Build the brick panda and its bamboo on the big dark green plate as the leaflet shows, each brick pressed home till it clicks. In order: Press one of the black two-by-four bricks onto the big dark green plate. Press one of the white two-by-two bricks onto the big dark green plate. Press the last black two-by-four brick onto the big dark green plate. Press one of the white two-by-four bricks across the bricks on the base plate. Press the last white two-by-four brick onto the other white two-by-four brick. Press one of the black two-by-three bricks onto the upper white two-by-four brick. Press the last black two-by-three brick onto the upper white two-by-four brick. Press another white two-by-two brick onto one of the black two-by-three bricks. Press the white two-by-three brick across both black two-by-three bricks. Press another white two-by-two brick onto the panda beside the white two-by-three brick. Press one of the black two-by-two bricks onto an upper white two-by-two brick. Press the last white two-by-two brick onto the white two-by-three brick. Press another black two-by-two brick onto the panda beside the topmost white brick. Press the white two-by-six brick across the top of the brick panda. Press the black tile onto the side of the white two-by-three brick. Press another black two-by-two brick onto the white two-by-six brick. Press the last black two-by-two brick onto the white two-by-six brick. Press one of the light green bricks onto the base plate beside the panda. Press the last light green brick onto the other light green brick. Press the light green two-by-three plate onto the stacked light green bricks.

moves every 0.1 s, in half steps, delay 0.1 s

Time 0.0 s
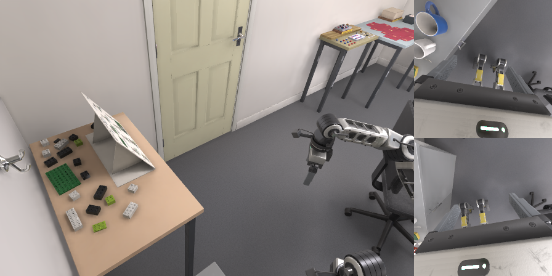C542 R601681409500600500535500594110e670646409 L590695308500600500535500594110e611653240

hold
R500498500 L500498500
R500490500e500490500 L500490500e500490500
R500478500e500478500 L500478500e500478500
R500468500e501468502 L500468500e500468500
R500462500e500462500 L500462500e500462500
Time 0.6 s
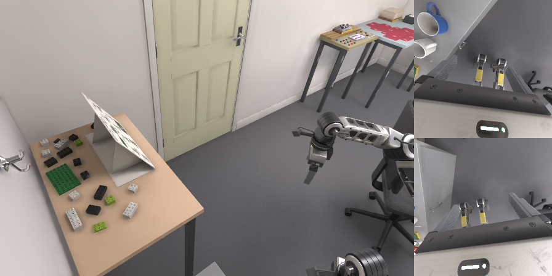C542 R601678409500600500535500594110e670644409 L590692308500600500535500594110e611651240

R500454500e499458498 L500454500e501458502
R500448500e498456495 L500448500e501456502
R500452500e498456496 L500452500e501456502
R500458500e500458500 L500458500e500458500
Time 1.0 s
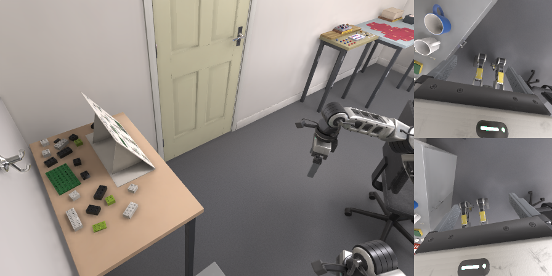C542 R601667409500600500535500594110e670633408 L590681308500600500535500594110e611639240

R500460500e501460502 L500460500e500458500
R500458500e500460500 L500458500e500458500
R500462500e500460500 L500460500e500460500
R500464500e500460500 L500462500e500460500
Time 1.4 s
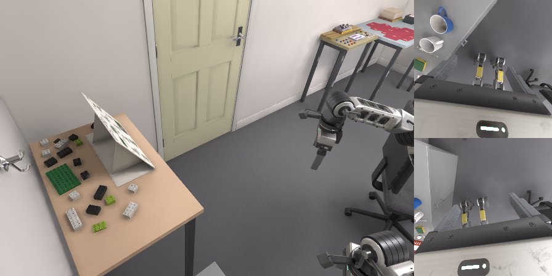C542 R601659409500600500535500594110e670626408 L590673308500600500535500594110e611632240

R500460500e500460500 L500462500e500460500
R500458500e500460500 L500460500e500460500
R500458500e500460500 L500458500e500460500
R500462500e500460500 L500460500e500460500
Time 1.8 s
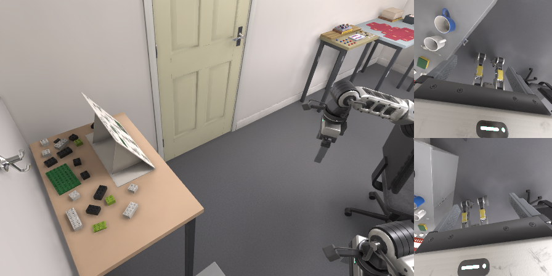C542 R601649409500600500535500594110e670615408 L590663308500600500535500594110e611622240

R500464500e501460502 L500464500e500462500
R500462500e500460500 L500462500e500460500
R500460500e500460500 L500460500e500460500
R500460500e500460500 L500460500e500460500
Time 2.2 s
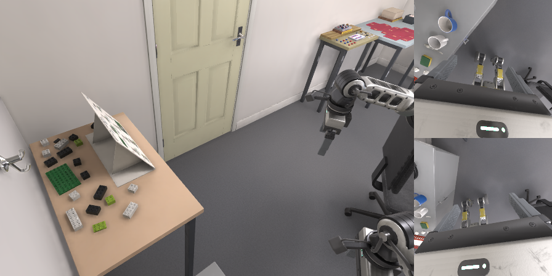C542 R601641409500600500535500594110e670607408 L590655308500600500535500594110e611613240

R500460500e500460500 L500460500e500460500
R500460500e500460500 L500462500e500460500
R500460500e500460500 L500460500e500460500
R500462500e500460500 L500462500e500460500
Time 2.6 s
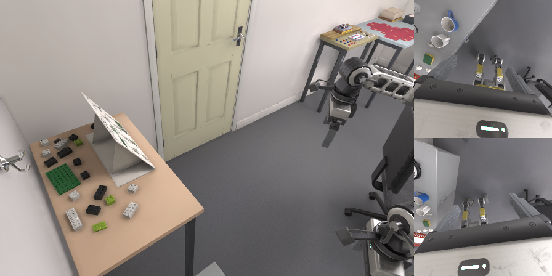C542 R601633409500600500535500594110e670600408 L590647308500600500535500594110e611607240

R500464500e501462502 L500464500e499462498
R499470498e502462505 L500470500e497464499
R500480500e502472505 L500480500e497472497
Re502486504 L500492500
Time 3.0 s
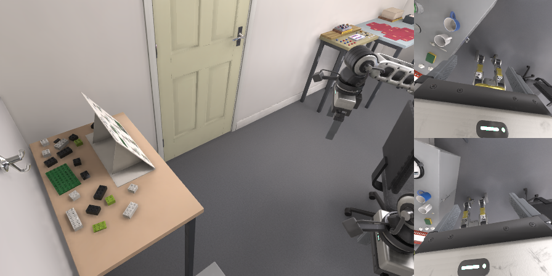C542 R601625409500600500535500594110e670592409 L590640308500600500535500594110e611598240

hold
hold
hold
R519502487
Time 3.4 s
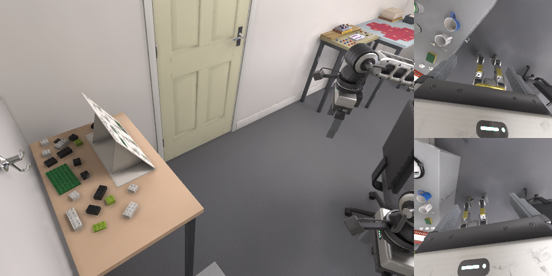C542 R601625409500600500535500594110e670590409 L590639308500600500535500594110e611597240

R539510474 L500498500
R559516461
R573520453
R578522448e570490526
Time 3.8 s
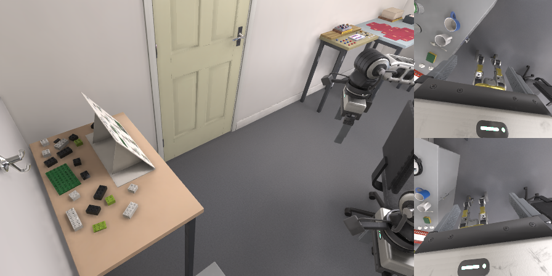C542 R608627404500600500535500594110e678589413 L590639308500600500535500594110e611597240

R577522451500500500460
R565518458499500498460
R546512471499500498460e525516522
R524506485499500498471
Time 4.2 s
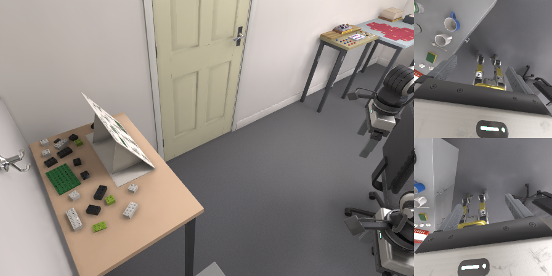C542 R624631394499600501535500594080e691588418 L590639308500600500535500594110e611597240

hold
hold
hold
hold
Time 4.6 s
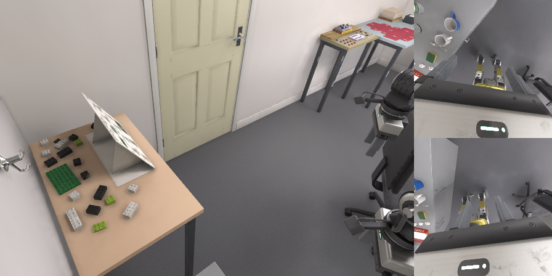C542 R627632392500600500535500594051e692589420 L590639308500600500535500594110e611597240

hold
B501500497
B503500488
B507500474
L499500503 B510500461
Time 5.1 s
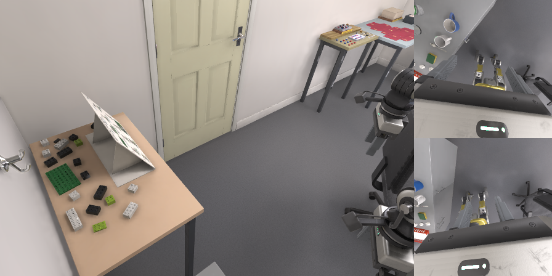C542 R629632394500600500537500593051e693589421 L589639310500600500537500593110e610597241

B513499449
R501500502 L499500503 B516499440
B518499432
B519499427
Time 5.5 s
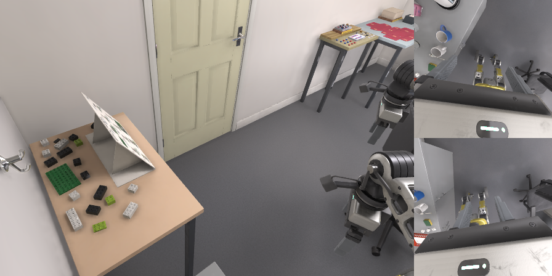C542 R637632407500600500552500586051e705589423 L585639331500600500552500586110e596597257

L501500502 B519499425
R503500500 B519498425
B518498428
L500500500 B517499433
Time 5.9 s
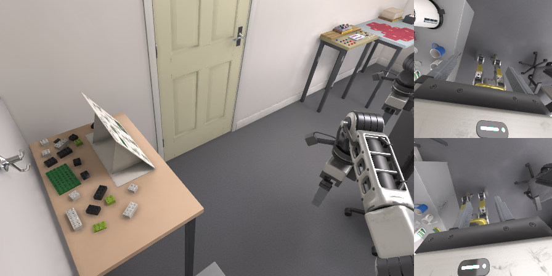C542 R656632424500600500571500570051e727590422 L586639364500600500571500570110e576597293

B515500441
B513500451
R498500499 B510499462
R498500499 L499500497 B507499475
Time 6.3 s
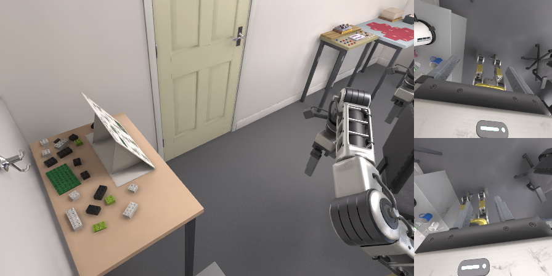C542 R667632431500600500581500559051e736590419 L590639381500600500580500559110e571597311

B503500488
R497498498 B502500498
B505500501
B511500500
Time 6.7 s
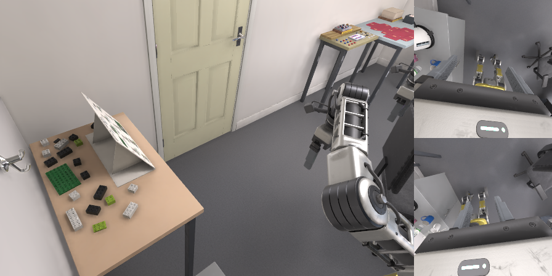C542 R669632432500600500582500557051e739589418 L591639385500600500582500557110e569597317

B517500499
B522500500
B527500500
B531500500
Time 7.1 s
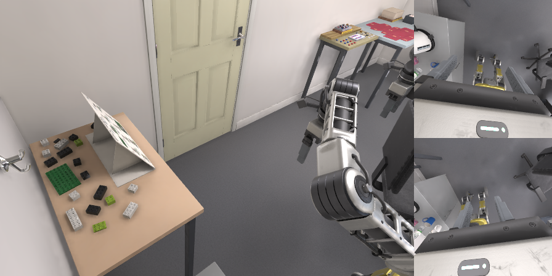C542 R664632440500600500582500557051e734589426 L585639393500600500582500557110e564597325

B536500500
B540500500
B544500499
B548500499
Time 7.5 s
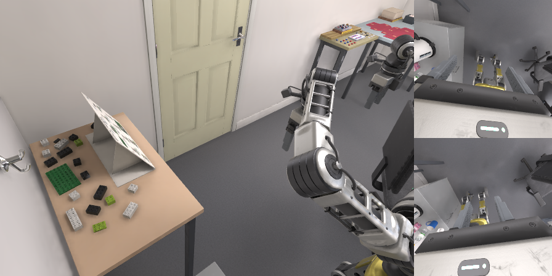C542 R656632452500600500583500557051e727589436 L577639405500600500582500557110e557597335

B552500499
B556500500
B559500500
B562500500
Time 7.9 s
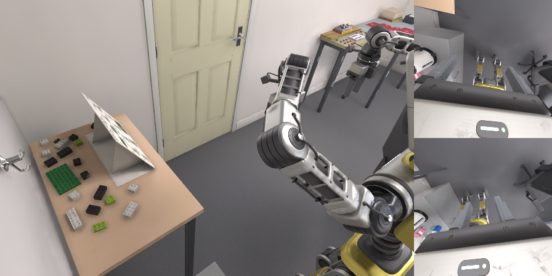C542 R643632471500600500583500556051e714589454 L564639424500600500583500557110e544597354

B565500499
B568500499
B570500499
B571500500
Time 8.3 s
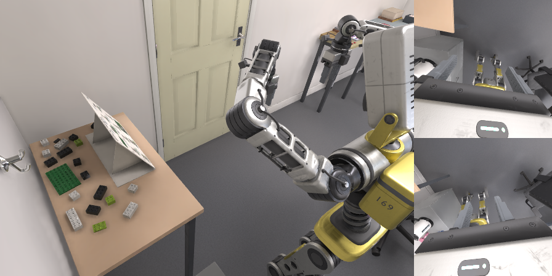C542 R627632495500600500583500556051e699589477 L548639448500600500583500556110e529597377

B572500500
B574500499
B575500499
B576500500
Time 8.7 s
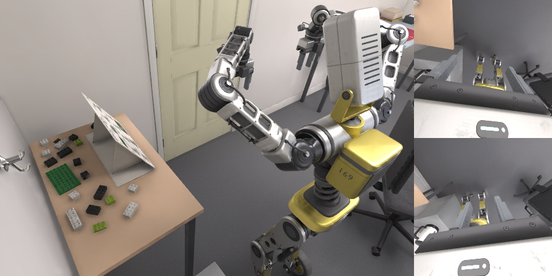C542 R610632521500600500583500556051e681589503 L531639474500600500583500556110e511597403

B575500500
B575500499
B575500499
B574500499
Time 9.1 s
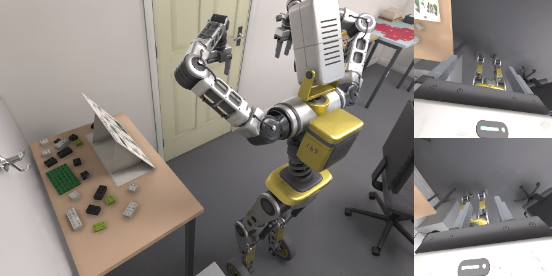C542 R589632551500600500583500556051e659589537 L510639505500600500583500556110e488597437

B572500500
B571500500
B569500499
B567500499
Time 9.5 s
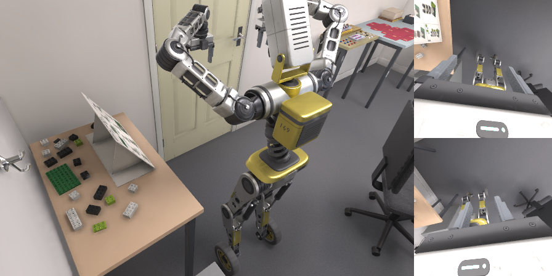C542 R574632574500600500583500556051e646589556 L495639527500600500583500556110e475597457

B564500500
B561500500
B558500499
B555500499
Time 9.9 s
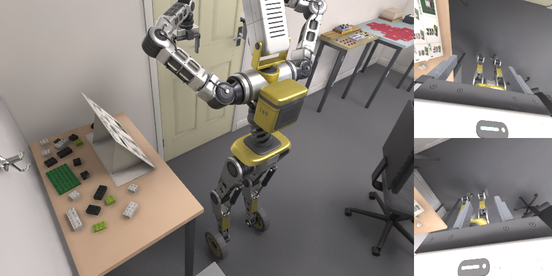C542 R559632597500600500583500556051e630589579 L480639550500600500583500556110e459597480

B551500500
B547500500
B543500500
B539500499
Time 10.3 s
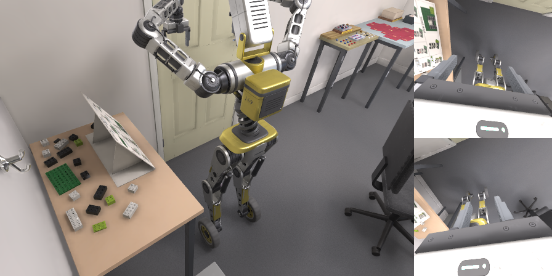C542 R546632616500600500583500556051e615589602 L466639570500600500583500556110e444597503

B534500499
B529500500
B525500500
B520500500
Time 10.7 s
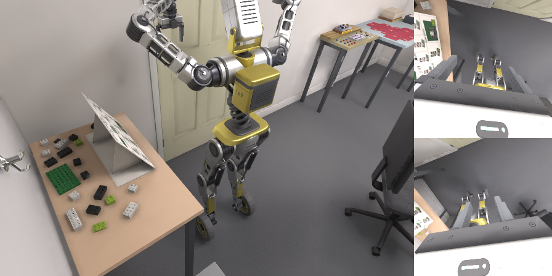C542 R539632627500600500583500555051e608589613 L459639581500600500583500556110e437597514

B515500500
B509500500
B504500500
hold
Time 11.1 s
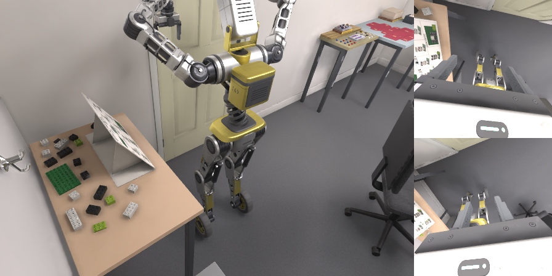C542 R536632631500600500583500555051e606589616 L457639585500600500583500556110e434597517

hold
hold
hold
hold
B501500503
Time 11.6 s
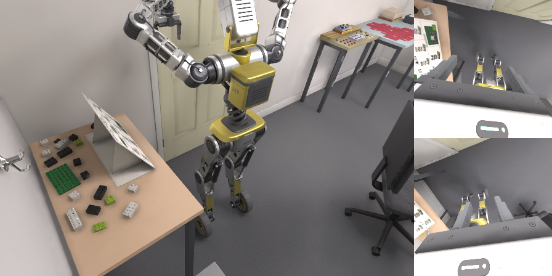C542 R536632631500600500583500555051e605589616 L457639585500600500583500556110e434597517

B502500508
B503500513
B504500518
B505500523
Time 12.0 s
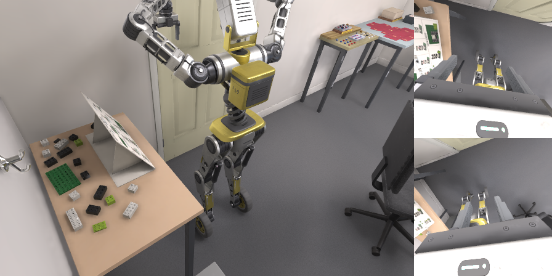C542 R532632632500600500581500558051e601589619 L454639582500600500581500559110e434597514

B506500528
L498500499 B507500533
R497500500 B508500538
B509501542
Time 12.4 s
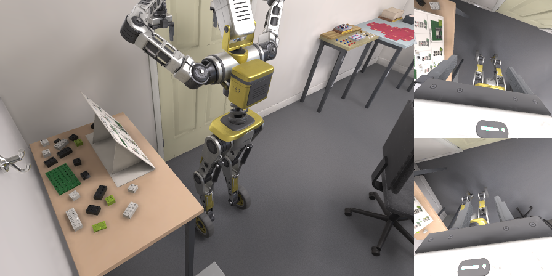C542 R521632632500600500576500565051e594589624 L448639577500600500576500565110e434597508

R498500499 B510501546
B511501550
B512500555
B512500558
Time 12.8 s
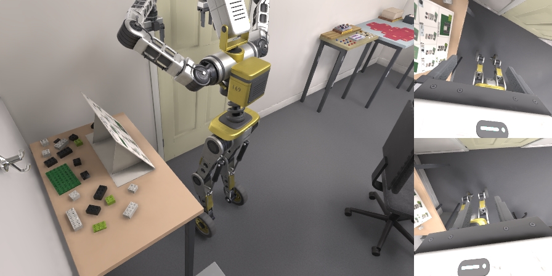C542 R503632630500600500566500575051e576589633 L438639565500600500566500575110e434597496

B513501562
B514501565
B515501569
L499500498 B515501572
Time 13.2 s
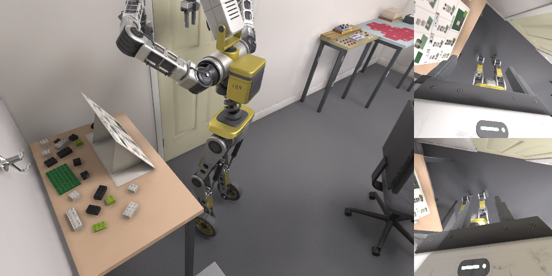C542 R480632625500600500551500586051e552589641 L429639548500600500551500586110e437597480

R500500500 B516501575
R499500498 B517501577
B517501579
B517502581
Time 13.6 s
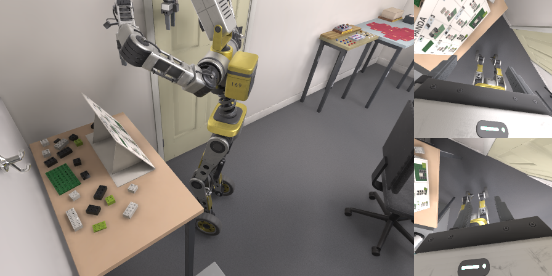C542 R450632610500600500527500596051e513589644 L421639523500600500527500596110e448597457

B518502583
B518501585
B518501586
B519501586
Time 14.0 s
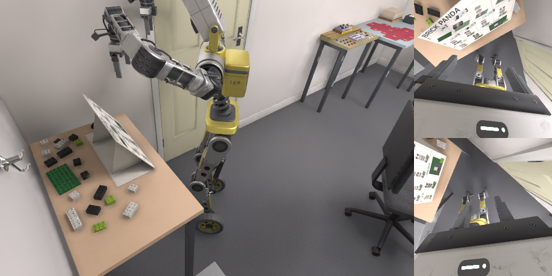C542 R429632592500600500505500600051e487589640 L419639500500600500505500600110e458597444

B519502587
B519502587
B519502587
B519501587
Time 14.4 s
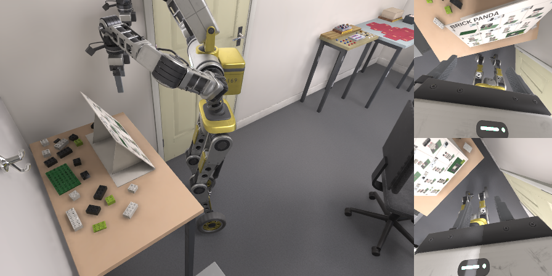C542 R410632565500600500479500598051e453589626 L424639474500600500479500598110e476597430

B518501587
B518501586
B518502584
B518502583
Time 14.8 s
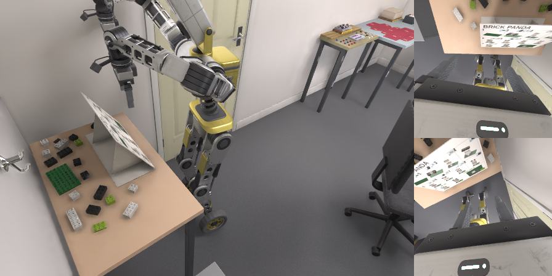C542 R397632530500600500452500588051e418589598 L437639447500600500452500587110e503597419

B517501581
B517501579
B517501577
B516501574
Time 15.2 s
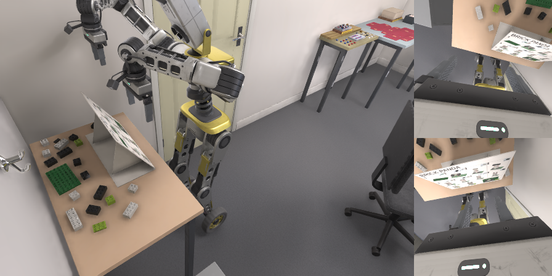C542 R395632504500600500434500575051e403589578 L451639431500600500434500575110e519597417

B515501571
B514501569
B514501566
B513501562
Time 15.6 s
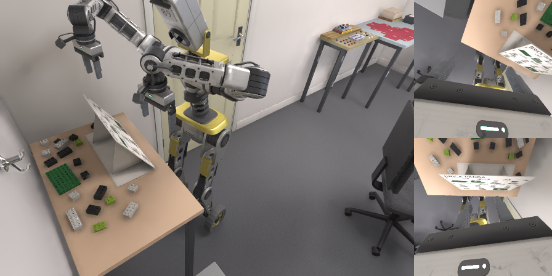C542 R398632477500600500420500560051e390589550 L469639418500600500420500560110e538597419

B513501558
B512500554
B511500550
L498500501 B510500545
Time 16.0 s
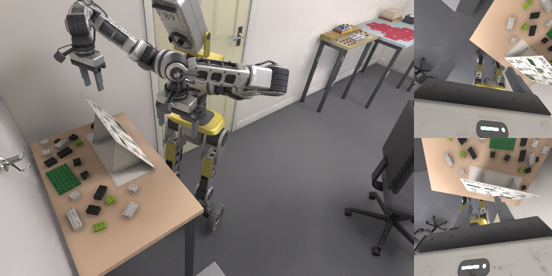C542 R405632456500600500411500545051e384589526 L485639410500600500411500545110e553597423

B509501541
B508501537
R499500503 B507500533
B506500528
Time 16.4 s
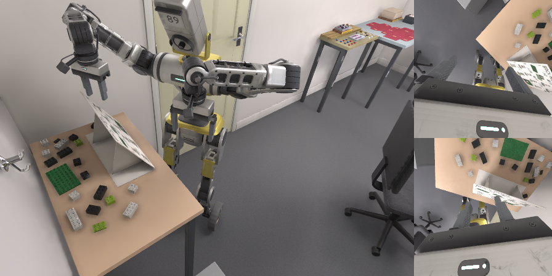C542 R412632442500600500406500534051e383589508 L496639406500600500406500534110e563597428

L498500501 B504500522
B503500517
L498500501 B503500513
R498500501 B502500508
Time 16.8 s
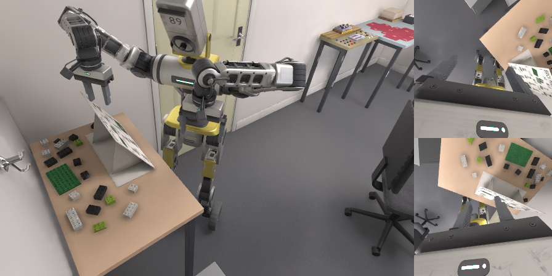C542 R416632435500600500404500528051e383589498 L503639405500600500404500527110e569597431

hold
hold
hold
hold
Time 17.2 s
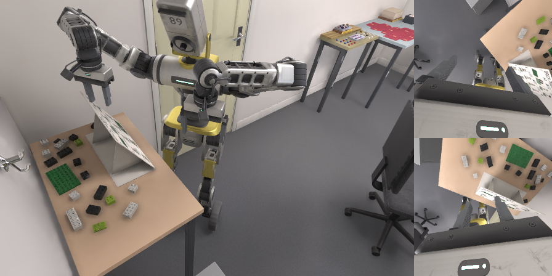C542 R416632435500600500404500527051e383590497 L503639405500600500404500527110e569597431

hold
E491502
E467507
E433515
E401522
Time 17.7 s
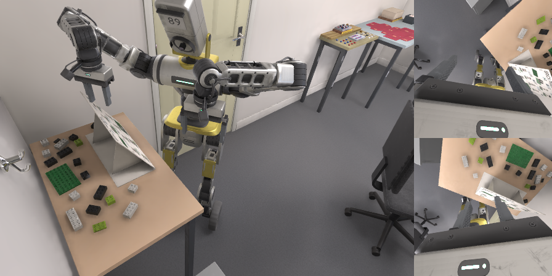C542 R416632435500600500404500527051e383590497 L503639405500600500404500527110e569597431

E378527
E370528
E377526
E400521
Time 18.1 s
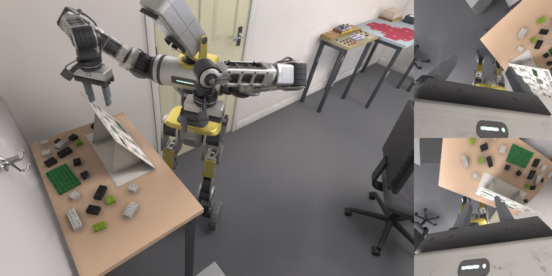C542 R416632435500600500404500527051e383590497 L503639405500600500404500527110e569597431

E436514
hold
hold
hold
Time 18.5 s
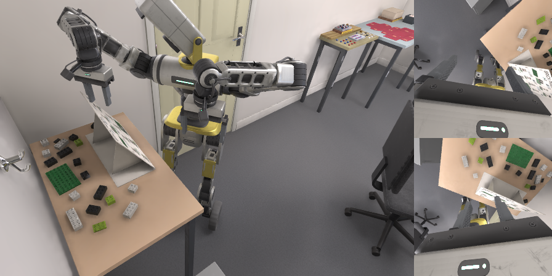C542 R416632435500600500404500527051e383590497 L503639405500600500404500527110e569597431

hold
hold
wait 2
Re492512493
Re482526484
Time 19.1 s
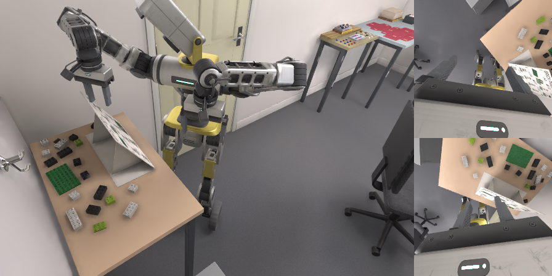C542 R417632435500600500404500527051e382590497 L503639405500600500404500527110e569597431

Re480532479
Re483534478
Re483534478
Re485534477
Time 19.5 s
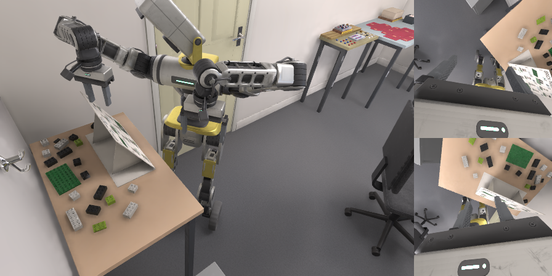C542 R416632435500600500404500527051e379596493 L503639405500600500404500527110e569597431

hold
Re497512492
hold
hold
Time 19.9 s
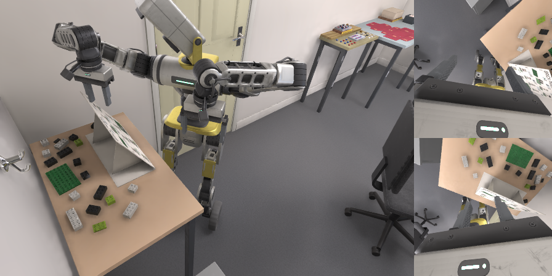C542 R416632435500600500404500527051e377601490 L503639405500600500404500527110e569597431

hold
R494526498500510500500
R490554494500522500500
R483580489500532500500
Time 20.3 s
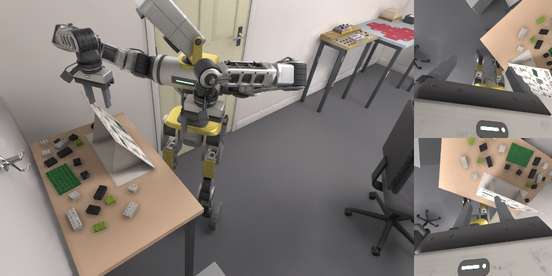C542 R416636435500600500405500532051e376602490 L503639405500600500404500527110e569597431

R479596487500540500531
R479604487500544500500e481532505
R479606487500544500500e483530504
R479606487498544499500e485534500
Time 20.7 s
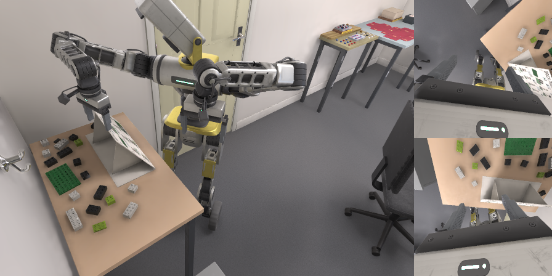C542 R411657432500600501419499559082e372609491 L503639405500600500404500527110e569597431

R479608487498544499500
R479606487500542500500
R479606487500542500500
R477604487500544500500
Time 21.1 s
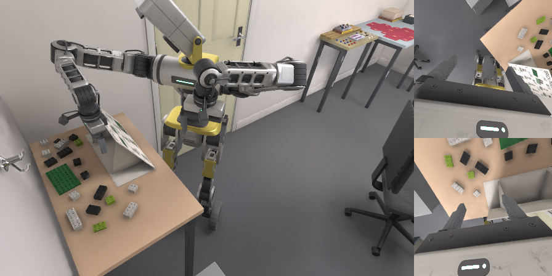C542 R406683429500600501445499584082e369619489 L503639405500600500404500527110e569597431

R477606487500544500500e498534484
R479606487497544501500e500530483
R479606487497544501500e501536481
R479604487500542500500e506538474
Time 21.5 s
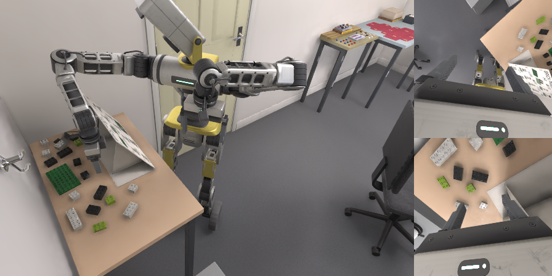C542 R402703426500600500472500596082e368624486 L503639405500600500404500527110e569597431

R479606487500542500500
R482606486498542499500
R483602489498538499500
R486584492500528500500
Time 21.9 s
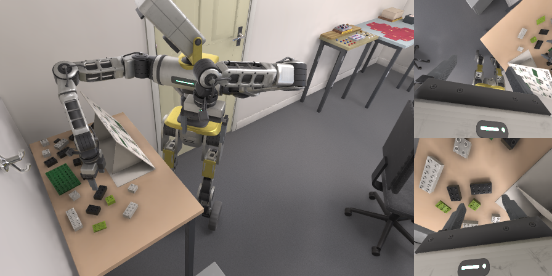C542 R398726424500600500503500600082e370634481 L503639405500600500404500527110e569597431

R491562496499518502500
R497532497
R500510500498502499500
hold
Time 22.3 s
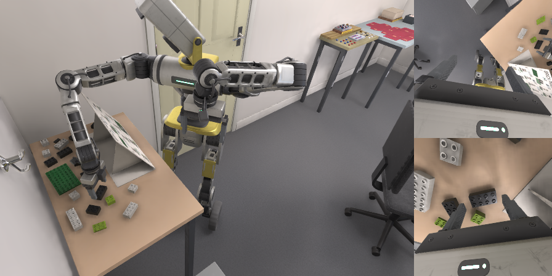C542 R396737423500600500514500599082e372641477 L503639405500600500404500527110e569597431

hold
R500514500
R497528501
R499532502e503524499
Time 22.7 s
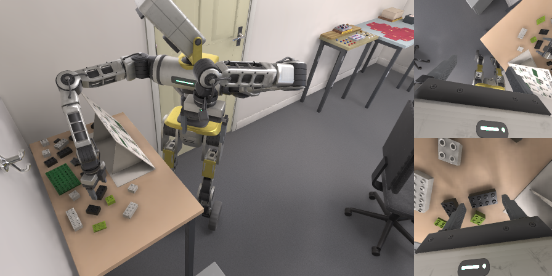C542 R396739423500600500514500599082e372642477 L503639405500600500404500527110e569597431

R500526500e502524501
R499516502
hold
hold
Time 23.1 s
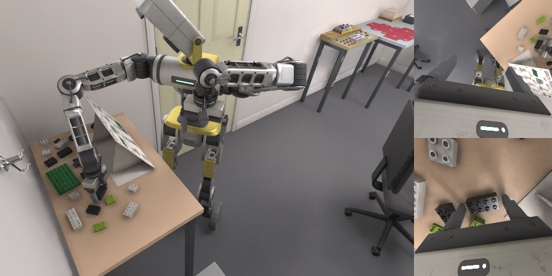C542 R396744423500600500514500599082e373646477 L503639405500600500404500527110e569597431

R500500500500500500460
R500500500500500500460
R500500500500500500460
R500500500502500501490
R500500500502500501490
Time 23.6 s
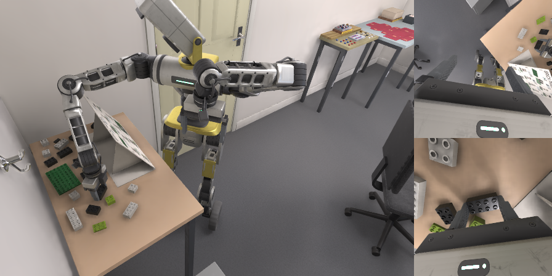C542 R396744423500600500514500599062e373646476 L503639405500600500404500527110e569597431

R500500500500500500490
hold
hold
hold
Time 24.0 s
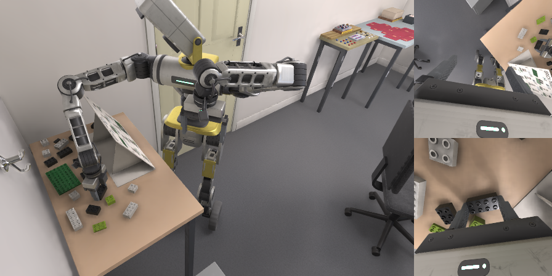C542 R396744423500600500514500599062e373646476 L503639405500600500404500527110e569597431

hold
R488484504500508500500
R473468509500518500500
R448462518500528500500
R425466526500538500500
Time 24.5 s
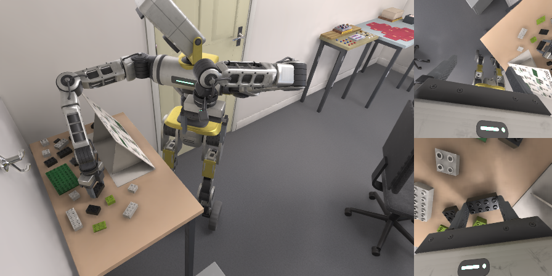C542 R390738425500600500526500596062e369643481 L503639405500600500404500527110e569597431

R412472527500542500500
R408478530500544500500
R408486530500544500500
R413494530500544500500
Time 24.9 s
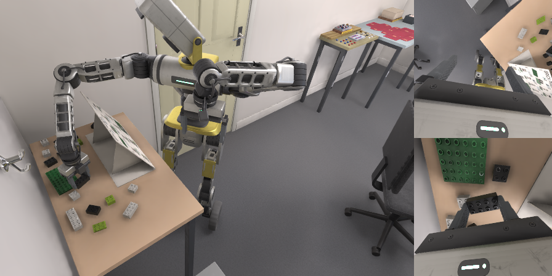C542 R373734431500600500552500585062e365642491 L503639405500600500404500527110e569597431

R430510526500538500500
R450522519499528502500
R473524509499514502500
R491518501
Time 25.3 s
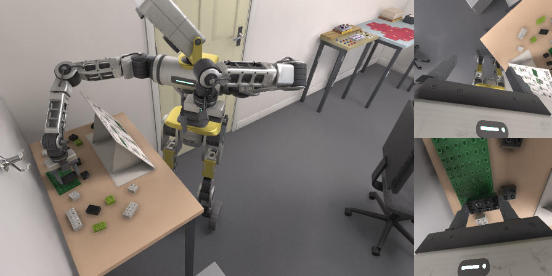C542 R360737436500600499572500569062e363643497 L503639405500600500404500527110e569597431

R501510498500500500500
hold
hold
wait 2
R500508500
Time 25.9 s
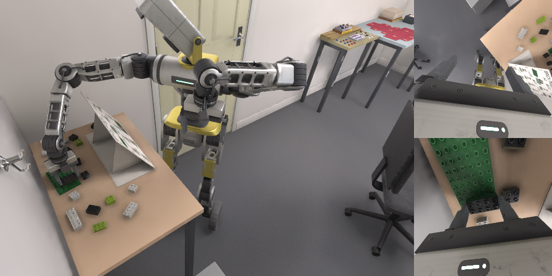C542 R360738436500600500572500569062e363644496 L503639405500600500404500527110e569597431

R500514500
R500514500e503498493
R500508500
R500506500
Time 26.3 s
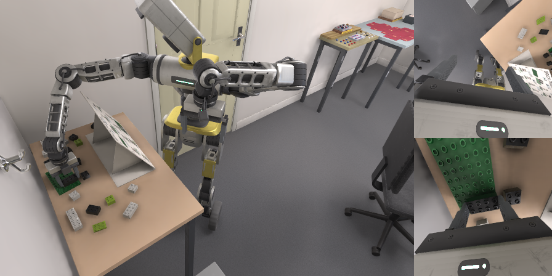C542 R360741436500600500572500569062e364644495 L503639405500600500404500527110e569597431

R499508502
R500512500
R500516500
R500524500
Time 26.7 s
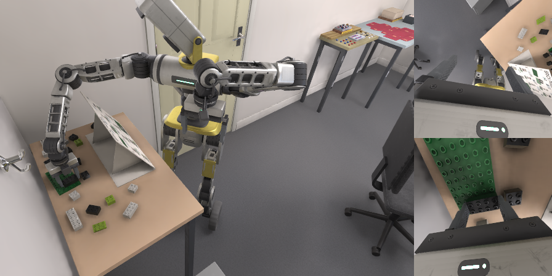C542 R360741436500600500572500569062e364645494 L503639405500600500404500527110e569597431

R500530500
R500532500
hold
hold
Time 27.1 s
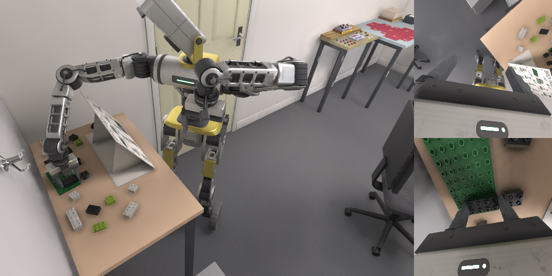C542 R360742436500600500572500569062e364645494 L504639405500600500404500527110e569597431

R500514500
R500502500500500500510
R500500500
hold
R502498501
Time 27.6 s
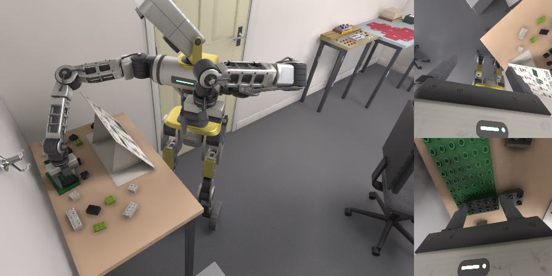C542 R359742436500600500572500569072e364645494 L503639405500600500404500527110e569597431

hold
hold
hold
R500474500
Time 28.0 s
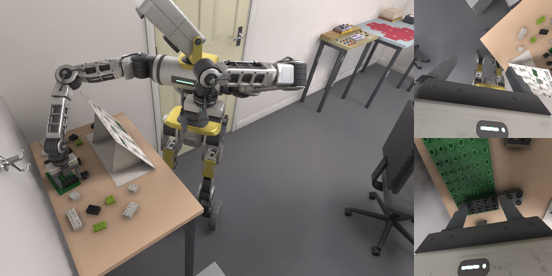C542 R360742436500600500572500569072e364645494 L503639405500600500404500527110e569597431

R504446500501502498500
R527430498505512498500
R555430496510524497478
R583456492516536498500
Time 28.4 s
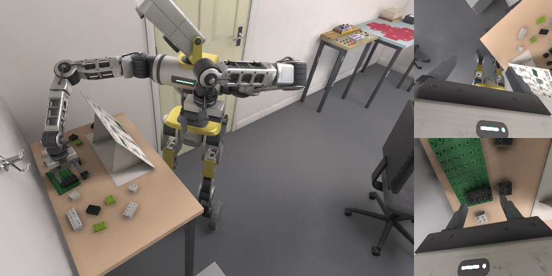C542 R366729435501600503578497562051e363640497 L503639405500600500404500527110e569597431

R602488491520546497500e516490448
R611506490522550498500e524496434
R611508490522550500500e527500431
R611508492521550502500e532504429
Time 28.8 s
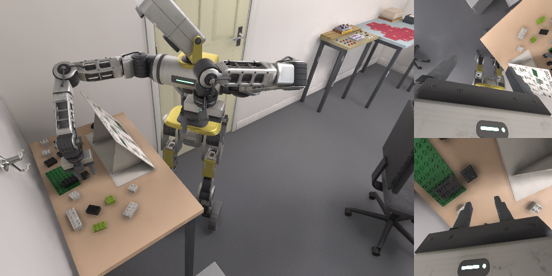C542 R385728433505599515593490535050e366638488 L503639405500600500404500527110e569596431

R611506490522550504500
R611506490524550505500
R611508490523548507500
R611512490524546510500
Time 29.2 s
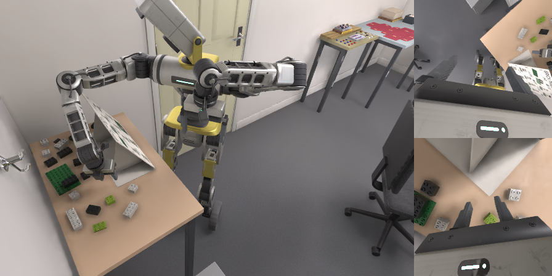C542 R409729431510595529600491498050e374640473 L503639405500600500404500527110e569597431

R605516490522544509500
R578526494517534507500
R545534496511520504500
R518526498
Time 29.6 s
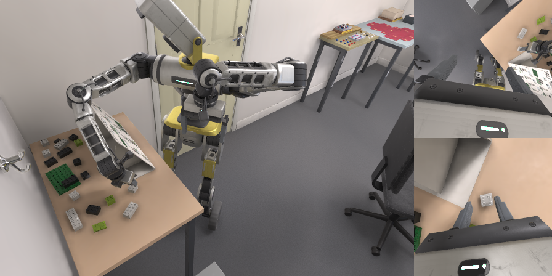C542 R429734430513591540595499469050e386645460 L503639405500600500404500527110e569597431

R504510500500502500500
R500500500
hold
hold
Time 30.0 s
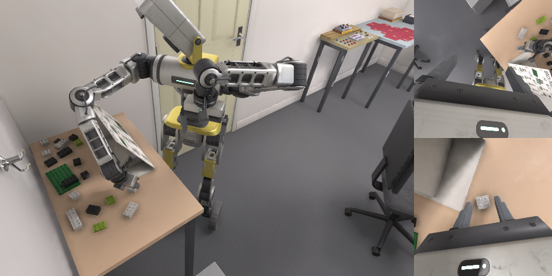C542 R430736430514591540595500468050e389648459 L503639405500600500404500527110e569597431

hold
R497516501500502500500
R497530501
R497534501
R500526500
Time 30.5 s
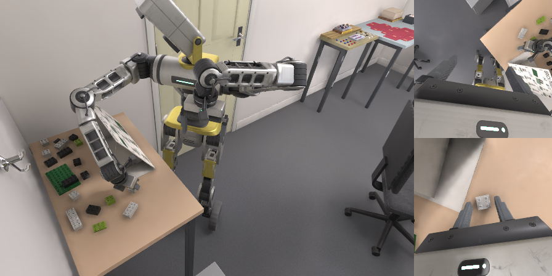C542 R430739430514590540594500467050e389650459 L503639405500600500404500527110e569597431

R500516500
hold
R500500500
R500498500500500500460
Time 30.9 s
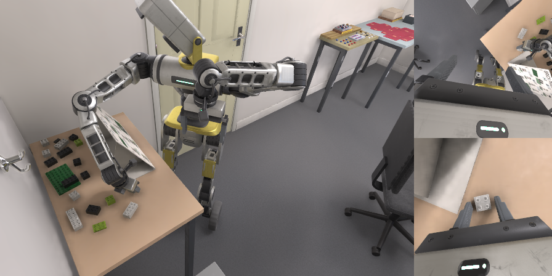C542 R430743430514591540594500467050e390652458 L503639405500600500404500527110e569597431

R500500500500500500460
R500500500500500500462
hold
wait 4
R488482502498496499500
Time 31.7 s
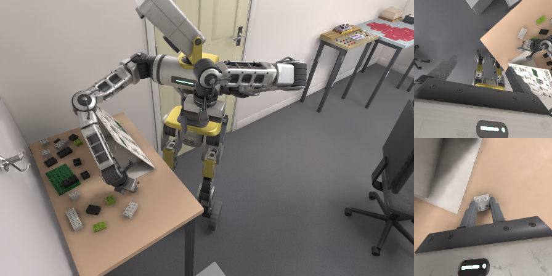C542 R430742430514591540594500467030e390652458 L503639405500600500404500527110e569597431

R473464504497490501500
R443460508496478500500e469462520
R416468512496466500500e463466528
R401476512496462500500e464470531
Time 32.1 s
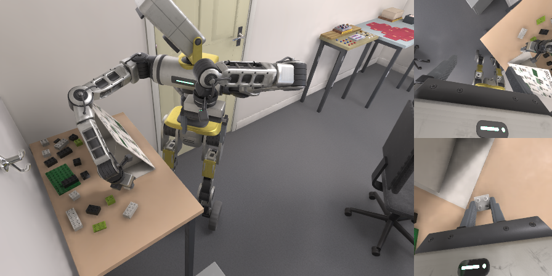C542 R423737431511591539597499475030e386647461 L503639405500600500404500527110e569597431

R398480513496460500500
R398482513496458500500
R398482513497458501500
R397482511499458502500
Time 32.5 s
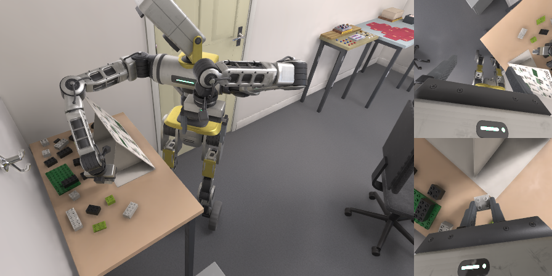C542 R399732434498593537600499508030e376640471 L503639405500600500404500527110e569596431

R396484513499458502500e469494539
R397484511501456503500e473500541 Le498508499
R397482511503456503500e477496536
R398482509503456503500e483490528
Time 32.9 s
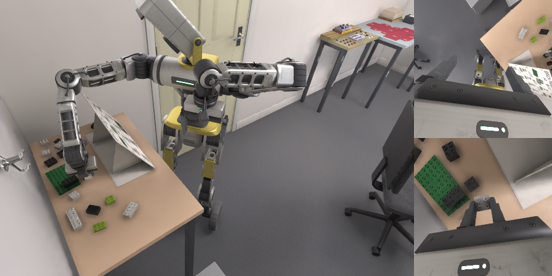C542 R379728436487593535594500535030e372640477 L503639405500600500404500527110e569597431

R398490509505456504500e483500528
R404510509507460505500e489518523 Le501502498
R416532510507466503500
R448550505504480501500
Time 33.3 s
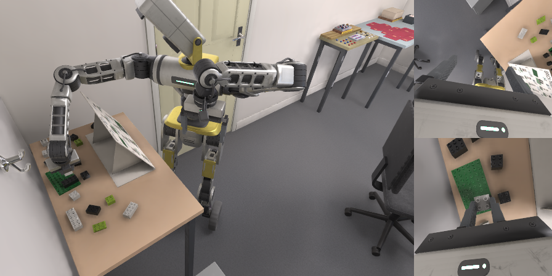C542 R355728439473591532576500565030e368642483 L503639405500600500404500527110e569597431

R478556502
R496542499
R501524498
R503510499
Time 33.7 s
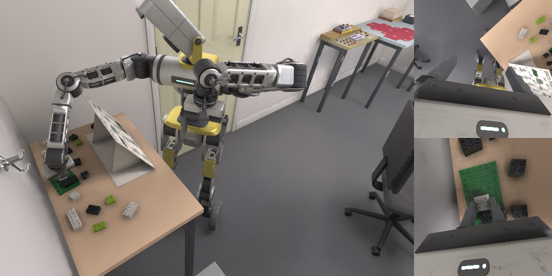C542 R350737439471590531572499569030e370646481 L503639405500600500404500527110e569597431

hold
hold
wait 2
R503502499
R503506497
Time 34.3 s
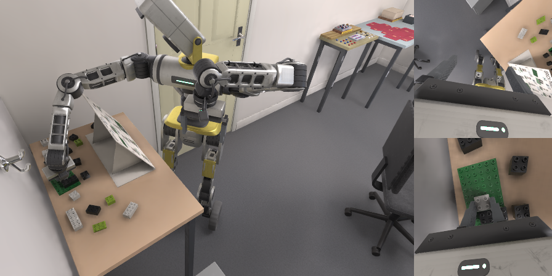C542 R351738439471591531572500569030e370647481 L503639405500600500404500527110e569597431

R503506497
R501506498
R500506500
R499508502
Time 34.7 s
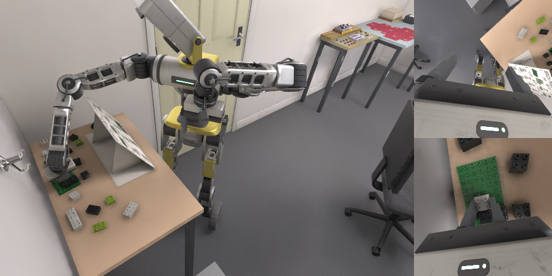C542 R351739438471591531572500569030e371648480 L503639405500600500404500527110e569597431

R499510502
R499512502
R499516504
R499520504
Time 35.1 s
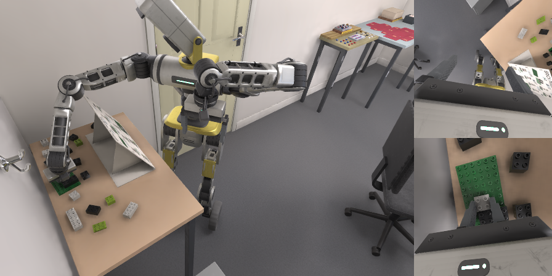C542 R351740438470590531572500569030e371648480 L503639405500600500404500527110e569597431

R497520503
hold
hold
hold
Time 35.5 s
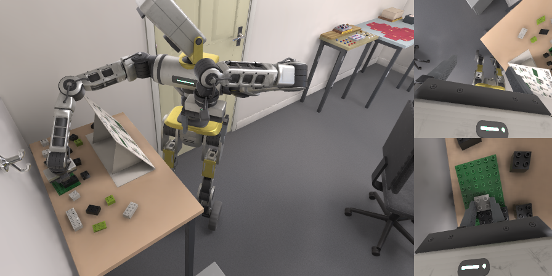C542 R351741438471590531572500569030e371649479 L504639405500600500404500527110e569597431

R499508502
R500502500500500500511
R500500500
hold
hold
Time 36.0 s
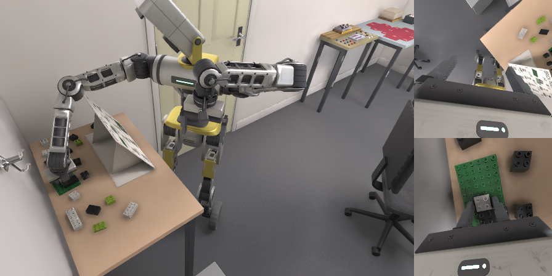C542 R351741438471590531572500569041e371649480 L503639405500600500404500527110e569597431

R500498500
hold
hold
hold
R499476504497498497500
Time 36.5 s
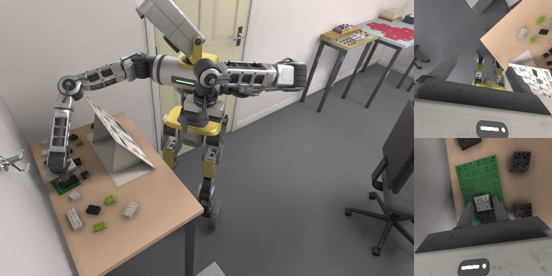C542 R351741438471590531572500569041e371649480 L503639405500600500404500527110e569597431

R496452511496498494500
R488440536491496490500
R478444560487494484537
R471464579484494481500
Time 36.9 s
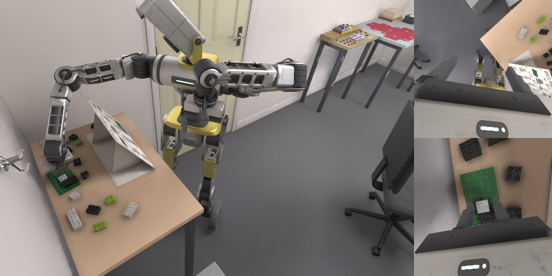C542 R348729446477594524570499571050e364641495 L503639405500600500404500527110e569597431

R469488589484494481500
R467506594484492481500
R464516596484492481500
R465524594483492483500
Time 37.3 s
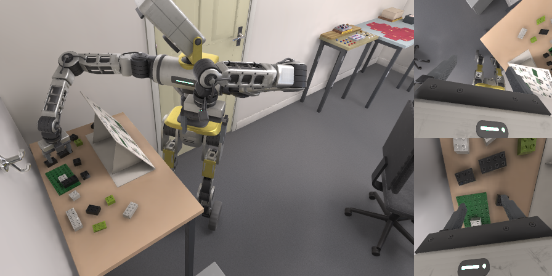C542 R342729463488599512566499575078e360640516 L503639405500600500404500527110e569597431

R468528586483494483500
R476532566488496487500
R484534541492496493500
R493522519495498496500
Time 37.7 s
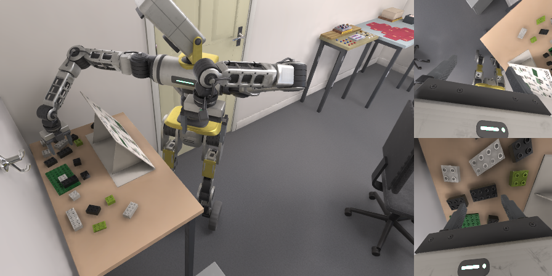C542 R336735479499600501563500578078e362641533 L503639405500600500404500527110e569597431

hold
R500500500500500500500
hold
R500502500
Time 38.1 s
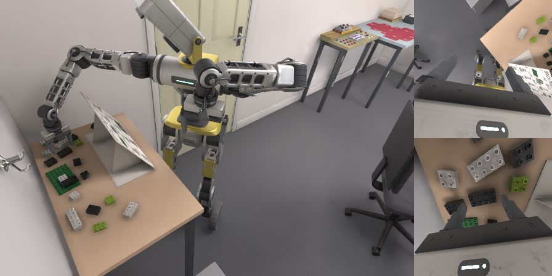C542 R336737481500600500562500578078e363642534 L503639405500600500404500527110e569597431

R499516502
R497528503
R497532501
R500528500
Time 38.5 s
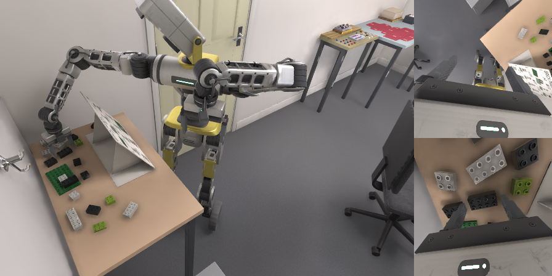C542 R335742481500600500562500578078e362642531 L503639405500600500404500527110e569597431

R500516500
hold
hold
R499500502500500500460
R499500502500500500460
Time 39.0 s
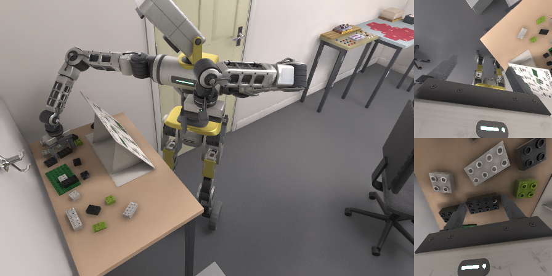C542 R335744481500600500562500578078e362642530 L503639405500600500404500527110e569597431

R500500500500500500460
R500500500500500500490
R500500500500500500490
R500500500500500500490
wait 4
R502480494
R507460483500502500500
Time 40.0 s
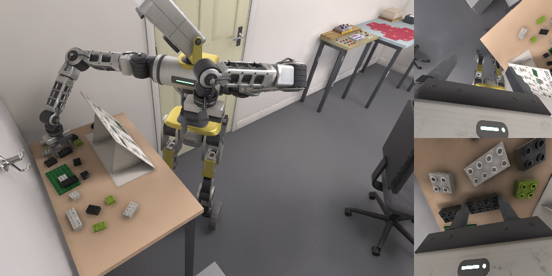C542 R336743481500600500562500578062e362642531 L503639405500600500404500527110e569597431

R514452458500506500500
R524458434500508500500
R530472417500508500500
R535486411500510500500
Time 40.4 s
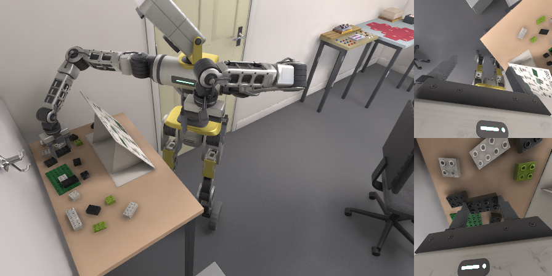C542 R338735473500600500565500576062e361642530 L503639405500600500404500527110e569597431

R534498408500510500500
R532506414500508500500
R526520433500506500500
R518530454498506499500
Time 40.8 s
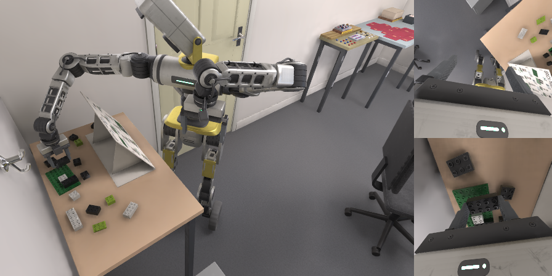C542 R346734454500600500570500571062e360643514 L503639405500600500404500527110e569597431

R509528478
R500518494
R500508500
R500504500
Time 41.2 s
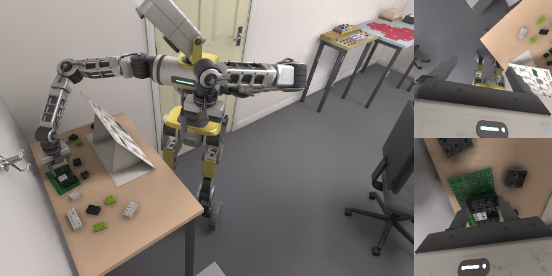C542 R348739447500600500572500569062e361645507 L503639405500600500404500527110e569597431

hold
hold
hold
R501502498502500501500
R501506496
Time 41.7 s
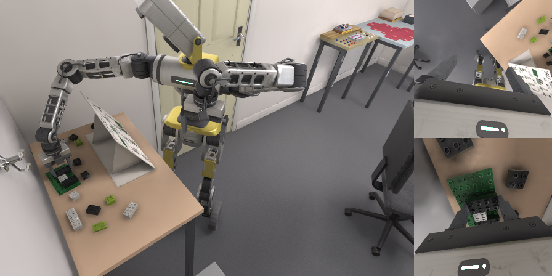C542 R348740447500600500572500569062e361645506 L503639405500600500404500527110e569597431

R501508498
R500506500
R500506500
R502508501
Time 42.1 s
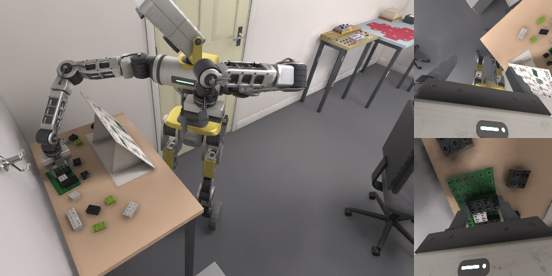C542 R348741447500600500572500569062e362646505 L503639405500600500404500527110e569597431

R500512500
R500518500
R500526500
R501532503
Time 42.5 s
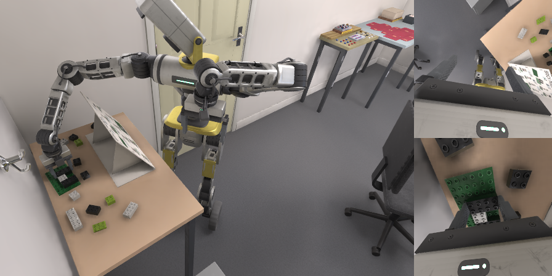C542 R348741447499600500572500569062e362646505 L504638405500600500404500527110e569597431

R501530503
R501528503
hold
hold
R502514501
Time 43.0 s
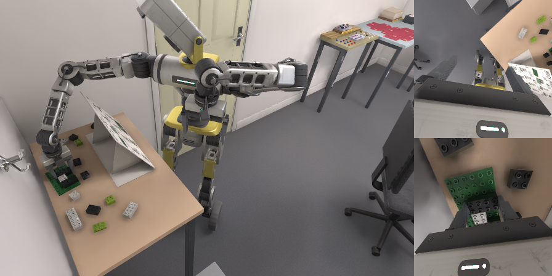C542 R348742447500600500572500569062e362647504 L504639405500600500404500527110e569597431

R502502501500500500510
R502500501
hold
R500498500
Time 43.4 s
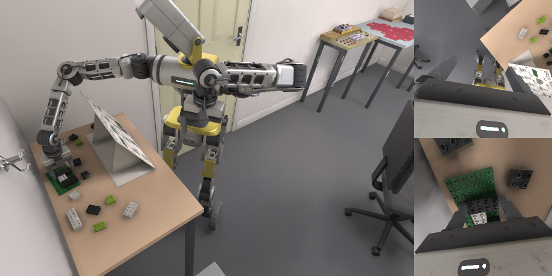C542 R348742447500600500572500569072e362646505 L503639405500600500404500527110e569597431

hold
hold
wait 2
R500474500
R505446498
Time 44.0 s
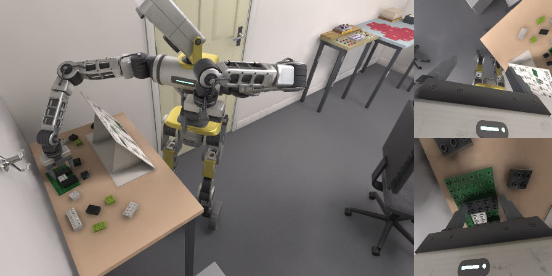C542 R348742447500600500572500569072e362646505 L503639405500600500404500527110e569597431

R524428488499496497500e495470519
R549430474500492496509
R574456460500488496500
R593486451498486493500
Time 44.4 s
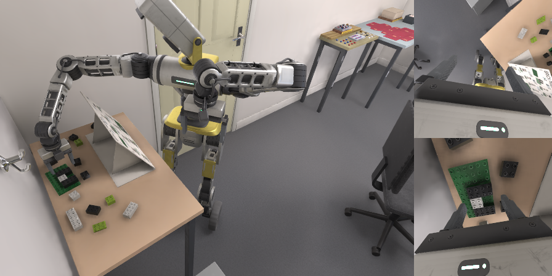C542 R353728444501600500570500572081e361641508 L503639405500600500404500527110e569598431

R600504447497484492500
R600508447497484492500
R600508447496484494500
R600506447496486494500e520500433
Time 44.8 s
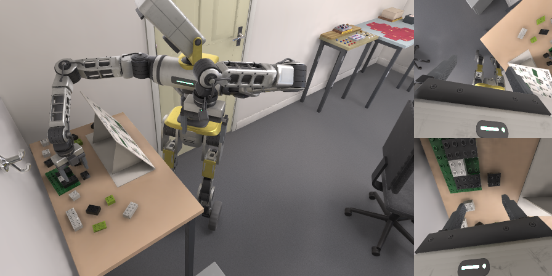C542 R377728432506600498560498580081e363642496 L503639405500600500404500527110e569598431

R600506447497486492500e525502432
R600506447497484492500
R600508447496484494500
R600506447494484493500
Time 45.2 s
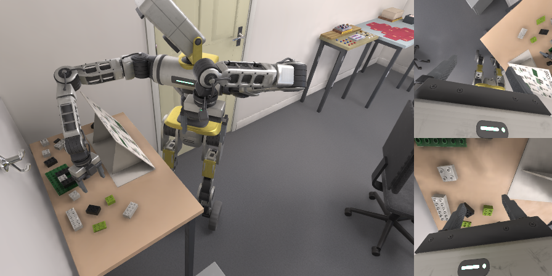C542 R396729422511599497552497586081e368643485 L503639405500600500404500527110e569597431

R599504446494484493500
R600506449494484493500
R598510448496486494500
R593516451496486494500e555514442
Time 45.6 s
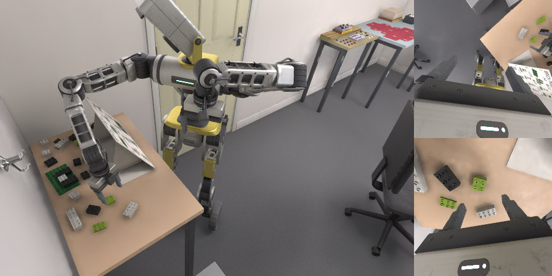C542 R420730409517598494540498592081e380647468 L503639405500600500404500527110e569597431

R569526463495490496500
R541534478496494499500
R519526490
hold
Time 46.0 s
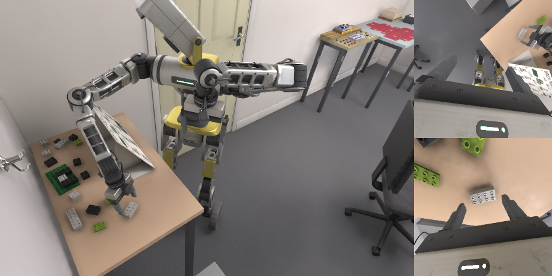C542 R433735403519598494534499594081e387650461 L503639405500600500404500527110e569597431

hold
hold
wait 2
R497500501
hold
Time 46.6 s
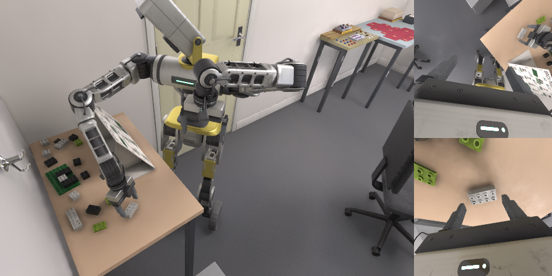C542 R433736402519598493534500594081e387651461 L503639405500600500404500527110e569597431

hold
hold
R497514501
R497530501
R497534501
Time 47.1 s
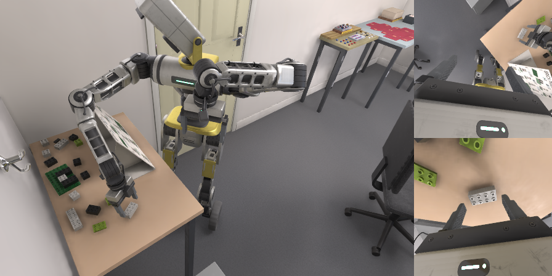C542 R433737402519598493534500594081e387652461 L503639405500600500404500527110e569597431

R499526502
R499516502
hold
R501500498
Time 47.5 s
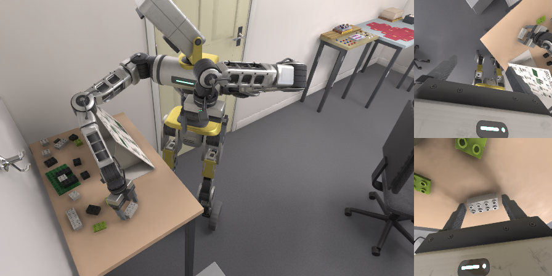C542 R432743403519598493534500594081e389655460 L503639405500600500404500527110e569597431

R503500499500498500460
R500500500500498500460
R500500500500500500460
R500500500500502500490
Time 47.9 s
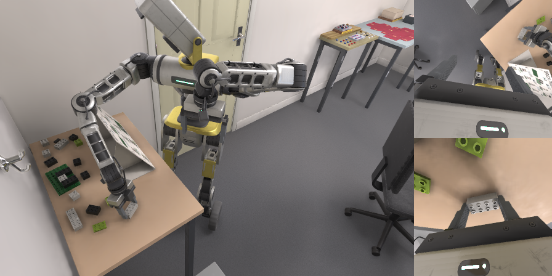C542 R433743403519598494533500594062e389655460 L503639405500600500404500527110e569597431

R500500500500500500490
R500500500500500500490
hold
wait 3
R490476504502510501500
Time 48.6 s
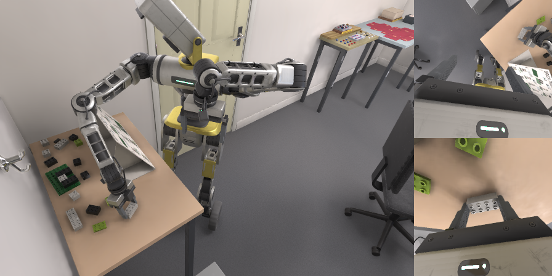C542 R433743402519598493533500594062e389655460 L503639405500600500404500527110e569597431

R474454511504524501500
R446448522505542504500
R422460534507558505500
R408472541507566505500
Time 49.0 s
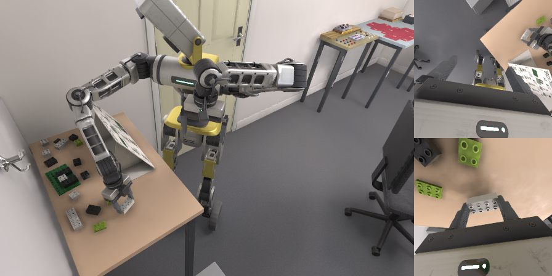C542 R427736405516598492549499587062e383650464 L503639405500600500404500527110e569597431

R403484543507568505500
R401490543507568505500
R401492543504568506500e463482556
R401492545502568505500e465482561
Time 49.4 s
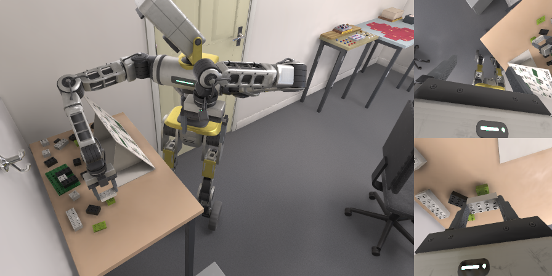C542 R406731414509599490585498552062e372645477 L503639405500600500404500527110e569597431

R401492545500568504500e468488565
R401494545499568504500e471490562
R401494543497568503500 Le498500506
R401492543497568503500
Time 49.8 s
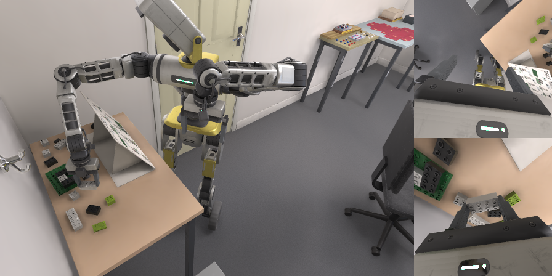C542 R385730424500599488600501504062e365641490 L503639405500600500404500527110e569597431

R401492543496568505500
R403500543494566504500
R407504540492564503500
R422516534490556503500
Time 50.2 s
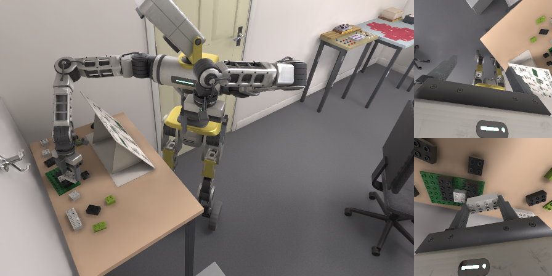C542 R364728433491599487589502455062e362640503 L503639405500600500404500527110e569597432

R443528525493544502500
R469528513496526500500
R490520504
hold
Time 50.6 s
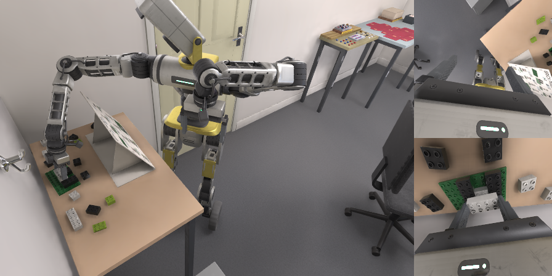C542 R351733438486598486570499428062e361642508 L503639405500600500404500527110e569597432

hold
hold
R501500498
hold
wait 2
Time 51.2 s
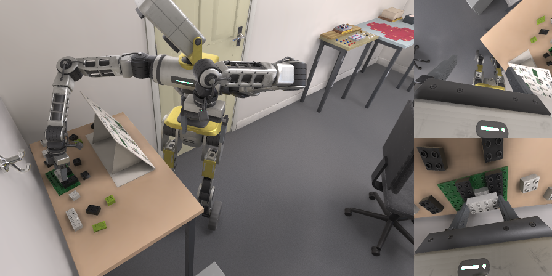C542 R351734438486598485570499428062e361643508 L503639405500600500404500527110e569597432

hold
hold
R502500501
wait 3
R500502500
R502504501502500501500
R502506501
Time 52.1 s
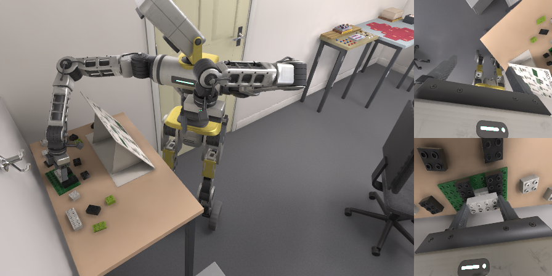C542 R351734438486598485570499428062e361643508 L503639405500600500404500527110e569597432

R502506501
R500508500
R500508500
R500512500
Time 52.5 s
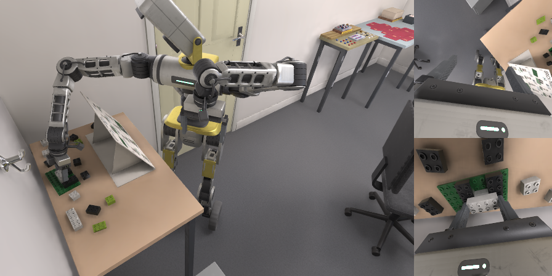C542 R351736439485598486570500428062e361643507 L503639405500600500404500527110e569597432

R500518500
R498526499500500500500
R498534499
R498532499
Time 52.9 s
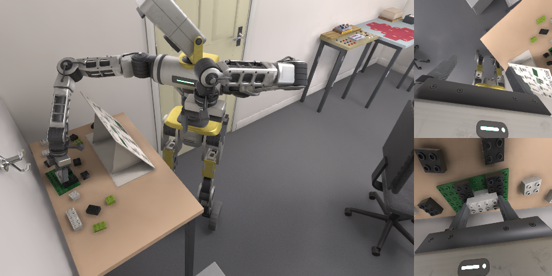C542 R351736438485598486570500428062e361643506 L504638405500600500404500527110e569597431

R498530499
hold
hold
R500516500
R499504502500500500510
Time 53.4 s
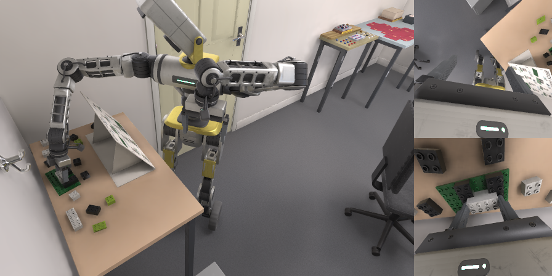C542 R351737438485598486570500428062e361644506 L504639405500600500404500527110e569597431

R502500501
hold
hold
hold
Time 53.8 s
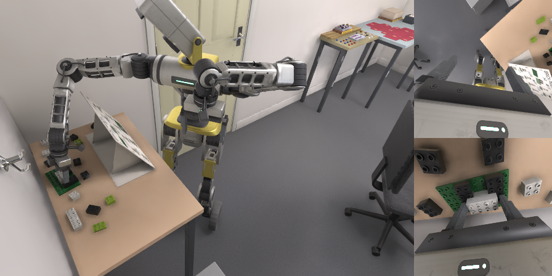C542 R351737438485598486570500428072e361644507 L503639405500600500404500527110e569597432

hold
R500478500
R499452504
R490434520503496499500
R482434540505492498500
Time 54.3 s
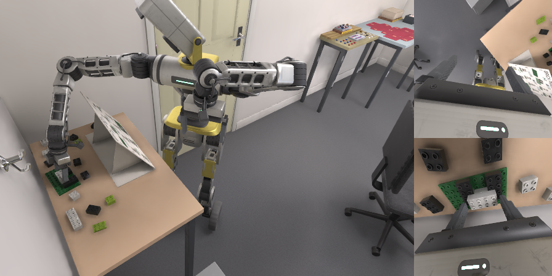C542 R351730439485598486570500429072e361641512 L503639405500600500404500527110e569597432

R471460564508486497500
R463492582509482495478
R460512592509480495500
R459518593509480495500
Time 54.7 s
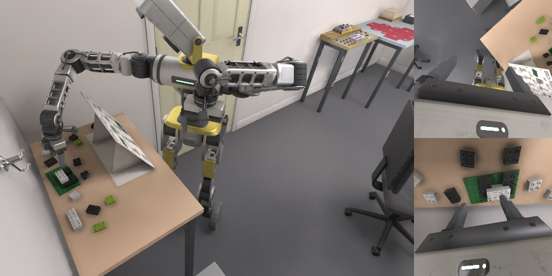C542 R346723451489599489576502435066e361640523 L503639405500600500404500527110e569597432

R459518593509480495500
R460518592509480495500
R460518592509480495500
R460518592509480495500
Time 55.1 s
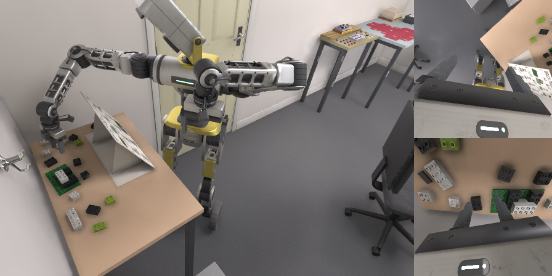C542 R337727471494600494585502448050e363641536 L503639405500600500404500527110e569597432

R460522590509480495500e513506531
R463528582507482494500
R473534558504488495500
R484536535503492497500
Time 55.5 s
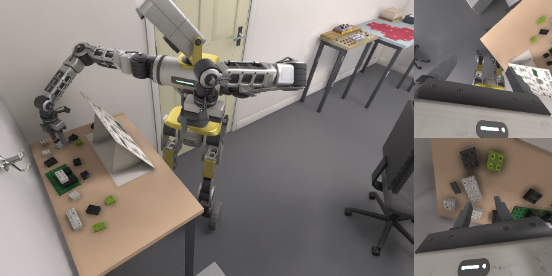C542 R328733492499600499592500461050e365642543 L503639405500600500404500527110e569597432

R493524512
hold
hold
hold
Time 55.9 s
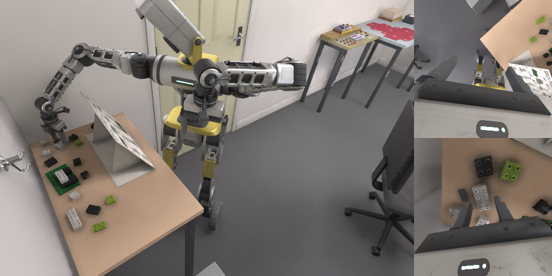C542 R326737495500600500593500464050e365642541 L503639405500600500404500527110e569597432

R499516502502500501496
R497530503
R497534503
R497528501
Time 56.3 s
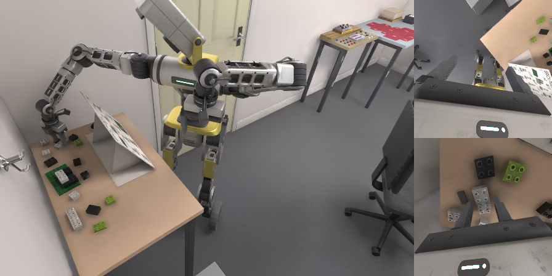C542 R326741495500600501593500464046e364642539 L503639405500600500404500527110e569597432

R500516500
hold
hold
R500498500500500500460
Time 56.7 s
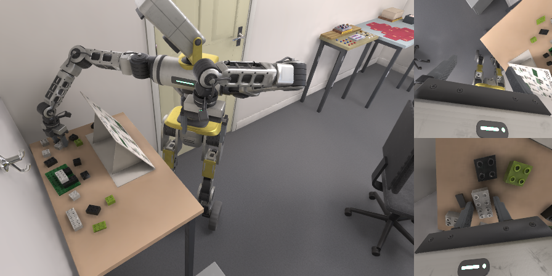C542 R326744496500600501593500464046e363642536 L503639405500600500404500527110e569597432

R498498499500500500460
R501500498500500500460
R501500498
R500500500
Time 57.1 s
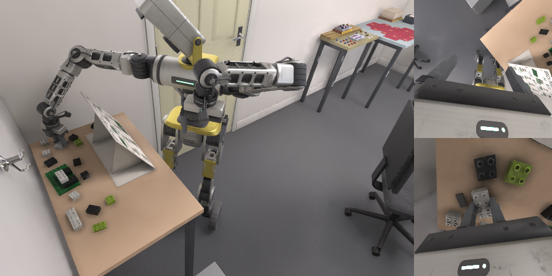C542 R326744495500600501593500464030e363642536 L503639405500600500404500527110e569597432

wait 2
R507484488498492499500
R514466471500480500500
R523458447500468500500
R534462425500456500500
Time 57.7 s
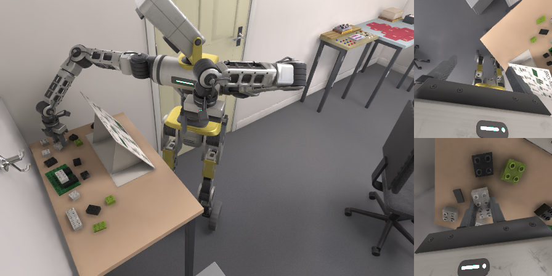C542 R327740493500600500595500470030e363642538 L503639405500600500404500527110e569597432

R539466412500450500500
R540472410500450500500
R540474408500450500500
R540474408500450500500
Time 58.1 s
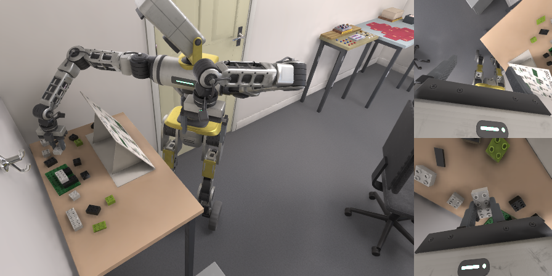C542 R335733475500600500600500504030e362642532 L503639405500600500404500527110e569597432

R540476408500450500500
R540478408500450500500
R540480408500450500500
R540486410500450500500
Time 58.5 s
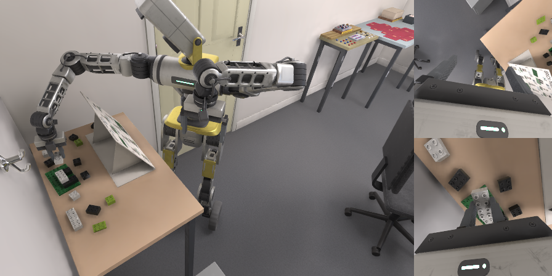C542 R345727453499600500589500545030e360642514 L503639405500600500404500527110e569597432

R533502427500456500500
R524518449500466500500
R510522474500482500500
R502518490
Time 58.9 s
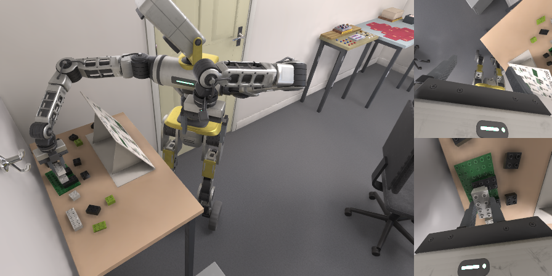C542 R351728439499600501572500569030e362643503 L503639405500600500404500527110e569597432

R500510500
hold
hold
hold
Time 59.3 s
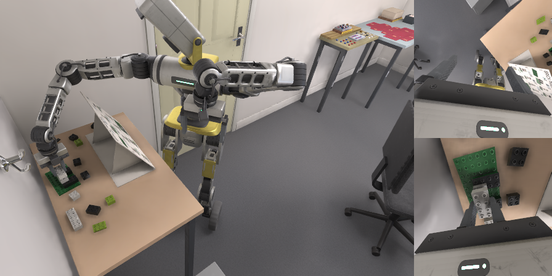C542 R351730438499600500572500570030e362644502 L503639405500600500404500527110e569597432

hold
R498502499
R498506499499500497500
R500508500
R500506500
R500506500
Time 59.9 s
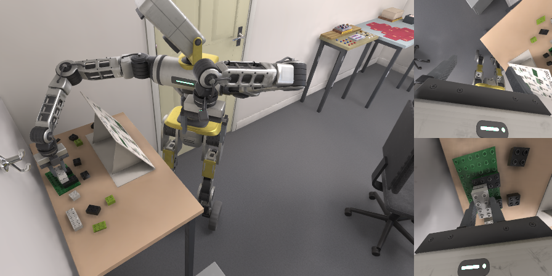C542 R351731438501600500572500570030e362644502 L503639405500600500404500527110e569597432

R500508500
R500512500
R500520500
R500528500
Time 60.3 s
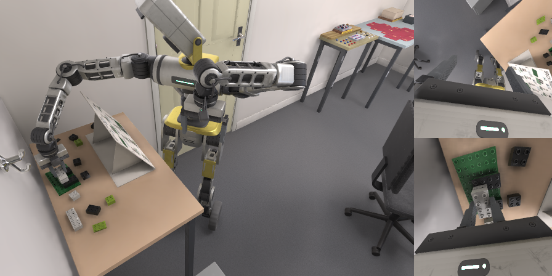C542 R351732438500600500572500570030e362645502 L503639405500600500404500527110e569597432

R500534500
R499532502
hold
hold
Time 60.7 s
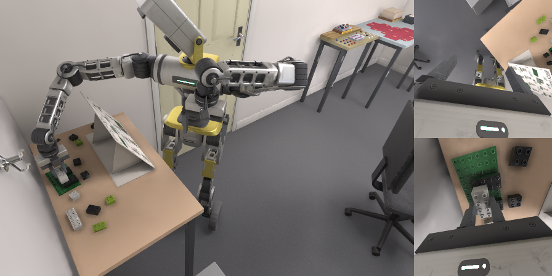C542 R351732438500600500572500570030e362645501 L504639405500600500404500527110e569597432

R499516502
R499504502500500500511
R500500500
hold
hold
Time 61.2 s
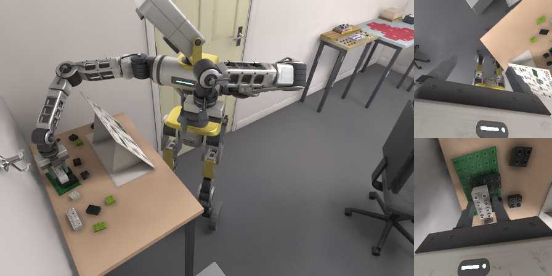C542 R351733438500600500572500570041e362645502 L503639405500600500404500527110e569597432

hold
hold
hold
hold
R493478508
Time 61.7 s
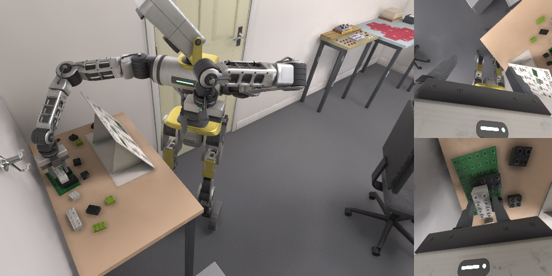C542 R351732438500600500572500570041e362645502 L503639405500600500404500527110e569597432

R483460517500498500500
R464458537498494499500
R442474559501490498500
R430494573501490498500
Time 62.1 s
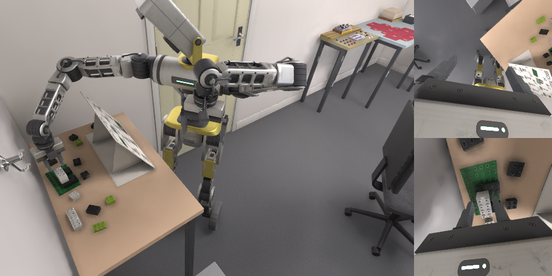C542 R343725446500600500569500572041e361642511 L503639405500600500404500527110e569597432

R428512575500490500525
R432530570499490502500e498500527
R441544563500490500500
R460550542502494501500
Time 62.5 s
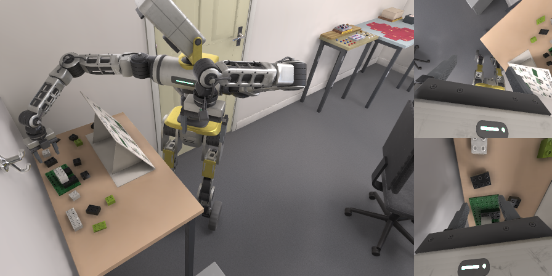C542 R329730461500600499563500577066e360643517 L503639405500600500404500527110e569597432

R479548522502496501500
R493530506
hold
hold
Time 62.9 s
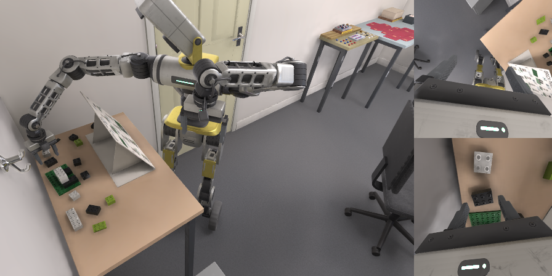C542 R326737464500600500562500579066e361645515 L503639405500600500404500527110e569597432

hold
R497514501
R497530503
R499534502
R500528500
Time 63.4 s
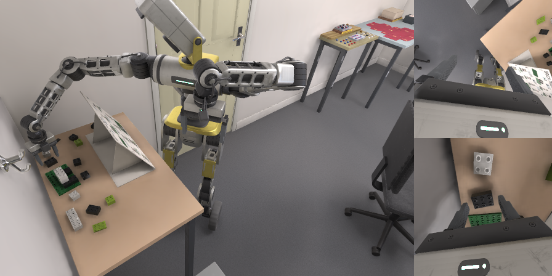C542 R326740464500600500562500578066e361646514 L503639405500600500404500527110e569597432

hold
R500504500
hold
R500500500500500500460
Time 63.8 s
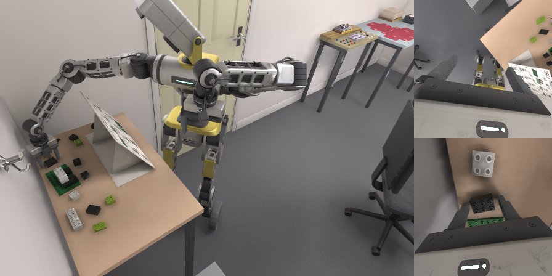C542 R326744464500600500562500579066e361648512 L503639405500600500404500527110e569597432

R500500500500500500460
R500500500500500500460
R500500500500500500490
R500500500500500500490
R500500500500500500490
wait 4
R504478495500490500500
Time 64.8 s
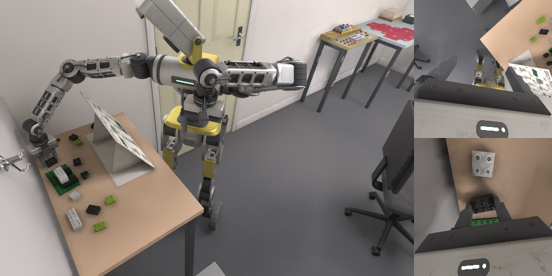C542 R326744464500600500562500579046e361648512 L503639405500600500404500527110e569597432

R511454487500478500500
R526440474500460500500
R539438462500444500500
R547442452500436500500
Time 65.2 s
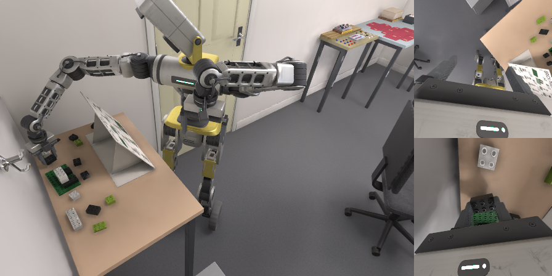C542 R330734460500600500543500590046e361644516 L503639405500600500404500527110e569597432

R548452450500436500500
R551460447500436500500
R552464445501436498500
R551468447501436498500e501490466
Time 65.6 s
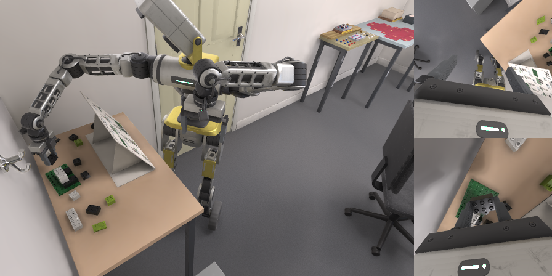C542 R339725451499600500502500600046e360642514 L503639405500600500404500527110e569597432

R550474449500436500500e502490467
R550482451500436500500e503490465
R544494453500438500500
R534516462500446500500
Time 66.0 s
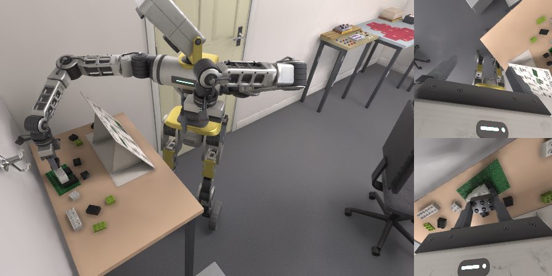C542 R350719440500600500455500590046e361640507 L503639405500600500404500527110e569597432

R523534475500460500500
R511534489500478500500
R503522497
hold
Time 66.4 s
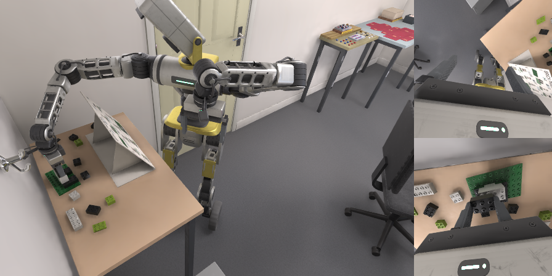C542 R355725434500600500430500572046e362642500 L503639405500600500404500527110e569597432

R500502500
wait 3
R500502500
R500506500
R500506500
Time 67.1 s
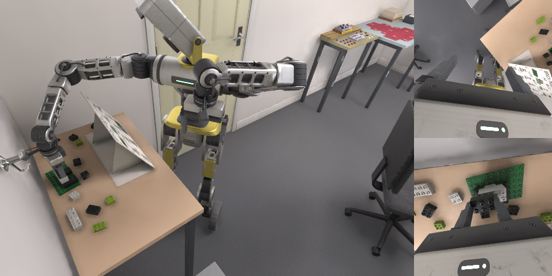C542 R355726434500600500430500572046e362643500 L503639405500600500404500527110e569597432

R500506500
R500506500
R500508500
R500510500
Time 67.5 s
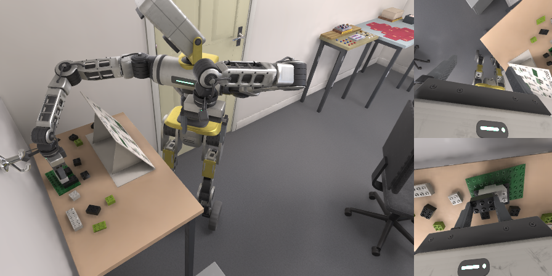C542 R355727434500600500430500572046e362643499 L503639405500600500404500527110e569597432

R500516500
R500522500
R500524500
R500522500
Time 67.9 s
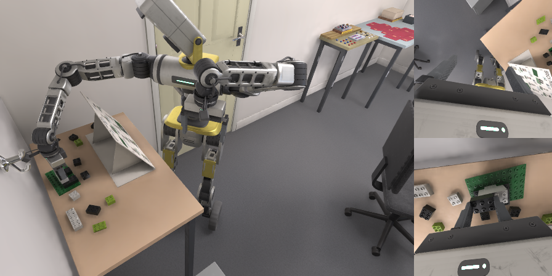C542 R355728434499600500430499572046e363644499 L503639405500600500404500527110e569597432

hold
hold
R500512500
R500502500501500498510
R500500500
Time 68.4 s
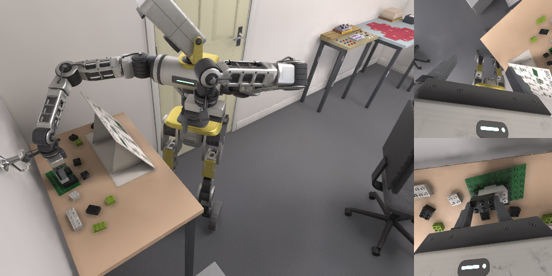C542 R355728434499600500431499572046e363644499 L503639405500600500404500527110e569597432

hold
hold
hold
hold
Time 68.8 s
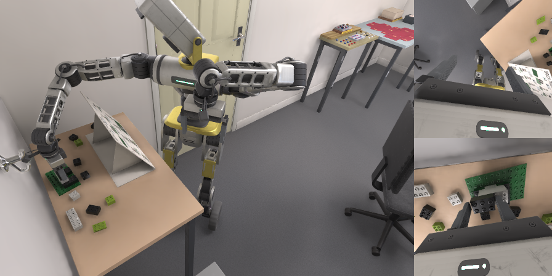C542 R355728434500600501430500572056e363644499 L503639405500600500404500527110e569597432

R503478499
R509456495500502500500
R530452478499514502500
R556466457500528500500
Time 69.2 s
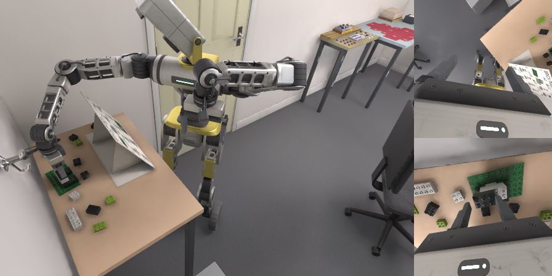C542 R357722433500600500432500573056e362642500 L503639405500600500404500527110e569597432

R571492444500536500500
R577516442500542500494
R577528442500546500500e527504431
R577530440500546500500
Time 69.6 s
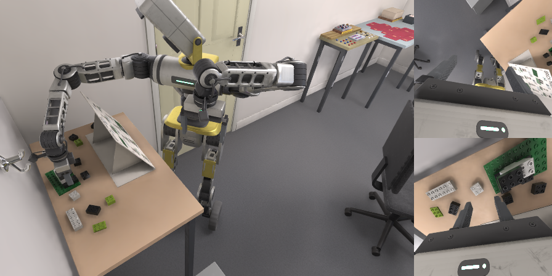C542 R374722420500600500459500591050e367642487 L503639405500600500404500527110e569597432

R578530438500548500500
R577532440500550500500
R573534441498552499500
R567540445498550499500
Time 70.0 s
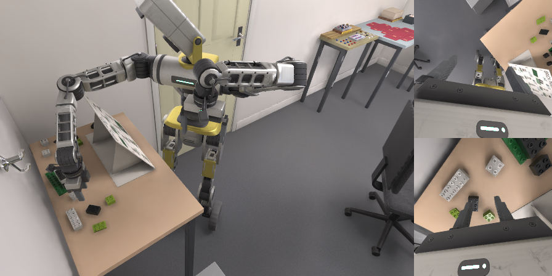C542 R389728408500600501489499599050e374645475 L503639405500600500404500527110e569596431

R548544461500540500500
R528540479499528502500
R509524493497514501500
hold
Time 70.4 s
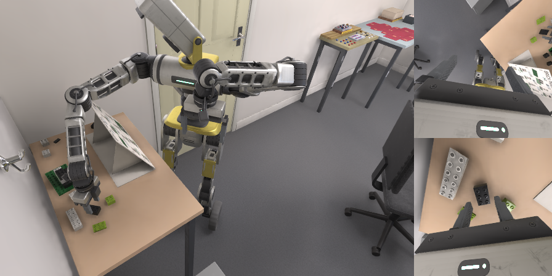C542 R398737401500600500516500599050e383651465 L503639405500600500404500527110e569596431

R498500499
hold
R500502500
R499514502
R497528501
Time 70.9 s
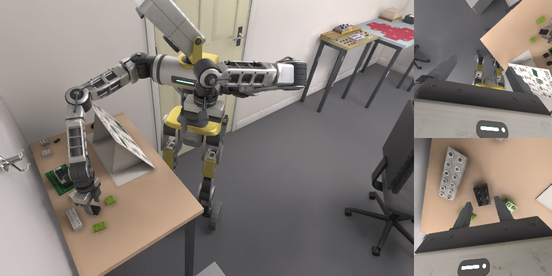C542 R397738401500600500516500599050e383652465 L503639405500600500404500527110e569596431

R497534501
R499528502
R497514501
R500504500
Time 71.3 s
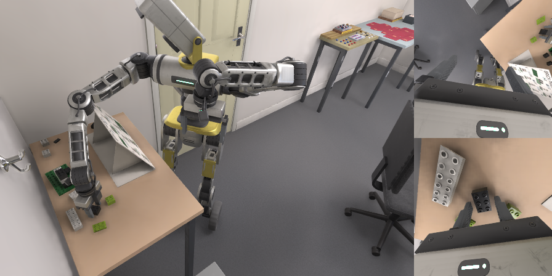C542 R397744401500600500516500599050e385655464 L503639405500600500404500527110e569596431

R501500498
R501500498500500500460
R500500500500500500460
R500500500500500500468
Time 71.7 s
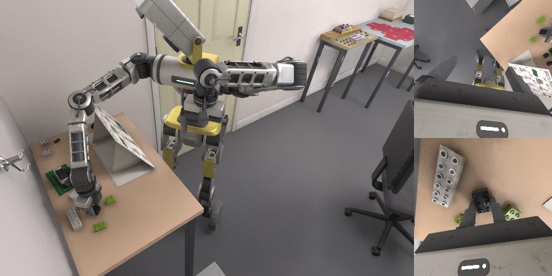C542 R397744401500600500516500599030e385655464 L503639405500600500404500527110e569596431

hold
R500500500
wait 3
R493480506
R481458514500504500500
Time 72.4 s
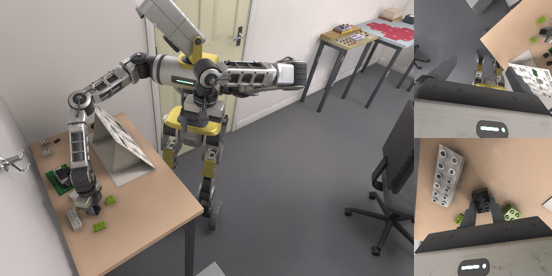C542 R397744401500600500516500599030e385655464 L503639405500600500404500527110e569596431

R462444532500512500500
R444444549501520498500
R433448560501524498500
R433450562503526499500
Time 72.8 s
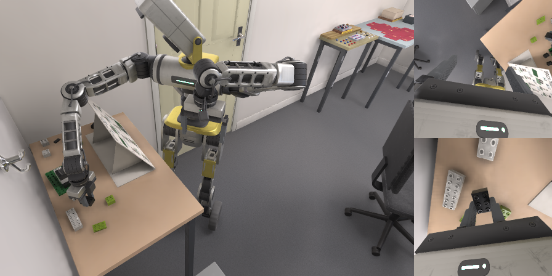C542 R389733408500600499524501597030e376648472 L503639405500600500404500527110e569596431

R431452561502528501500
R429454560500528500500e463468571
R428456562500530500500
R426460561502530501500
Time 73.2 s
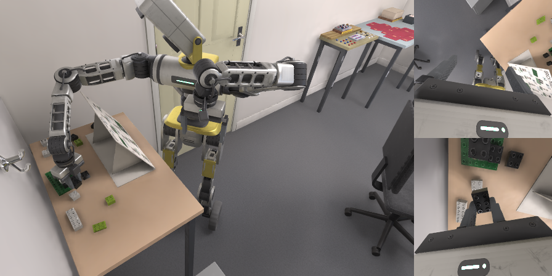C542 R374723421500600499543500590030e366642488 L503639405500600500404500527110e569596431

R424464560502532501500
R423472560500534500500
R423492558500530500500
R428516551500526500500
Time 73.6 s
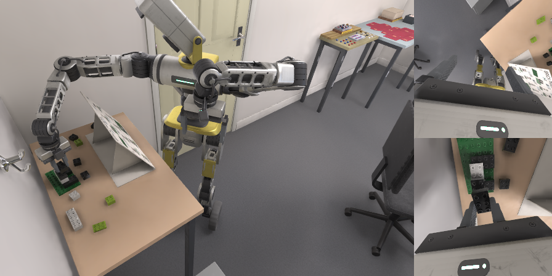C542 R358715434500600500564500577030e362639503 L503639405500600500404500527110e569596431

R453540533
R479552515
R495542502
R500524500
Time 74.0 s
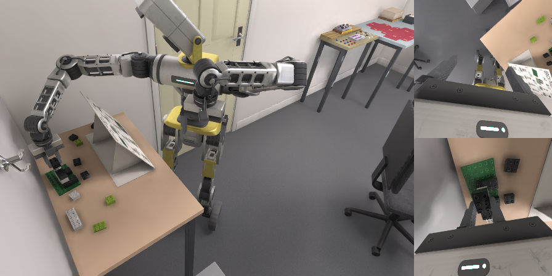C542 R348722442500600500572500569030e361641508 L503639405500600500404500527110e569596431

R502510501
R500504500
hold
hold
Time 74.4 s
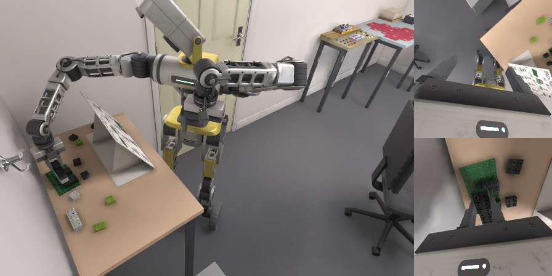C542 R348725442500600500572500569030e361642507 L503639405500600500404500527110e569596431

hold
R503502499
R504506495502500501500
R503508497
R500506500
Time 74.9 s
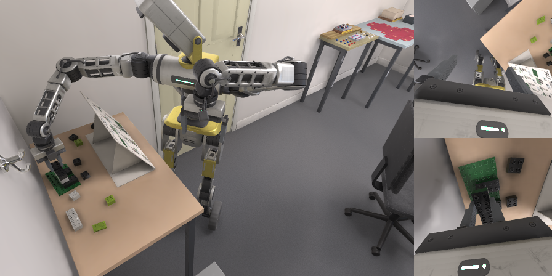C542 R348726441500600500572500570030e361642506 L503639405500600500404500527110e569596431

R499506502
R500508500
R500510500
R500514500
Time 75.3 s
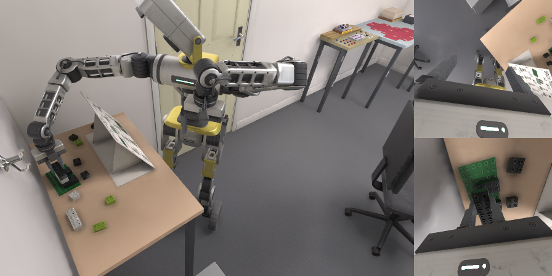C542 R348727441500600500572500569030e361643505 L503639405500600500404500527110e569596431

R500520500
R500524500
R500522500
hold
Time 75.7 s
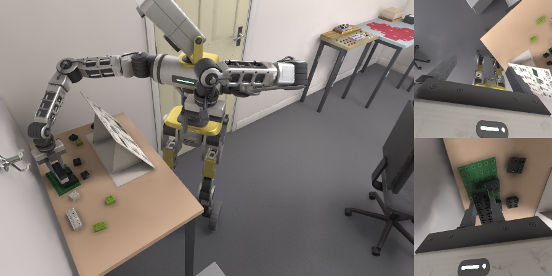C542 R348728441500600500572500569030e361643505 L504639405500600500404500527110e569596431

hold
R500512500
R500502500500500500511
R500500500
hold
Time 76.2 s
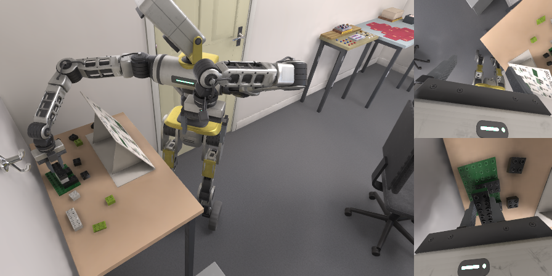C542 R348728441500600500572500569041e361643505 L503639405500600500404500527110e569596431

hold
hold
hold
R493478506
R484458519500502500500
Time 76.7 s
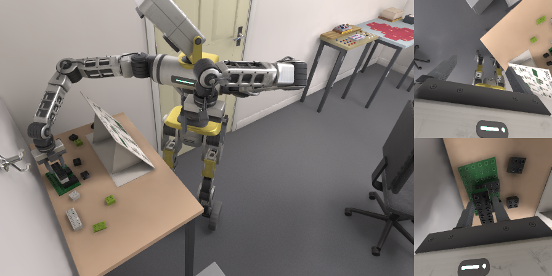C542 R348727441500600500572500569041e361643506 L503639405500600500404500527110e569596431

R461462545500506500500
R441482567500510500500
R429502577501512498500
R428516579501510498509
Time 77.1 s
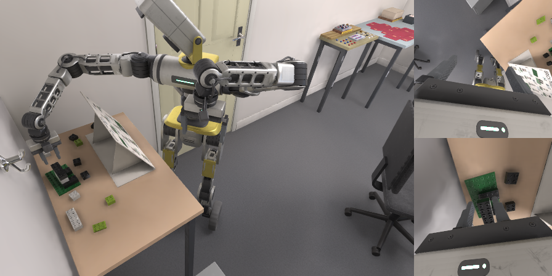C542 R340721450500600500575500566041e360641514 L503639405500600500404500527110e569596431

R430526578500510500500
R431530576499510502500
R434538575500510500500
R439546568500510500500
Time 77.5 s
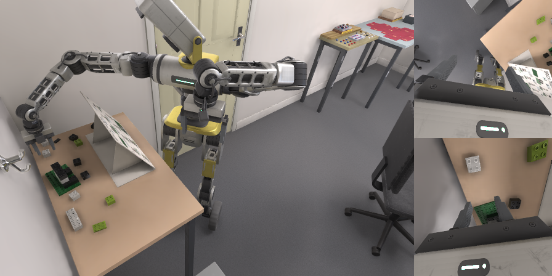C542 R325726467500600500580500560050e361642522 L503639405500600500404500527110e569596431

R455550549
R474546526501504503500
R489526511
R499508504500502500500
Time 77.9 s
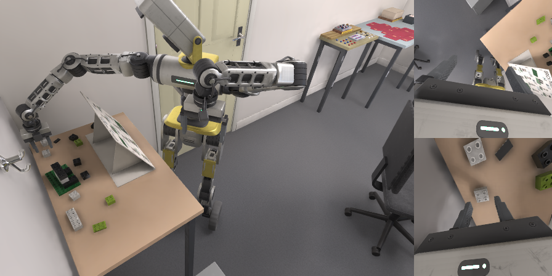C542 R315736477500600500583500556050e361645521 L503639405500600500404500527110e569596431

hold
R500500500
R498502499
R498516499
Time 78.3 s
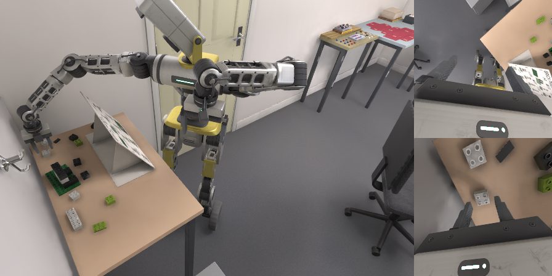C542 R315737478500600500583500555050e361645520 L503639405500600500404500527110e569596431

R499528502
R499532502
R499528502
R500516500
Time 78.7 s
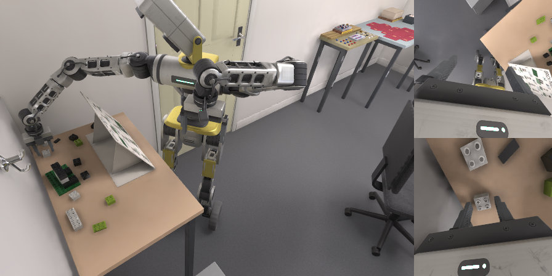C542 R315743478500600500583500555050e361648517 L503639405500600500404500527110e569596431

hold
R500500500
R500500500500500500460
R500500500500500500460
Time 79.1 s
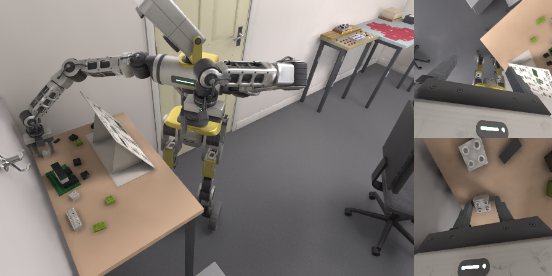C542 R315744478500600500583500555035e361649516 L503639405500600500404500527110e569596431

R500500500500500500465
hold
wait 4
R504474495
R509446488500498500500
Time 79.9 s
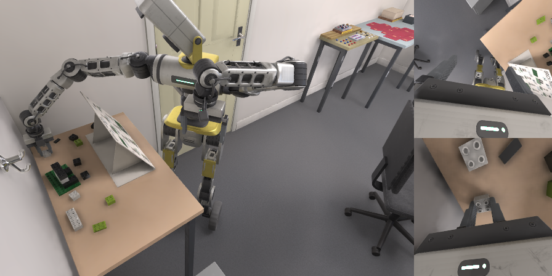C542 R315743478500600500583500555030e361649516 L503639405500600500404500527110e569596431

R523426475500496500500
R541420456500494500500
R557432438500492500500
R567450428501492498500
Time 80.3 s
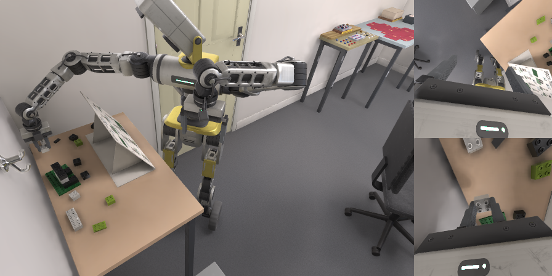C542 R321727471499600500581501558030e361643523 L503639405500600500404500527110e569596431

R572464421501492498500
R574472417500492500500
R574474417500492500500
R575476420501492498500
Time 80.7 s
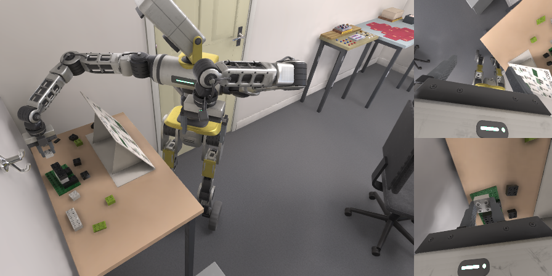C542 R337720454500600500578500563030e360642519 L503639405500600500404500527110e569596431

R575480418501490498500e502492441
R573486419500490500500
R561502432500492500500
R547518452
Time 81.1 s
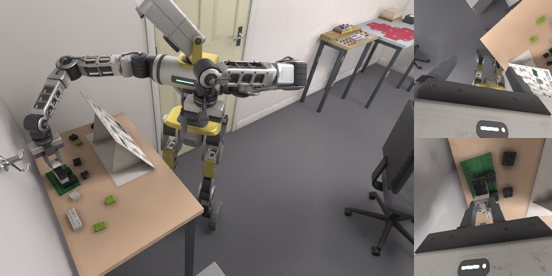C542 R354717435500600501573500569030e362641504 L503639405500600500404500527110e569596431

R525522475498498499500
R507518492
hold
hold
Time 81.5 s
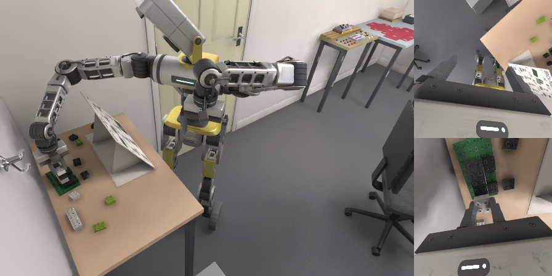C542 R357720432500600500572500569030e362642500 L503639405500600500404500527110e569596431

hold
R500500500
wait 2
R500504500
R497508501
R497508501
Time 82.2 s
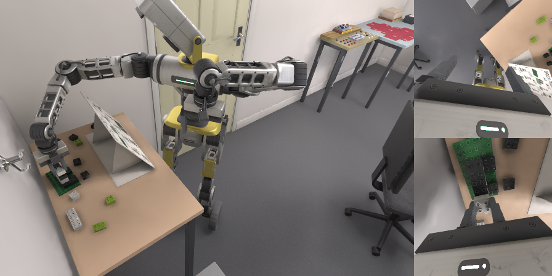C542 R357721432500600500572500569030e362643500 L503639405500600500404500527110e569596431

R500506500
R502506501
R500508500
R500512500
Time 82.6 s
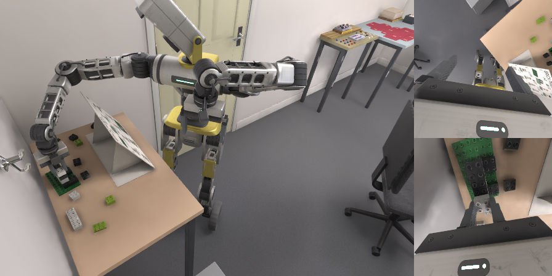C542 R357722432500600500572500569030e362643500 L503639405500600500404500527110e569596431

R500516500
R500522500
R500526500
hold
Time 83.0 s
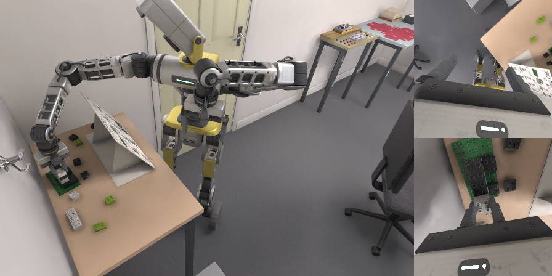C542 R357723432500600500572500569030e363644500 L503639405500600500404500527110e569596431

hold
hold
R500512500
R500502500501500498511
R500500500
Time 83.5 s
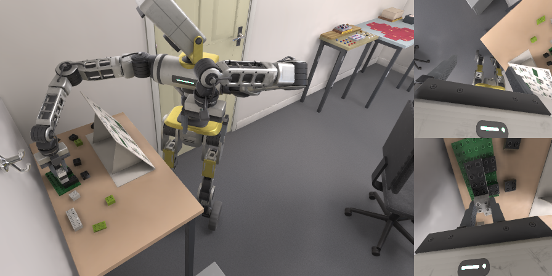C542 R357723432500600500572500569030e363644499 L504639405500600500404500527110e569596431

hold
hold
hold
hold
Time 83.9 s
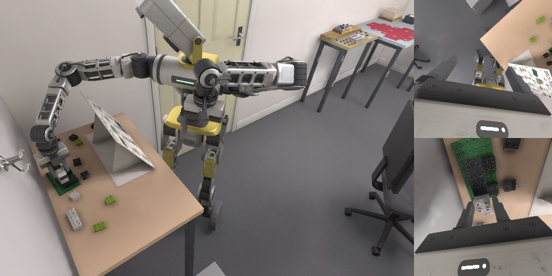C542 R357723432500600501572499569041e363644499 L503639405500600500404500527110e569596431

R497474503498508499500
R493450512498520499500
R489444539499540497500
R485458570500558496525
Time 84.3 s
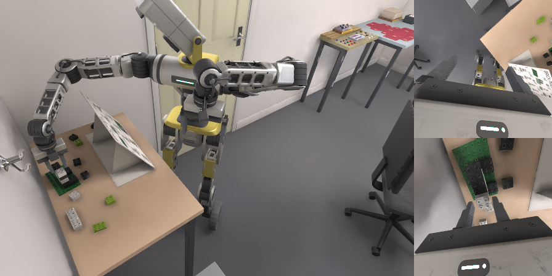C542 R356716434501600499579500561041e362642502 L503639405500600500404500527110e569596431

R485488593500564496500
R485514604500566496500
R488528607500566494500
R488530607500566494500
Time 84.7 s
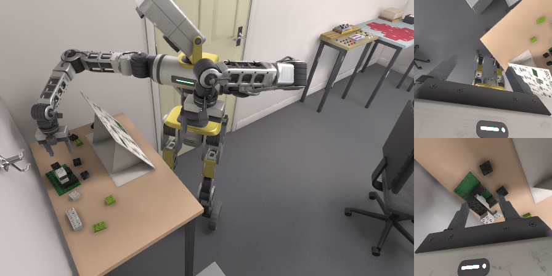C542 R352715454504600498598497518066e361640522 L503639405500600500404500527110e569596431

R488530607500564494500
R488528607502564494500
R488528607502564494500e530496583 Le500500500
R486530606502564494500e534498578
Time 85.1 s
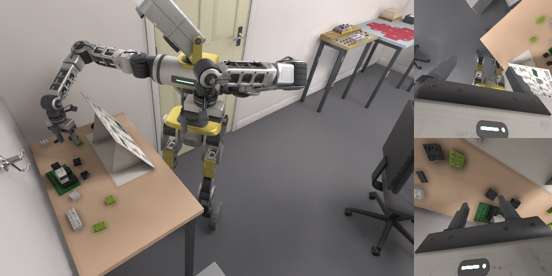C542 R350722480507600496593492464066e366639546 L503639405500600500404500527110e569596431

R486530606503564493500e535494570
R488528607503564493500e537492564
R488528607503566493500e537494558
R488528607504564491500e539494554
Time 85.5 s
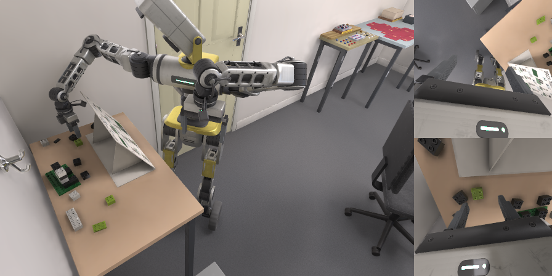C542 R347727500509599493569489429066e372638557 L503639405500600500404500527110e569596431

R493526605504564491500e537496547
R503522602506566491500
R519516598506568491500
R537508592506566491500e554486549
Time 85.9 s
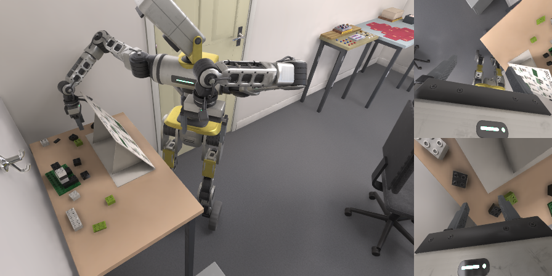C542 R348733526512599491520489403066e383635570 L503639405500600500404500527110e569596431

R554500586506566490500
R566496578508568490500
R575502566509568488500
R574510551507564488500e523450507
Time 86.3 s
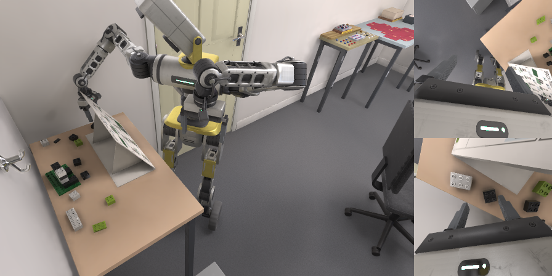C542 R361733542515598489469494405066e396630580 L503639405500600500404500527110e569596431

R565516530506554490500e496448488
R551520512506542491500e477460476
R530514501502524494500e479480481
Re492492493
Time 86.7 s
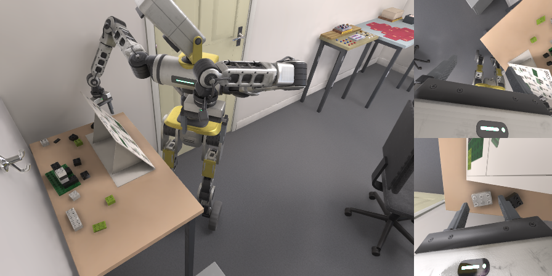C542 R372736546517598488441500420066e393621576 L503639405500600500404500527110e569596431

R500500500
hold
hold
hold
R498516499
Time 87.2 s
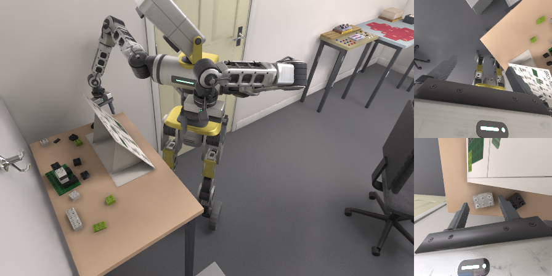C542 R372736546517598487441500420066e393621576 L503639405500600500404500527110e569596431

R497530501502498501500
R497532501
R500526500
R500514500
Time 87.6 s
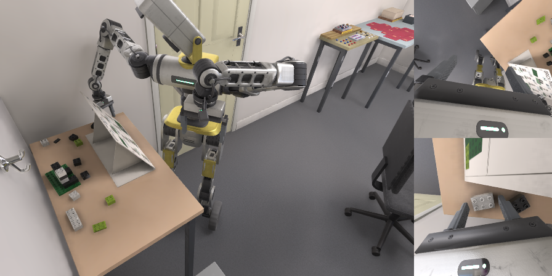C542 R372742547517598488441501419066e390624575 L503639405500600500404500527110e569596431

R500504500
R500500500
R500500500500500500460
R500500500500500500460
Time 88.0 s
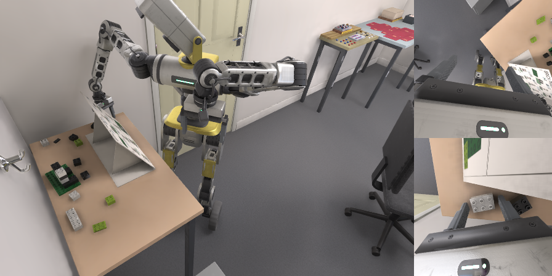C542 R372743547517598488441501419066e389625574 L503639405500600500404500527110e569596431

R500500500500500500460
R500500500500500500490
R500500500500500500490
R500500500500500500490
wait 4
R493478495
R481456488e518480509
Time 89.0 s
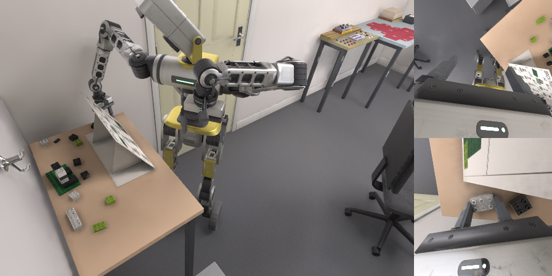C542 R372743546517598488441501419046e389625574 L503639405500600500404500527110e569596431

R456448476500502500500e506482500
R431452462498504499500e487494489
R419462449500506500500e470506477
R419470438500506500500
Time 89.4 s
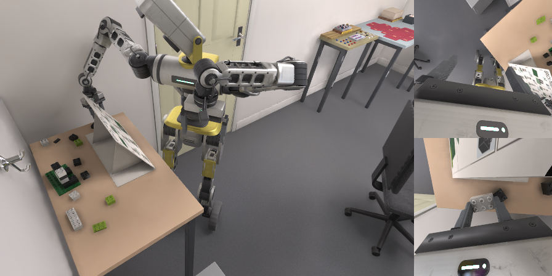C542 R361732540517598488440500420046e390622574 L503639405500600500404500527110e569596431

R432476426500506500500
R450476416500506500500
R468478406499504502500e463508462
R484480399499504502500e468514466
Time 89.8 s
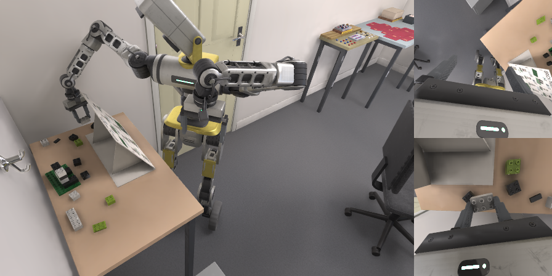C542 R347726524516598487436501423046e381624566 L503639405500600500404500527110e569596431

R498482396500504500500
R505482395500504500500
R509484396500504500500
R509484396500504500500
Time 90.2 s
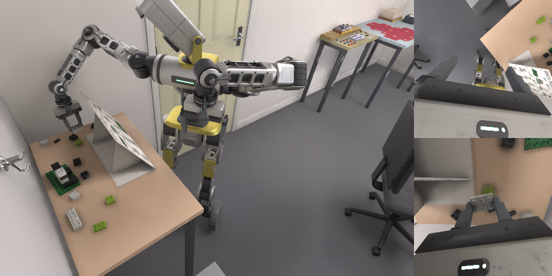C542 R347722501516598487434501425046e374627558 L503639405500600500404500527110e569596431

R509484396500504500500
R509484396500504500500
R509482396497504501500
R509482396497504501500
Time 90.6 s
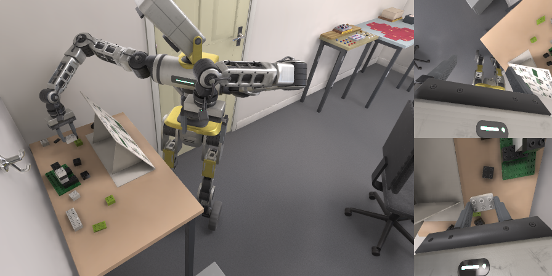C542 R349719479515598487432501427046e367632547 L503639405500600500404500527110e569596431

R507484395500504500500
R507486395500504500500
R509488396
R509494400500504500500
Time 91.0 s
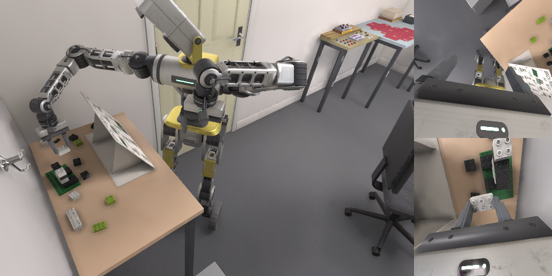C542 R351715453515598486430500429046e361642528 L503639405500600500404500527110e569596431

R507510417e494524422
R505522439e499516442
R502522468497502501500
R501520492
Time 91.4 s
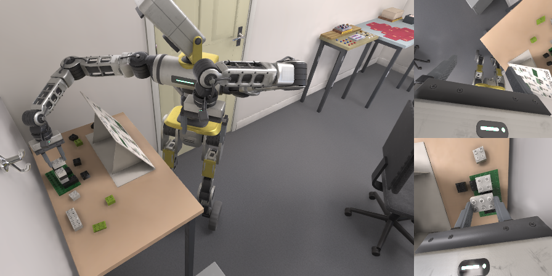C542 R352718440515598486428501430046e361646515 L503639405500600500404500527110e569596431

R499510502
hold
hold
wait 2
R503502499502500501500
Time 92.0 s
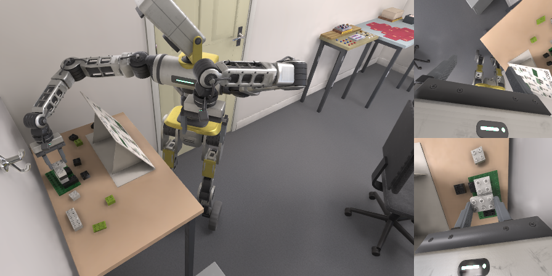C542 R352720440514598485428500430046e361647515 L503639405500600500404500527110e569596431

R503506497
hold
R500506500
R500506500
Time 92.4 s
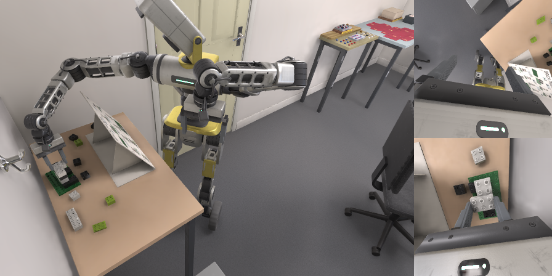C542 R353721439514598486428500431046e361647515 L503639405500600500404500527110e569596431

R500508500
R500510500
R500514500
R501520498
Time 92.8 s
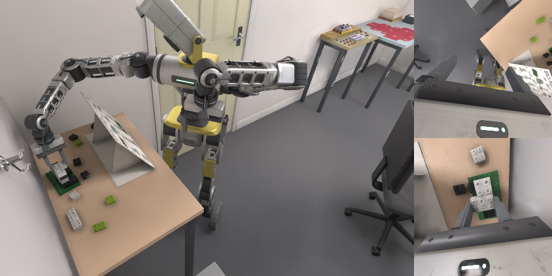C542 R353721439514598486428500431046e361647515 L503639405500600500404500527110e569596431

R503524499
R503522499
hold
hold
R500512500
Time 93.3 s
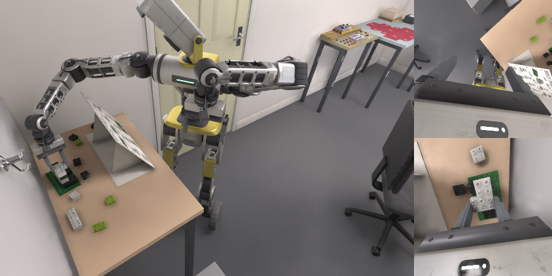C542 R353722439514598485428500431046e361648514 L504639405500600500404500527110e569596431

R500502500502498501510
hold
R500498500500500500500
hold
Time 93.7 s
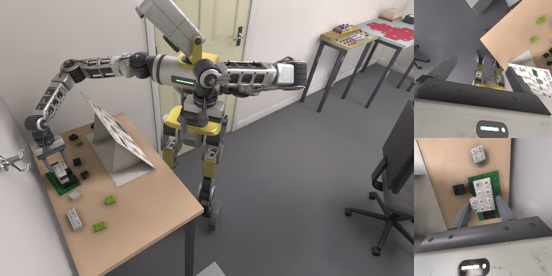C542 R353723439514598486429501430056e361648514 L503639405500600500404500527110e569596431

hold
hold
R492480510
R480460522501500503500
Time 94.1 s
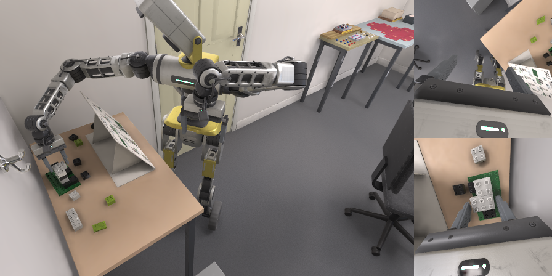C542 R353722440514598486428501430056e361648514 L503639405500600500404500527110e569596431

R459464548505500504500
R442482572507502505500
R431502582507502505500
R430514584507502505494
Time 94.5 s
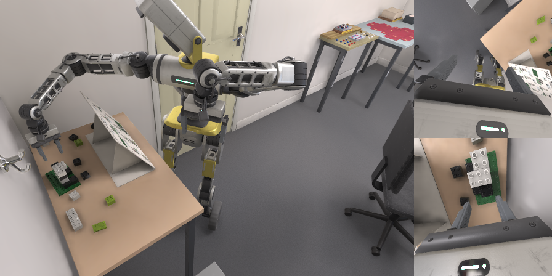C542 R343716451511599489428501431056e361644522 L503639405500600500404500527110e569596431

R430520584506502507500
R428522583506502507500
R428522583506502507500
R430522584507502505500
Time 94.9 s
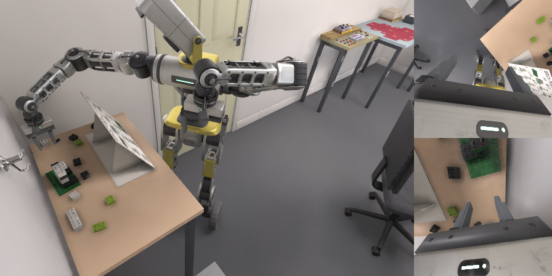C542 R327720469507600494427501432050e361642529 L503639405500600500404500527110e569596431

R430524584506502507500
R432528580506502507500
R435538578504502506500
R442550570505502504500
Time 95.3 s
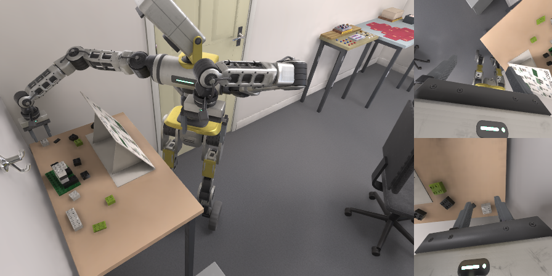C542 R312726487503600498426500433050e362641531 L503639405500600500404500527110e569596431

R460554547505502504500
R480550524503500503500
R492530510501500503500
hold
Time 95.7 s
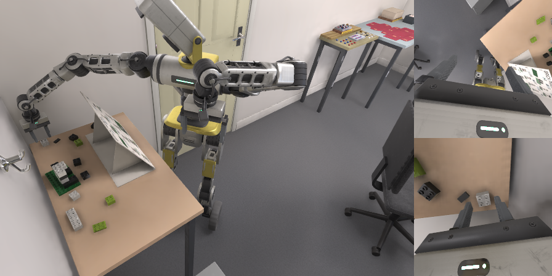C542 R305737496500600500425500434050e361648526 L503639405500600500404500527110e569596431

hold
R501500498
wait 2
R497516501
R497530501
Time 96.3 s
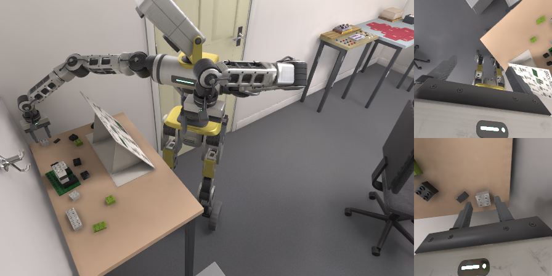C542 R305737496500600500425500434050e361648526 L503639405500600500404500527110e569596431

R497534501
R499528502
hold
R500504500
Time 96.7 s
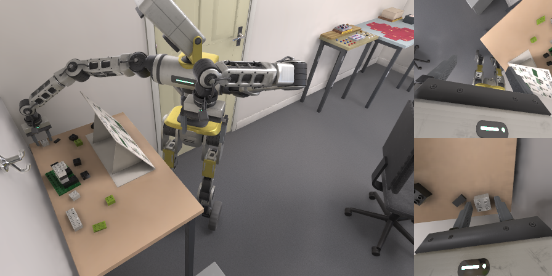C542 R305744497500600500425500434050e362653522 L503639405500600500404500527110e569596431

hold
R501500498500500500460
R500500500500500500460
R500500500500500500462
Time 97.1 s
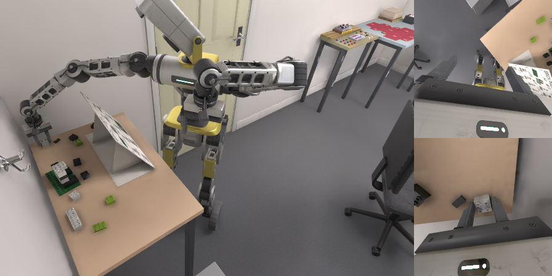C542 R305744497500600500425500434031e362653522 L503639405500600500404500527110e569596431

hold
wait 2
R510480487
R522458472
R538448453500498500500
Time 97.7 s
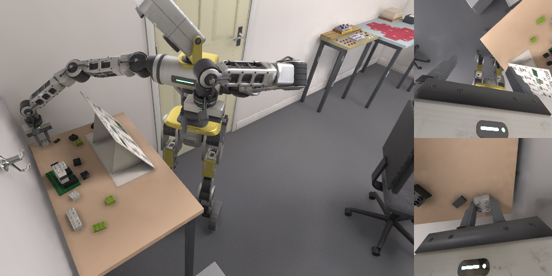C542 R306741495500600500425500434030e361649524 L503639405500600500404500527110e569596431

R552450433
R561454421
R565456418500498500500
R565460418
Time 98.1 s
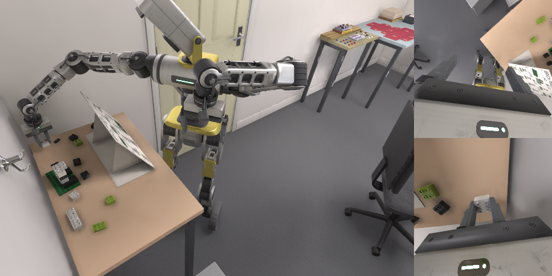C542 R317730480500600500426500433030e361644528 L503639405500600500404500527110e569596431

R565460418
R565462418501498498500
R565462416
R565466416500498500500e496502460
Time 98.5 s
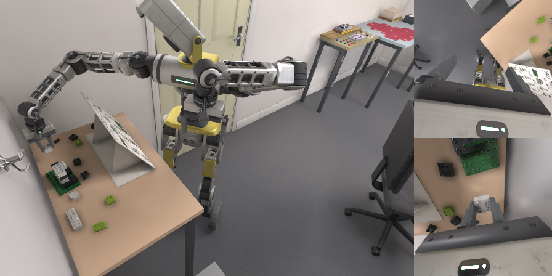C542 R331722462500600500427500432030e361645523 L503639405500600500404500527110e569596431

R565472418500498500500
R554488429
R540510447
R522518472
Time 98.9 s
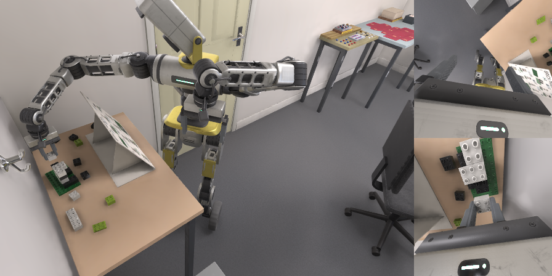C542 R343717448499600501428500431030e361645515 L503639405500600500404500527110e569596431

R507516492
R500510500498498499500
hold
R499500502500500500500
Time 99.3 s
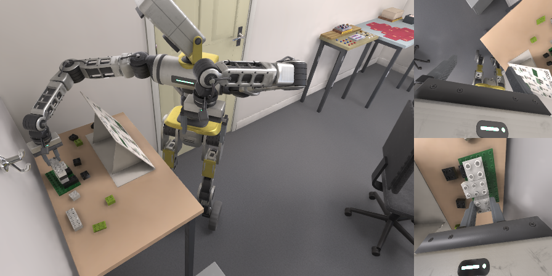C542 R346720444500600500428500431030e361647512 L503639405500600500404500527110e569596431

hold
R500500500
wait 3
R501504496
R502506494
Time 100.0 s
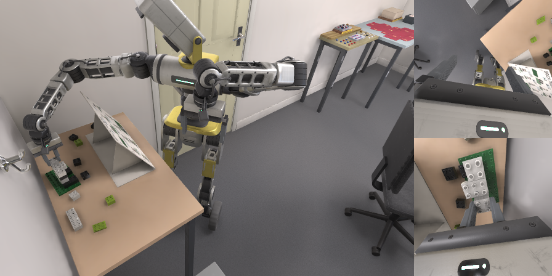C542 R346720444500600500428500431030e361647512 L503639405500600500404500527110e569596431

R501508496
R500506500
R502506501
R500508500
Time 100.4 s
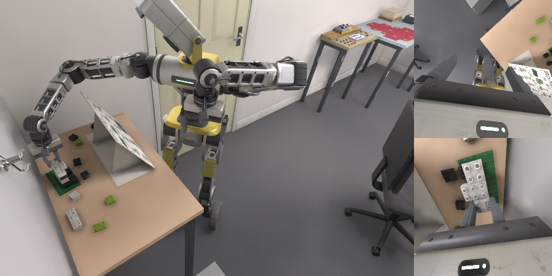C542 R346722443500600500428500431030e361648511 L503639405500600500404500527110e569596431

R500510500
R500516500
R500522500
R500524500
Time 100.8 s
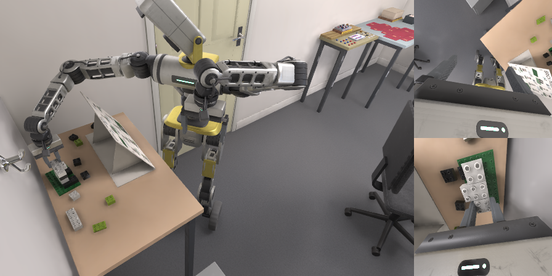C542 R346723443500600500428500431030e361648511 L503639405500600500404500527110e569596431

R500522500
hold
hold
R500512500
R500502500502500501511
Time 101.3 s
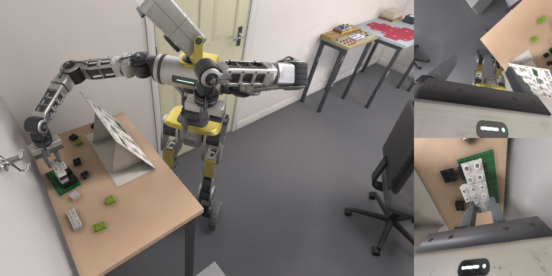C542 R346723443500600500428500431030e361648511 L504639405500600500404500527110e569596431

hold
R500500500
hold
hold
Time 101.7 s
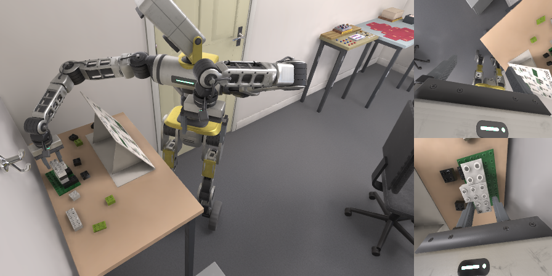C542 R346723443500600501428500431041e361648511 L503639405500600500404500527110e569596431

hold
hold
R501500498e499486497
Re498480493
hold
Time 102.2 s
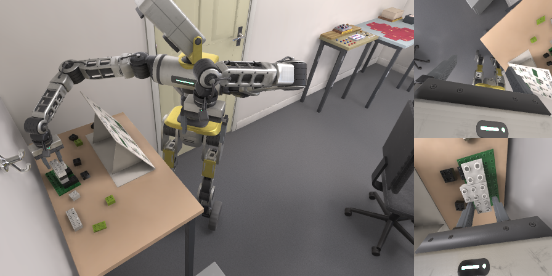C542 R346723443499600501428500431041e361646510 L503639405500600500404500527110e569596431

Re498482493
Re500480496
Re500478496
Re499478491
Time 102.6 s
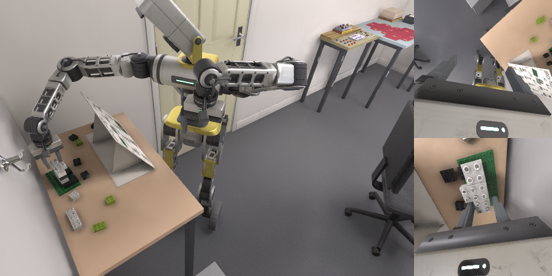C542 R346723443500600501428500431041e361642509 L503638405500600500404500527110e569596431

Re500476494
Re502478494
Re500484496 Le498500499
hold
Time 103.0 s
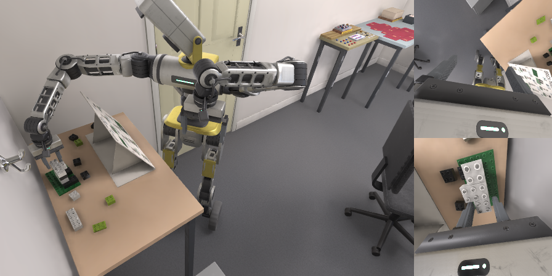C542 R346723443500600501428500431041e361639507 L503639405500600500404500527110e569596431

hold
hold
R499478508500498500500
R499456519
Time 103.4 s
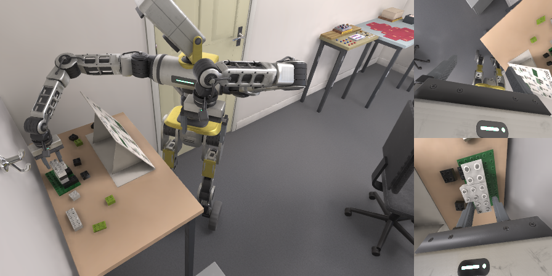C542 R346723443500600501428500430041e361638507 L503639405500600500404500527110e569596431

R500452549499492497500
R501466580498484495509
R500490599498480493500
R500512603498480493500
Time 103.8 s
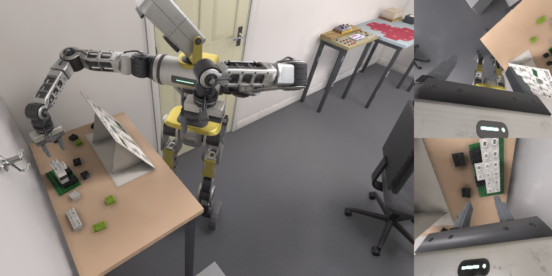C542 R346714456502600499434501425050e360638521 L503639405500600500404500527110e569596431

R500524603498478493500
R502528604497478490500
R503530602497478490500e532520583
R501530601497478492500e537522581
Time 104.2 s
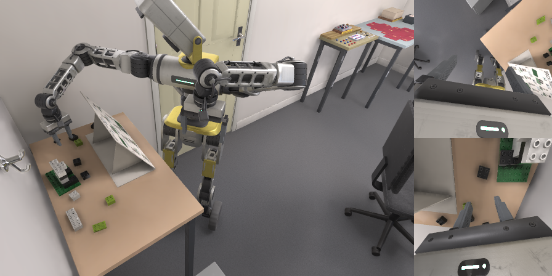C542 R346719478508600498447503415050e365641541 L503639405500600500404500527110e569596431

R501530601496478494500e540522574
R500528603496478494500e542514568
R503528602496478494500e545508565
R507528602497480492500e546506559
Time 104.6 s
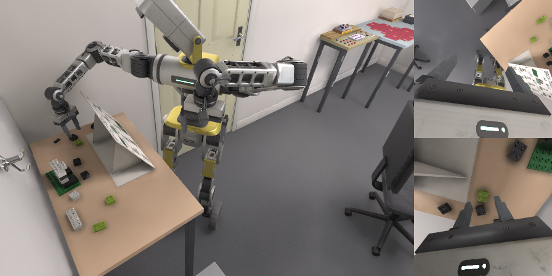C542 R346725500513599497462502408050e373646558 L503639405500600500404500527110e569596431

R515524603497480492500e549504556
R522522601498482495500e550502552
R532520599497484497500e557500553
R540520589497486497500e558498549
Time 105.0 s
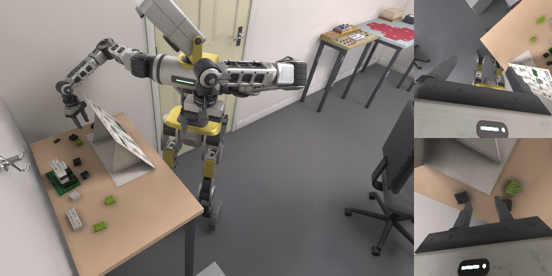C542 R351731525518598496477501403050e387647573 L503639405500600500404500527110e569596431

R533528563497490497500
R520536536499494497500
R507526514
hold
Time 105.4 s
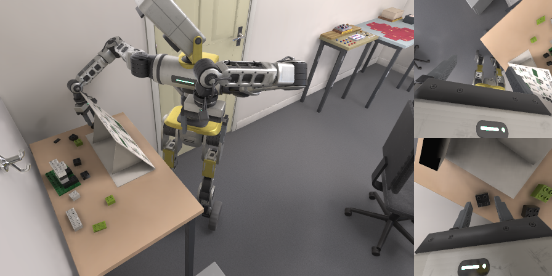C542 R356737534520598496482500402050e392647577 L503639405500600500404500527110e569596431

hold
hold
R500514500
R500528500
R498532499
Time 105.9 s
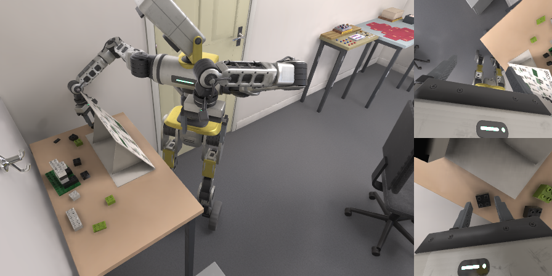C542 R356738534521598496482500402050e392647577 L503639405500600500404500527110e569596431

R498526499
R501514498
R500504500e504508501
hold
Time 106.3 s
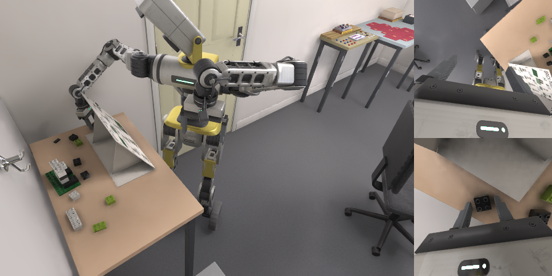C542 R356743534521598496482500402050e390649575 L503639405500600500404500527110e569596431

R500500500500500500460
R500500500500500500460
R500500500500500500468
hold
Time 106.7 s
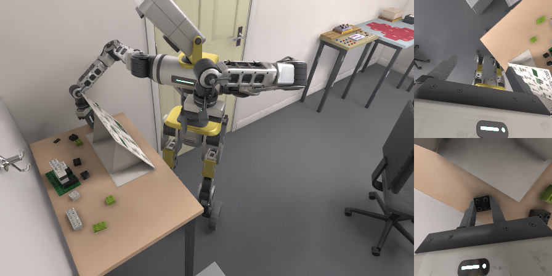C542 R356743534520598496482500402030e391650576 L503639405500600500404500527110e569596431

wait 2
R495474496499490502500
R488450487499480504500
R467444463495462507500
R448450441494444509500e461492469
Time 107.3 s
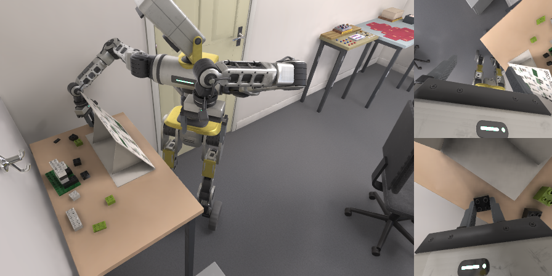C542 R354737532519598497492499400030e389646575 L503639405500600500404500527110e569596431

R448462424494436509500e450500457
R459472413494434509500e447496449
R477476407496432509500e452494449
R493476403498432510500e456494448
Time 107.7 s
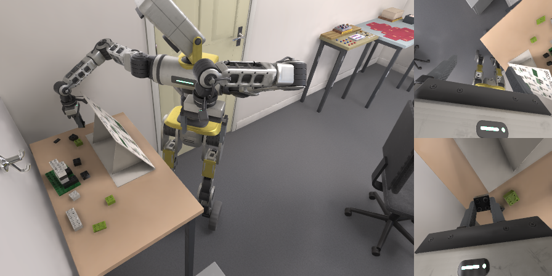C542 R345729518514599500533495406030e381646567 L503639405500600500404500527110e569596431

R506476399498432510500
R513474397499432508500
R518474395500434506500
R520474396500434504500
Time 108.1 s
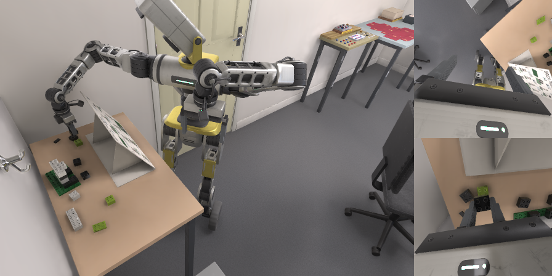C542 R346723493505600505580499439030e369643551 L503639405500600500404500527110e569596431

R520474396503432503500
R520474396505432504500
R520474396505432504500
R520474396505432504500
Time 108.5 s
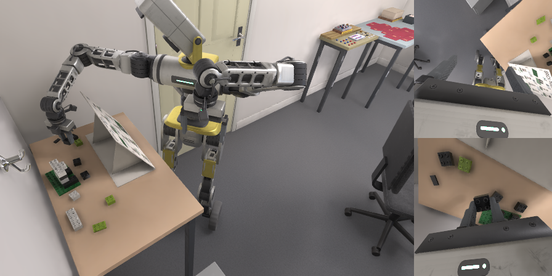C542 R349718473499600508598502480030e363641536 L503639405500600500404500527110e569596431

R519474398507434503500e489476392 Le500498500
R520474396509434504500
R518476395510432502500
R519486402511434500500
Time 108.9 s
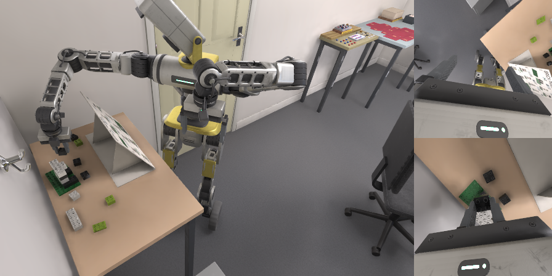C542 R354713451492599511595504530030e360636513 L503639405500600500404500527110e569596431

R515502420511444500500
R511518440508456501500
R506522468504474500500
R502516490500490500500
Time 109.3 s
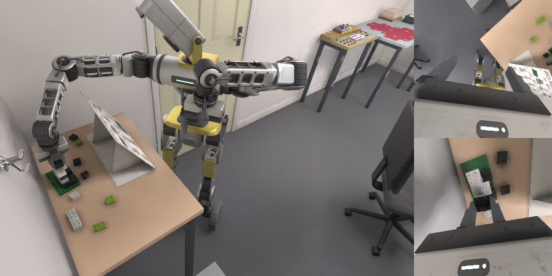C542 R357713433486598515575500567030e364635493 L503639405500600500404500527110e569596431

R500508500
R499504502
hold
hold
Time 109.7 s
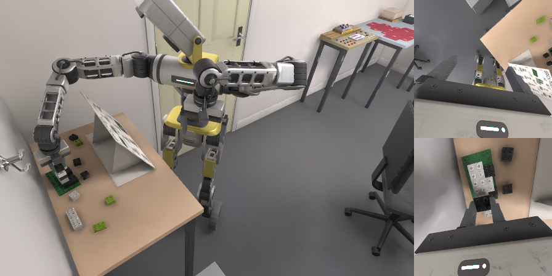C542 R357715432486598514572500570030e365636492 L503639405500600500404500527110e569596431

hold
R498502499
R498506499503502499500
R498508499
R500506500
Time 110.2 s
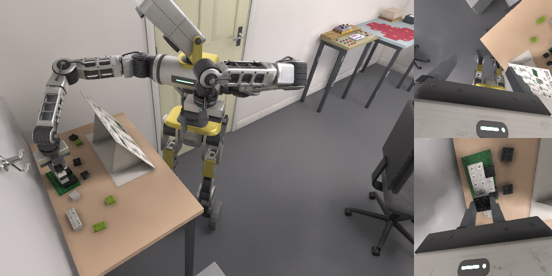C542 R357716432486598516572499569030e365637491 L503639405500600500404500527110e569596431

R500506500
R500506500
R500510500
R500516500
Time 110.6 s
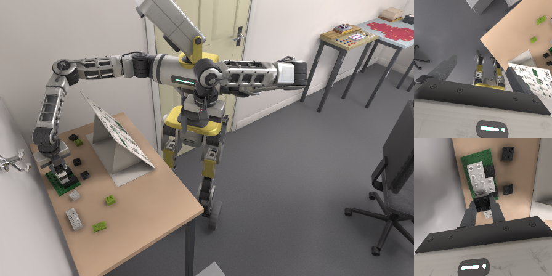C542 R357717432486598516572499569030e365637491 L503639405500600500404500527110e569596431

R499522502
R499528502
hold
R497526503
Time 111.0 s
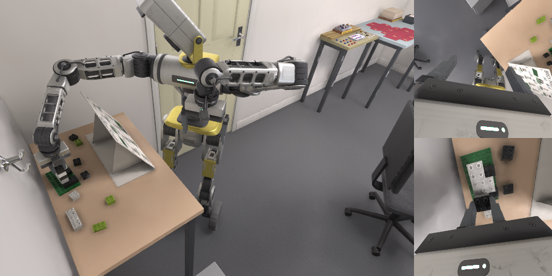C542 R357718432486598515572500569030e365637490 L504639405500600500404500527110e569596431

hold
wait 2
R497510503
R499502502500500500511
R499500502
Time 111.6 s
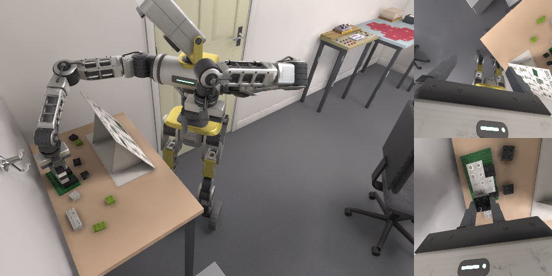C542 R357718432486598515572499569030e365638490 L503639405500600500404500527110e569596431

hold
R500498500
hold
hold
R507480494499498497500
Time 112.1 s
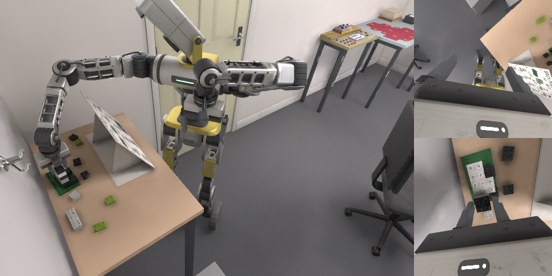C542 R357718432486598515572499569041e365637491 L503639405500600500404500527110e569596431

R515464484496496494500
R537474461491492490500
R557500443488490487500e512500468
R560534442486490486500e515512463
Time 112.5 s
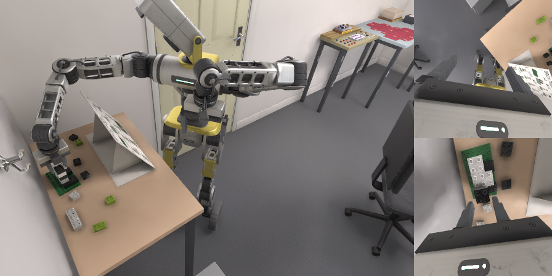C542 R361713428490599512570499571041e365636490 L503639405500600500404500527110e569596431

R546560454485490488509
R525582475489492489500
R507590492494496493500
R501578498495498496500
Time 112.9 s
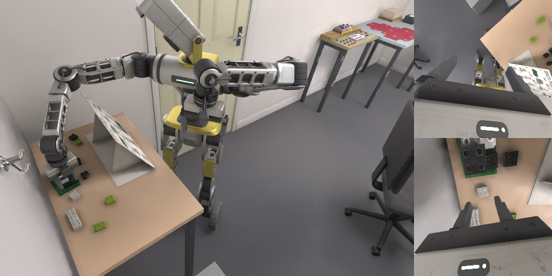C542 R371727418499600502564499576050e369644482 L503639405500600500404500527110e569596431

R501556498496498499500
R500528500
hold
R500500500
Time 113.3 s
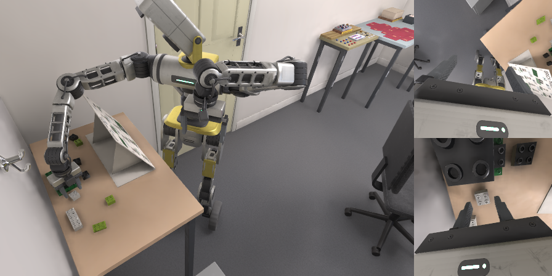C542 R371737418500600500564500577050e370647481 L503639405500600500404500527110e569596431

hold
R500502500
R497516501
R497528503
R499532502
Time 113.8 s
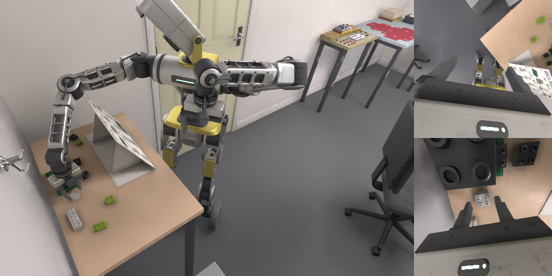C542 R370739418500600500564500577050e370648481 L503639405500600500404500527110e569596431

R500526500
R500516500
hold
hold
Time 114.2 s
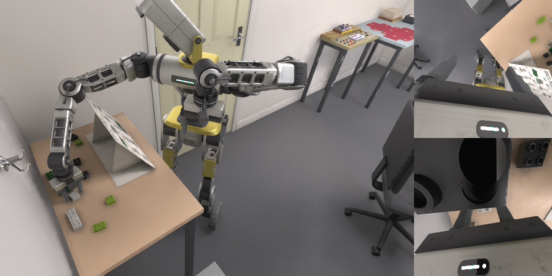C542 R370744418500600500564500577050e371651480 L503639405500600500404500527110e569596431

R500500500500500500460
R500500500500500500460
R500500500500500500468
hold
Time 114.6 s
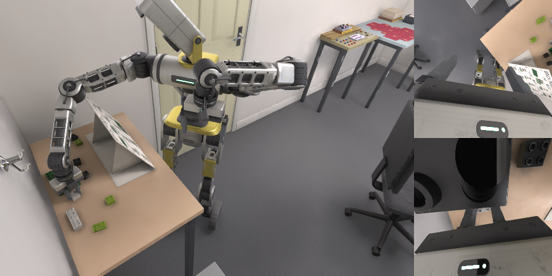C542 R370744418500600500564500577030e371651480 L503639405500600500404500527110e569596431

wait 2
R500476500
R500450500
R498422499500502500500
R499406502e483450521
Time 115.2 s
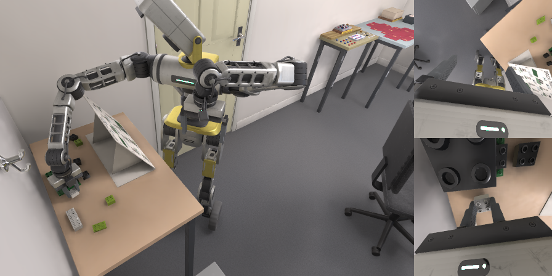C542 R370737418500600500564500577030e370648481 L503639405500600500404500527110e569596431

R499396502500502500500e484446524
R496398505
R481408521501504498500
R463420539501508498500
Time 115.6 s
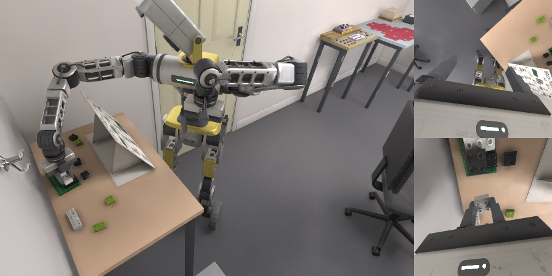C542 R370715419500600499565501576030e367638487 L503639405500600500404500527110e569596431

R446438556502508501500
R436460563502508501500
R436496565500508500500
R442526559500508500500
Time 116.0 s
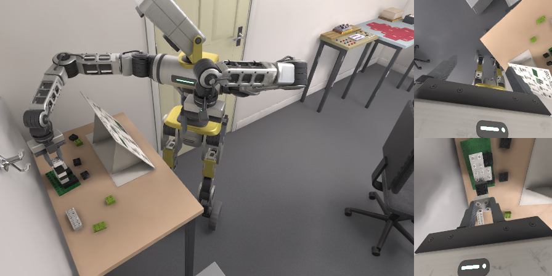C542 R358703431500600500570500572030e362634500 L503639405500600500404500527110e569596431

R463550539
R483558517
R494546504500502500500
R500524500
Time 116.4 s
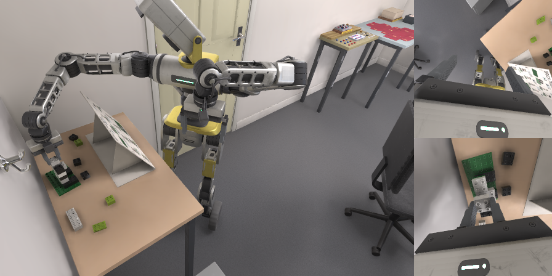C542 R351714438500600500572500569030e361638506 L503639405500600500404500527110e569596431

R500510500
hold
R500500500
hold
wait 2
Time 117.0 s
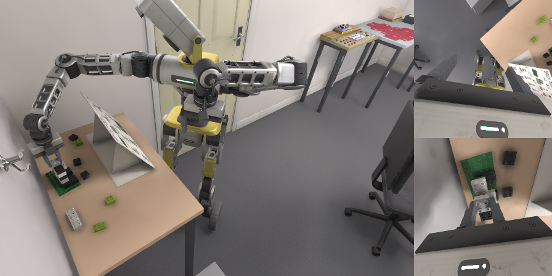C542 R351715438500600500572500569030e361638506 L503639405500600500404500527110e569596431

R501502496502500501500
R504504495
R503506497
R502506501
R500506500
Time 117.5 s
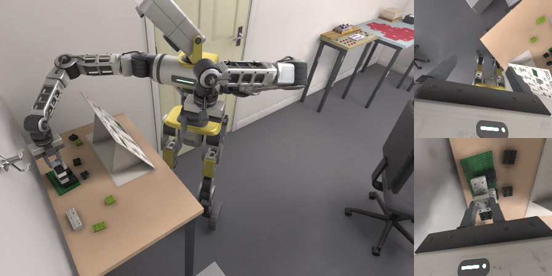C542 R351716438500600501572500569030e361638505 L503639405500600500404500527110e569596431

R500508500
R500510500
R500514500
R500520500
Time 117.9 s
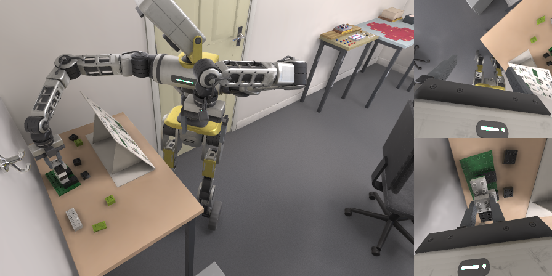C542 R351717438500600501572500569030e361639505 L503639405500600500404500527110e569596431

R500522500
R500520500
hold
hold
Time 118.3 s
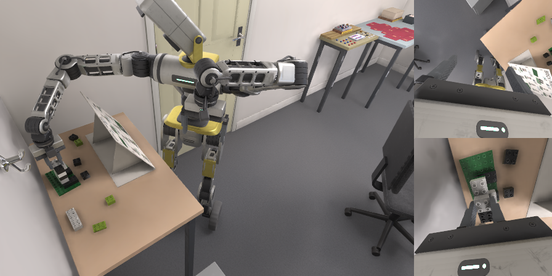C542 R351718438500600500572500569030e361639504 L504639405500600500404500527110e569596431

R500510500
R500502500500500500511
R500500500
R500498500
hold
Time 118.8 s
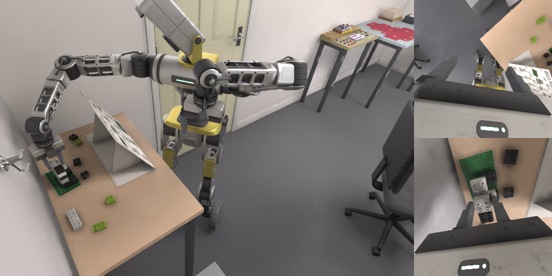C542 R351718438500600501572500569041e361639505 L503639405500600500404500527110e569596431

hold
hold
R501478503
R502456507502502501500
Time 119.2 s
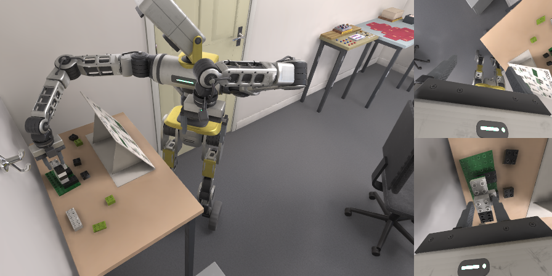C542 R351718438500600501572500569041e361639505 L503639405500600500404500527110e569596431

R506448528507510503500
R510458551510516506500
R513496570512520507500
R515538577512520507509
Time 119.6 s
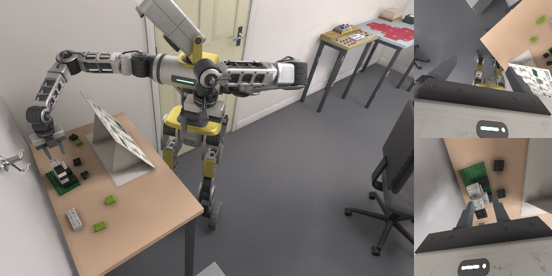C542 R353708445497600505578499563041e361637511 L503639405500600500404500527110e569596431

R514566574510516506500
R510576566509512506500
R508582555509512506500
R506584543506512507500e499508491 Le499500502
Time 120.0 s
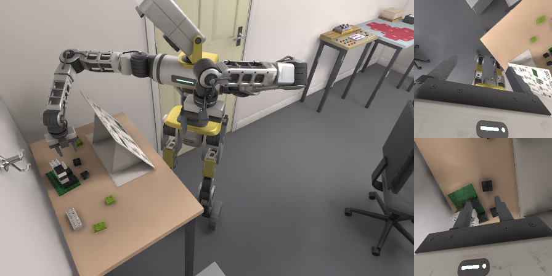C542 R356722461493599514585498553050e360639519 L503639405500600500404500527110e569596431

R504572527506512507500
R502550512504510506500
R502528505
hold
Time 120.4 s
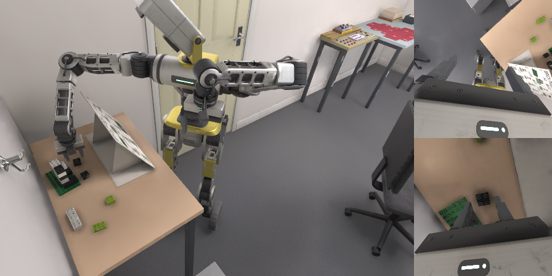C542 R357736466490598518589500546050e360641515 L503639405500600500404500527110e569596432

hold
hold
hold
R497514501
R495530502
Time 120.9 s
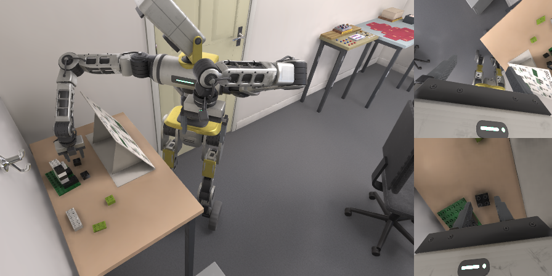C542 R356737466490598518589500546050e360642515 L503639405500600500404500527110e569596432

R497534501
R500528500
R500516500e501514496
Re500506500
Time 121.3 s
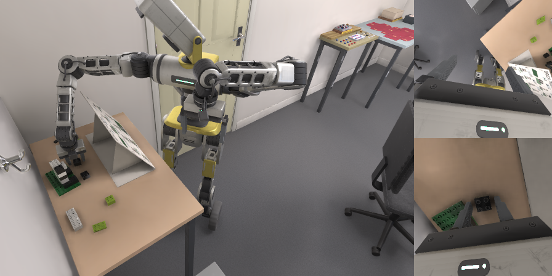C542 R356743466490598518589500546050e361643512 L503639405500600500404500527110e569596432

hold
R501498498500498500460
R502500501500498500460
R500500500500500500460
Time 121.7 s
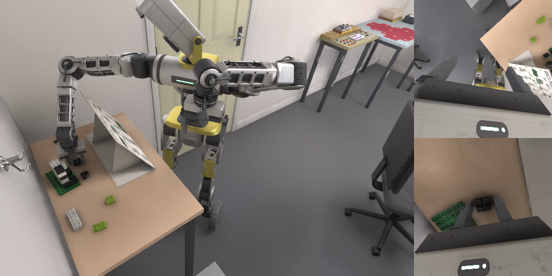C542 R356743466490598518588500547033e361644512 L503639405500600500404500527110e569596432

R500500500500500500490
R500500500500500500490
R500500500500500500490
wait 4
R500476500500498500500
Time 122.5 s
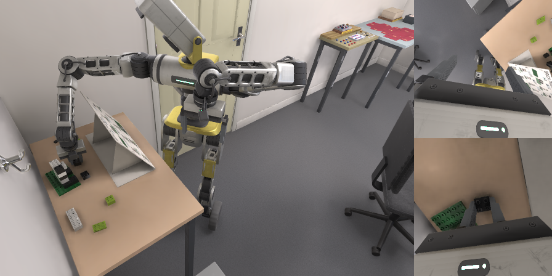C542 R356743466490598518588500547030e361644512 L503639405500600500404500527110e569596432

R499446497500496500500
R497420492500494500500
R493404484501490498500
R486402471501486498500
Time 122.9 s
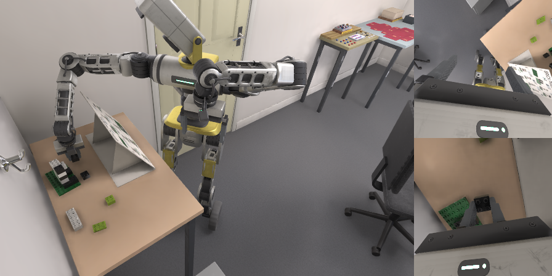C542 R356733465489598518587501549030e360642517 L503639405500600500404500527110e569596432

R477410454502482501500
R468428434502480501500
R463450421500478500500
R466484428500478500500
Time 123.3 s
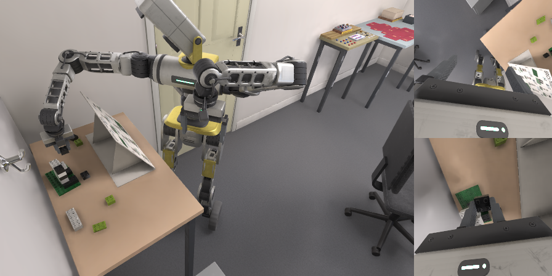C542 R351714456488598517580500560030e360638515 L503639405500600500404500527110e569596432

R474510447499482502500
R486520471499490502500
R496518490
hold
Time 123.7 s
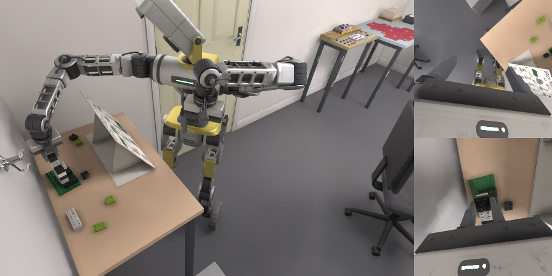C542 R345713444486598515572500569030e361638504 L503639405500600500404500527110e569596432

hold
R500500500
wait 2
R501504498
R503508497
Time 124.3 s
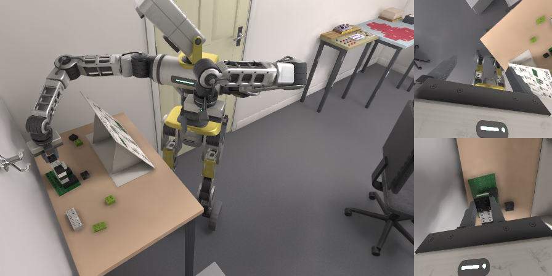C542 R345715444485598515572500570030e361639504 L503639405500600500404500527110e569596432

R503508497
R501506498
R500506500
R500508500
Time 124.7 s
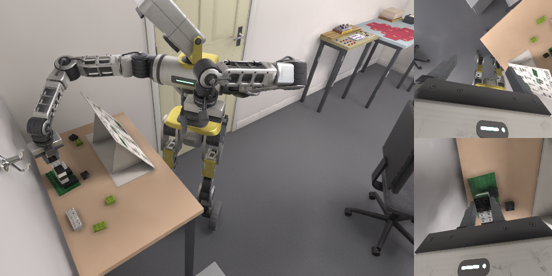C542 R346716443485598515572500570030e362639503 L503639405500600500404500527110e569596432

R499510502
R499514502
R499520502501500498500
R499524504
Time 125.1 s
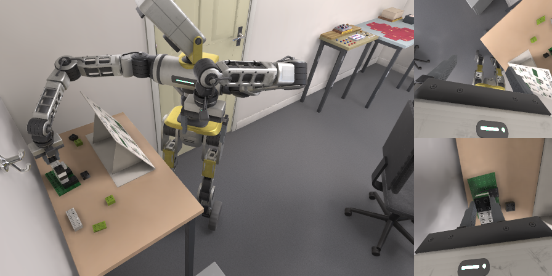C542 R346717443485598515572501570030e362639503 L503639405500600500404500527110e569596432

hold
hold
hold
R499510502
R500502500501500498511e499494497
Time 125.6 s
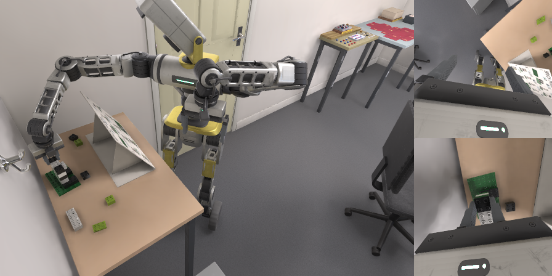C542 R346718443485598515572500570030e362640502 L504639405500600500404500527110e569596432

R500500500
hold
hold
hold
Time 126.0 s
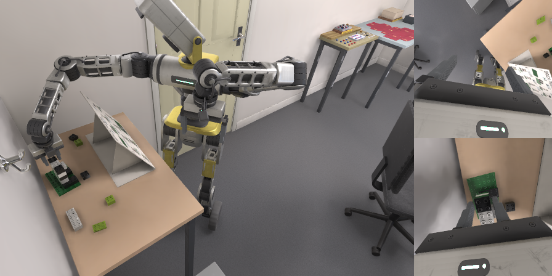C542 R346718443486598515572500570041e362639502 L503639405500600500404500527110e569596432

hold
R501476498501500503500
R503448497
R513424490
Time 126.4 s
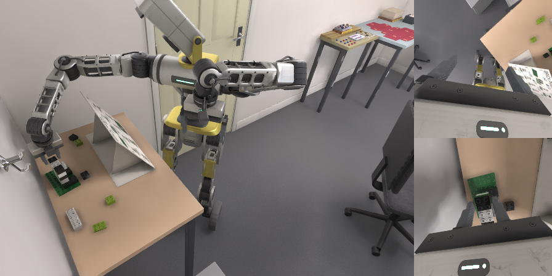C542 R346714443485598515572500570041e362638503 L503639405500600500404500527110e569596432

R524418482497500497500
R557446469481504482500
R585484458467510470509
R589518445465510469500
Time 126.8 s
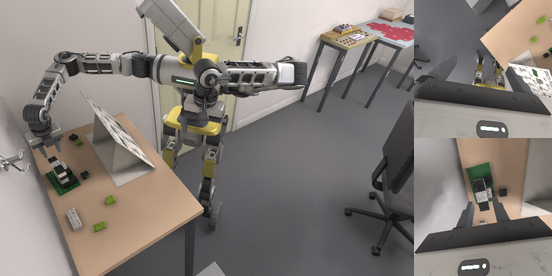C542 R355701438494600506573500568044e361635505 L503639405500600500404500527110e569596432

R575538431472508474500e504508480
R559550420479506481500
R546554417487504489500
R536556415494502493500
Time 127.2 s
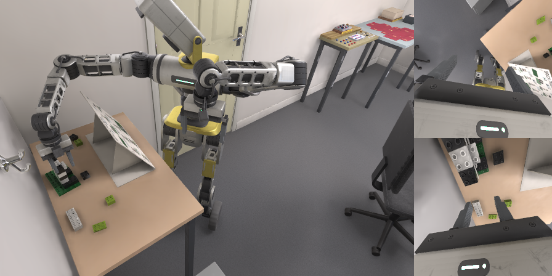C542 R370709423510599488577500564050e362637502 L503639405500600500404500527110e569596432

R529556415
R527558416496500499500
R524560417
R523564419
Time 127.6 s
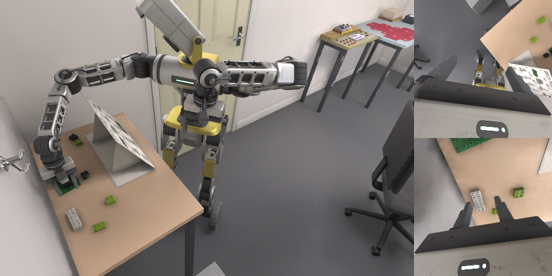C542 R376721405513598485577499563050e368643484 L503639405500600500404500527110e569596432

R521566425498500499500
R517560446
R508548469
R501528486
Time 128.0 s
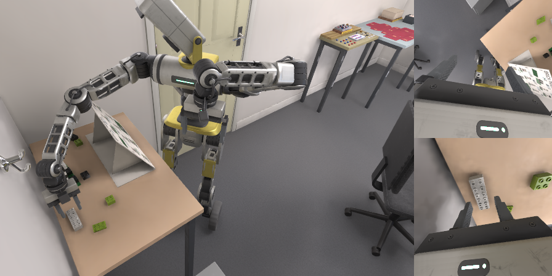C542 R381734391514598485577499563050e381653467 L503639405500600500404500527110e569596432

hold
hold
hold
hold
R497516501
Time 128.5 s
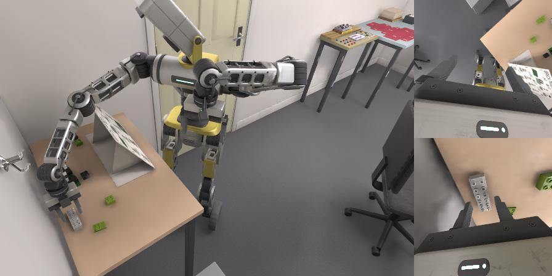C542 R381736390513598484577500563050e384656465 L503639405500600500404500527110e569596432

R497530503
R499532502
R500526500
R500516500
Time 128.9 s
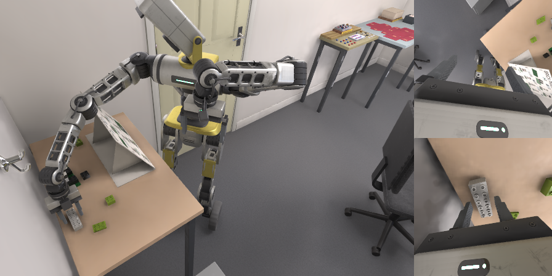C542 R380742390513598484577499563050e386659464 L503639405500600500404500527110e569596432

hold
hold
R500500500498500499460
R500500500498500499460
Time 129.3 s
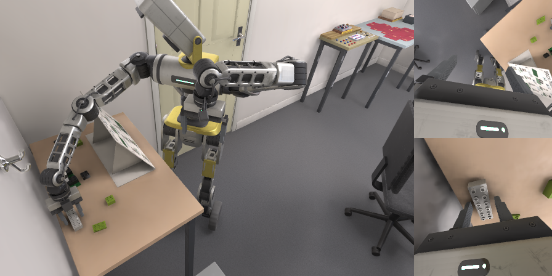C542 R380743390513598484577500563049e388660463 L503639405500600500404500527110e569596432

R499500502500500500465
hold
R500500500
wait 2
R500478500
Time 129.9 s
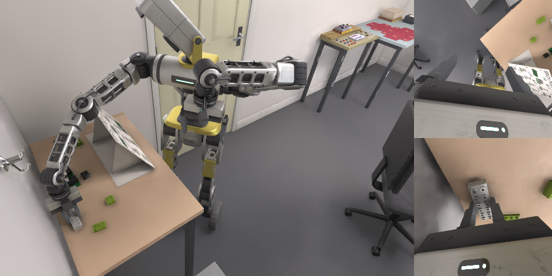C542 R380743391513598484577500563030e387660464 L503639405500600500404500527110e569596432

R499452504
R491428512
R487414523
R477412536500498500500
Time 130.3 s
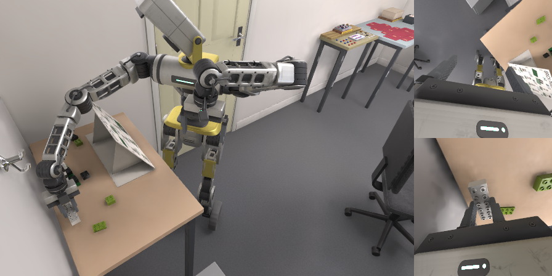C542 R379732392513598484577500563030e382654467 L503639405500600500404500527110e569596432

R469420550500496500500e448446555
R462434563501496498500
R457446571501496498500
R455454575500496500500
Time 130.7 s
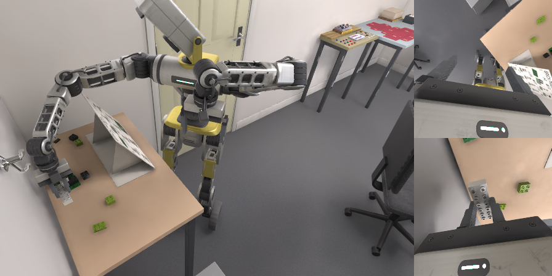C542 R372716404514598484576500565030e370643480 L503639405500600500404500527110e569596432

R452458578502496501500
R451464580503496499500
R451472582501496498500
R450480583500496500500
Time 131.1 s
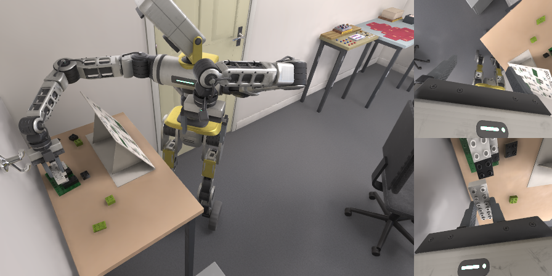C542 R362707421514598485574500567030e363639497 L503639405500600500404500527110e569596432

R451490582500496500500
R460508564500496500500
R472524543
R487526521502498501500
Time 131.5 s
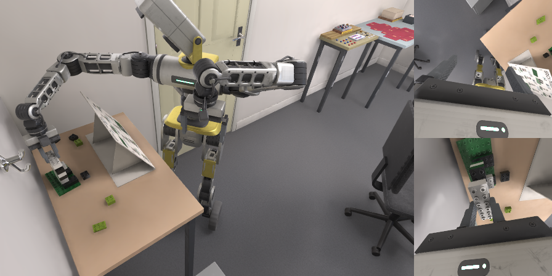C542 R352707436515598484572500569030e360639513 L503639405500600500404500527110e569596432

R495520507
R500510500
hold
hold
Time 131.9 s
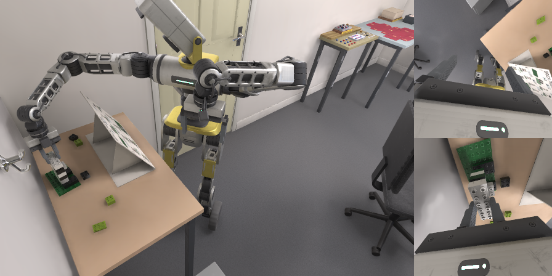C542 R351710438514598485572500570030e360640514 L503639405500600500404500527110e569596432

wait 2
R493498506
R487496510501500498500
R484496513
R487498512
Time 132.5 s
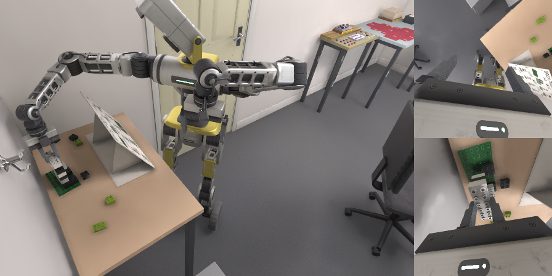C542 R349709439515598485572499570030e360640515 L503639405500600500404500527110e569596432

R493502508
R497506501
R500506500
hold
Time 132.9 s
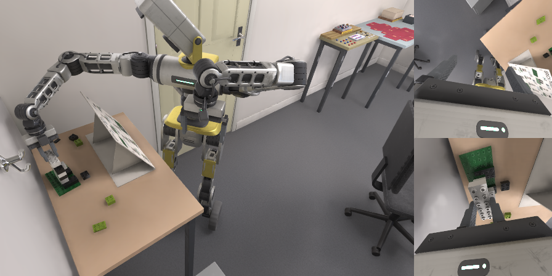C542 R348710440515598486572499570030e360640516 L503639405500600500404500527110e569596432

hold
hold
R493496506
R487494512
R484494513499500497500
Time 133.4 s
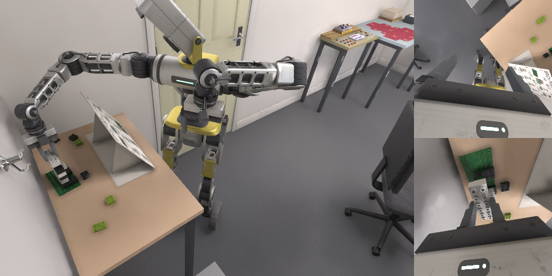C542 R348710441515598486572499570030e360640516 L503639405500600500404500527110e569596432

R487496512
R493502508
R497506503
hold
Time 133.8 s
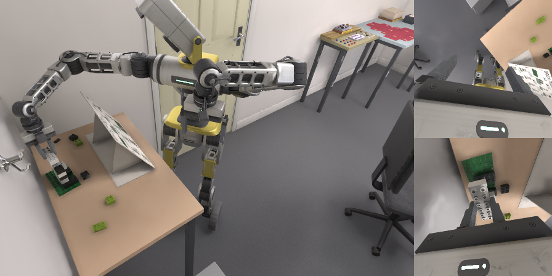C542 R345710443516598485571499570030e360640518 L503639405500600500404500527110e569596432

R500502500
hold
hold
R491496507504500501500
R483494515506500502500
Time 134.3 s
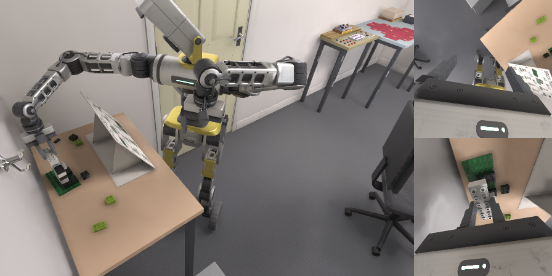C542 R344710444516598486571498570030e360640517 L503639405500600500404500527110e569596432

R489498511
R496504505
hold
hold
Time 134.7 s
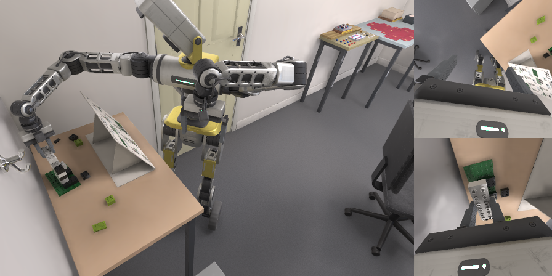C542 R343710446515598488572498570030e360640518 L503639405500600500404500527110e569596432

hold
R511500489
R521500480497500501500
R527500474
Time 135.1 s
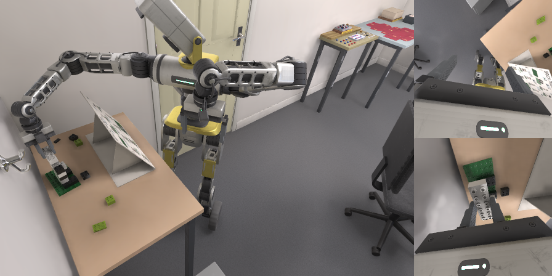C542 R344710444515598487571498570030e360640517 L503639405500600500404500527110e569596432

R528500472497500501500
R527500474
R523500479498500499500e498492488
R513500488
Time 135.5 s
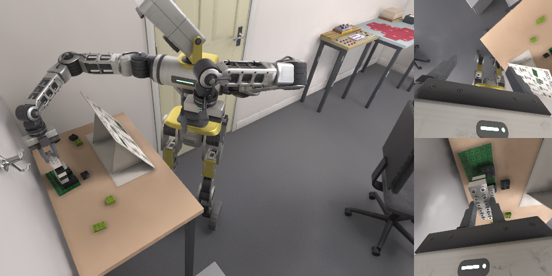C542 R350710439515598486571499570030e360640515 L503639405500600500404500527110e569596432

R506498496498500499500
hold
hold
R498500499
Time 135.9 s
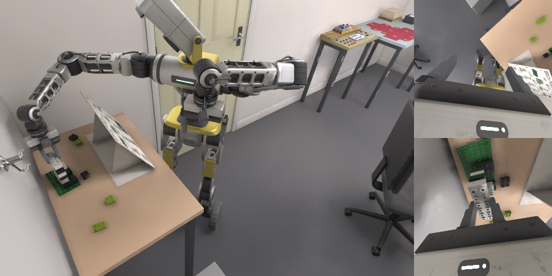C542 R351710438515598485571500570030e360639514 L503639405500600500404500527110e569596432

hold
hold
hold
R500504500
R500506500
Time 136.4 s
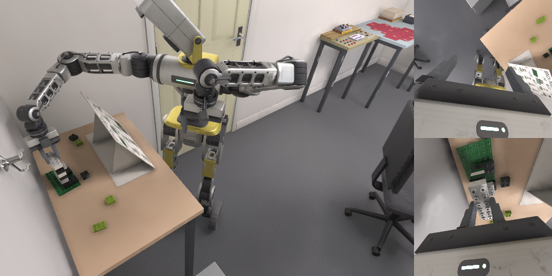C542 R351710438515598485571500570030e360639514 L503639405500600500404500527110e569596432

R500508500
R500506500
R500506500
R500508500
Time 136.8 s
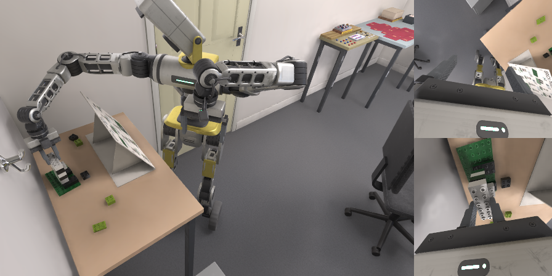C542 R351711438515598485571500570030e360639514 L503639405500600500404500527110e569596432

R500512500
R501518498
R501524498
R503532499
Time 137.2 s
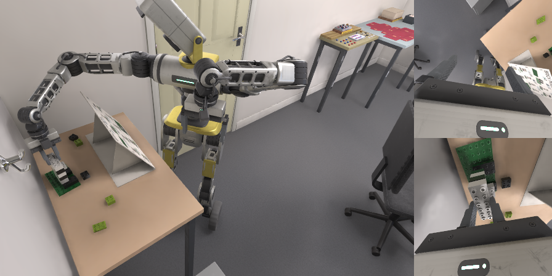C542 R351712438515598484571500570030e360640513 L504638405500600500404500527110e569596432

R503540499
R503546497
R503544497
hold
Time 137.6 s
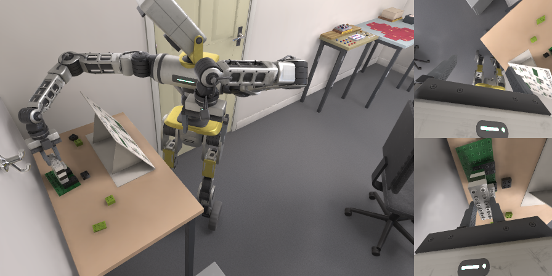C542 R351713438515598484572501570030e360640513 L504638405500600500404500527110e569596432

hold
R501522498
R500504500502500501511
R500500500
hold
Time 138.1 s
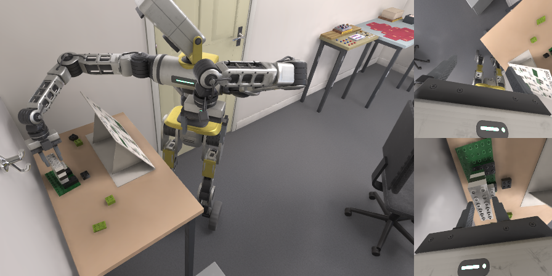C542 R351713437515598485571500570041e360640513 L503639404500600500404500527110e569596432

hold
hold
hold
hold
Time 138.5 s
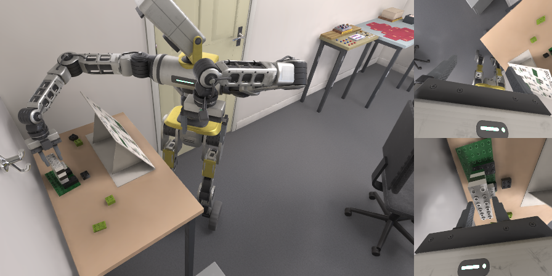C542 R351713437514598485572500570041e360640513 L503639405500600500404500527110e569596432

hold
R498474506502496501500
R492452516503492503500
R475456546503486508500
R459480576504482510509
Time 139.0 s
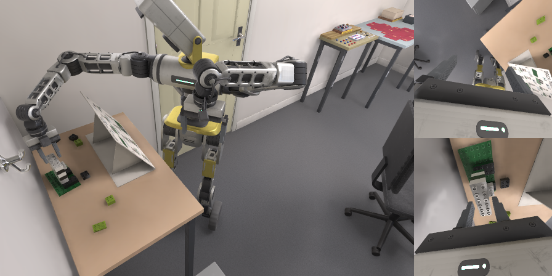C542 R350706440513598487569501573041e360638518 L503639405500600500404500527110e569596432

R453512591503484508500
R453540591504486506500
R453554591504486506500
R454556589504486506500
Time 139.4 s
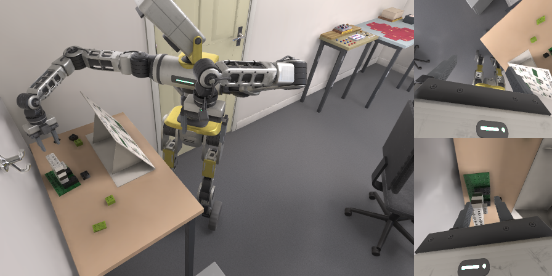C542 R340710459509599491559502581050e362639531 L503639405500600500404500527110e569596432

R454556589504488506500
R454556589506488507500
R454556589506486507500
R455556587504484506500
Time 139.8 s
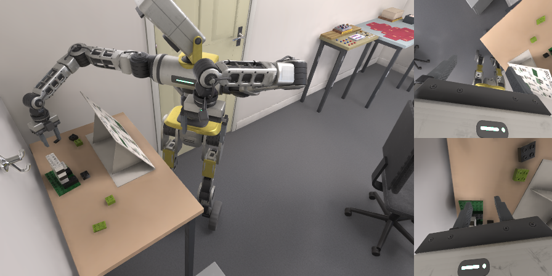C542 R331721476505600494552502585050e363640537 L503639405500600500404500527110e569596432

R455554587504486506500e505504515
R455552586506486507500e503506508
R463544571505488504500e502504501
R473532552503492503500e500502496
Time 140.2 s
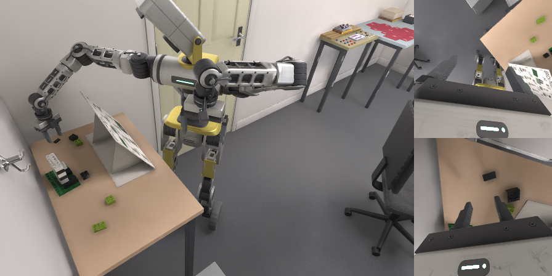C542 R322733495502600498542501591050e364640540 L503639405500600500404500527110e569596432

R485518526e500500496
R497506507501498503500e501500498
R500500500e500502500
Re500502500
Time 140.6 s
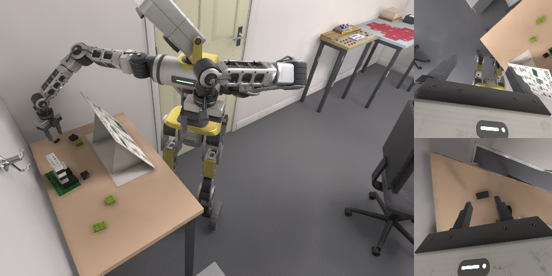C542 R318737502500600500539500592050e364640539 L503639405500600500404500527110e569596432

hold
hold
R499518502
R497536503
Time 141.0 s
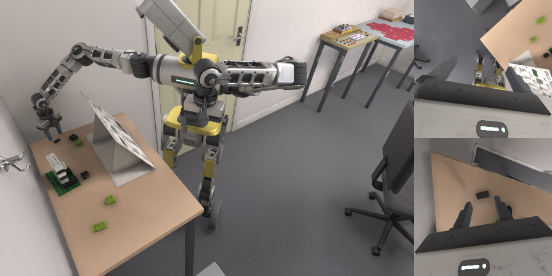C542 R318737502499600500539500592050e364641539 L503639405500600500404500527110e569596432

R495540502
R498532499
R501518498
hold
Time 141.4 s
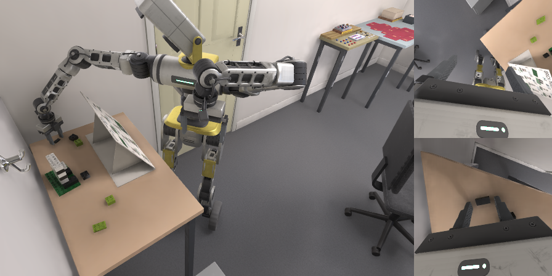C542 R317744502500600500538500592050e362642534 L503639405500600500404500527110e569596432

R500500500
R500500500501500498460
R500500500501500498460
R500500500500500500462
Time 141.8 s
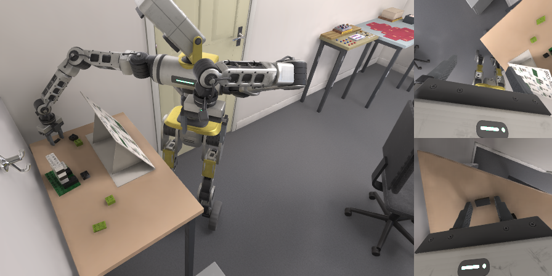C542 R317745502500600500538500592031e362643533 L503639405500600500404500527110e569596432

hold
hold
hold
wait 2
R512480492500492500500
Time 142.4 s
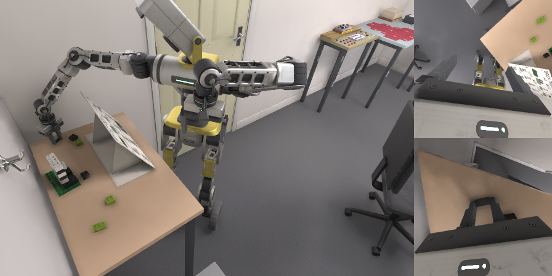C542 R317745502500600500539500592031e362642533 L503639405500600500404500527110e569596432

R528460483500482500500
R552450467500472500500
R570448453500464500500
R578452445500460500500
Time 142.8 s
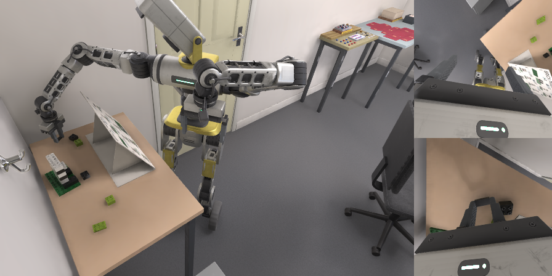C542 R328735496499600500520500598031e365640542 L503639405500600500404500527110e569596432

R579458441501458498500
R578460434501456498500
R572460427501454498500
R562460419501454498500
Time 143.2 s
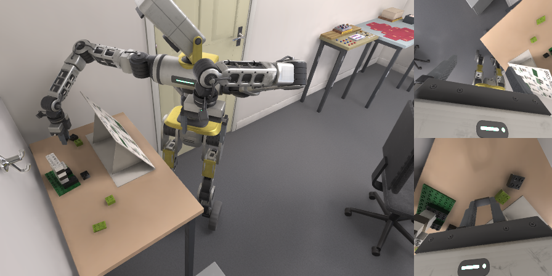C542 R342727484500600500492500600031e365639544 L503639405500600500404500527110e569596432

R552460413498456499500
R539460408498456499500
R529460404500456500500
R523464399500456500500
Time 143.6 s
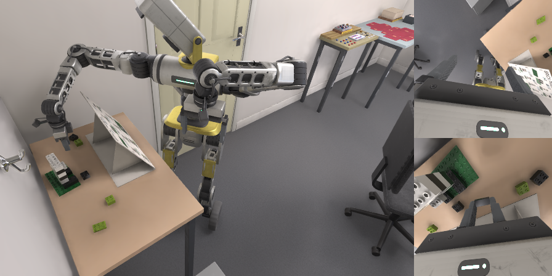C542 R352718465500600500459500591031e363640535 L503639405500600500404500527110e569596432

R520472400500458500500
R516490416500462500500e495498421
R512508438500470500500
R507518466500484500500
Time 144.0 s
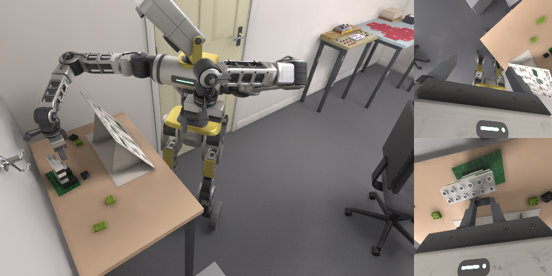C542 R356714444500600500432500573031e360641513 L503639405500600500404500527110e569596432

R502518490500494500500
R500510500
hold
hold
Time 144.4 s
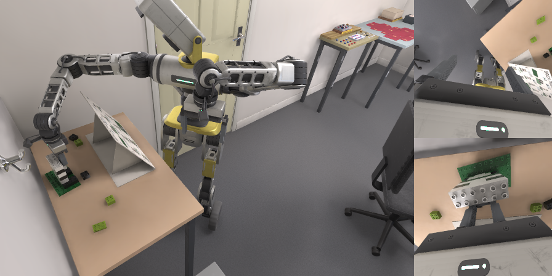C542 R357717443500600500430500572031e361641512 L503639405500600500404500527110e569596432

R499500502
hold
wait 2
R497502497
R495506496
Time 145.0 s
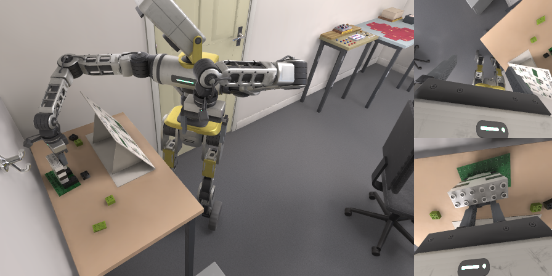C542 R357717443500600500430500572031e361641512 L503639405500600500404500527110e569596432

R497508497
hold
R500506500
R500508500
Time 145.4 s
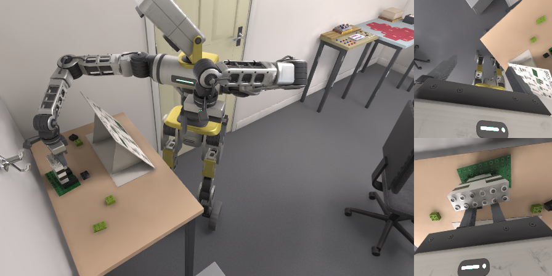C542 R356718442500600500430500572031e361642511 L503639405500600500404500527110e569596432

R500510500
R500512500
R500516500
R500516500
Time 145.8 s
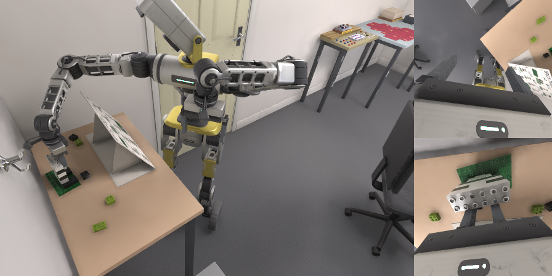C542 R356719442500600500430500572031e361642511 L503639405500600500404500527110e569596432

R500516500
hold
hold
R500508500
R500502500501500498510
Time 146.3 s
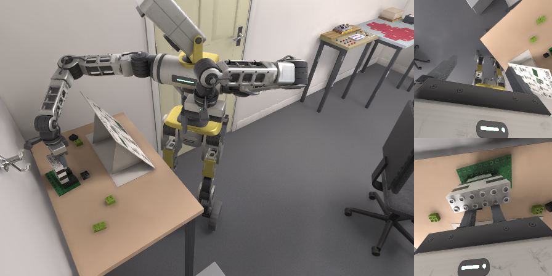C542 R356720442500600500430500572031e361642510 L503639405500600500404500527110e569596432

R500500500
hold
hold
hold
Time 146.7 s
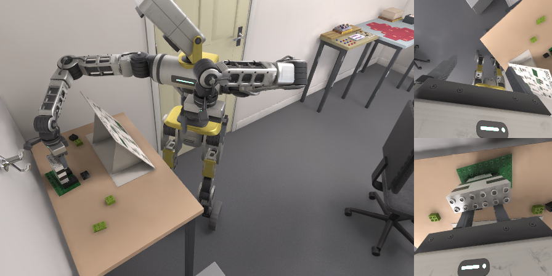C542 R356720442500600500430500572041e361642511 L503639405500600500404500527110e569596432

hold
R509476504500502500500
R524458505
R550486509500502500500
R571534515500504500509
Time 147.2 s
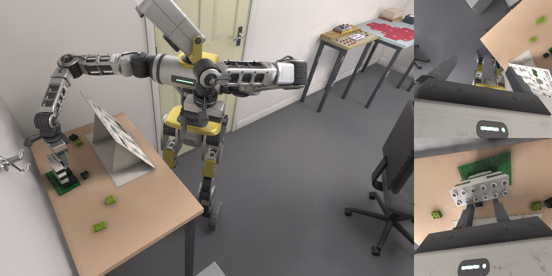C542 R358715443500600500431500572041e361641512 L503639405500600500404500527110e569596432

R565574515500504500500
R546592509
R524586505500502500500e503520475
R510566502e503512475
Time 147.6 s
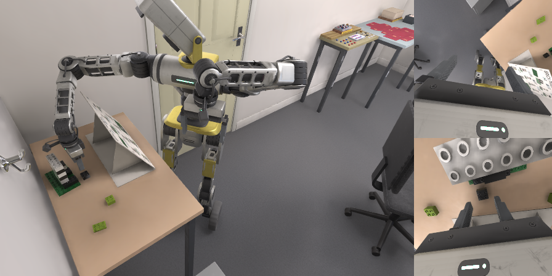C542 R371728446500600500433500574050e361644511 L503639405500600500404500527110e569596432

R502534501
R500510500
hold
R500500500
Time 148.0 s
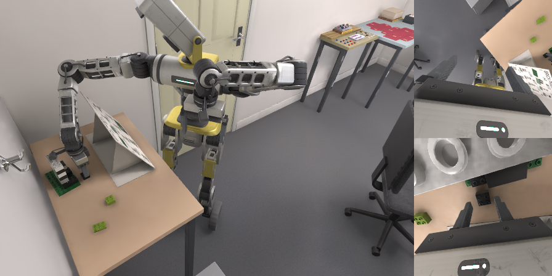C542 R372737446500600500433500574050e361646508 L503639405500600500404500527110e569596432

R500502500
R499516502
R497528501
R497532501
R500526500
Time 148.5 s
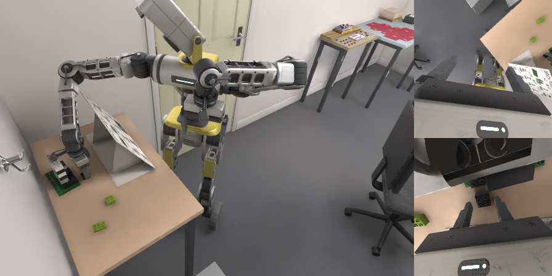C542 R372740446500600500433500574050e362647507 L503639405500600500404500527110e569596432

R500516500
hold
hold
R502500501500500500460
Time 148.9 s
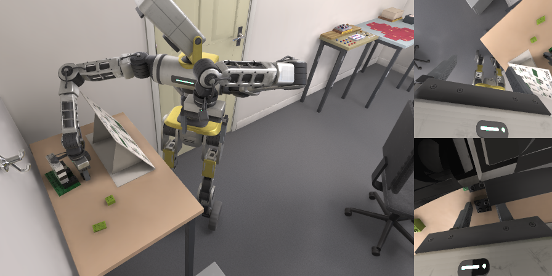C542 R372744446500600500433500574050e362649505 L503639405500600500404500527110e569596432

R500500500500500500460
R500500500500500500460
R500500500500500500490
R500500500500500500490
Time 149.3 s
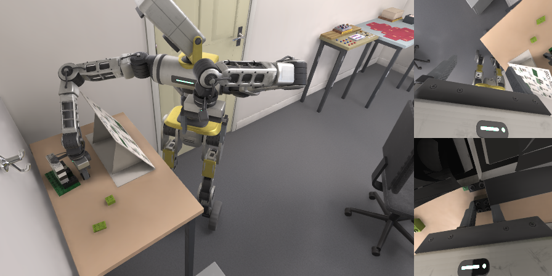C542 R372744446500600500433500574030e362649505 L503639405500600500404500527110e569596432

R500500500500500500490
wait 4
R500478500
R500452500500498500500
R498424499
R498410499
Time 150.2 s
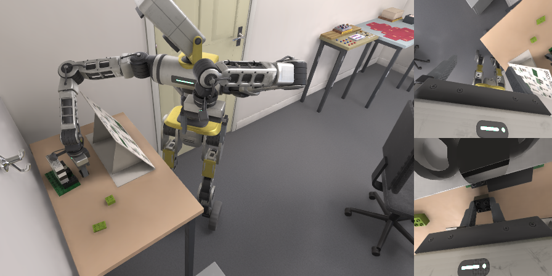C542 R372737446500600500432500574030e361647507 L503639405500600500404500527110e569596432

R495402496
R490402492
R481404482500498500500
R471412471
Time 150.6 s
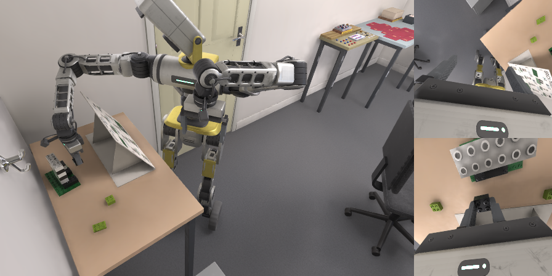C542 R370713444500600500432500573030e360641514 L503639405500600500404500527110e569596432

R455430456500498500500
R443450447503496499500e504484452 Le498500499
R448482452
R463510464
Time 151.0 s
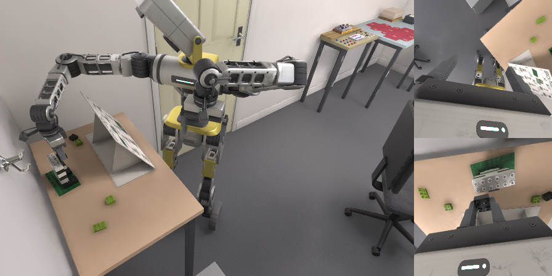C542 R359702434501600501431500572030e361638505 L503639405500600500404500527110e569596432

R479524483
R493518495
R500510500497500501500
hold
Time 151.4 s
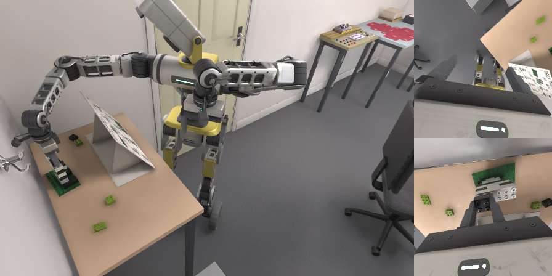C542 R357706432500600500430500572030e362639503 L503639405500600500404500527110e569596432

hold
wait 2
R500504500
R498506499502500501500
R498506499
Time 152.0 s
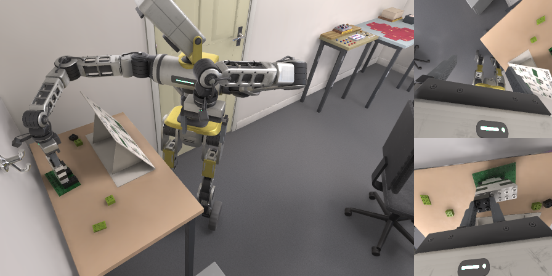C542 R357706432500600500431500572030e362639503 L503639405500600500404500527110e569596432

R500506500
R500508500
R500508500
R500512500
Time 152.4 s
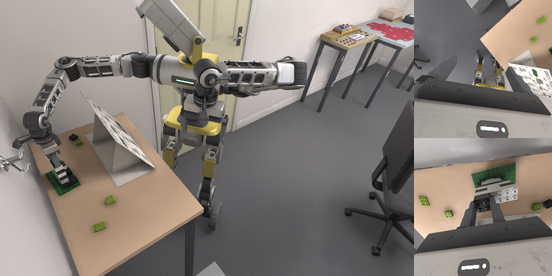C542 R357707432500600501431500572030e362640502 L503639405500600500404500527110e569596432

R500518500
R500526500
R500530500
R500532500
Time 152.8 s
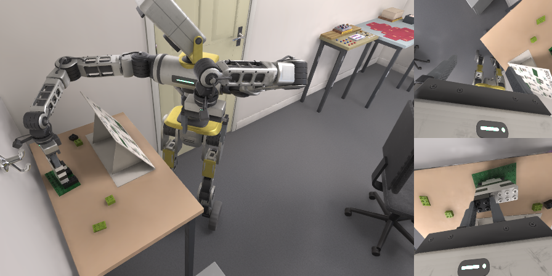C542 R357707432500600500431500572030e362640502 L504638405500600500404500527110e569596432

hold
hold
R500516500
R500502500
R500494500
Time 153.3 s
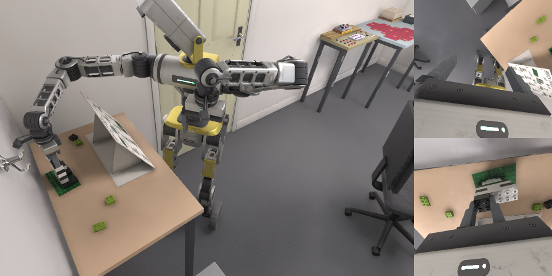C542 R357707432500600500431500572030e362640502 L504639405500600500404500527110e569596432

R500490500
R500490500
hold
hold
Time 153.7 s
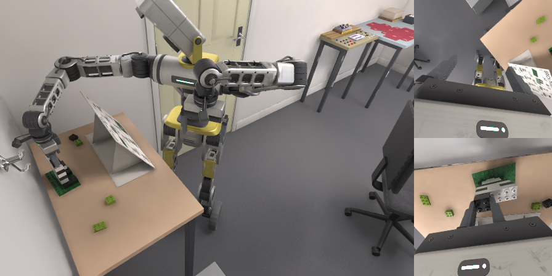C542 R357706432500600501430499572030e362639502 L503639405500600500404500527110e569596432

hold
R500502500
R501506498
R501508498
R500506500
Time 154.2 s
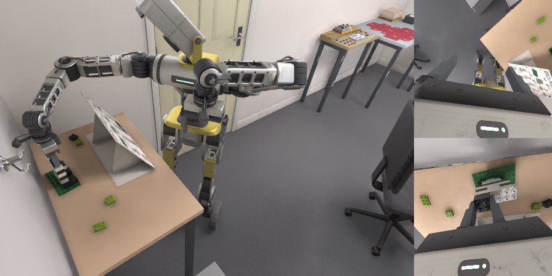C542 R357707432500600501430499572030e362640502 L503639405500600500404500527110e569596432

R500506500
R500508500
R500512500
R500518500
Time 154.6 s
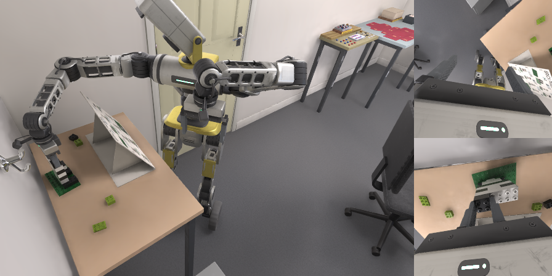C542 R357707432500600501431499572030e362640502 L503639405500600500404500527110e569596432

R500526500
R499532502
hold
hold
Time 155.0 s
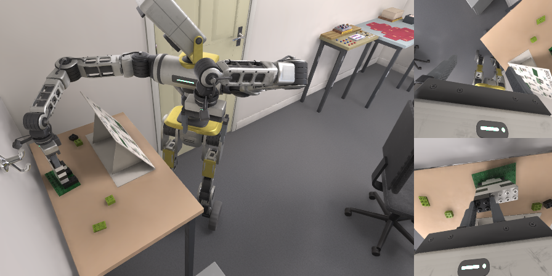C542 R357707432500600501431499572030e362640501 L504639405500600500404500527110e569596432

hold
R499516502
R500502500
R500494500
R500490500
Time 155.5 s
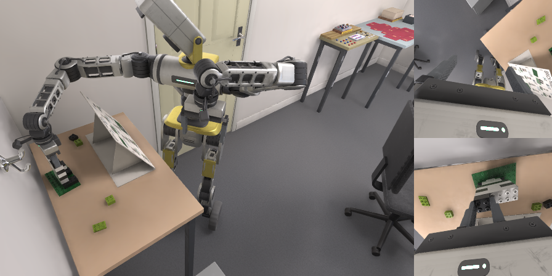C542 R357707432500600501430499572030e362640502 L503639405500600500404500527110e569596432

R502490501
hold
hold
hold
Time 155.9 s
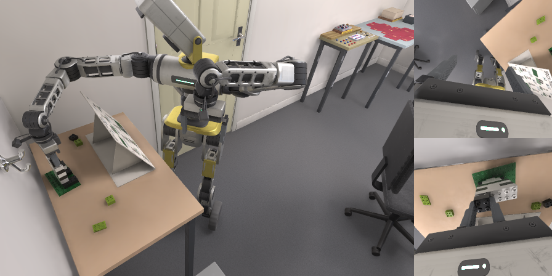C542 R357706432500600501431499572030e362640502 L503639405500600500404500527110e569596432

R500502500
R500506500
R500508500
R500508500
R500506500
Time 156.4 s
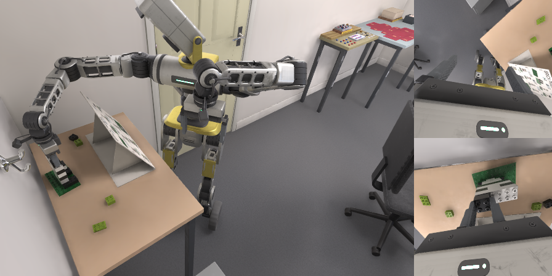C542 R357707432500600501431499572030e362640502 L503639405500600500404500527110e569596432

R500508500
R500512500
R499516502
R499522502503500499500
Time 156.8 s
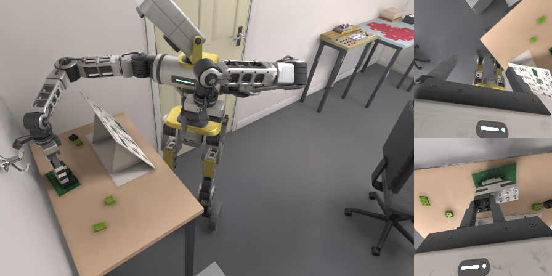C542 R357708432500600500431499572030e362640502 L503638405500600500404500527110e569596432

R499528502
R499524502
hold
hold
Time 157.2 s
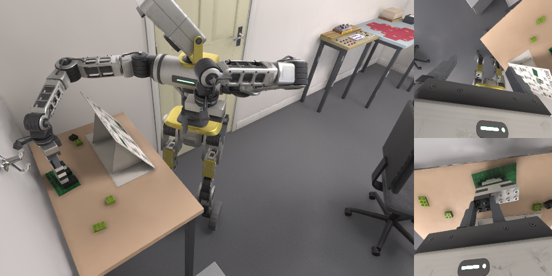C542 R357709432499600501431499572030e362640502 L504639405500600500404500527110e569596432

R499512502
R499502502501500498511
R499500502
hold
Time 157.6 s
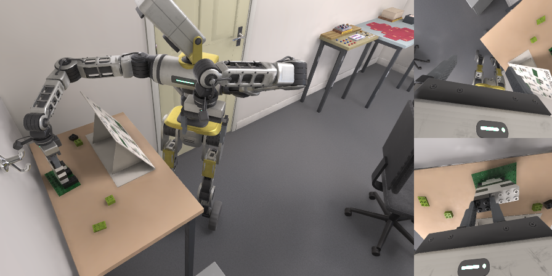C542 R357708432500600501430499572030e362640502 L503639405500600500404500527110e569596432

hold
hold
hold
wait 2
R499478502500502500500
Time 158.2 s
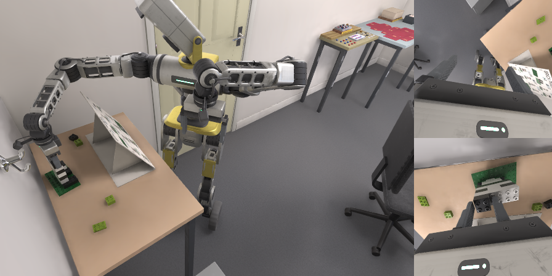C542 R357709432500600501431499572041e362640502 L503639405500600500404500527110e569596432

R497456512500506500500
R491450539499520497500
R482460566498532495500
R477488586498538493500
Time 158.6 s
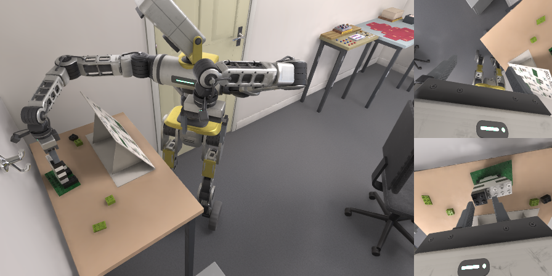C542 R356701435501600501436500576041e361639507 L503639405500600500404500527110e569596432

R475516591498540493509
R477534592499542491500
R477538590499540491500
R475540589501540492500
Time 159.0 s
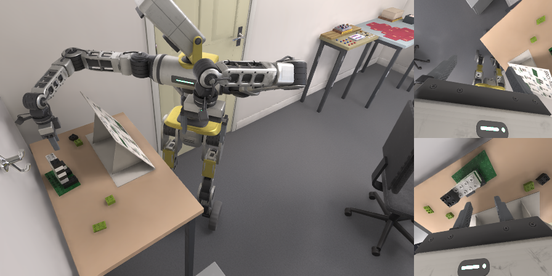C542 R351703454506600498461504592050e361639526 L503639405500600500404500527110e569596432

R475540589501540492500
R477540590501540492500e520504568 Le498500499
R477540590501540492500
R476540587501540492500
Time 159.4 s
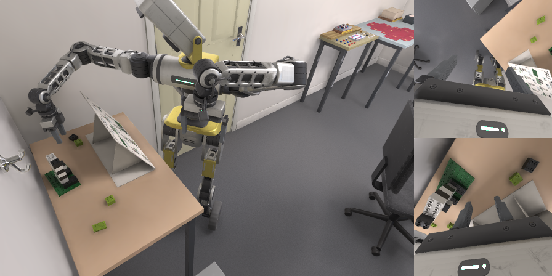C542 R346711474511599496490505599050e365639542 L503639405500600500404500527110e569596432

R475542591503538493500
R475544589503538493500
R477548586504538491500
R480556578503534493500e510506517 Le500500500
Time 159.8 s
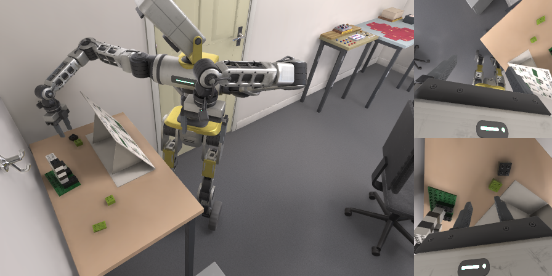C542 R341720493516599493520504598050e369639552 L503639405500600500404500527110e569596432

R482562566502528494500e504510506
R488558542501516496500e497508492
R493548523503508499500
R497528507
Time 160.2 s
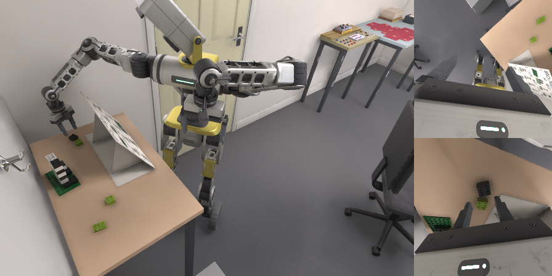C542 R337733507519598491540500592050e370640554 L503639405500600500404500527110e569596432

R499510502500500500500
hold
hold
R497514501
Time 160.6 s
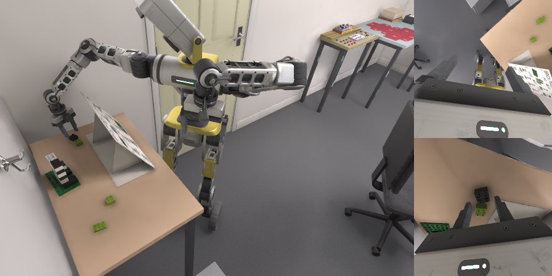C542 R337736508519598491541500591050e369640552 L503639405500600500404500527110e569596432

R497530503
R497534501
R500528500
R500516500e491496484
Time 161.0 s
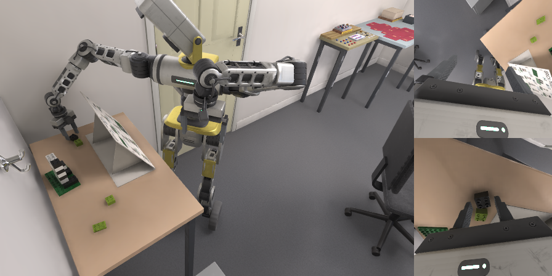C542 R336742508519598491541500591050e367641548 L503639405500600500404500527110e569596432

hold
hold
R500500500500500500460
R500500500500500500460
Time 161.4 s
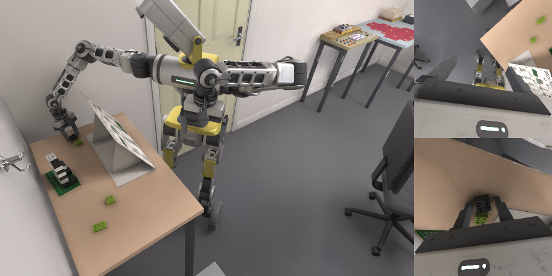C542 R336743508519598492540500591050e367641547 L503639405500600500404500527110e569596432

R500500500500500500469
hold
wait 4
R501474498
R502448490500504500500
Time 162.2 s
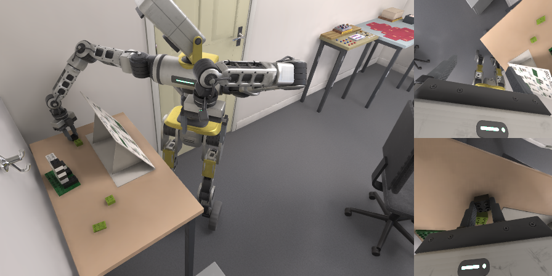C542 R336743508519598492540500591030e367641547 L503639405500600500404500527110e569596432

R504426474500508500500
R506418453500510500500
R509422433500512500500
R513432417500514500500
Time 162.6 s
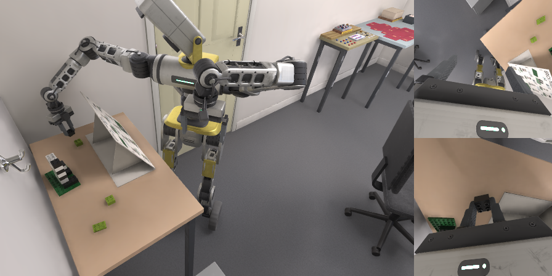C542 R337729503518598490545500589030e370638553 L503639405500600500404500527110e569596432

R513444406501514498500
R515452403501514498500
R513458402500514500500
R514458400500516500500
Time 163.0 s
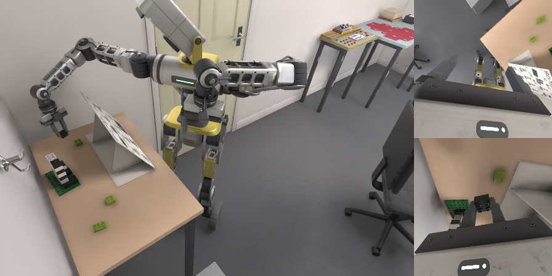C542 R340715481517598489555500583030e366638544 L503639405500600500404500527110e569596432

R514458400500516500500
R514458400499516502500
R516460401497516501500
R515468403498516499500
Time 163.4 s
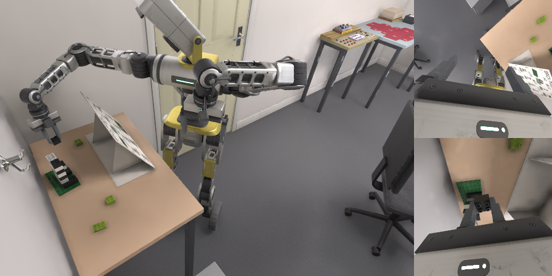C542 R343707462516598487563500577030e362639534 L503639405500600500404500527110e569596432

R512488416500514500500
R508506436500510500500e494498444
R505514465
R502514490
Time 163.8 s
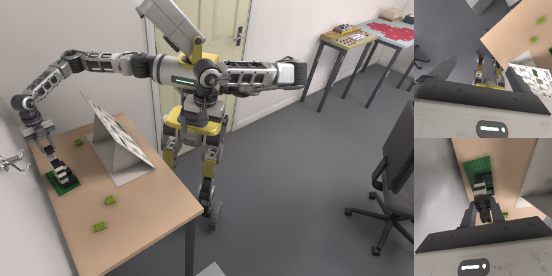C542 R345704444515598486571500571030e360640520 L503639405500600500404500527110e569596432

R499512502
hold
hold
hold
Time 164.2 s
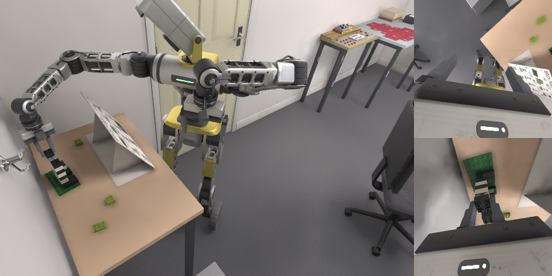C542 R345706443515598485571500570030e360640518 L503639405500600500404500527110e569596431

hold
R502502501500502500500
R502502501502502501500
R500504500
R500506500
R500508500
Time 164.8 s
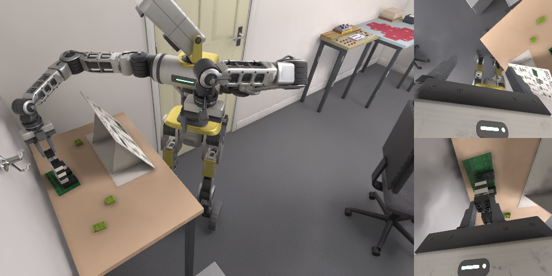C542 R345706443514598486572500570030e360640518 L503639405500600500404500527110e569596431

R500508500
R502510501
R502516501
R503522499
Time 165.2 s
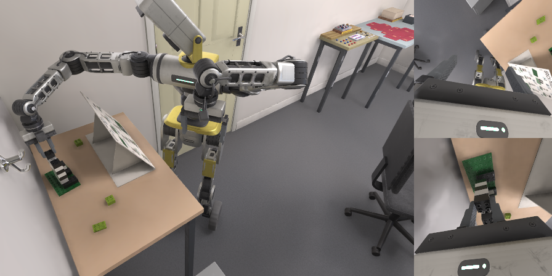C542 R345707443514598485572500569030e360640518 L503639405500600500404500527110e569595431

R503526499
R503524499
hold
hold
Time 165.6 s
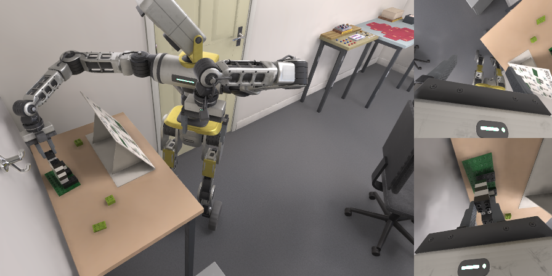C542 R345708443514598485572500569030e360640518 L504639405500600500404500527110e569596431

R503512499
R502502501503500499511
R502500501
R502500501500500500500
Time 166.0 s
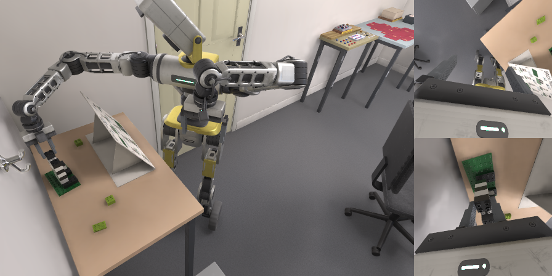C542 R345708443515598486572499569041e360640518 L503639405500600500404500527110e569596431

hold
hold
hold
R499476502503506499500
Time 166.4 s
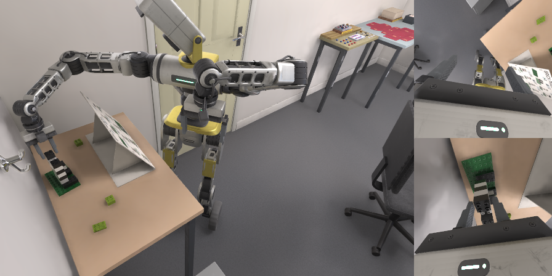C542 R346708443514598486572500569041e360640518 L503639405500600500404500527110e569596431

R498454510505514498500
R498450533510532496500
R496464559516548493500
R495498578519558495500
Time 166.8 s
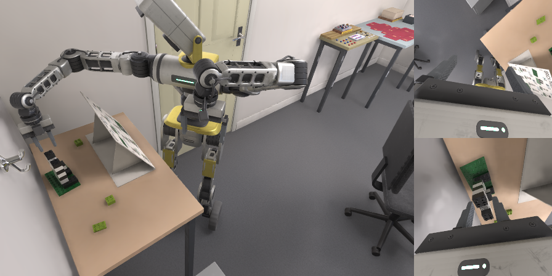C542 R345700448515598489583494556041e360639521 L503639405500600500404500527110e569596431

R494530586521562495509
R495552588521562495500
R495560588521562495500e511506547
R499562590522562498500e513506544
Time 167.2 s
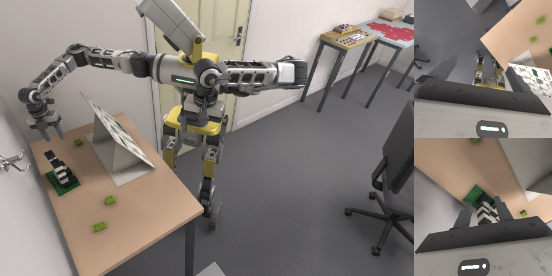C542 R344707466515599497598486512050e362638533 L503639405500600500404500527110e569596431

R502562587522562500500e513504544 Le500504500
R505562586521562502500
R506564582520562504500
R508570578522562504500
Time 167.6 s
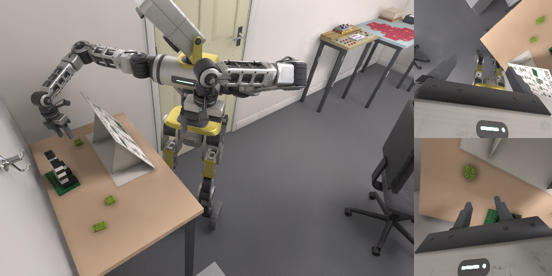C542 R345722487515599507591489459050e365639543 L503639405500600500404500527110e569596432

R507570569519560505500
R504560549517550505500
R502548529513538505500
R502528512507520503500
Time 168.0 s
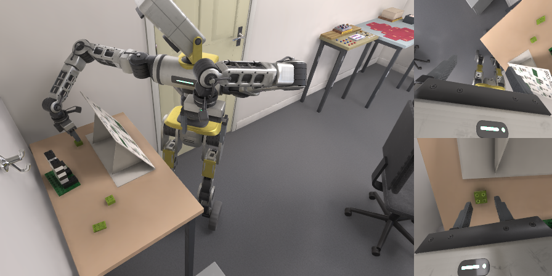C542 R346734498516598513571498430050e365639544 L503639405500600500404500527110e569596431

hold
hold
hold
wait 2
R498516499
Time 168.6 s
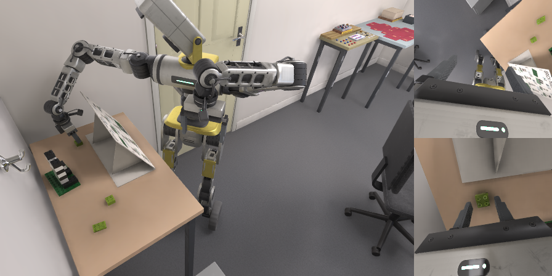C542 R346736499515598514567500426050e365639542 L503639405500600500404500527110e569596432

R497530501
R499534502
R499526502
R500516500
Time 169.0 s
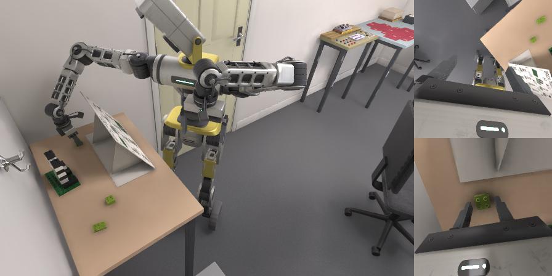C542 R346741499515598514567500426050e364640539 L503639405500600500404500527110e569596432

hold
hold
R500500500500500500460
R500498500500500500460
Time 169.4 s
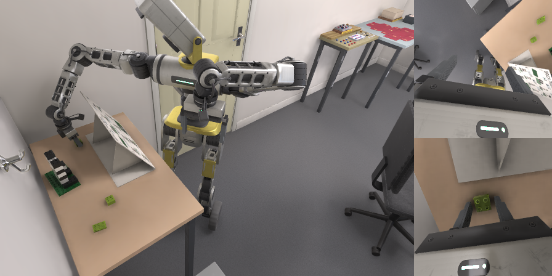C542 R346743499515598514567500426050e363641538 L503639405500600500404500527110e569596431

R500500500500500500465
R500500500
hold
hold
R499484487499516502500
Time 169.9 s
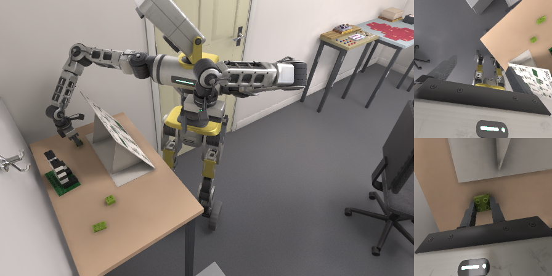C542 R346743499515598514567500426030e363641538 L503639405500600500404500527110e569596431

R498472473499534504500
R497470458498550506500
R496474445498560506500
R495480436498564506500
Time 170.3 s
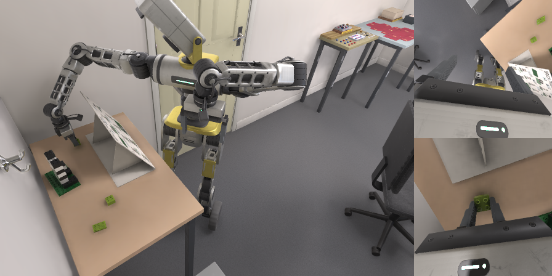C542 R345738493516598509544501410030e363640538 L503639405500600500404500527110e569596431

R496486434499566504500
R496490434497566501500
R494490433497566501500
R494492433498566499500
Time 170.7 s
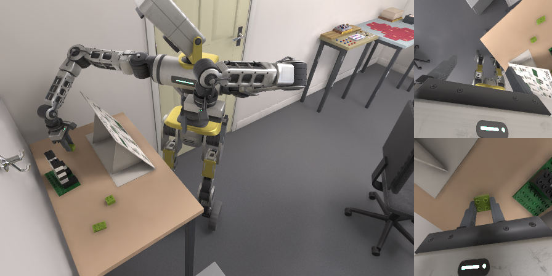C542 R344735480516599501503500400030e362641534 L503639405500600500404500527110e569596431

R496494434496566499500
R495498436497566497500e492502465
R496504438498564495500e493500458
R495514448498556495500
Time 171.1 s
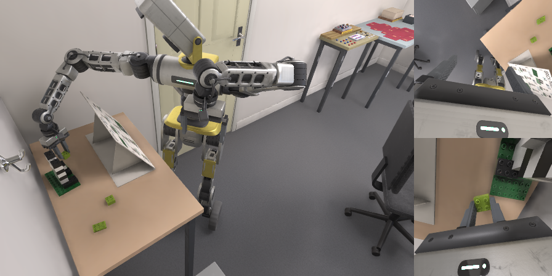C542 R343734466515598491455499411030e361643527 L503639405500600500404500527110e569596431

R495524464498546495500
R498524482499526497500
R500518494498510499500
hold
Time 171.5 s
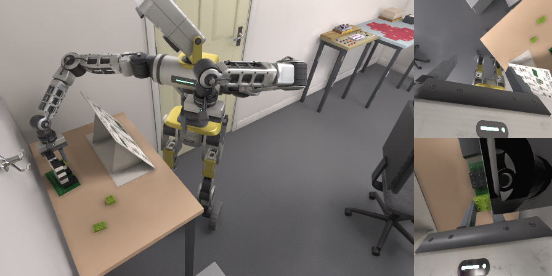C542 R343738458515598485429500430030e361644520 L503639405500600500404500527110e569596431

hold
hold
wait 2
R500504500500498500500
R500506500
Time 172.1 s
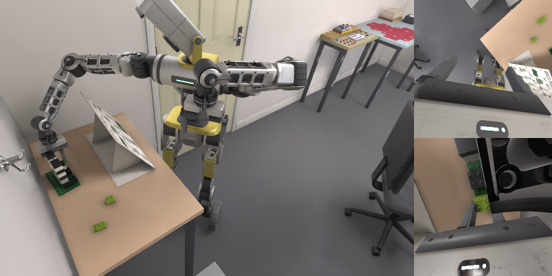C542 R343739458514598484428500431030e361644519 L503639405500600500404500527110e569596431

R502508501503498499500
R500506500
R500506500500500500500
R500508500
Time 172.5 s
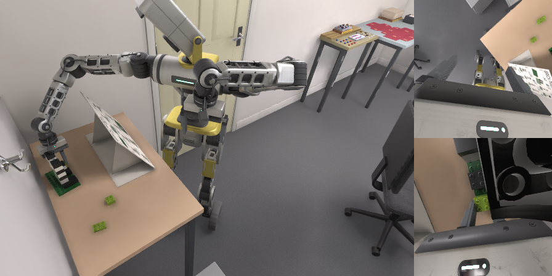C542 R343740457515598486429501430030e361645518 L503639405500600500404500527110e569596431

R500510500
R500516500
R502522501
R502524501
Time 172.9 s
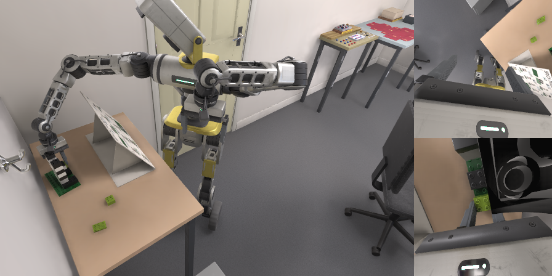C542 R343741457515598485429500430030e361645518 L503639405500600500404500527110e569596431

R502522501
hold
hold
R500512500
R499502502500500500510
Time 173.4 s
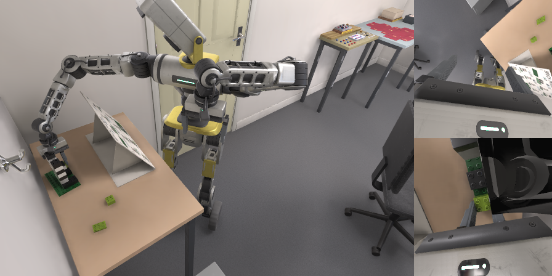C542 R343742457515598485429500430030e361646517 L504639405500600500404500527110e569596431

R499500502500500500508
hold
hold
hold
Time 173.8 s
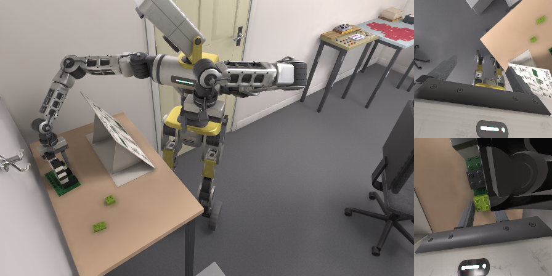C542 R343742458515598485429500430038e361645518 L503639405500600500404500527110e569596431

hold
R502476501500498500500
R506448502502494501500
R513422505501486503500
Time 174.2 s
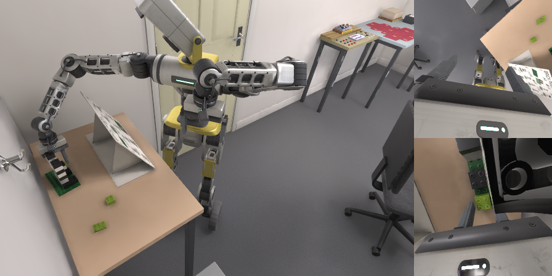C542 R343736458515598486430500428038e361644521 L503639405500600500404500527110e569596431

R524410510501478503512
R544412520501468503500
R563424525501458503500
R582446522503446503500
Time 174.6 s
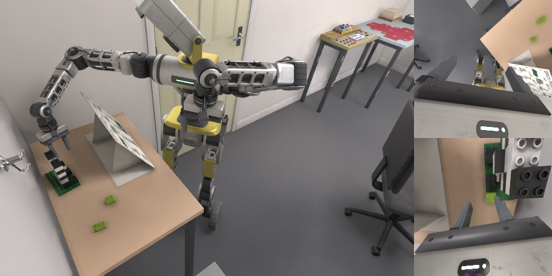C542 R352718461515598490448499414050e362640533 L503639405500600500404500527110e569596431

R594468512503440503500
R598490487502442501500
R593506461502446501500
R582516440503452499500
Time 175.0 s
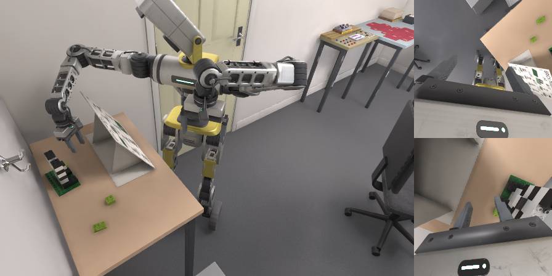C542 R370714461516599497483499401050e362640533 L503639405500600500404500527110e569596431

R573524430503458499500e489502397
R565528422501464498500
R562528419501466498500
R561530421501466498500
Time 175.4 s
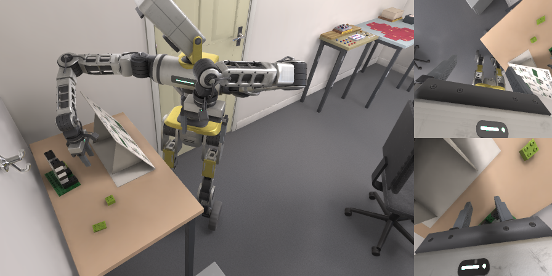C542 R385719445516599503514501401050e360641513 L503639405500600500404500527110e569596431

R561528421499466497500
R562528419499468497500
R560530418500468496500
R559536422501466496500
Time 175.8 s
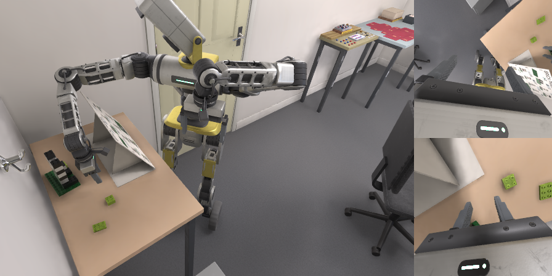C542 R399726428517598508539501408050e366644489 L503639405500600500404500527110e569596431

R556542430501468496500
R542542448499476497500
R526538467498484499500
R510524485498492499500
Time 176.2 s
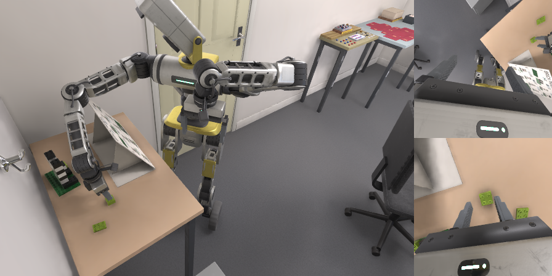C542 R409734415517598513557501418050e377651471 L503639405500600500404500527110e569596431

hold
hold
hold
hold
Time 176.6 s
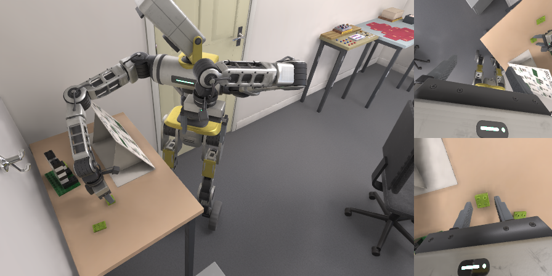C542 R410736413517598512559500419050e380653469 L503639405500600500404500527110e569596431

hold
R497500501
hold
R498500499
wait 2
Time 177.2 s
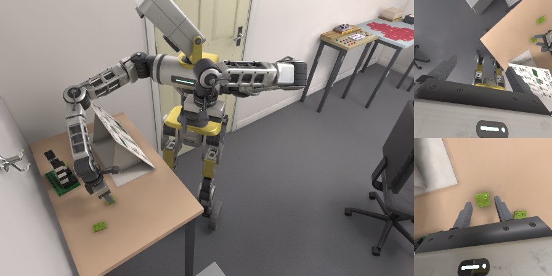C542 R409736413517598512559500419050e379653469 L503639405500600500404500527110e569596431

R499516502
R497530501
R497534501
R500526500
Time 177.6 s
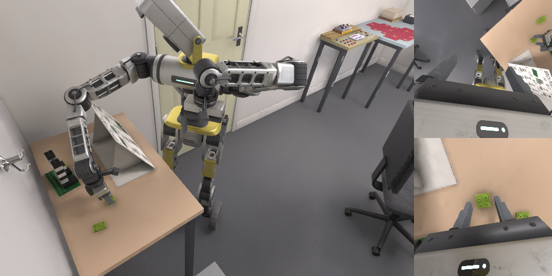C542 R409739414517598512559500419050e380655469 L503639405500600500404500527110e569596431

R502516501
hold
hold
R497500501500500500460
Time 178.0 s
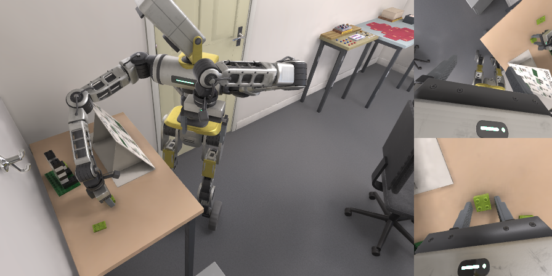C542 R409743414517598512559500419050e381657468 L503639405500600500404500527110e569596431

R497500501500500500460
R500500500500500500460
R500500500500500500490
R500500500500500500490
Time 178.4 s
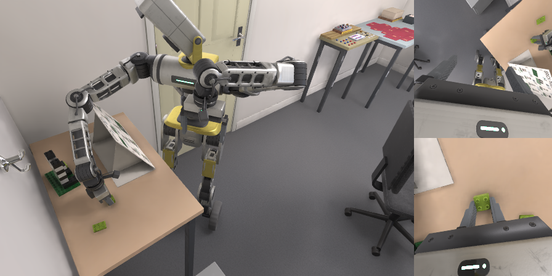C542 R409743414517598512559500419030e381657469 L503639405500600500404500527110e569596431

R500500500500500500490
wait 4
R497478503
R490454509
R473438526499510502500e461456534
R456438545501522503500
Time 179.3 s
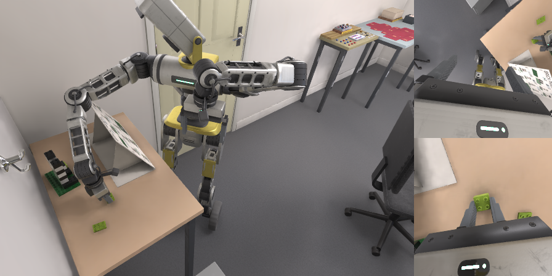C542 R408738414517598512559500419030e379654470 L503639405500600500404500527110e569596431

R444448560501534503500
R437462567500542504500
R432474570499548504500
R430480569499550504500
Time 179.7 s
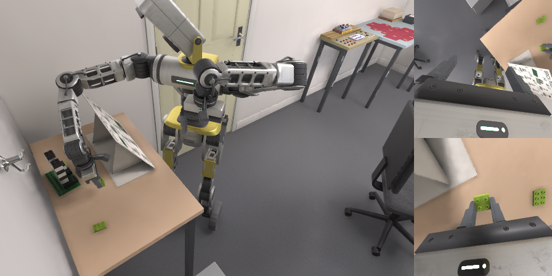C542 R395727428516598507534501406030e365645491 L503639405500600500404500527110e569596431

R430484569499550502500
R432484570499550502500
R429482571499550502500
R427482570500550500500
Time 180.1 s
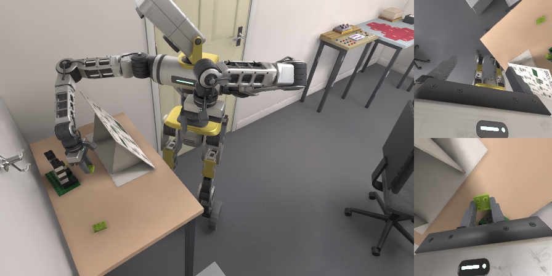C542 R382723441516599500501500400030e361643507 L503639405500600500404500527110e569596431

R427486566499550497500
R424490560499550497500
R414498550499550497500
R409506535499550497500
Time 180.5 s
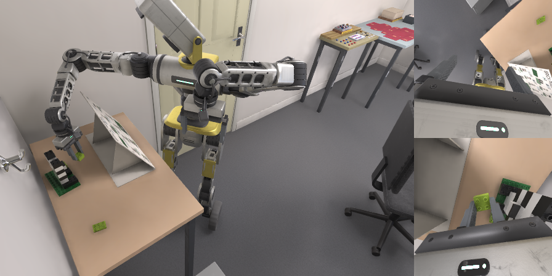C542 R363720457516598492460499408030e362641530 L503639405500600500404500527110e569596431

R409524512499544497500
R418542491499536497500
R441554485499528497500
R468554489498522499500
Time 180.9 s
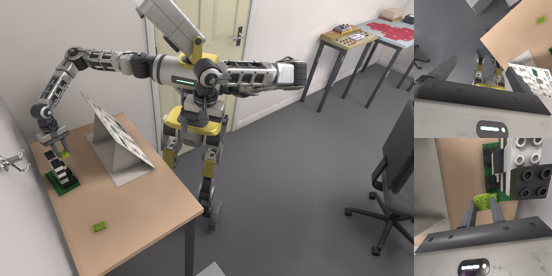C542 R345726459515598487434500425030e361642525 L503639405500600500404500527110e569596431

R486540497500512500500
R497524501e498502484
R501510498e499496491
R501502498
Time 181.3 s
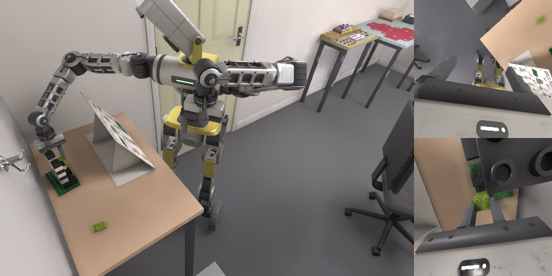C542 R342734458515598485428501430030e361643522 L503639405500600500404500527110e569596431

hold
hold
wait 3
R502500501
hold
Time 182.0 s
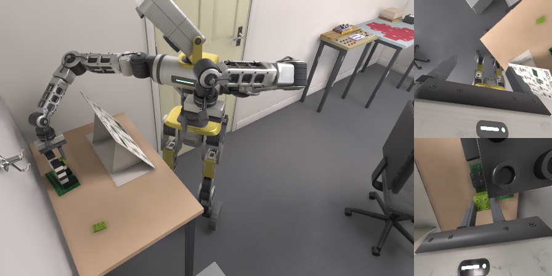C542 R342734458515598485429500430030e361643522 L503639405500600500404500527110e569596431

hold
hold
R500504500
R500506500
R500508500
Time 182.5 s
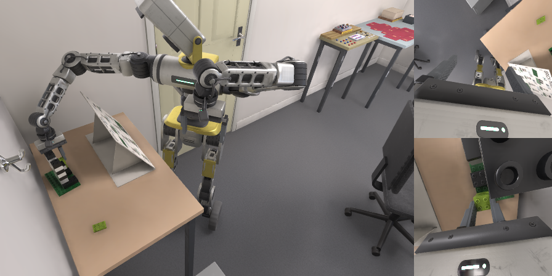C542 R343734458515598485429500430030e361643522 L503639405500600500404500527110e569596431

R500506500
R500506500
R500508500
R501510498
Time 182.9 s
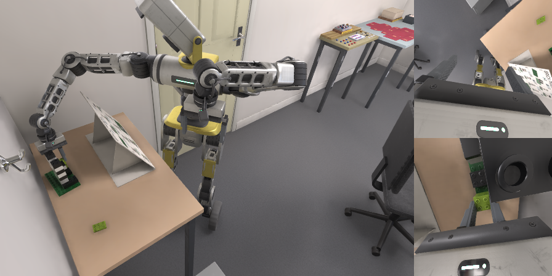C542 R343736458515598485429500430030e361643521 L503639405500600500404500527110e569596431

R501516498
R501524498
R503530499
hold
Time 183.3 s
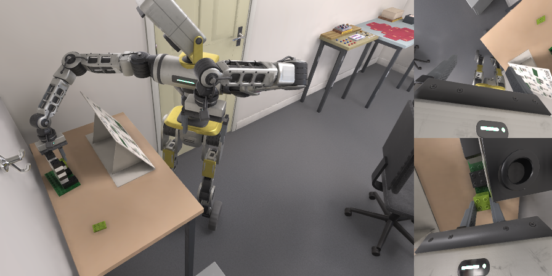C542 R343736458514598484428499430030e361644521 L504638405500600500404500527110e569596431

hold
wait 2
R503534499
R503536497
hold
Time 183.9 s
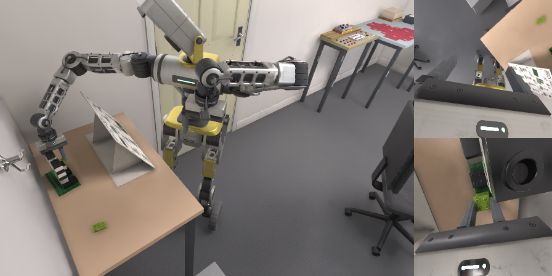C542 R343736458513598484428498431030e361644520 L504639405500600500404500527110e569596431

R503528499
hold
hold
hold
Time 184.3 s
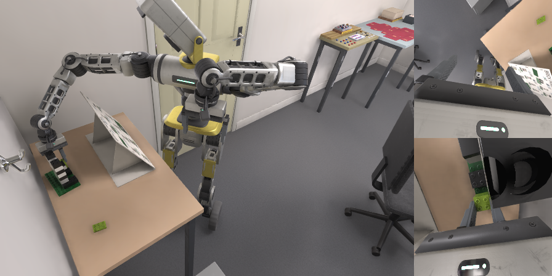C542 R343737458514598485428499430030e361644520 L504639405500600500404500527110e569596431

R502514501
R500504500503498499510
R500500500501498498508
R500496500500500500500
hold
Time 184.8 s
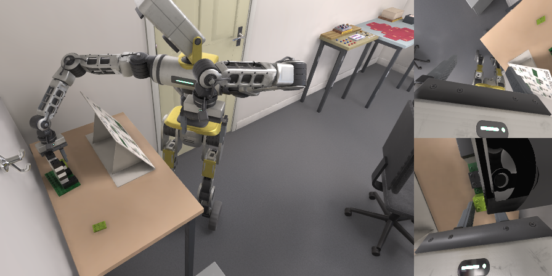C542 R343737457515598485429500430038e361644520 L503639405500600500404500527110e569596431

hold
hold
hold
hold
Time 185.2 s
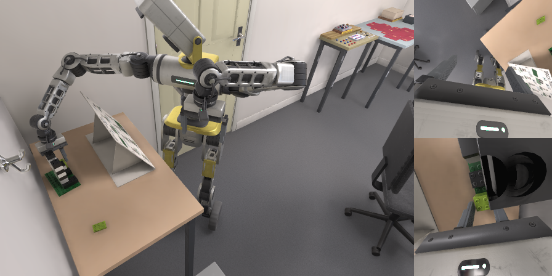C542 R343737458515598485429500430038e361644520 L503639405500600500404500527110e569596431

R500476500499494502500
R500448500497488501500
R500418500497482503500
R502402501496476505528
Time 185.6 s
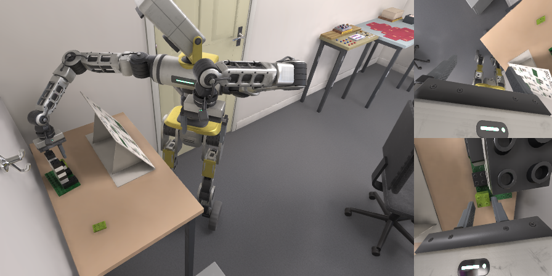C542 R343727458514598485434498425038e361642525 L503639405500600500404500527110e569596431

R503394499496474505500
R504394495496470505500
R513396490496462505500
R524408482495454507500
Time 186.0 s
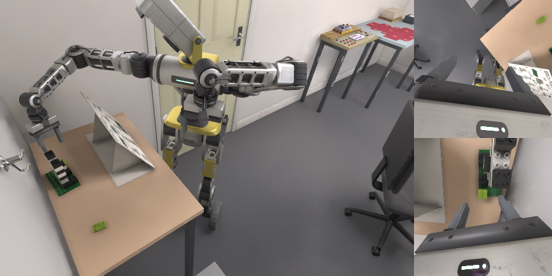C542 R343706457514598485450493413066e362640531 L503639405500600500404500527110e569596431

R544444466492444510500
R560484453491438512500
R567516445491436512500
R567532440492436510500
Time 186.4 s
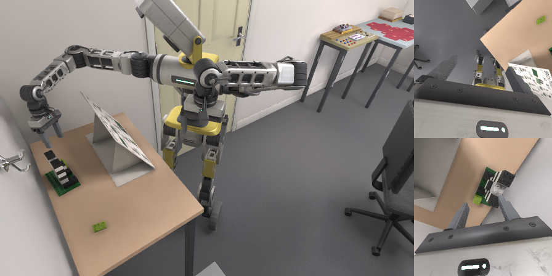C542 R355698448512598485497485401066e361639527 L503639405500600500404500527110e569596431

R565540438492434510500e494498444
R565544438491434512500e496498438
R565546438489436511500e498502435
R566548436491436512500e504508431
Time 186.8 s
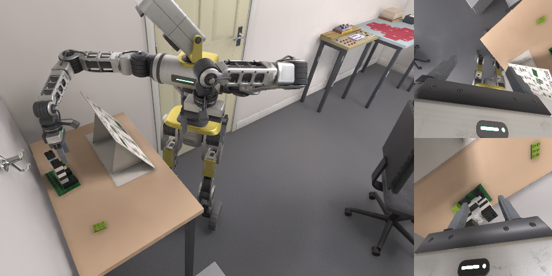C542 R370707434512598485545481413066e360639514 L503639405500600500404500527110e569596431

R561544432491436512500e509510424
R560546431491436512500
R560546431491436512500
R558544428491434512500
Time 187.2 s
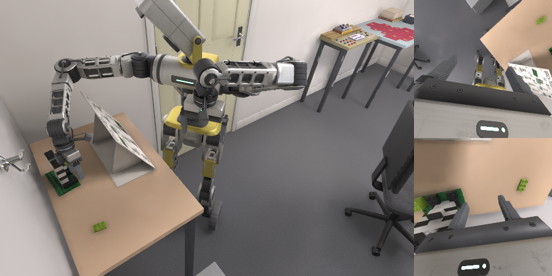C542 R381716421511598484578482441066e362641500 L503639405500600500404500527110e569596431

R555542425491434512500
R554544423490436513500
R552544422492436514500
R551542421493436512500
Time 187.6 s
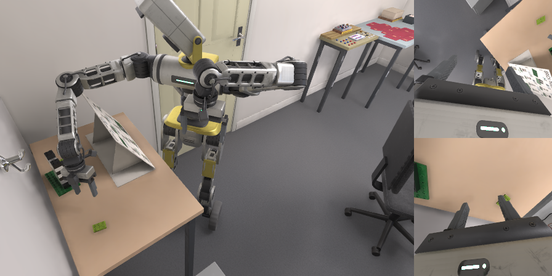C542 R393725405510598484598488486066e369646482 L503639405500600500404500527110e569596431

R551542419493436512500
R550542423493436512500
R542534437494446510500
R529524453494462509500
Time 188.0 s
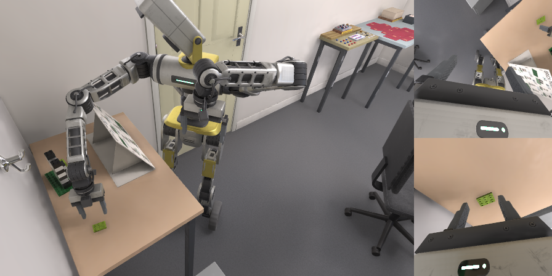C542 R404734388509598484594497533066e384653465 L503639405500600500404500527110e569596431

R512512475496480505500
R504504491
hold
hold
R497518501
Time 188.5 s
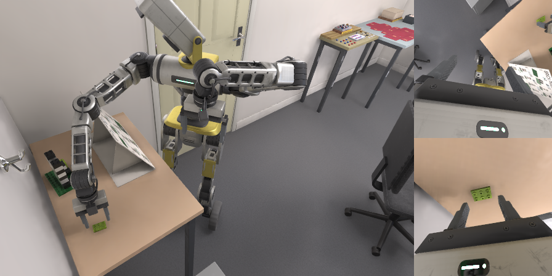C542 R407737384508598483589500545066e391656459 L503639405500600500404500527110e569596431

R497536503
R499540502
R500532500
R500518500
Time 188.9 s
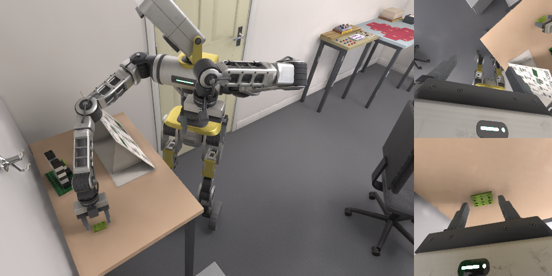C542 R407742384508598483589500545066e393660459 L503639405500600500404500527110e569596431

hold
hold
R500500500500500500460
R500500500500500500460
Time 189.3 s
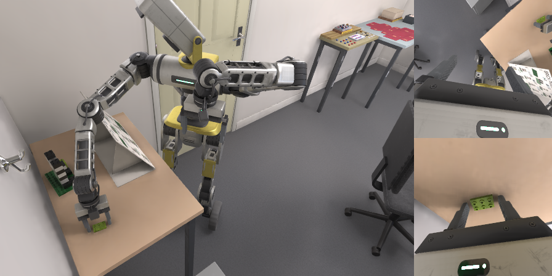C542 R407745384508598483589500545066e394661459 L503639405500600500404500527110e569596431

R500500500500500500460
R500500500500500500490
R500500500500500500490
R500500500500500500490
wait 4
R492482514500506500500
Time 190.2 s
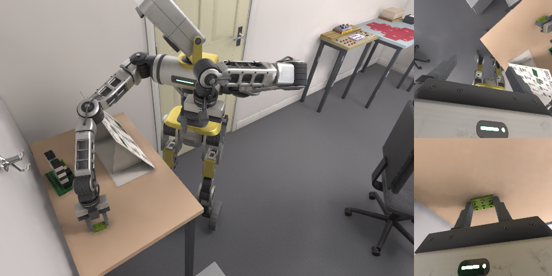C542 R407745384508598483589500545046e394661459 L503639405500600500404500527110e569596431

R480468533502512501500
R465466561503520499500e430458547
R456474584503524499500
R452480595503528499500
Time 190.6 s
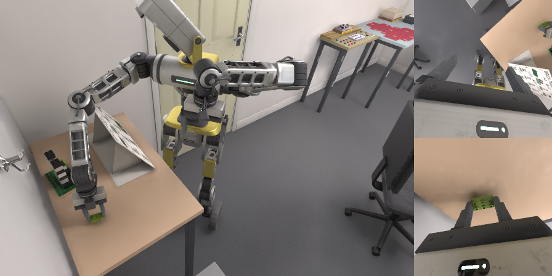C542 R400738396506598483595500532046e380653469 L503639405500600500404500527110e569596431

R450486599504528500500
R448490598504528500500
R449490596503528499500
R449490596502528501500
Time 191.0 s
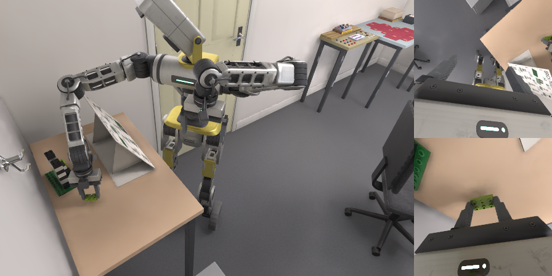C542 R391736414503599483599499514046e370649482 L503639405500600500404500527110e569596431

R448490598502528501500
R447490595502530501500
R444488594502530501500
R437488589502534501500
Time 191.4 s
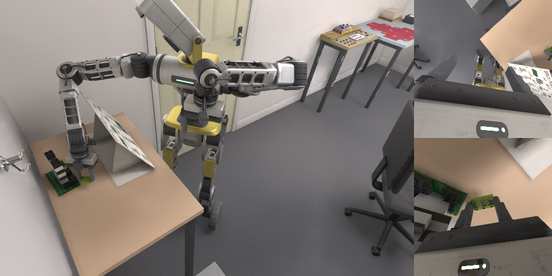C542 R379733435499599484600500492046e362646503 L503639405500600500404500527110e569596431

R429484582502538501500
R421480570500544500500
R411478557500548500500
R401478543499552502500
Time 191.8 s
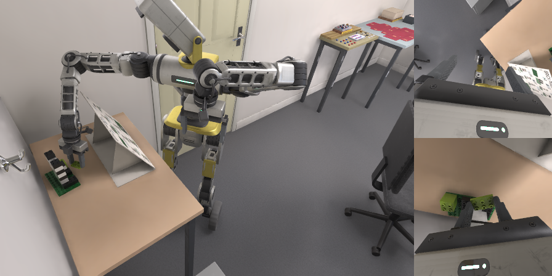C542 R361729453493599485591500459046e361642525 L503639405500600500404500527110e569596431

R399482531497554503500
R416500523497548503500
R438518514497536501500
R467522506499520502500
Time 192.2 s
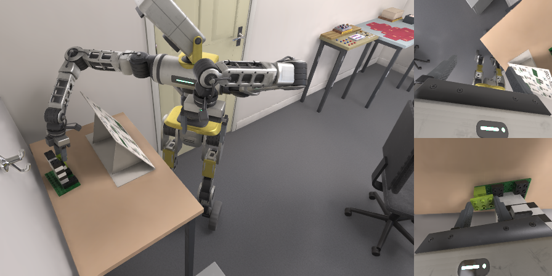C542 R344728458488598487573500432046e361641529 L503639405500600500404500527110e569596431

R490518503499506502500
R500510500
hold
hold
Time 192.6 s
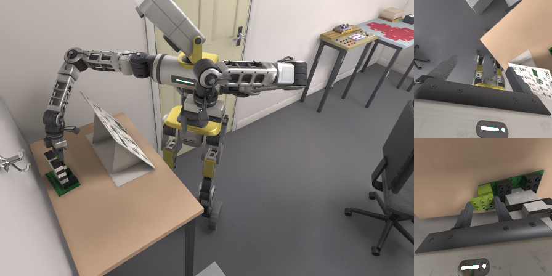C542 R341731459486598487569500428046e361642528 L503639405500600500404500527110e569596431

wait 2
R501502498
R501504498
R502506501
R502506501
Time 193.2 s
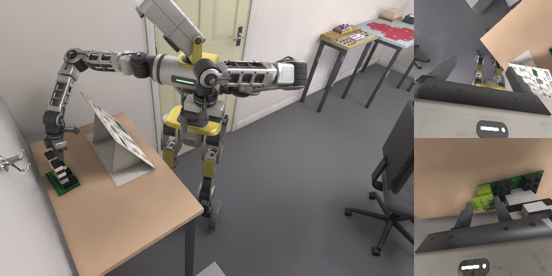C542 R342731458486598487570500428046e361642527 L503639405500600500404500527110e569596431

R500508500
R500508500
R500512500
R498520499
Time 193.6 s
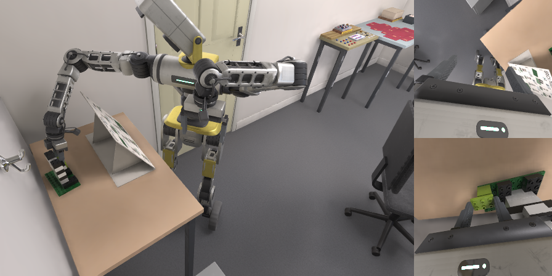C542 R342733458486598487570500428046e361642527 L503639405500600500404500527110e569596431

R498528499
R498536499
R497538501
hold
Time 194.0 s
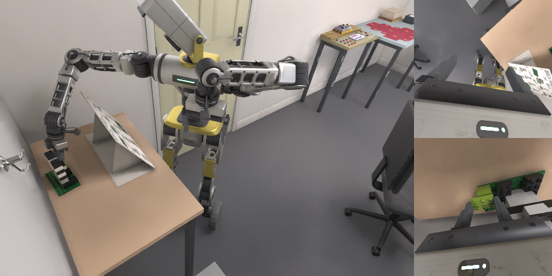C542 R342733458485598486569500428046e361642526 L504639405500600500404500527110e569596431

hold
R499520502
R499504502
R499494502
R500488500
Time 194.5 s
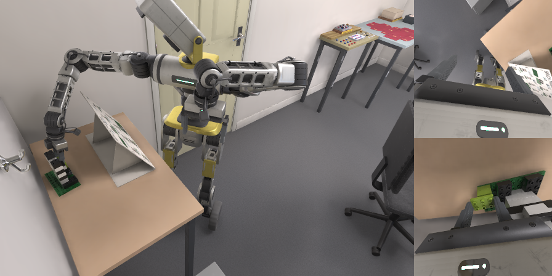C542 R342733458486598487570500428046e361642527 L503639405500600500404500527110e569596431

hold
R500496500
hold
hold
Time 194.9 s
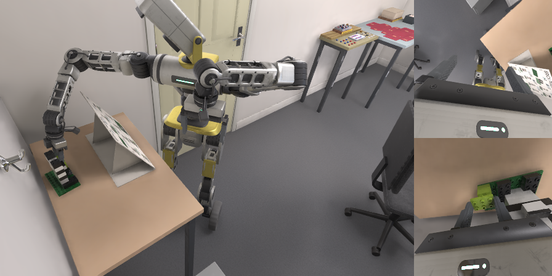C542 R341731459486598487570500428046e361642528 L503639405500600500404500527110e569596431

R500502500502500501500
R499506502
R499508502
R499508502
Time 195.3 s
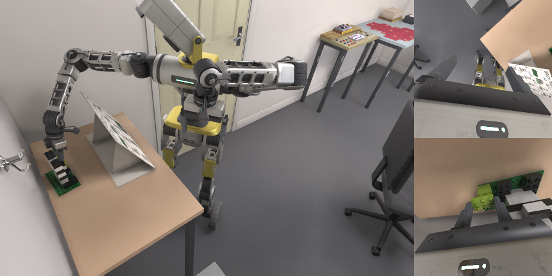C542 R341731459486598488570501428046e361642527 L503639405500600500404500527110e569596431

R500508500
R500508500
R500514500
R498522499
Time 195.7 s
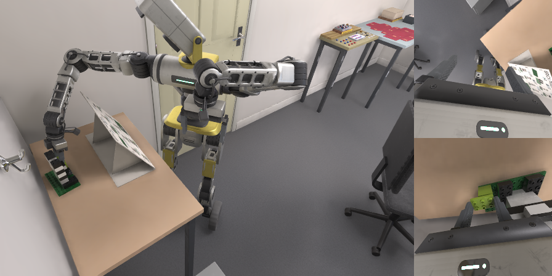C542 R341732459486598487570501428046e361642527 L503639405500600500404500527110e569596431

R498530499
R498538499
R498538499
R498530499
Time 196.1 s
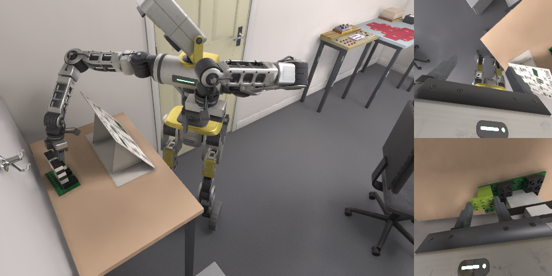C542 R341734459486598487570500428047e361643526 L504639405500600500404500527110e569596431

hold
hold
R499516502
R499504502502500501510
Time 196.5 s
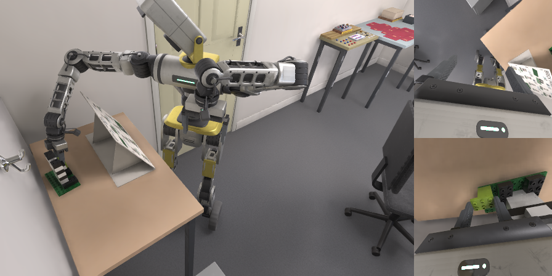C542 R341734459486598487569500428046e361643526 L504639405500600500404500527110e569596431

R499500502
hold
hold
hold
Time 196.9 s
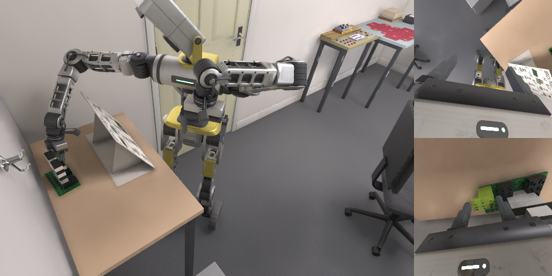C542 R341734459486598487570501428056e361643527 L503639405500600500404500527110e569596431

hold
R500480504501500498500
R499456508
R495436524503500497500
R492424538507500494500
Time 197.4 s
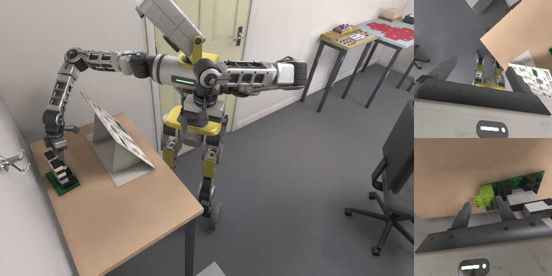C542 R341729460487598488569500428056e361641529 L503639405500600500404500527110e569596431

R489422549507500492500
R489424556507500492534
R487426561507500492500
R486430563508500490500
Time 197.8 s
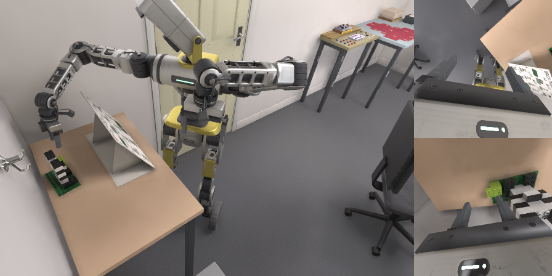C542 R339713470491599492569501428062e364638540 L503639405500600500404500527110e569596431

R486432563508500490500
R487436561507500492500e514502536
R488448551507500494500
R492464536504500495500
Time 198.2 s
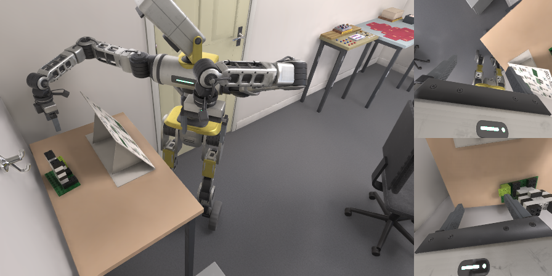C542 R336698483498600498570500428090e368637550 L503639405500600500404500527110e569596431

R496482520503500497500
hold
hold
hold
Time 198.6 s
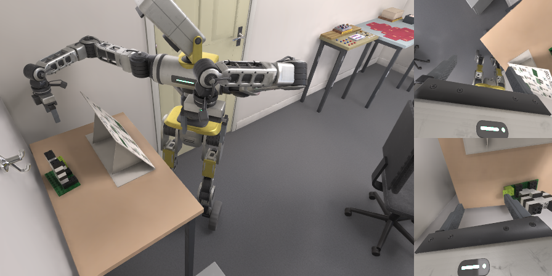C542 R335693488500600500570500428090e369637552 L503639405500600500404500527110e569596431

hold
hold
R499500497
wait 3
R500502500
hold
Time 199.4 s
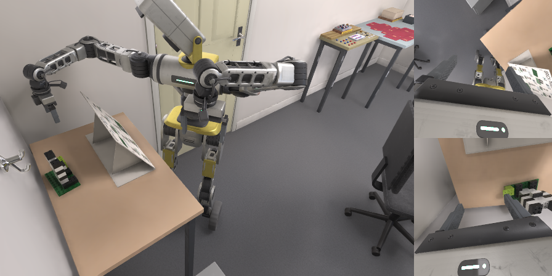C542 R335693488500600500570500428090e369637552 L503639405500600500404500527110e569596431

hold
hold
hold
hold
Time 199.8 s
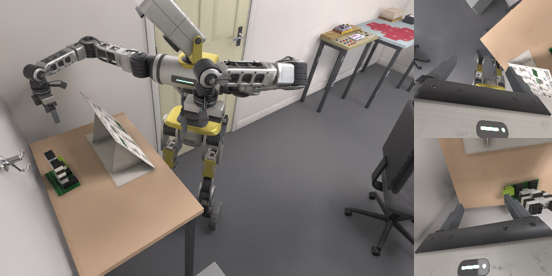C542 R335693488500600500570500428090e369637552 L503639405500600500404500527110e569596431

hold
hold
hold
hold
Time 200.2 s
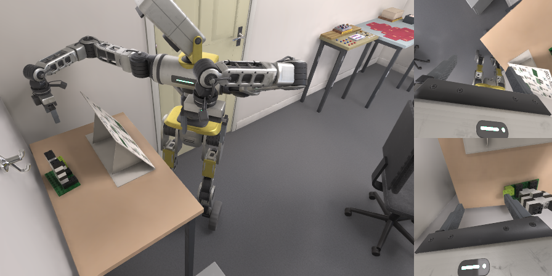C542 R335693488500600500570500428090e369637552 L503639405500600500404500527110e569596431

done
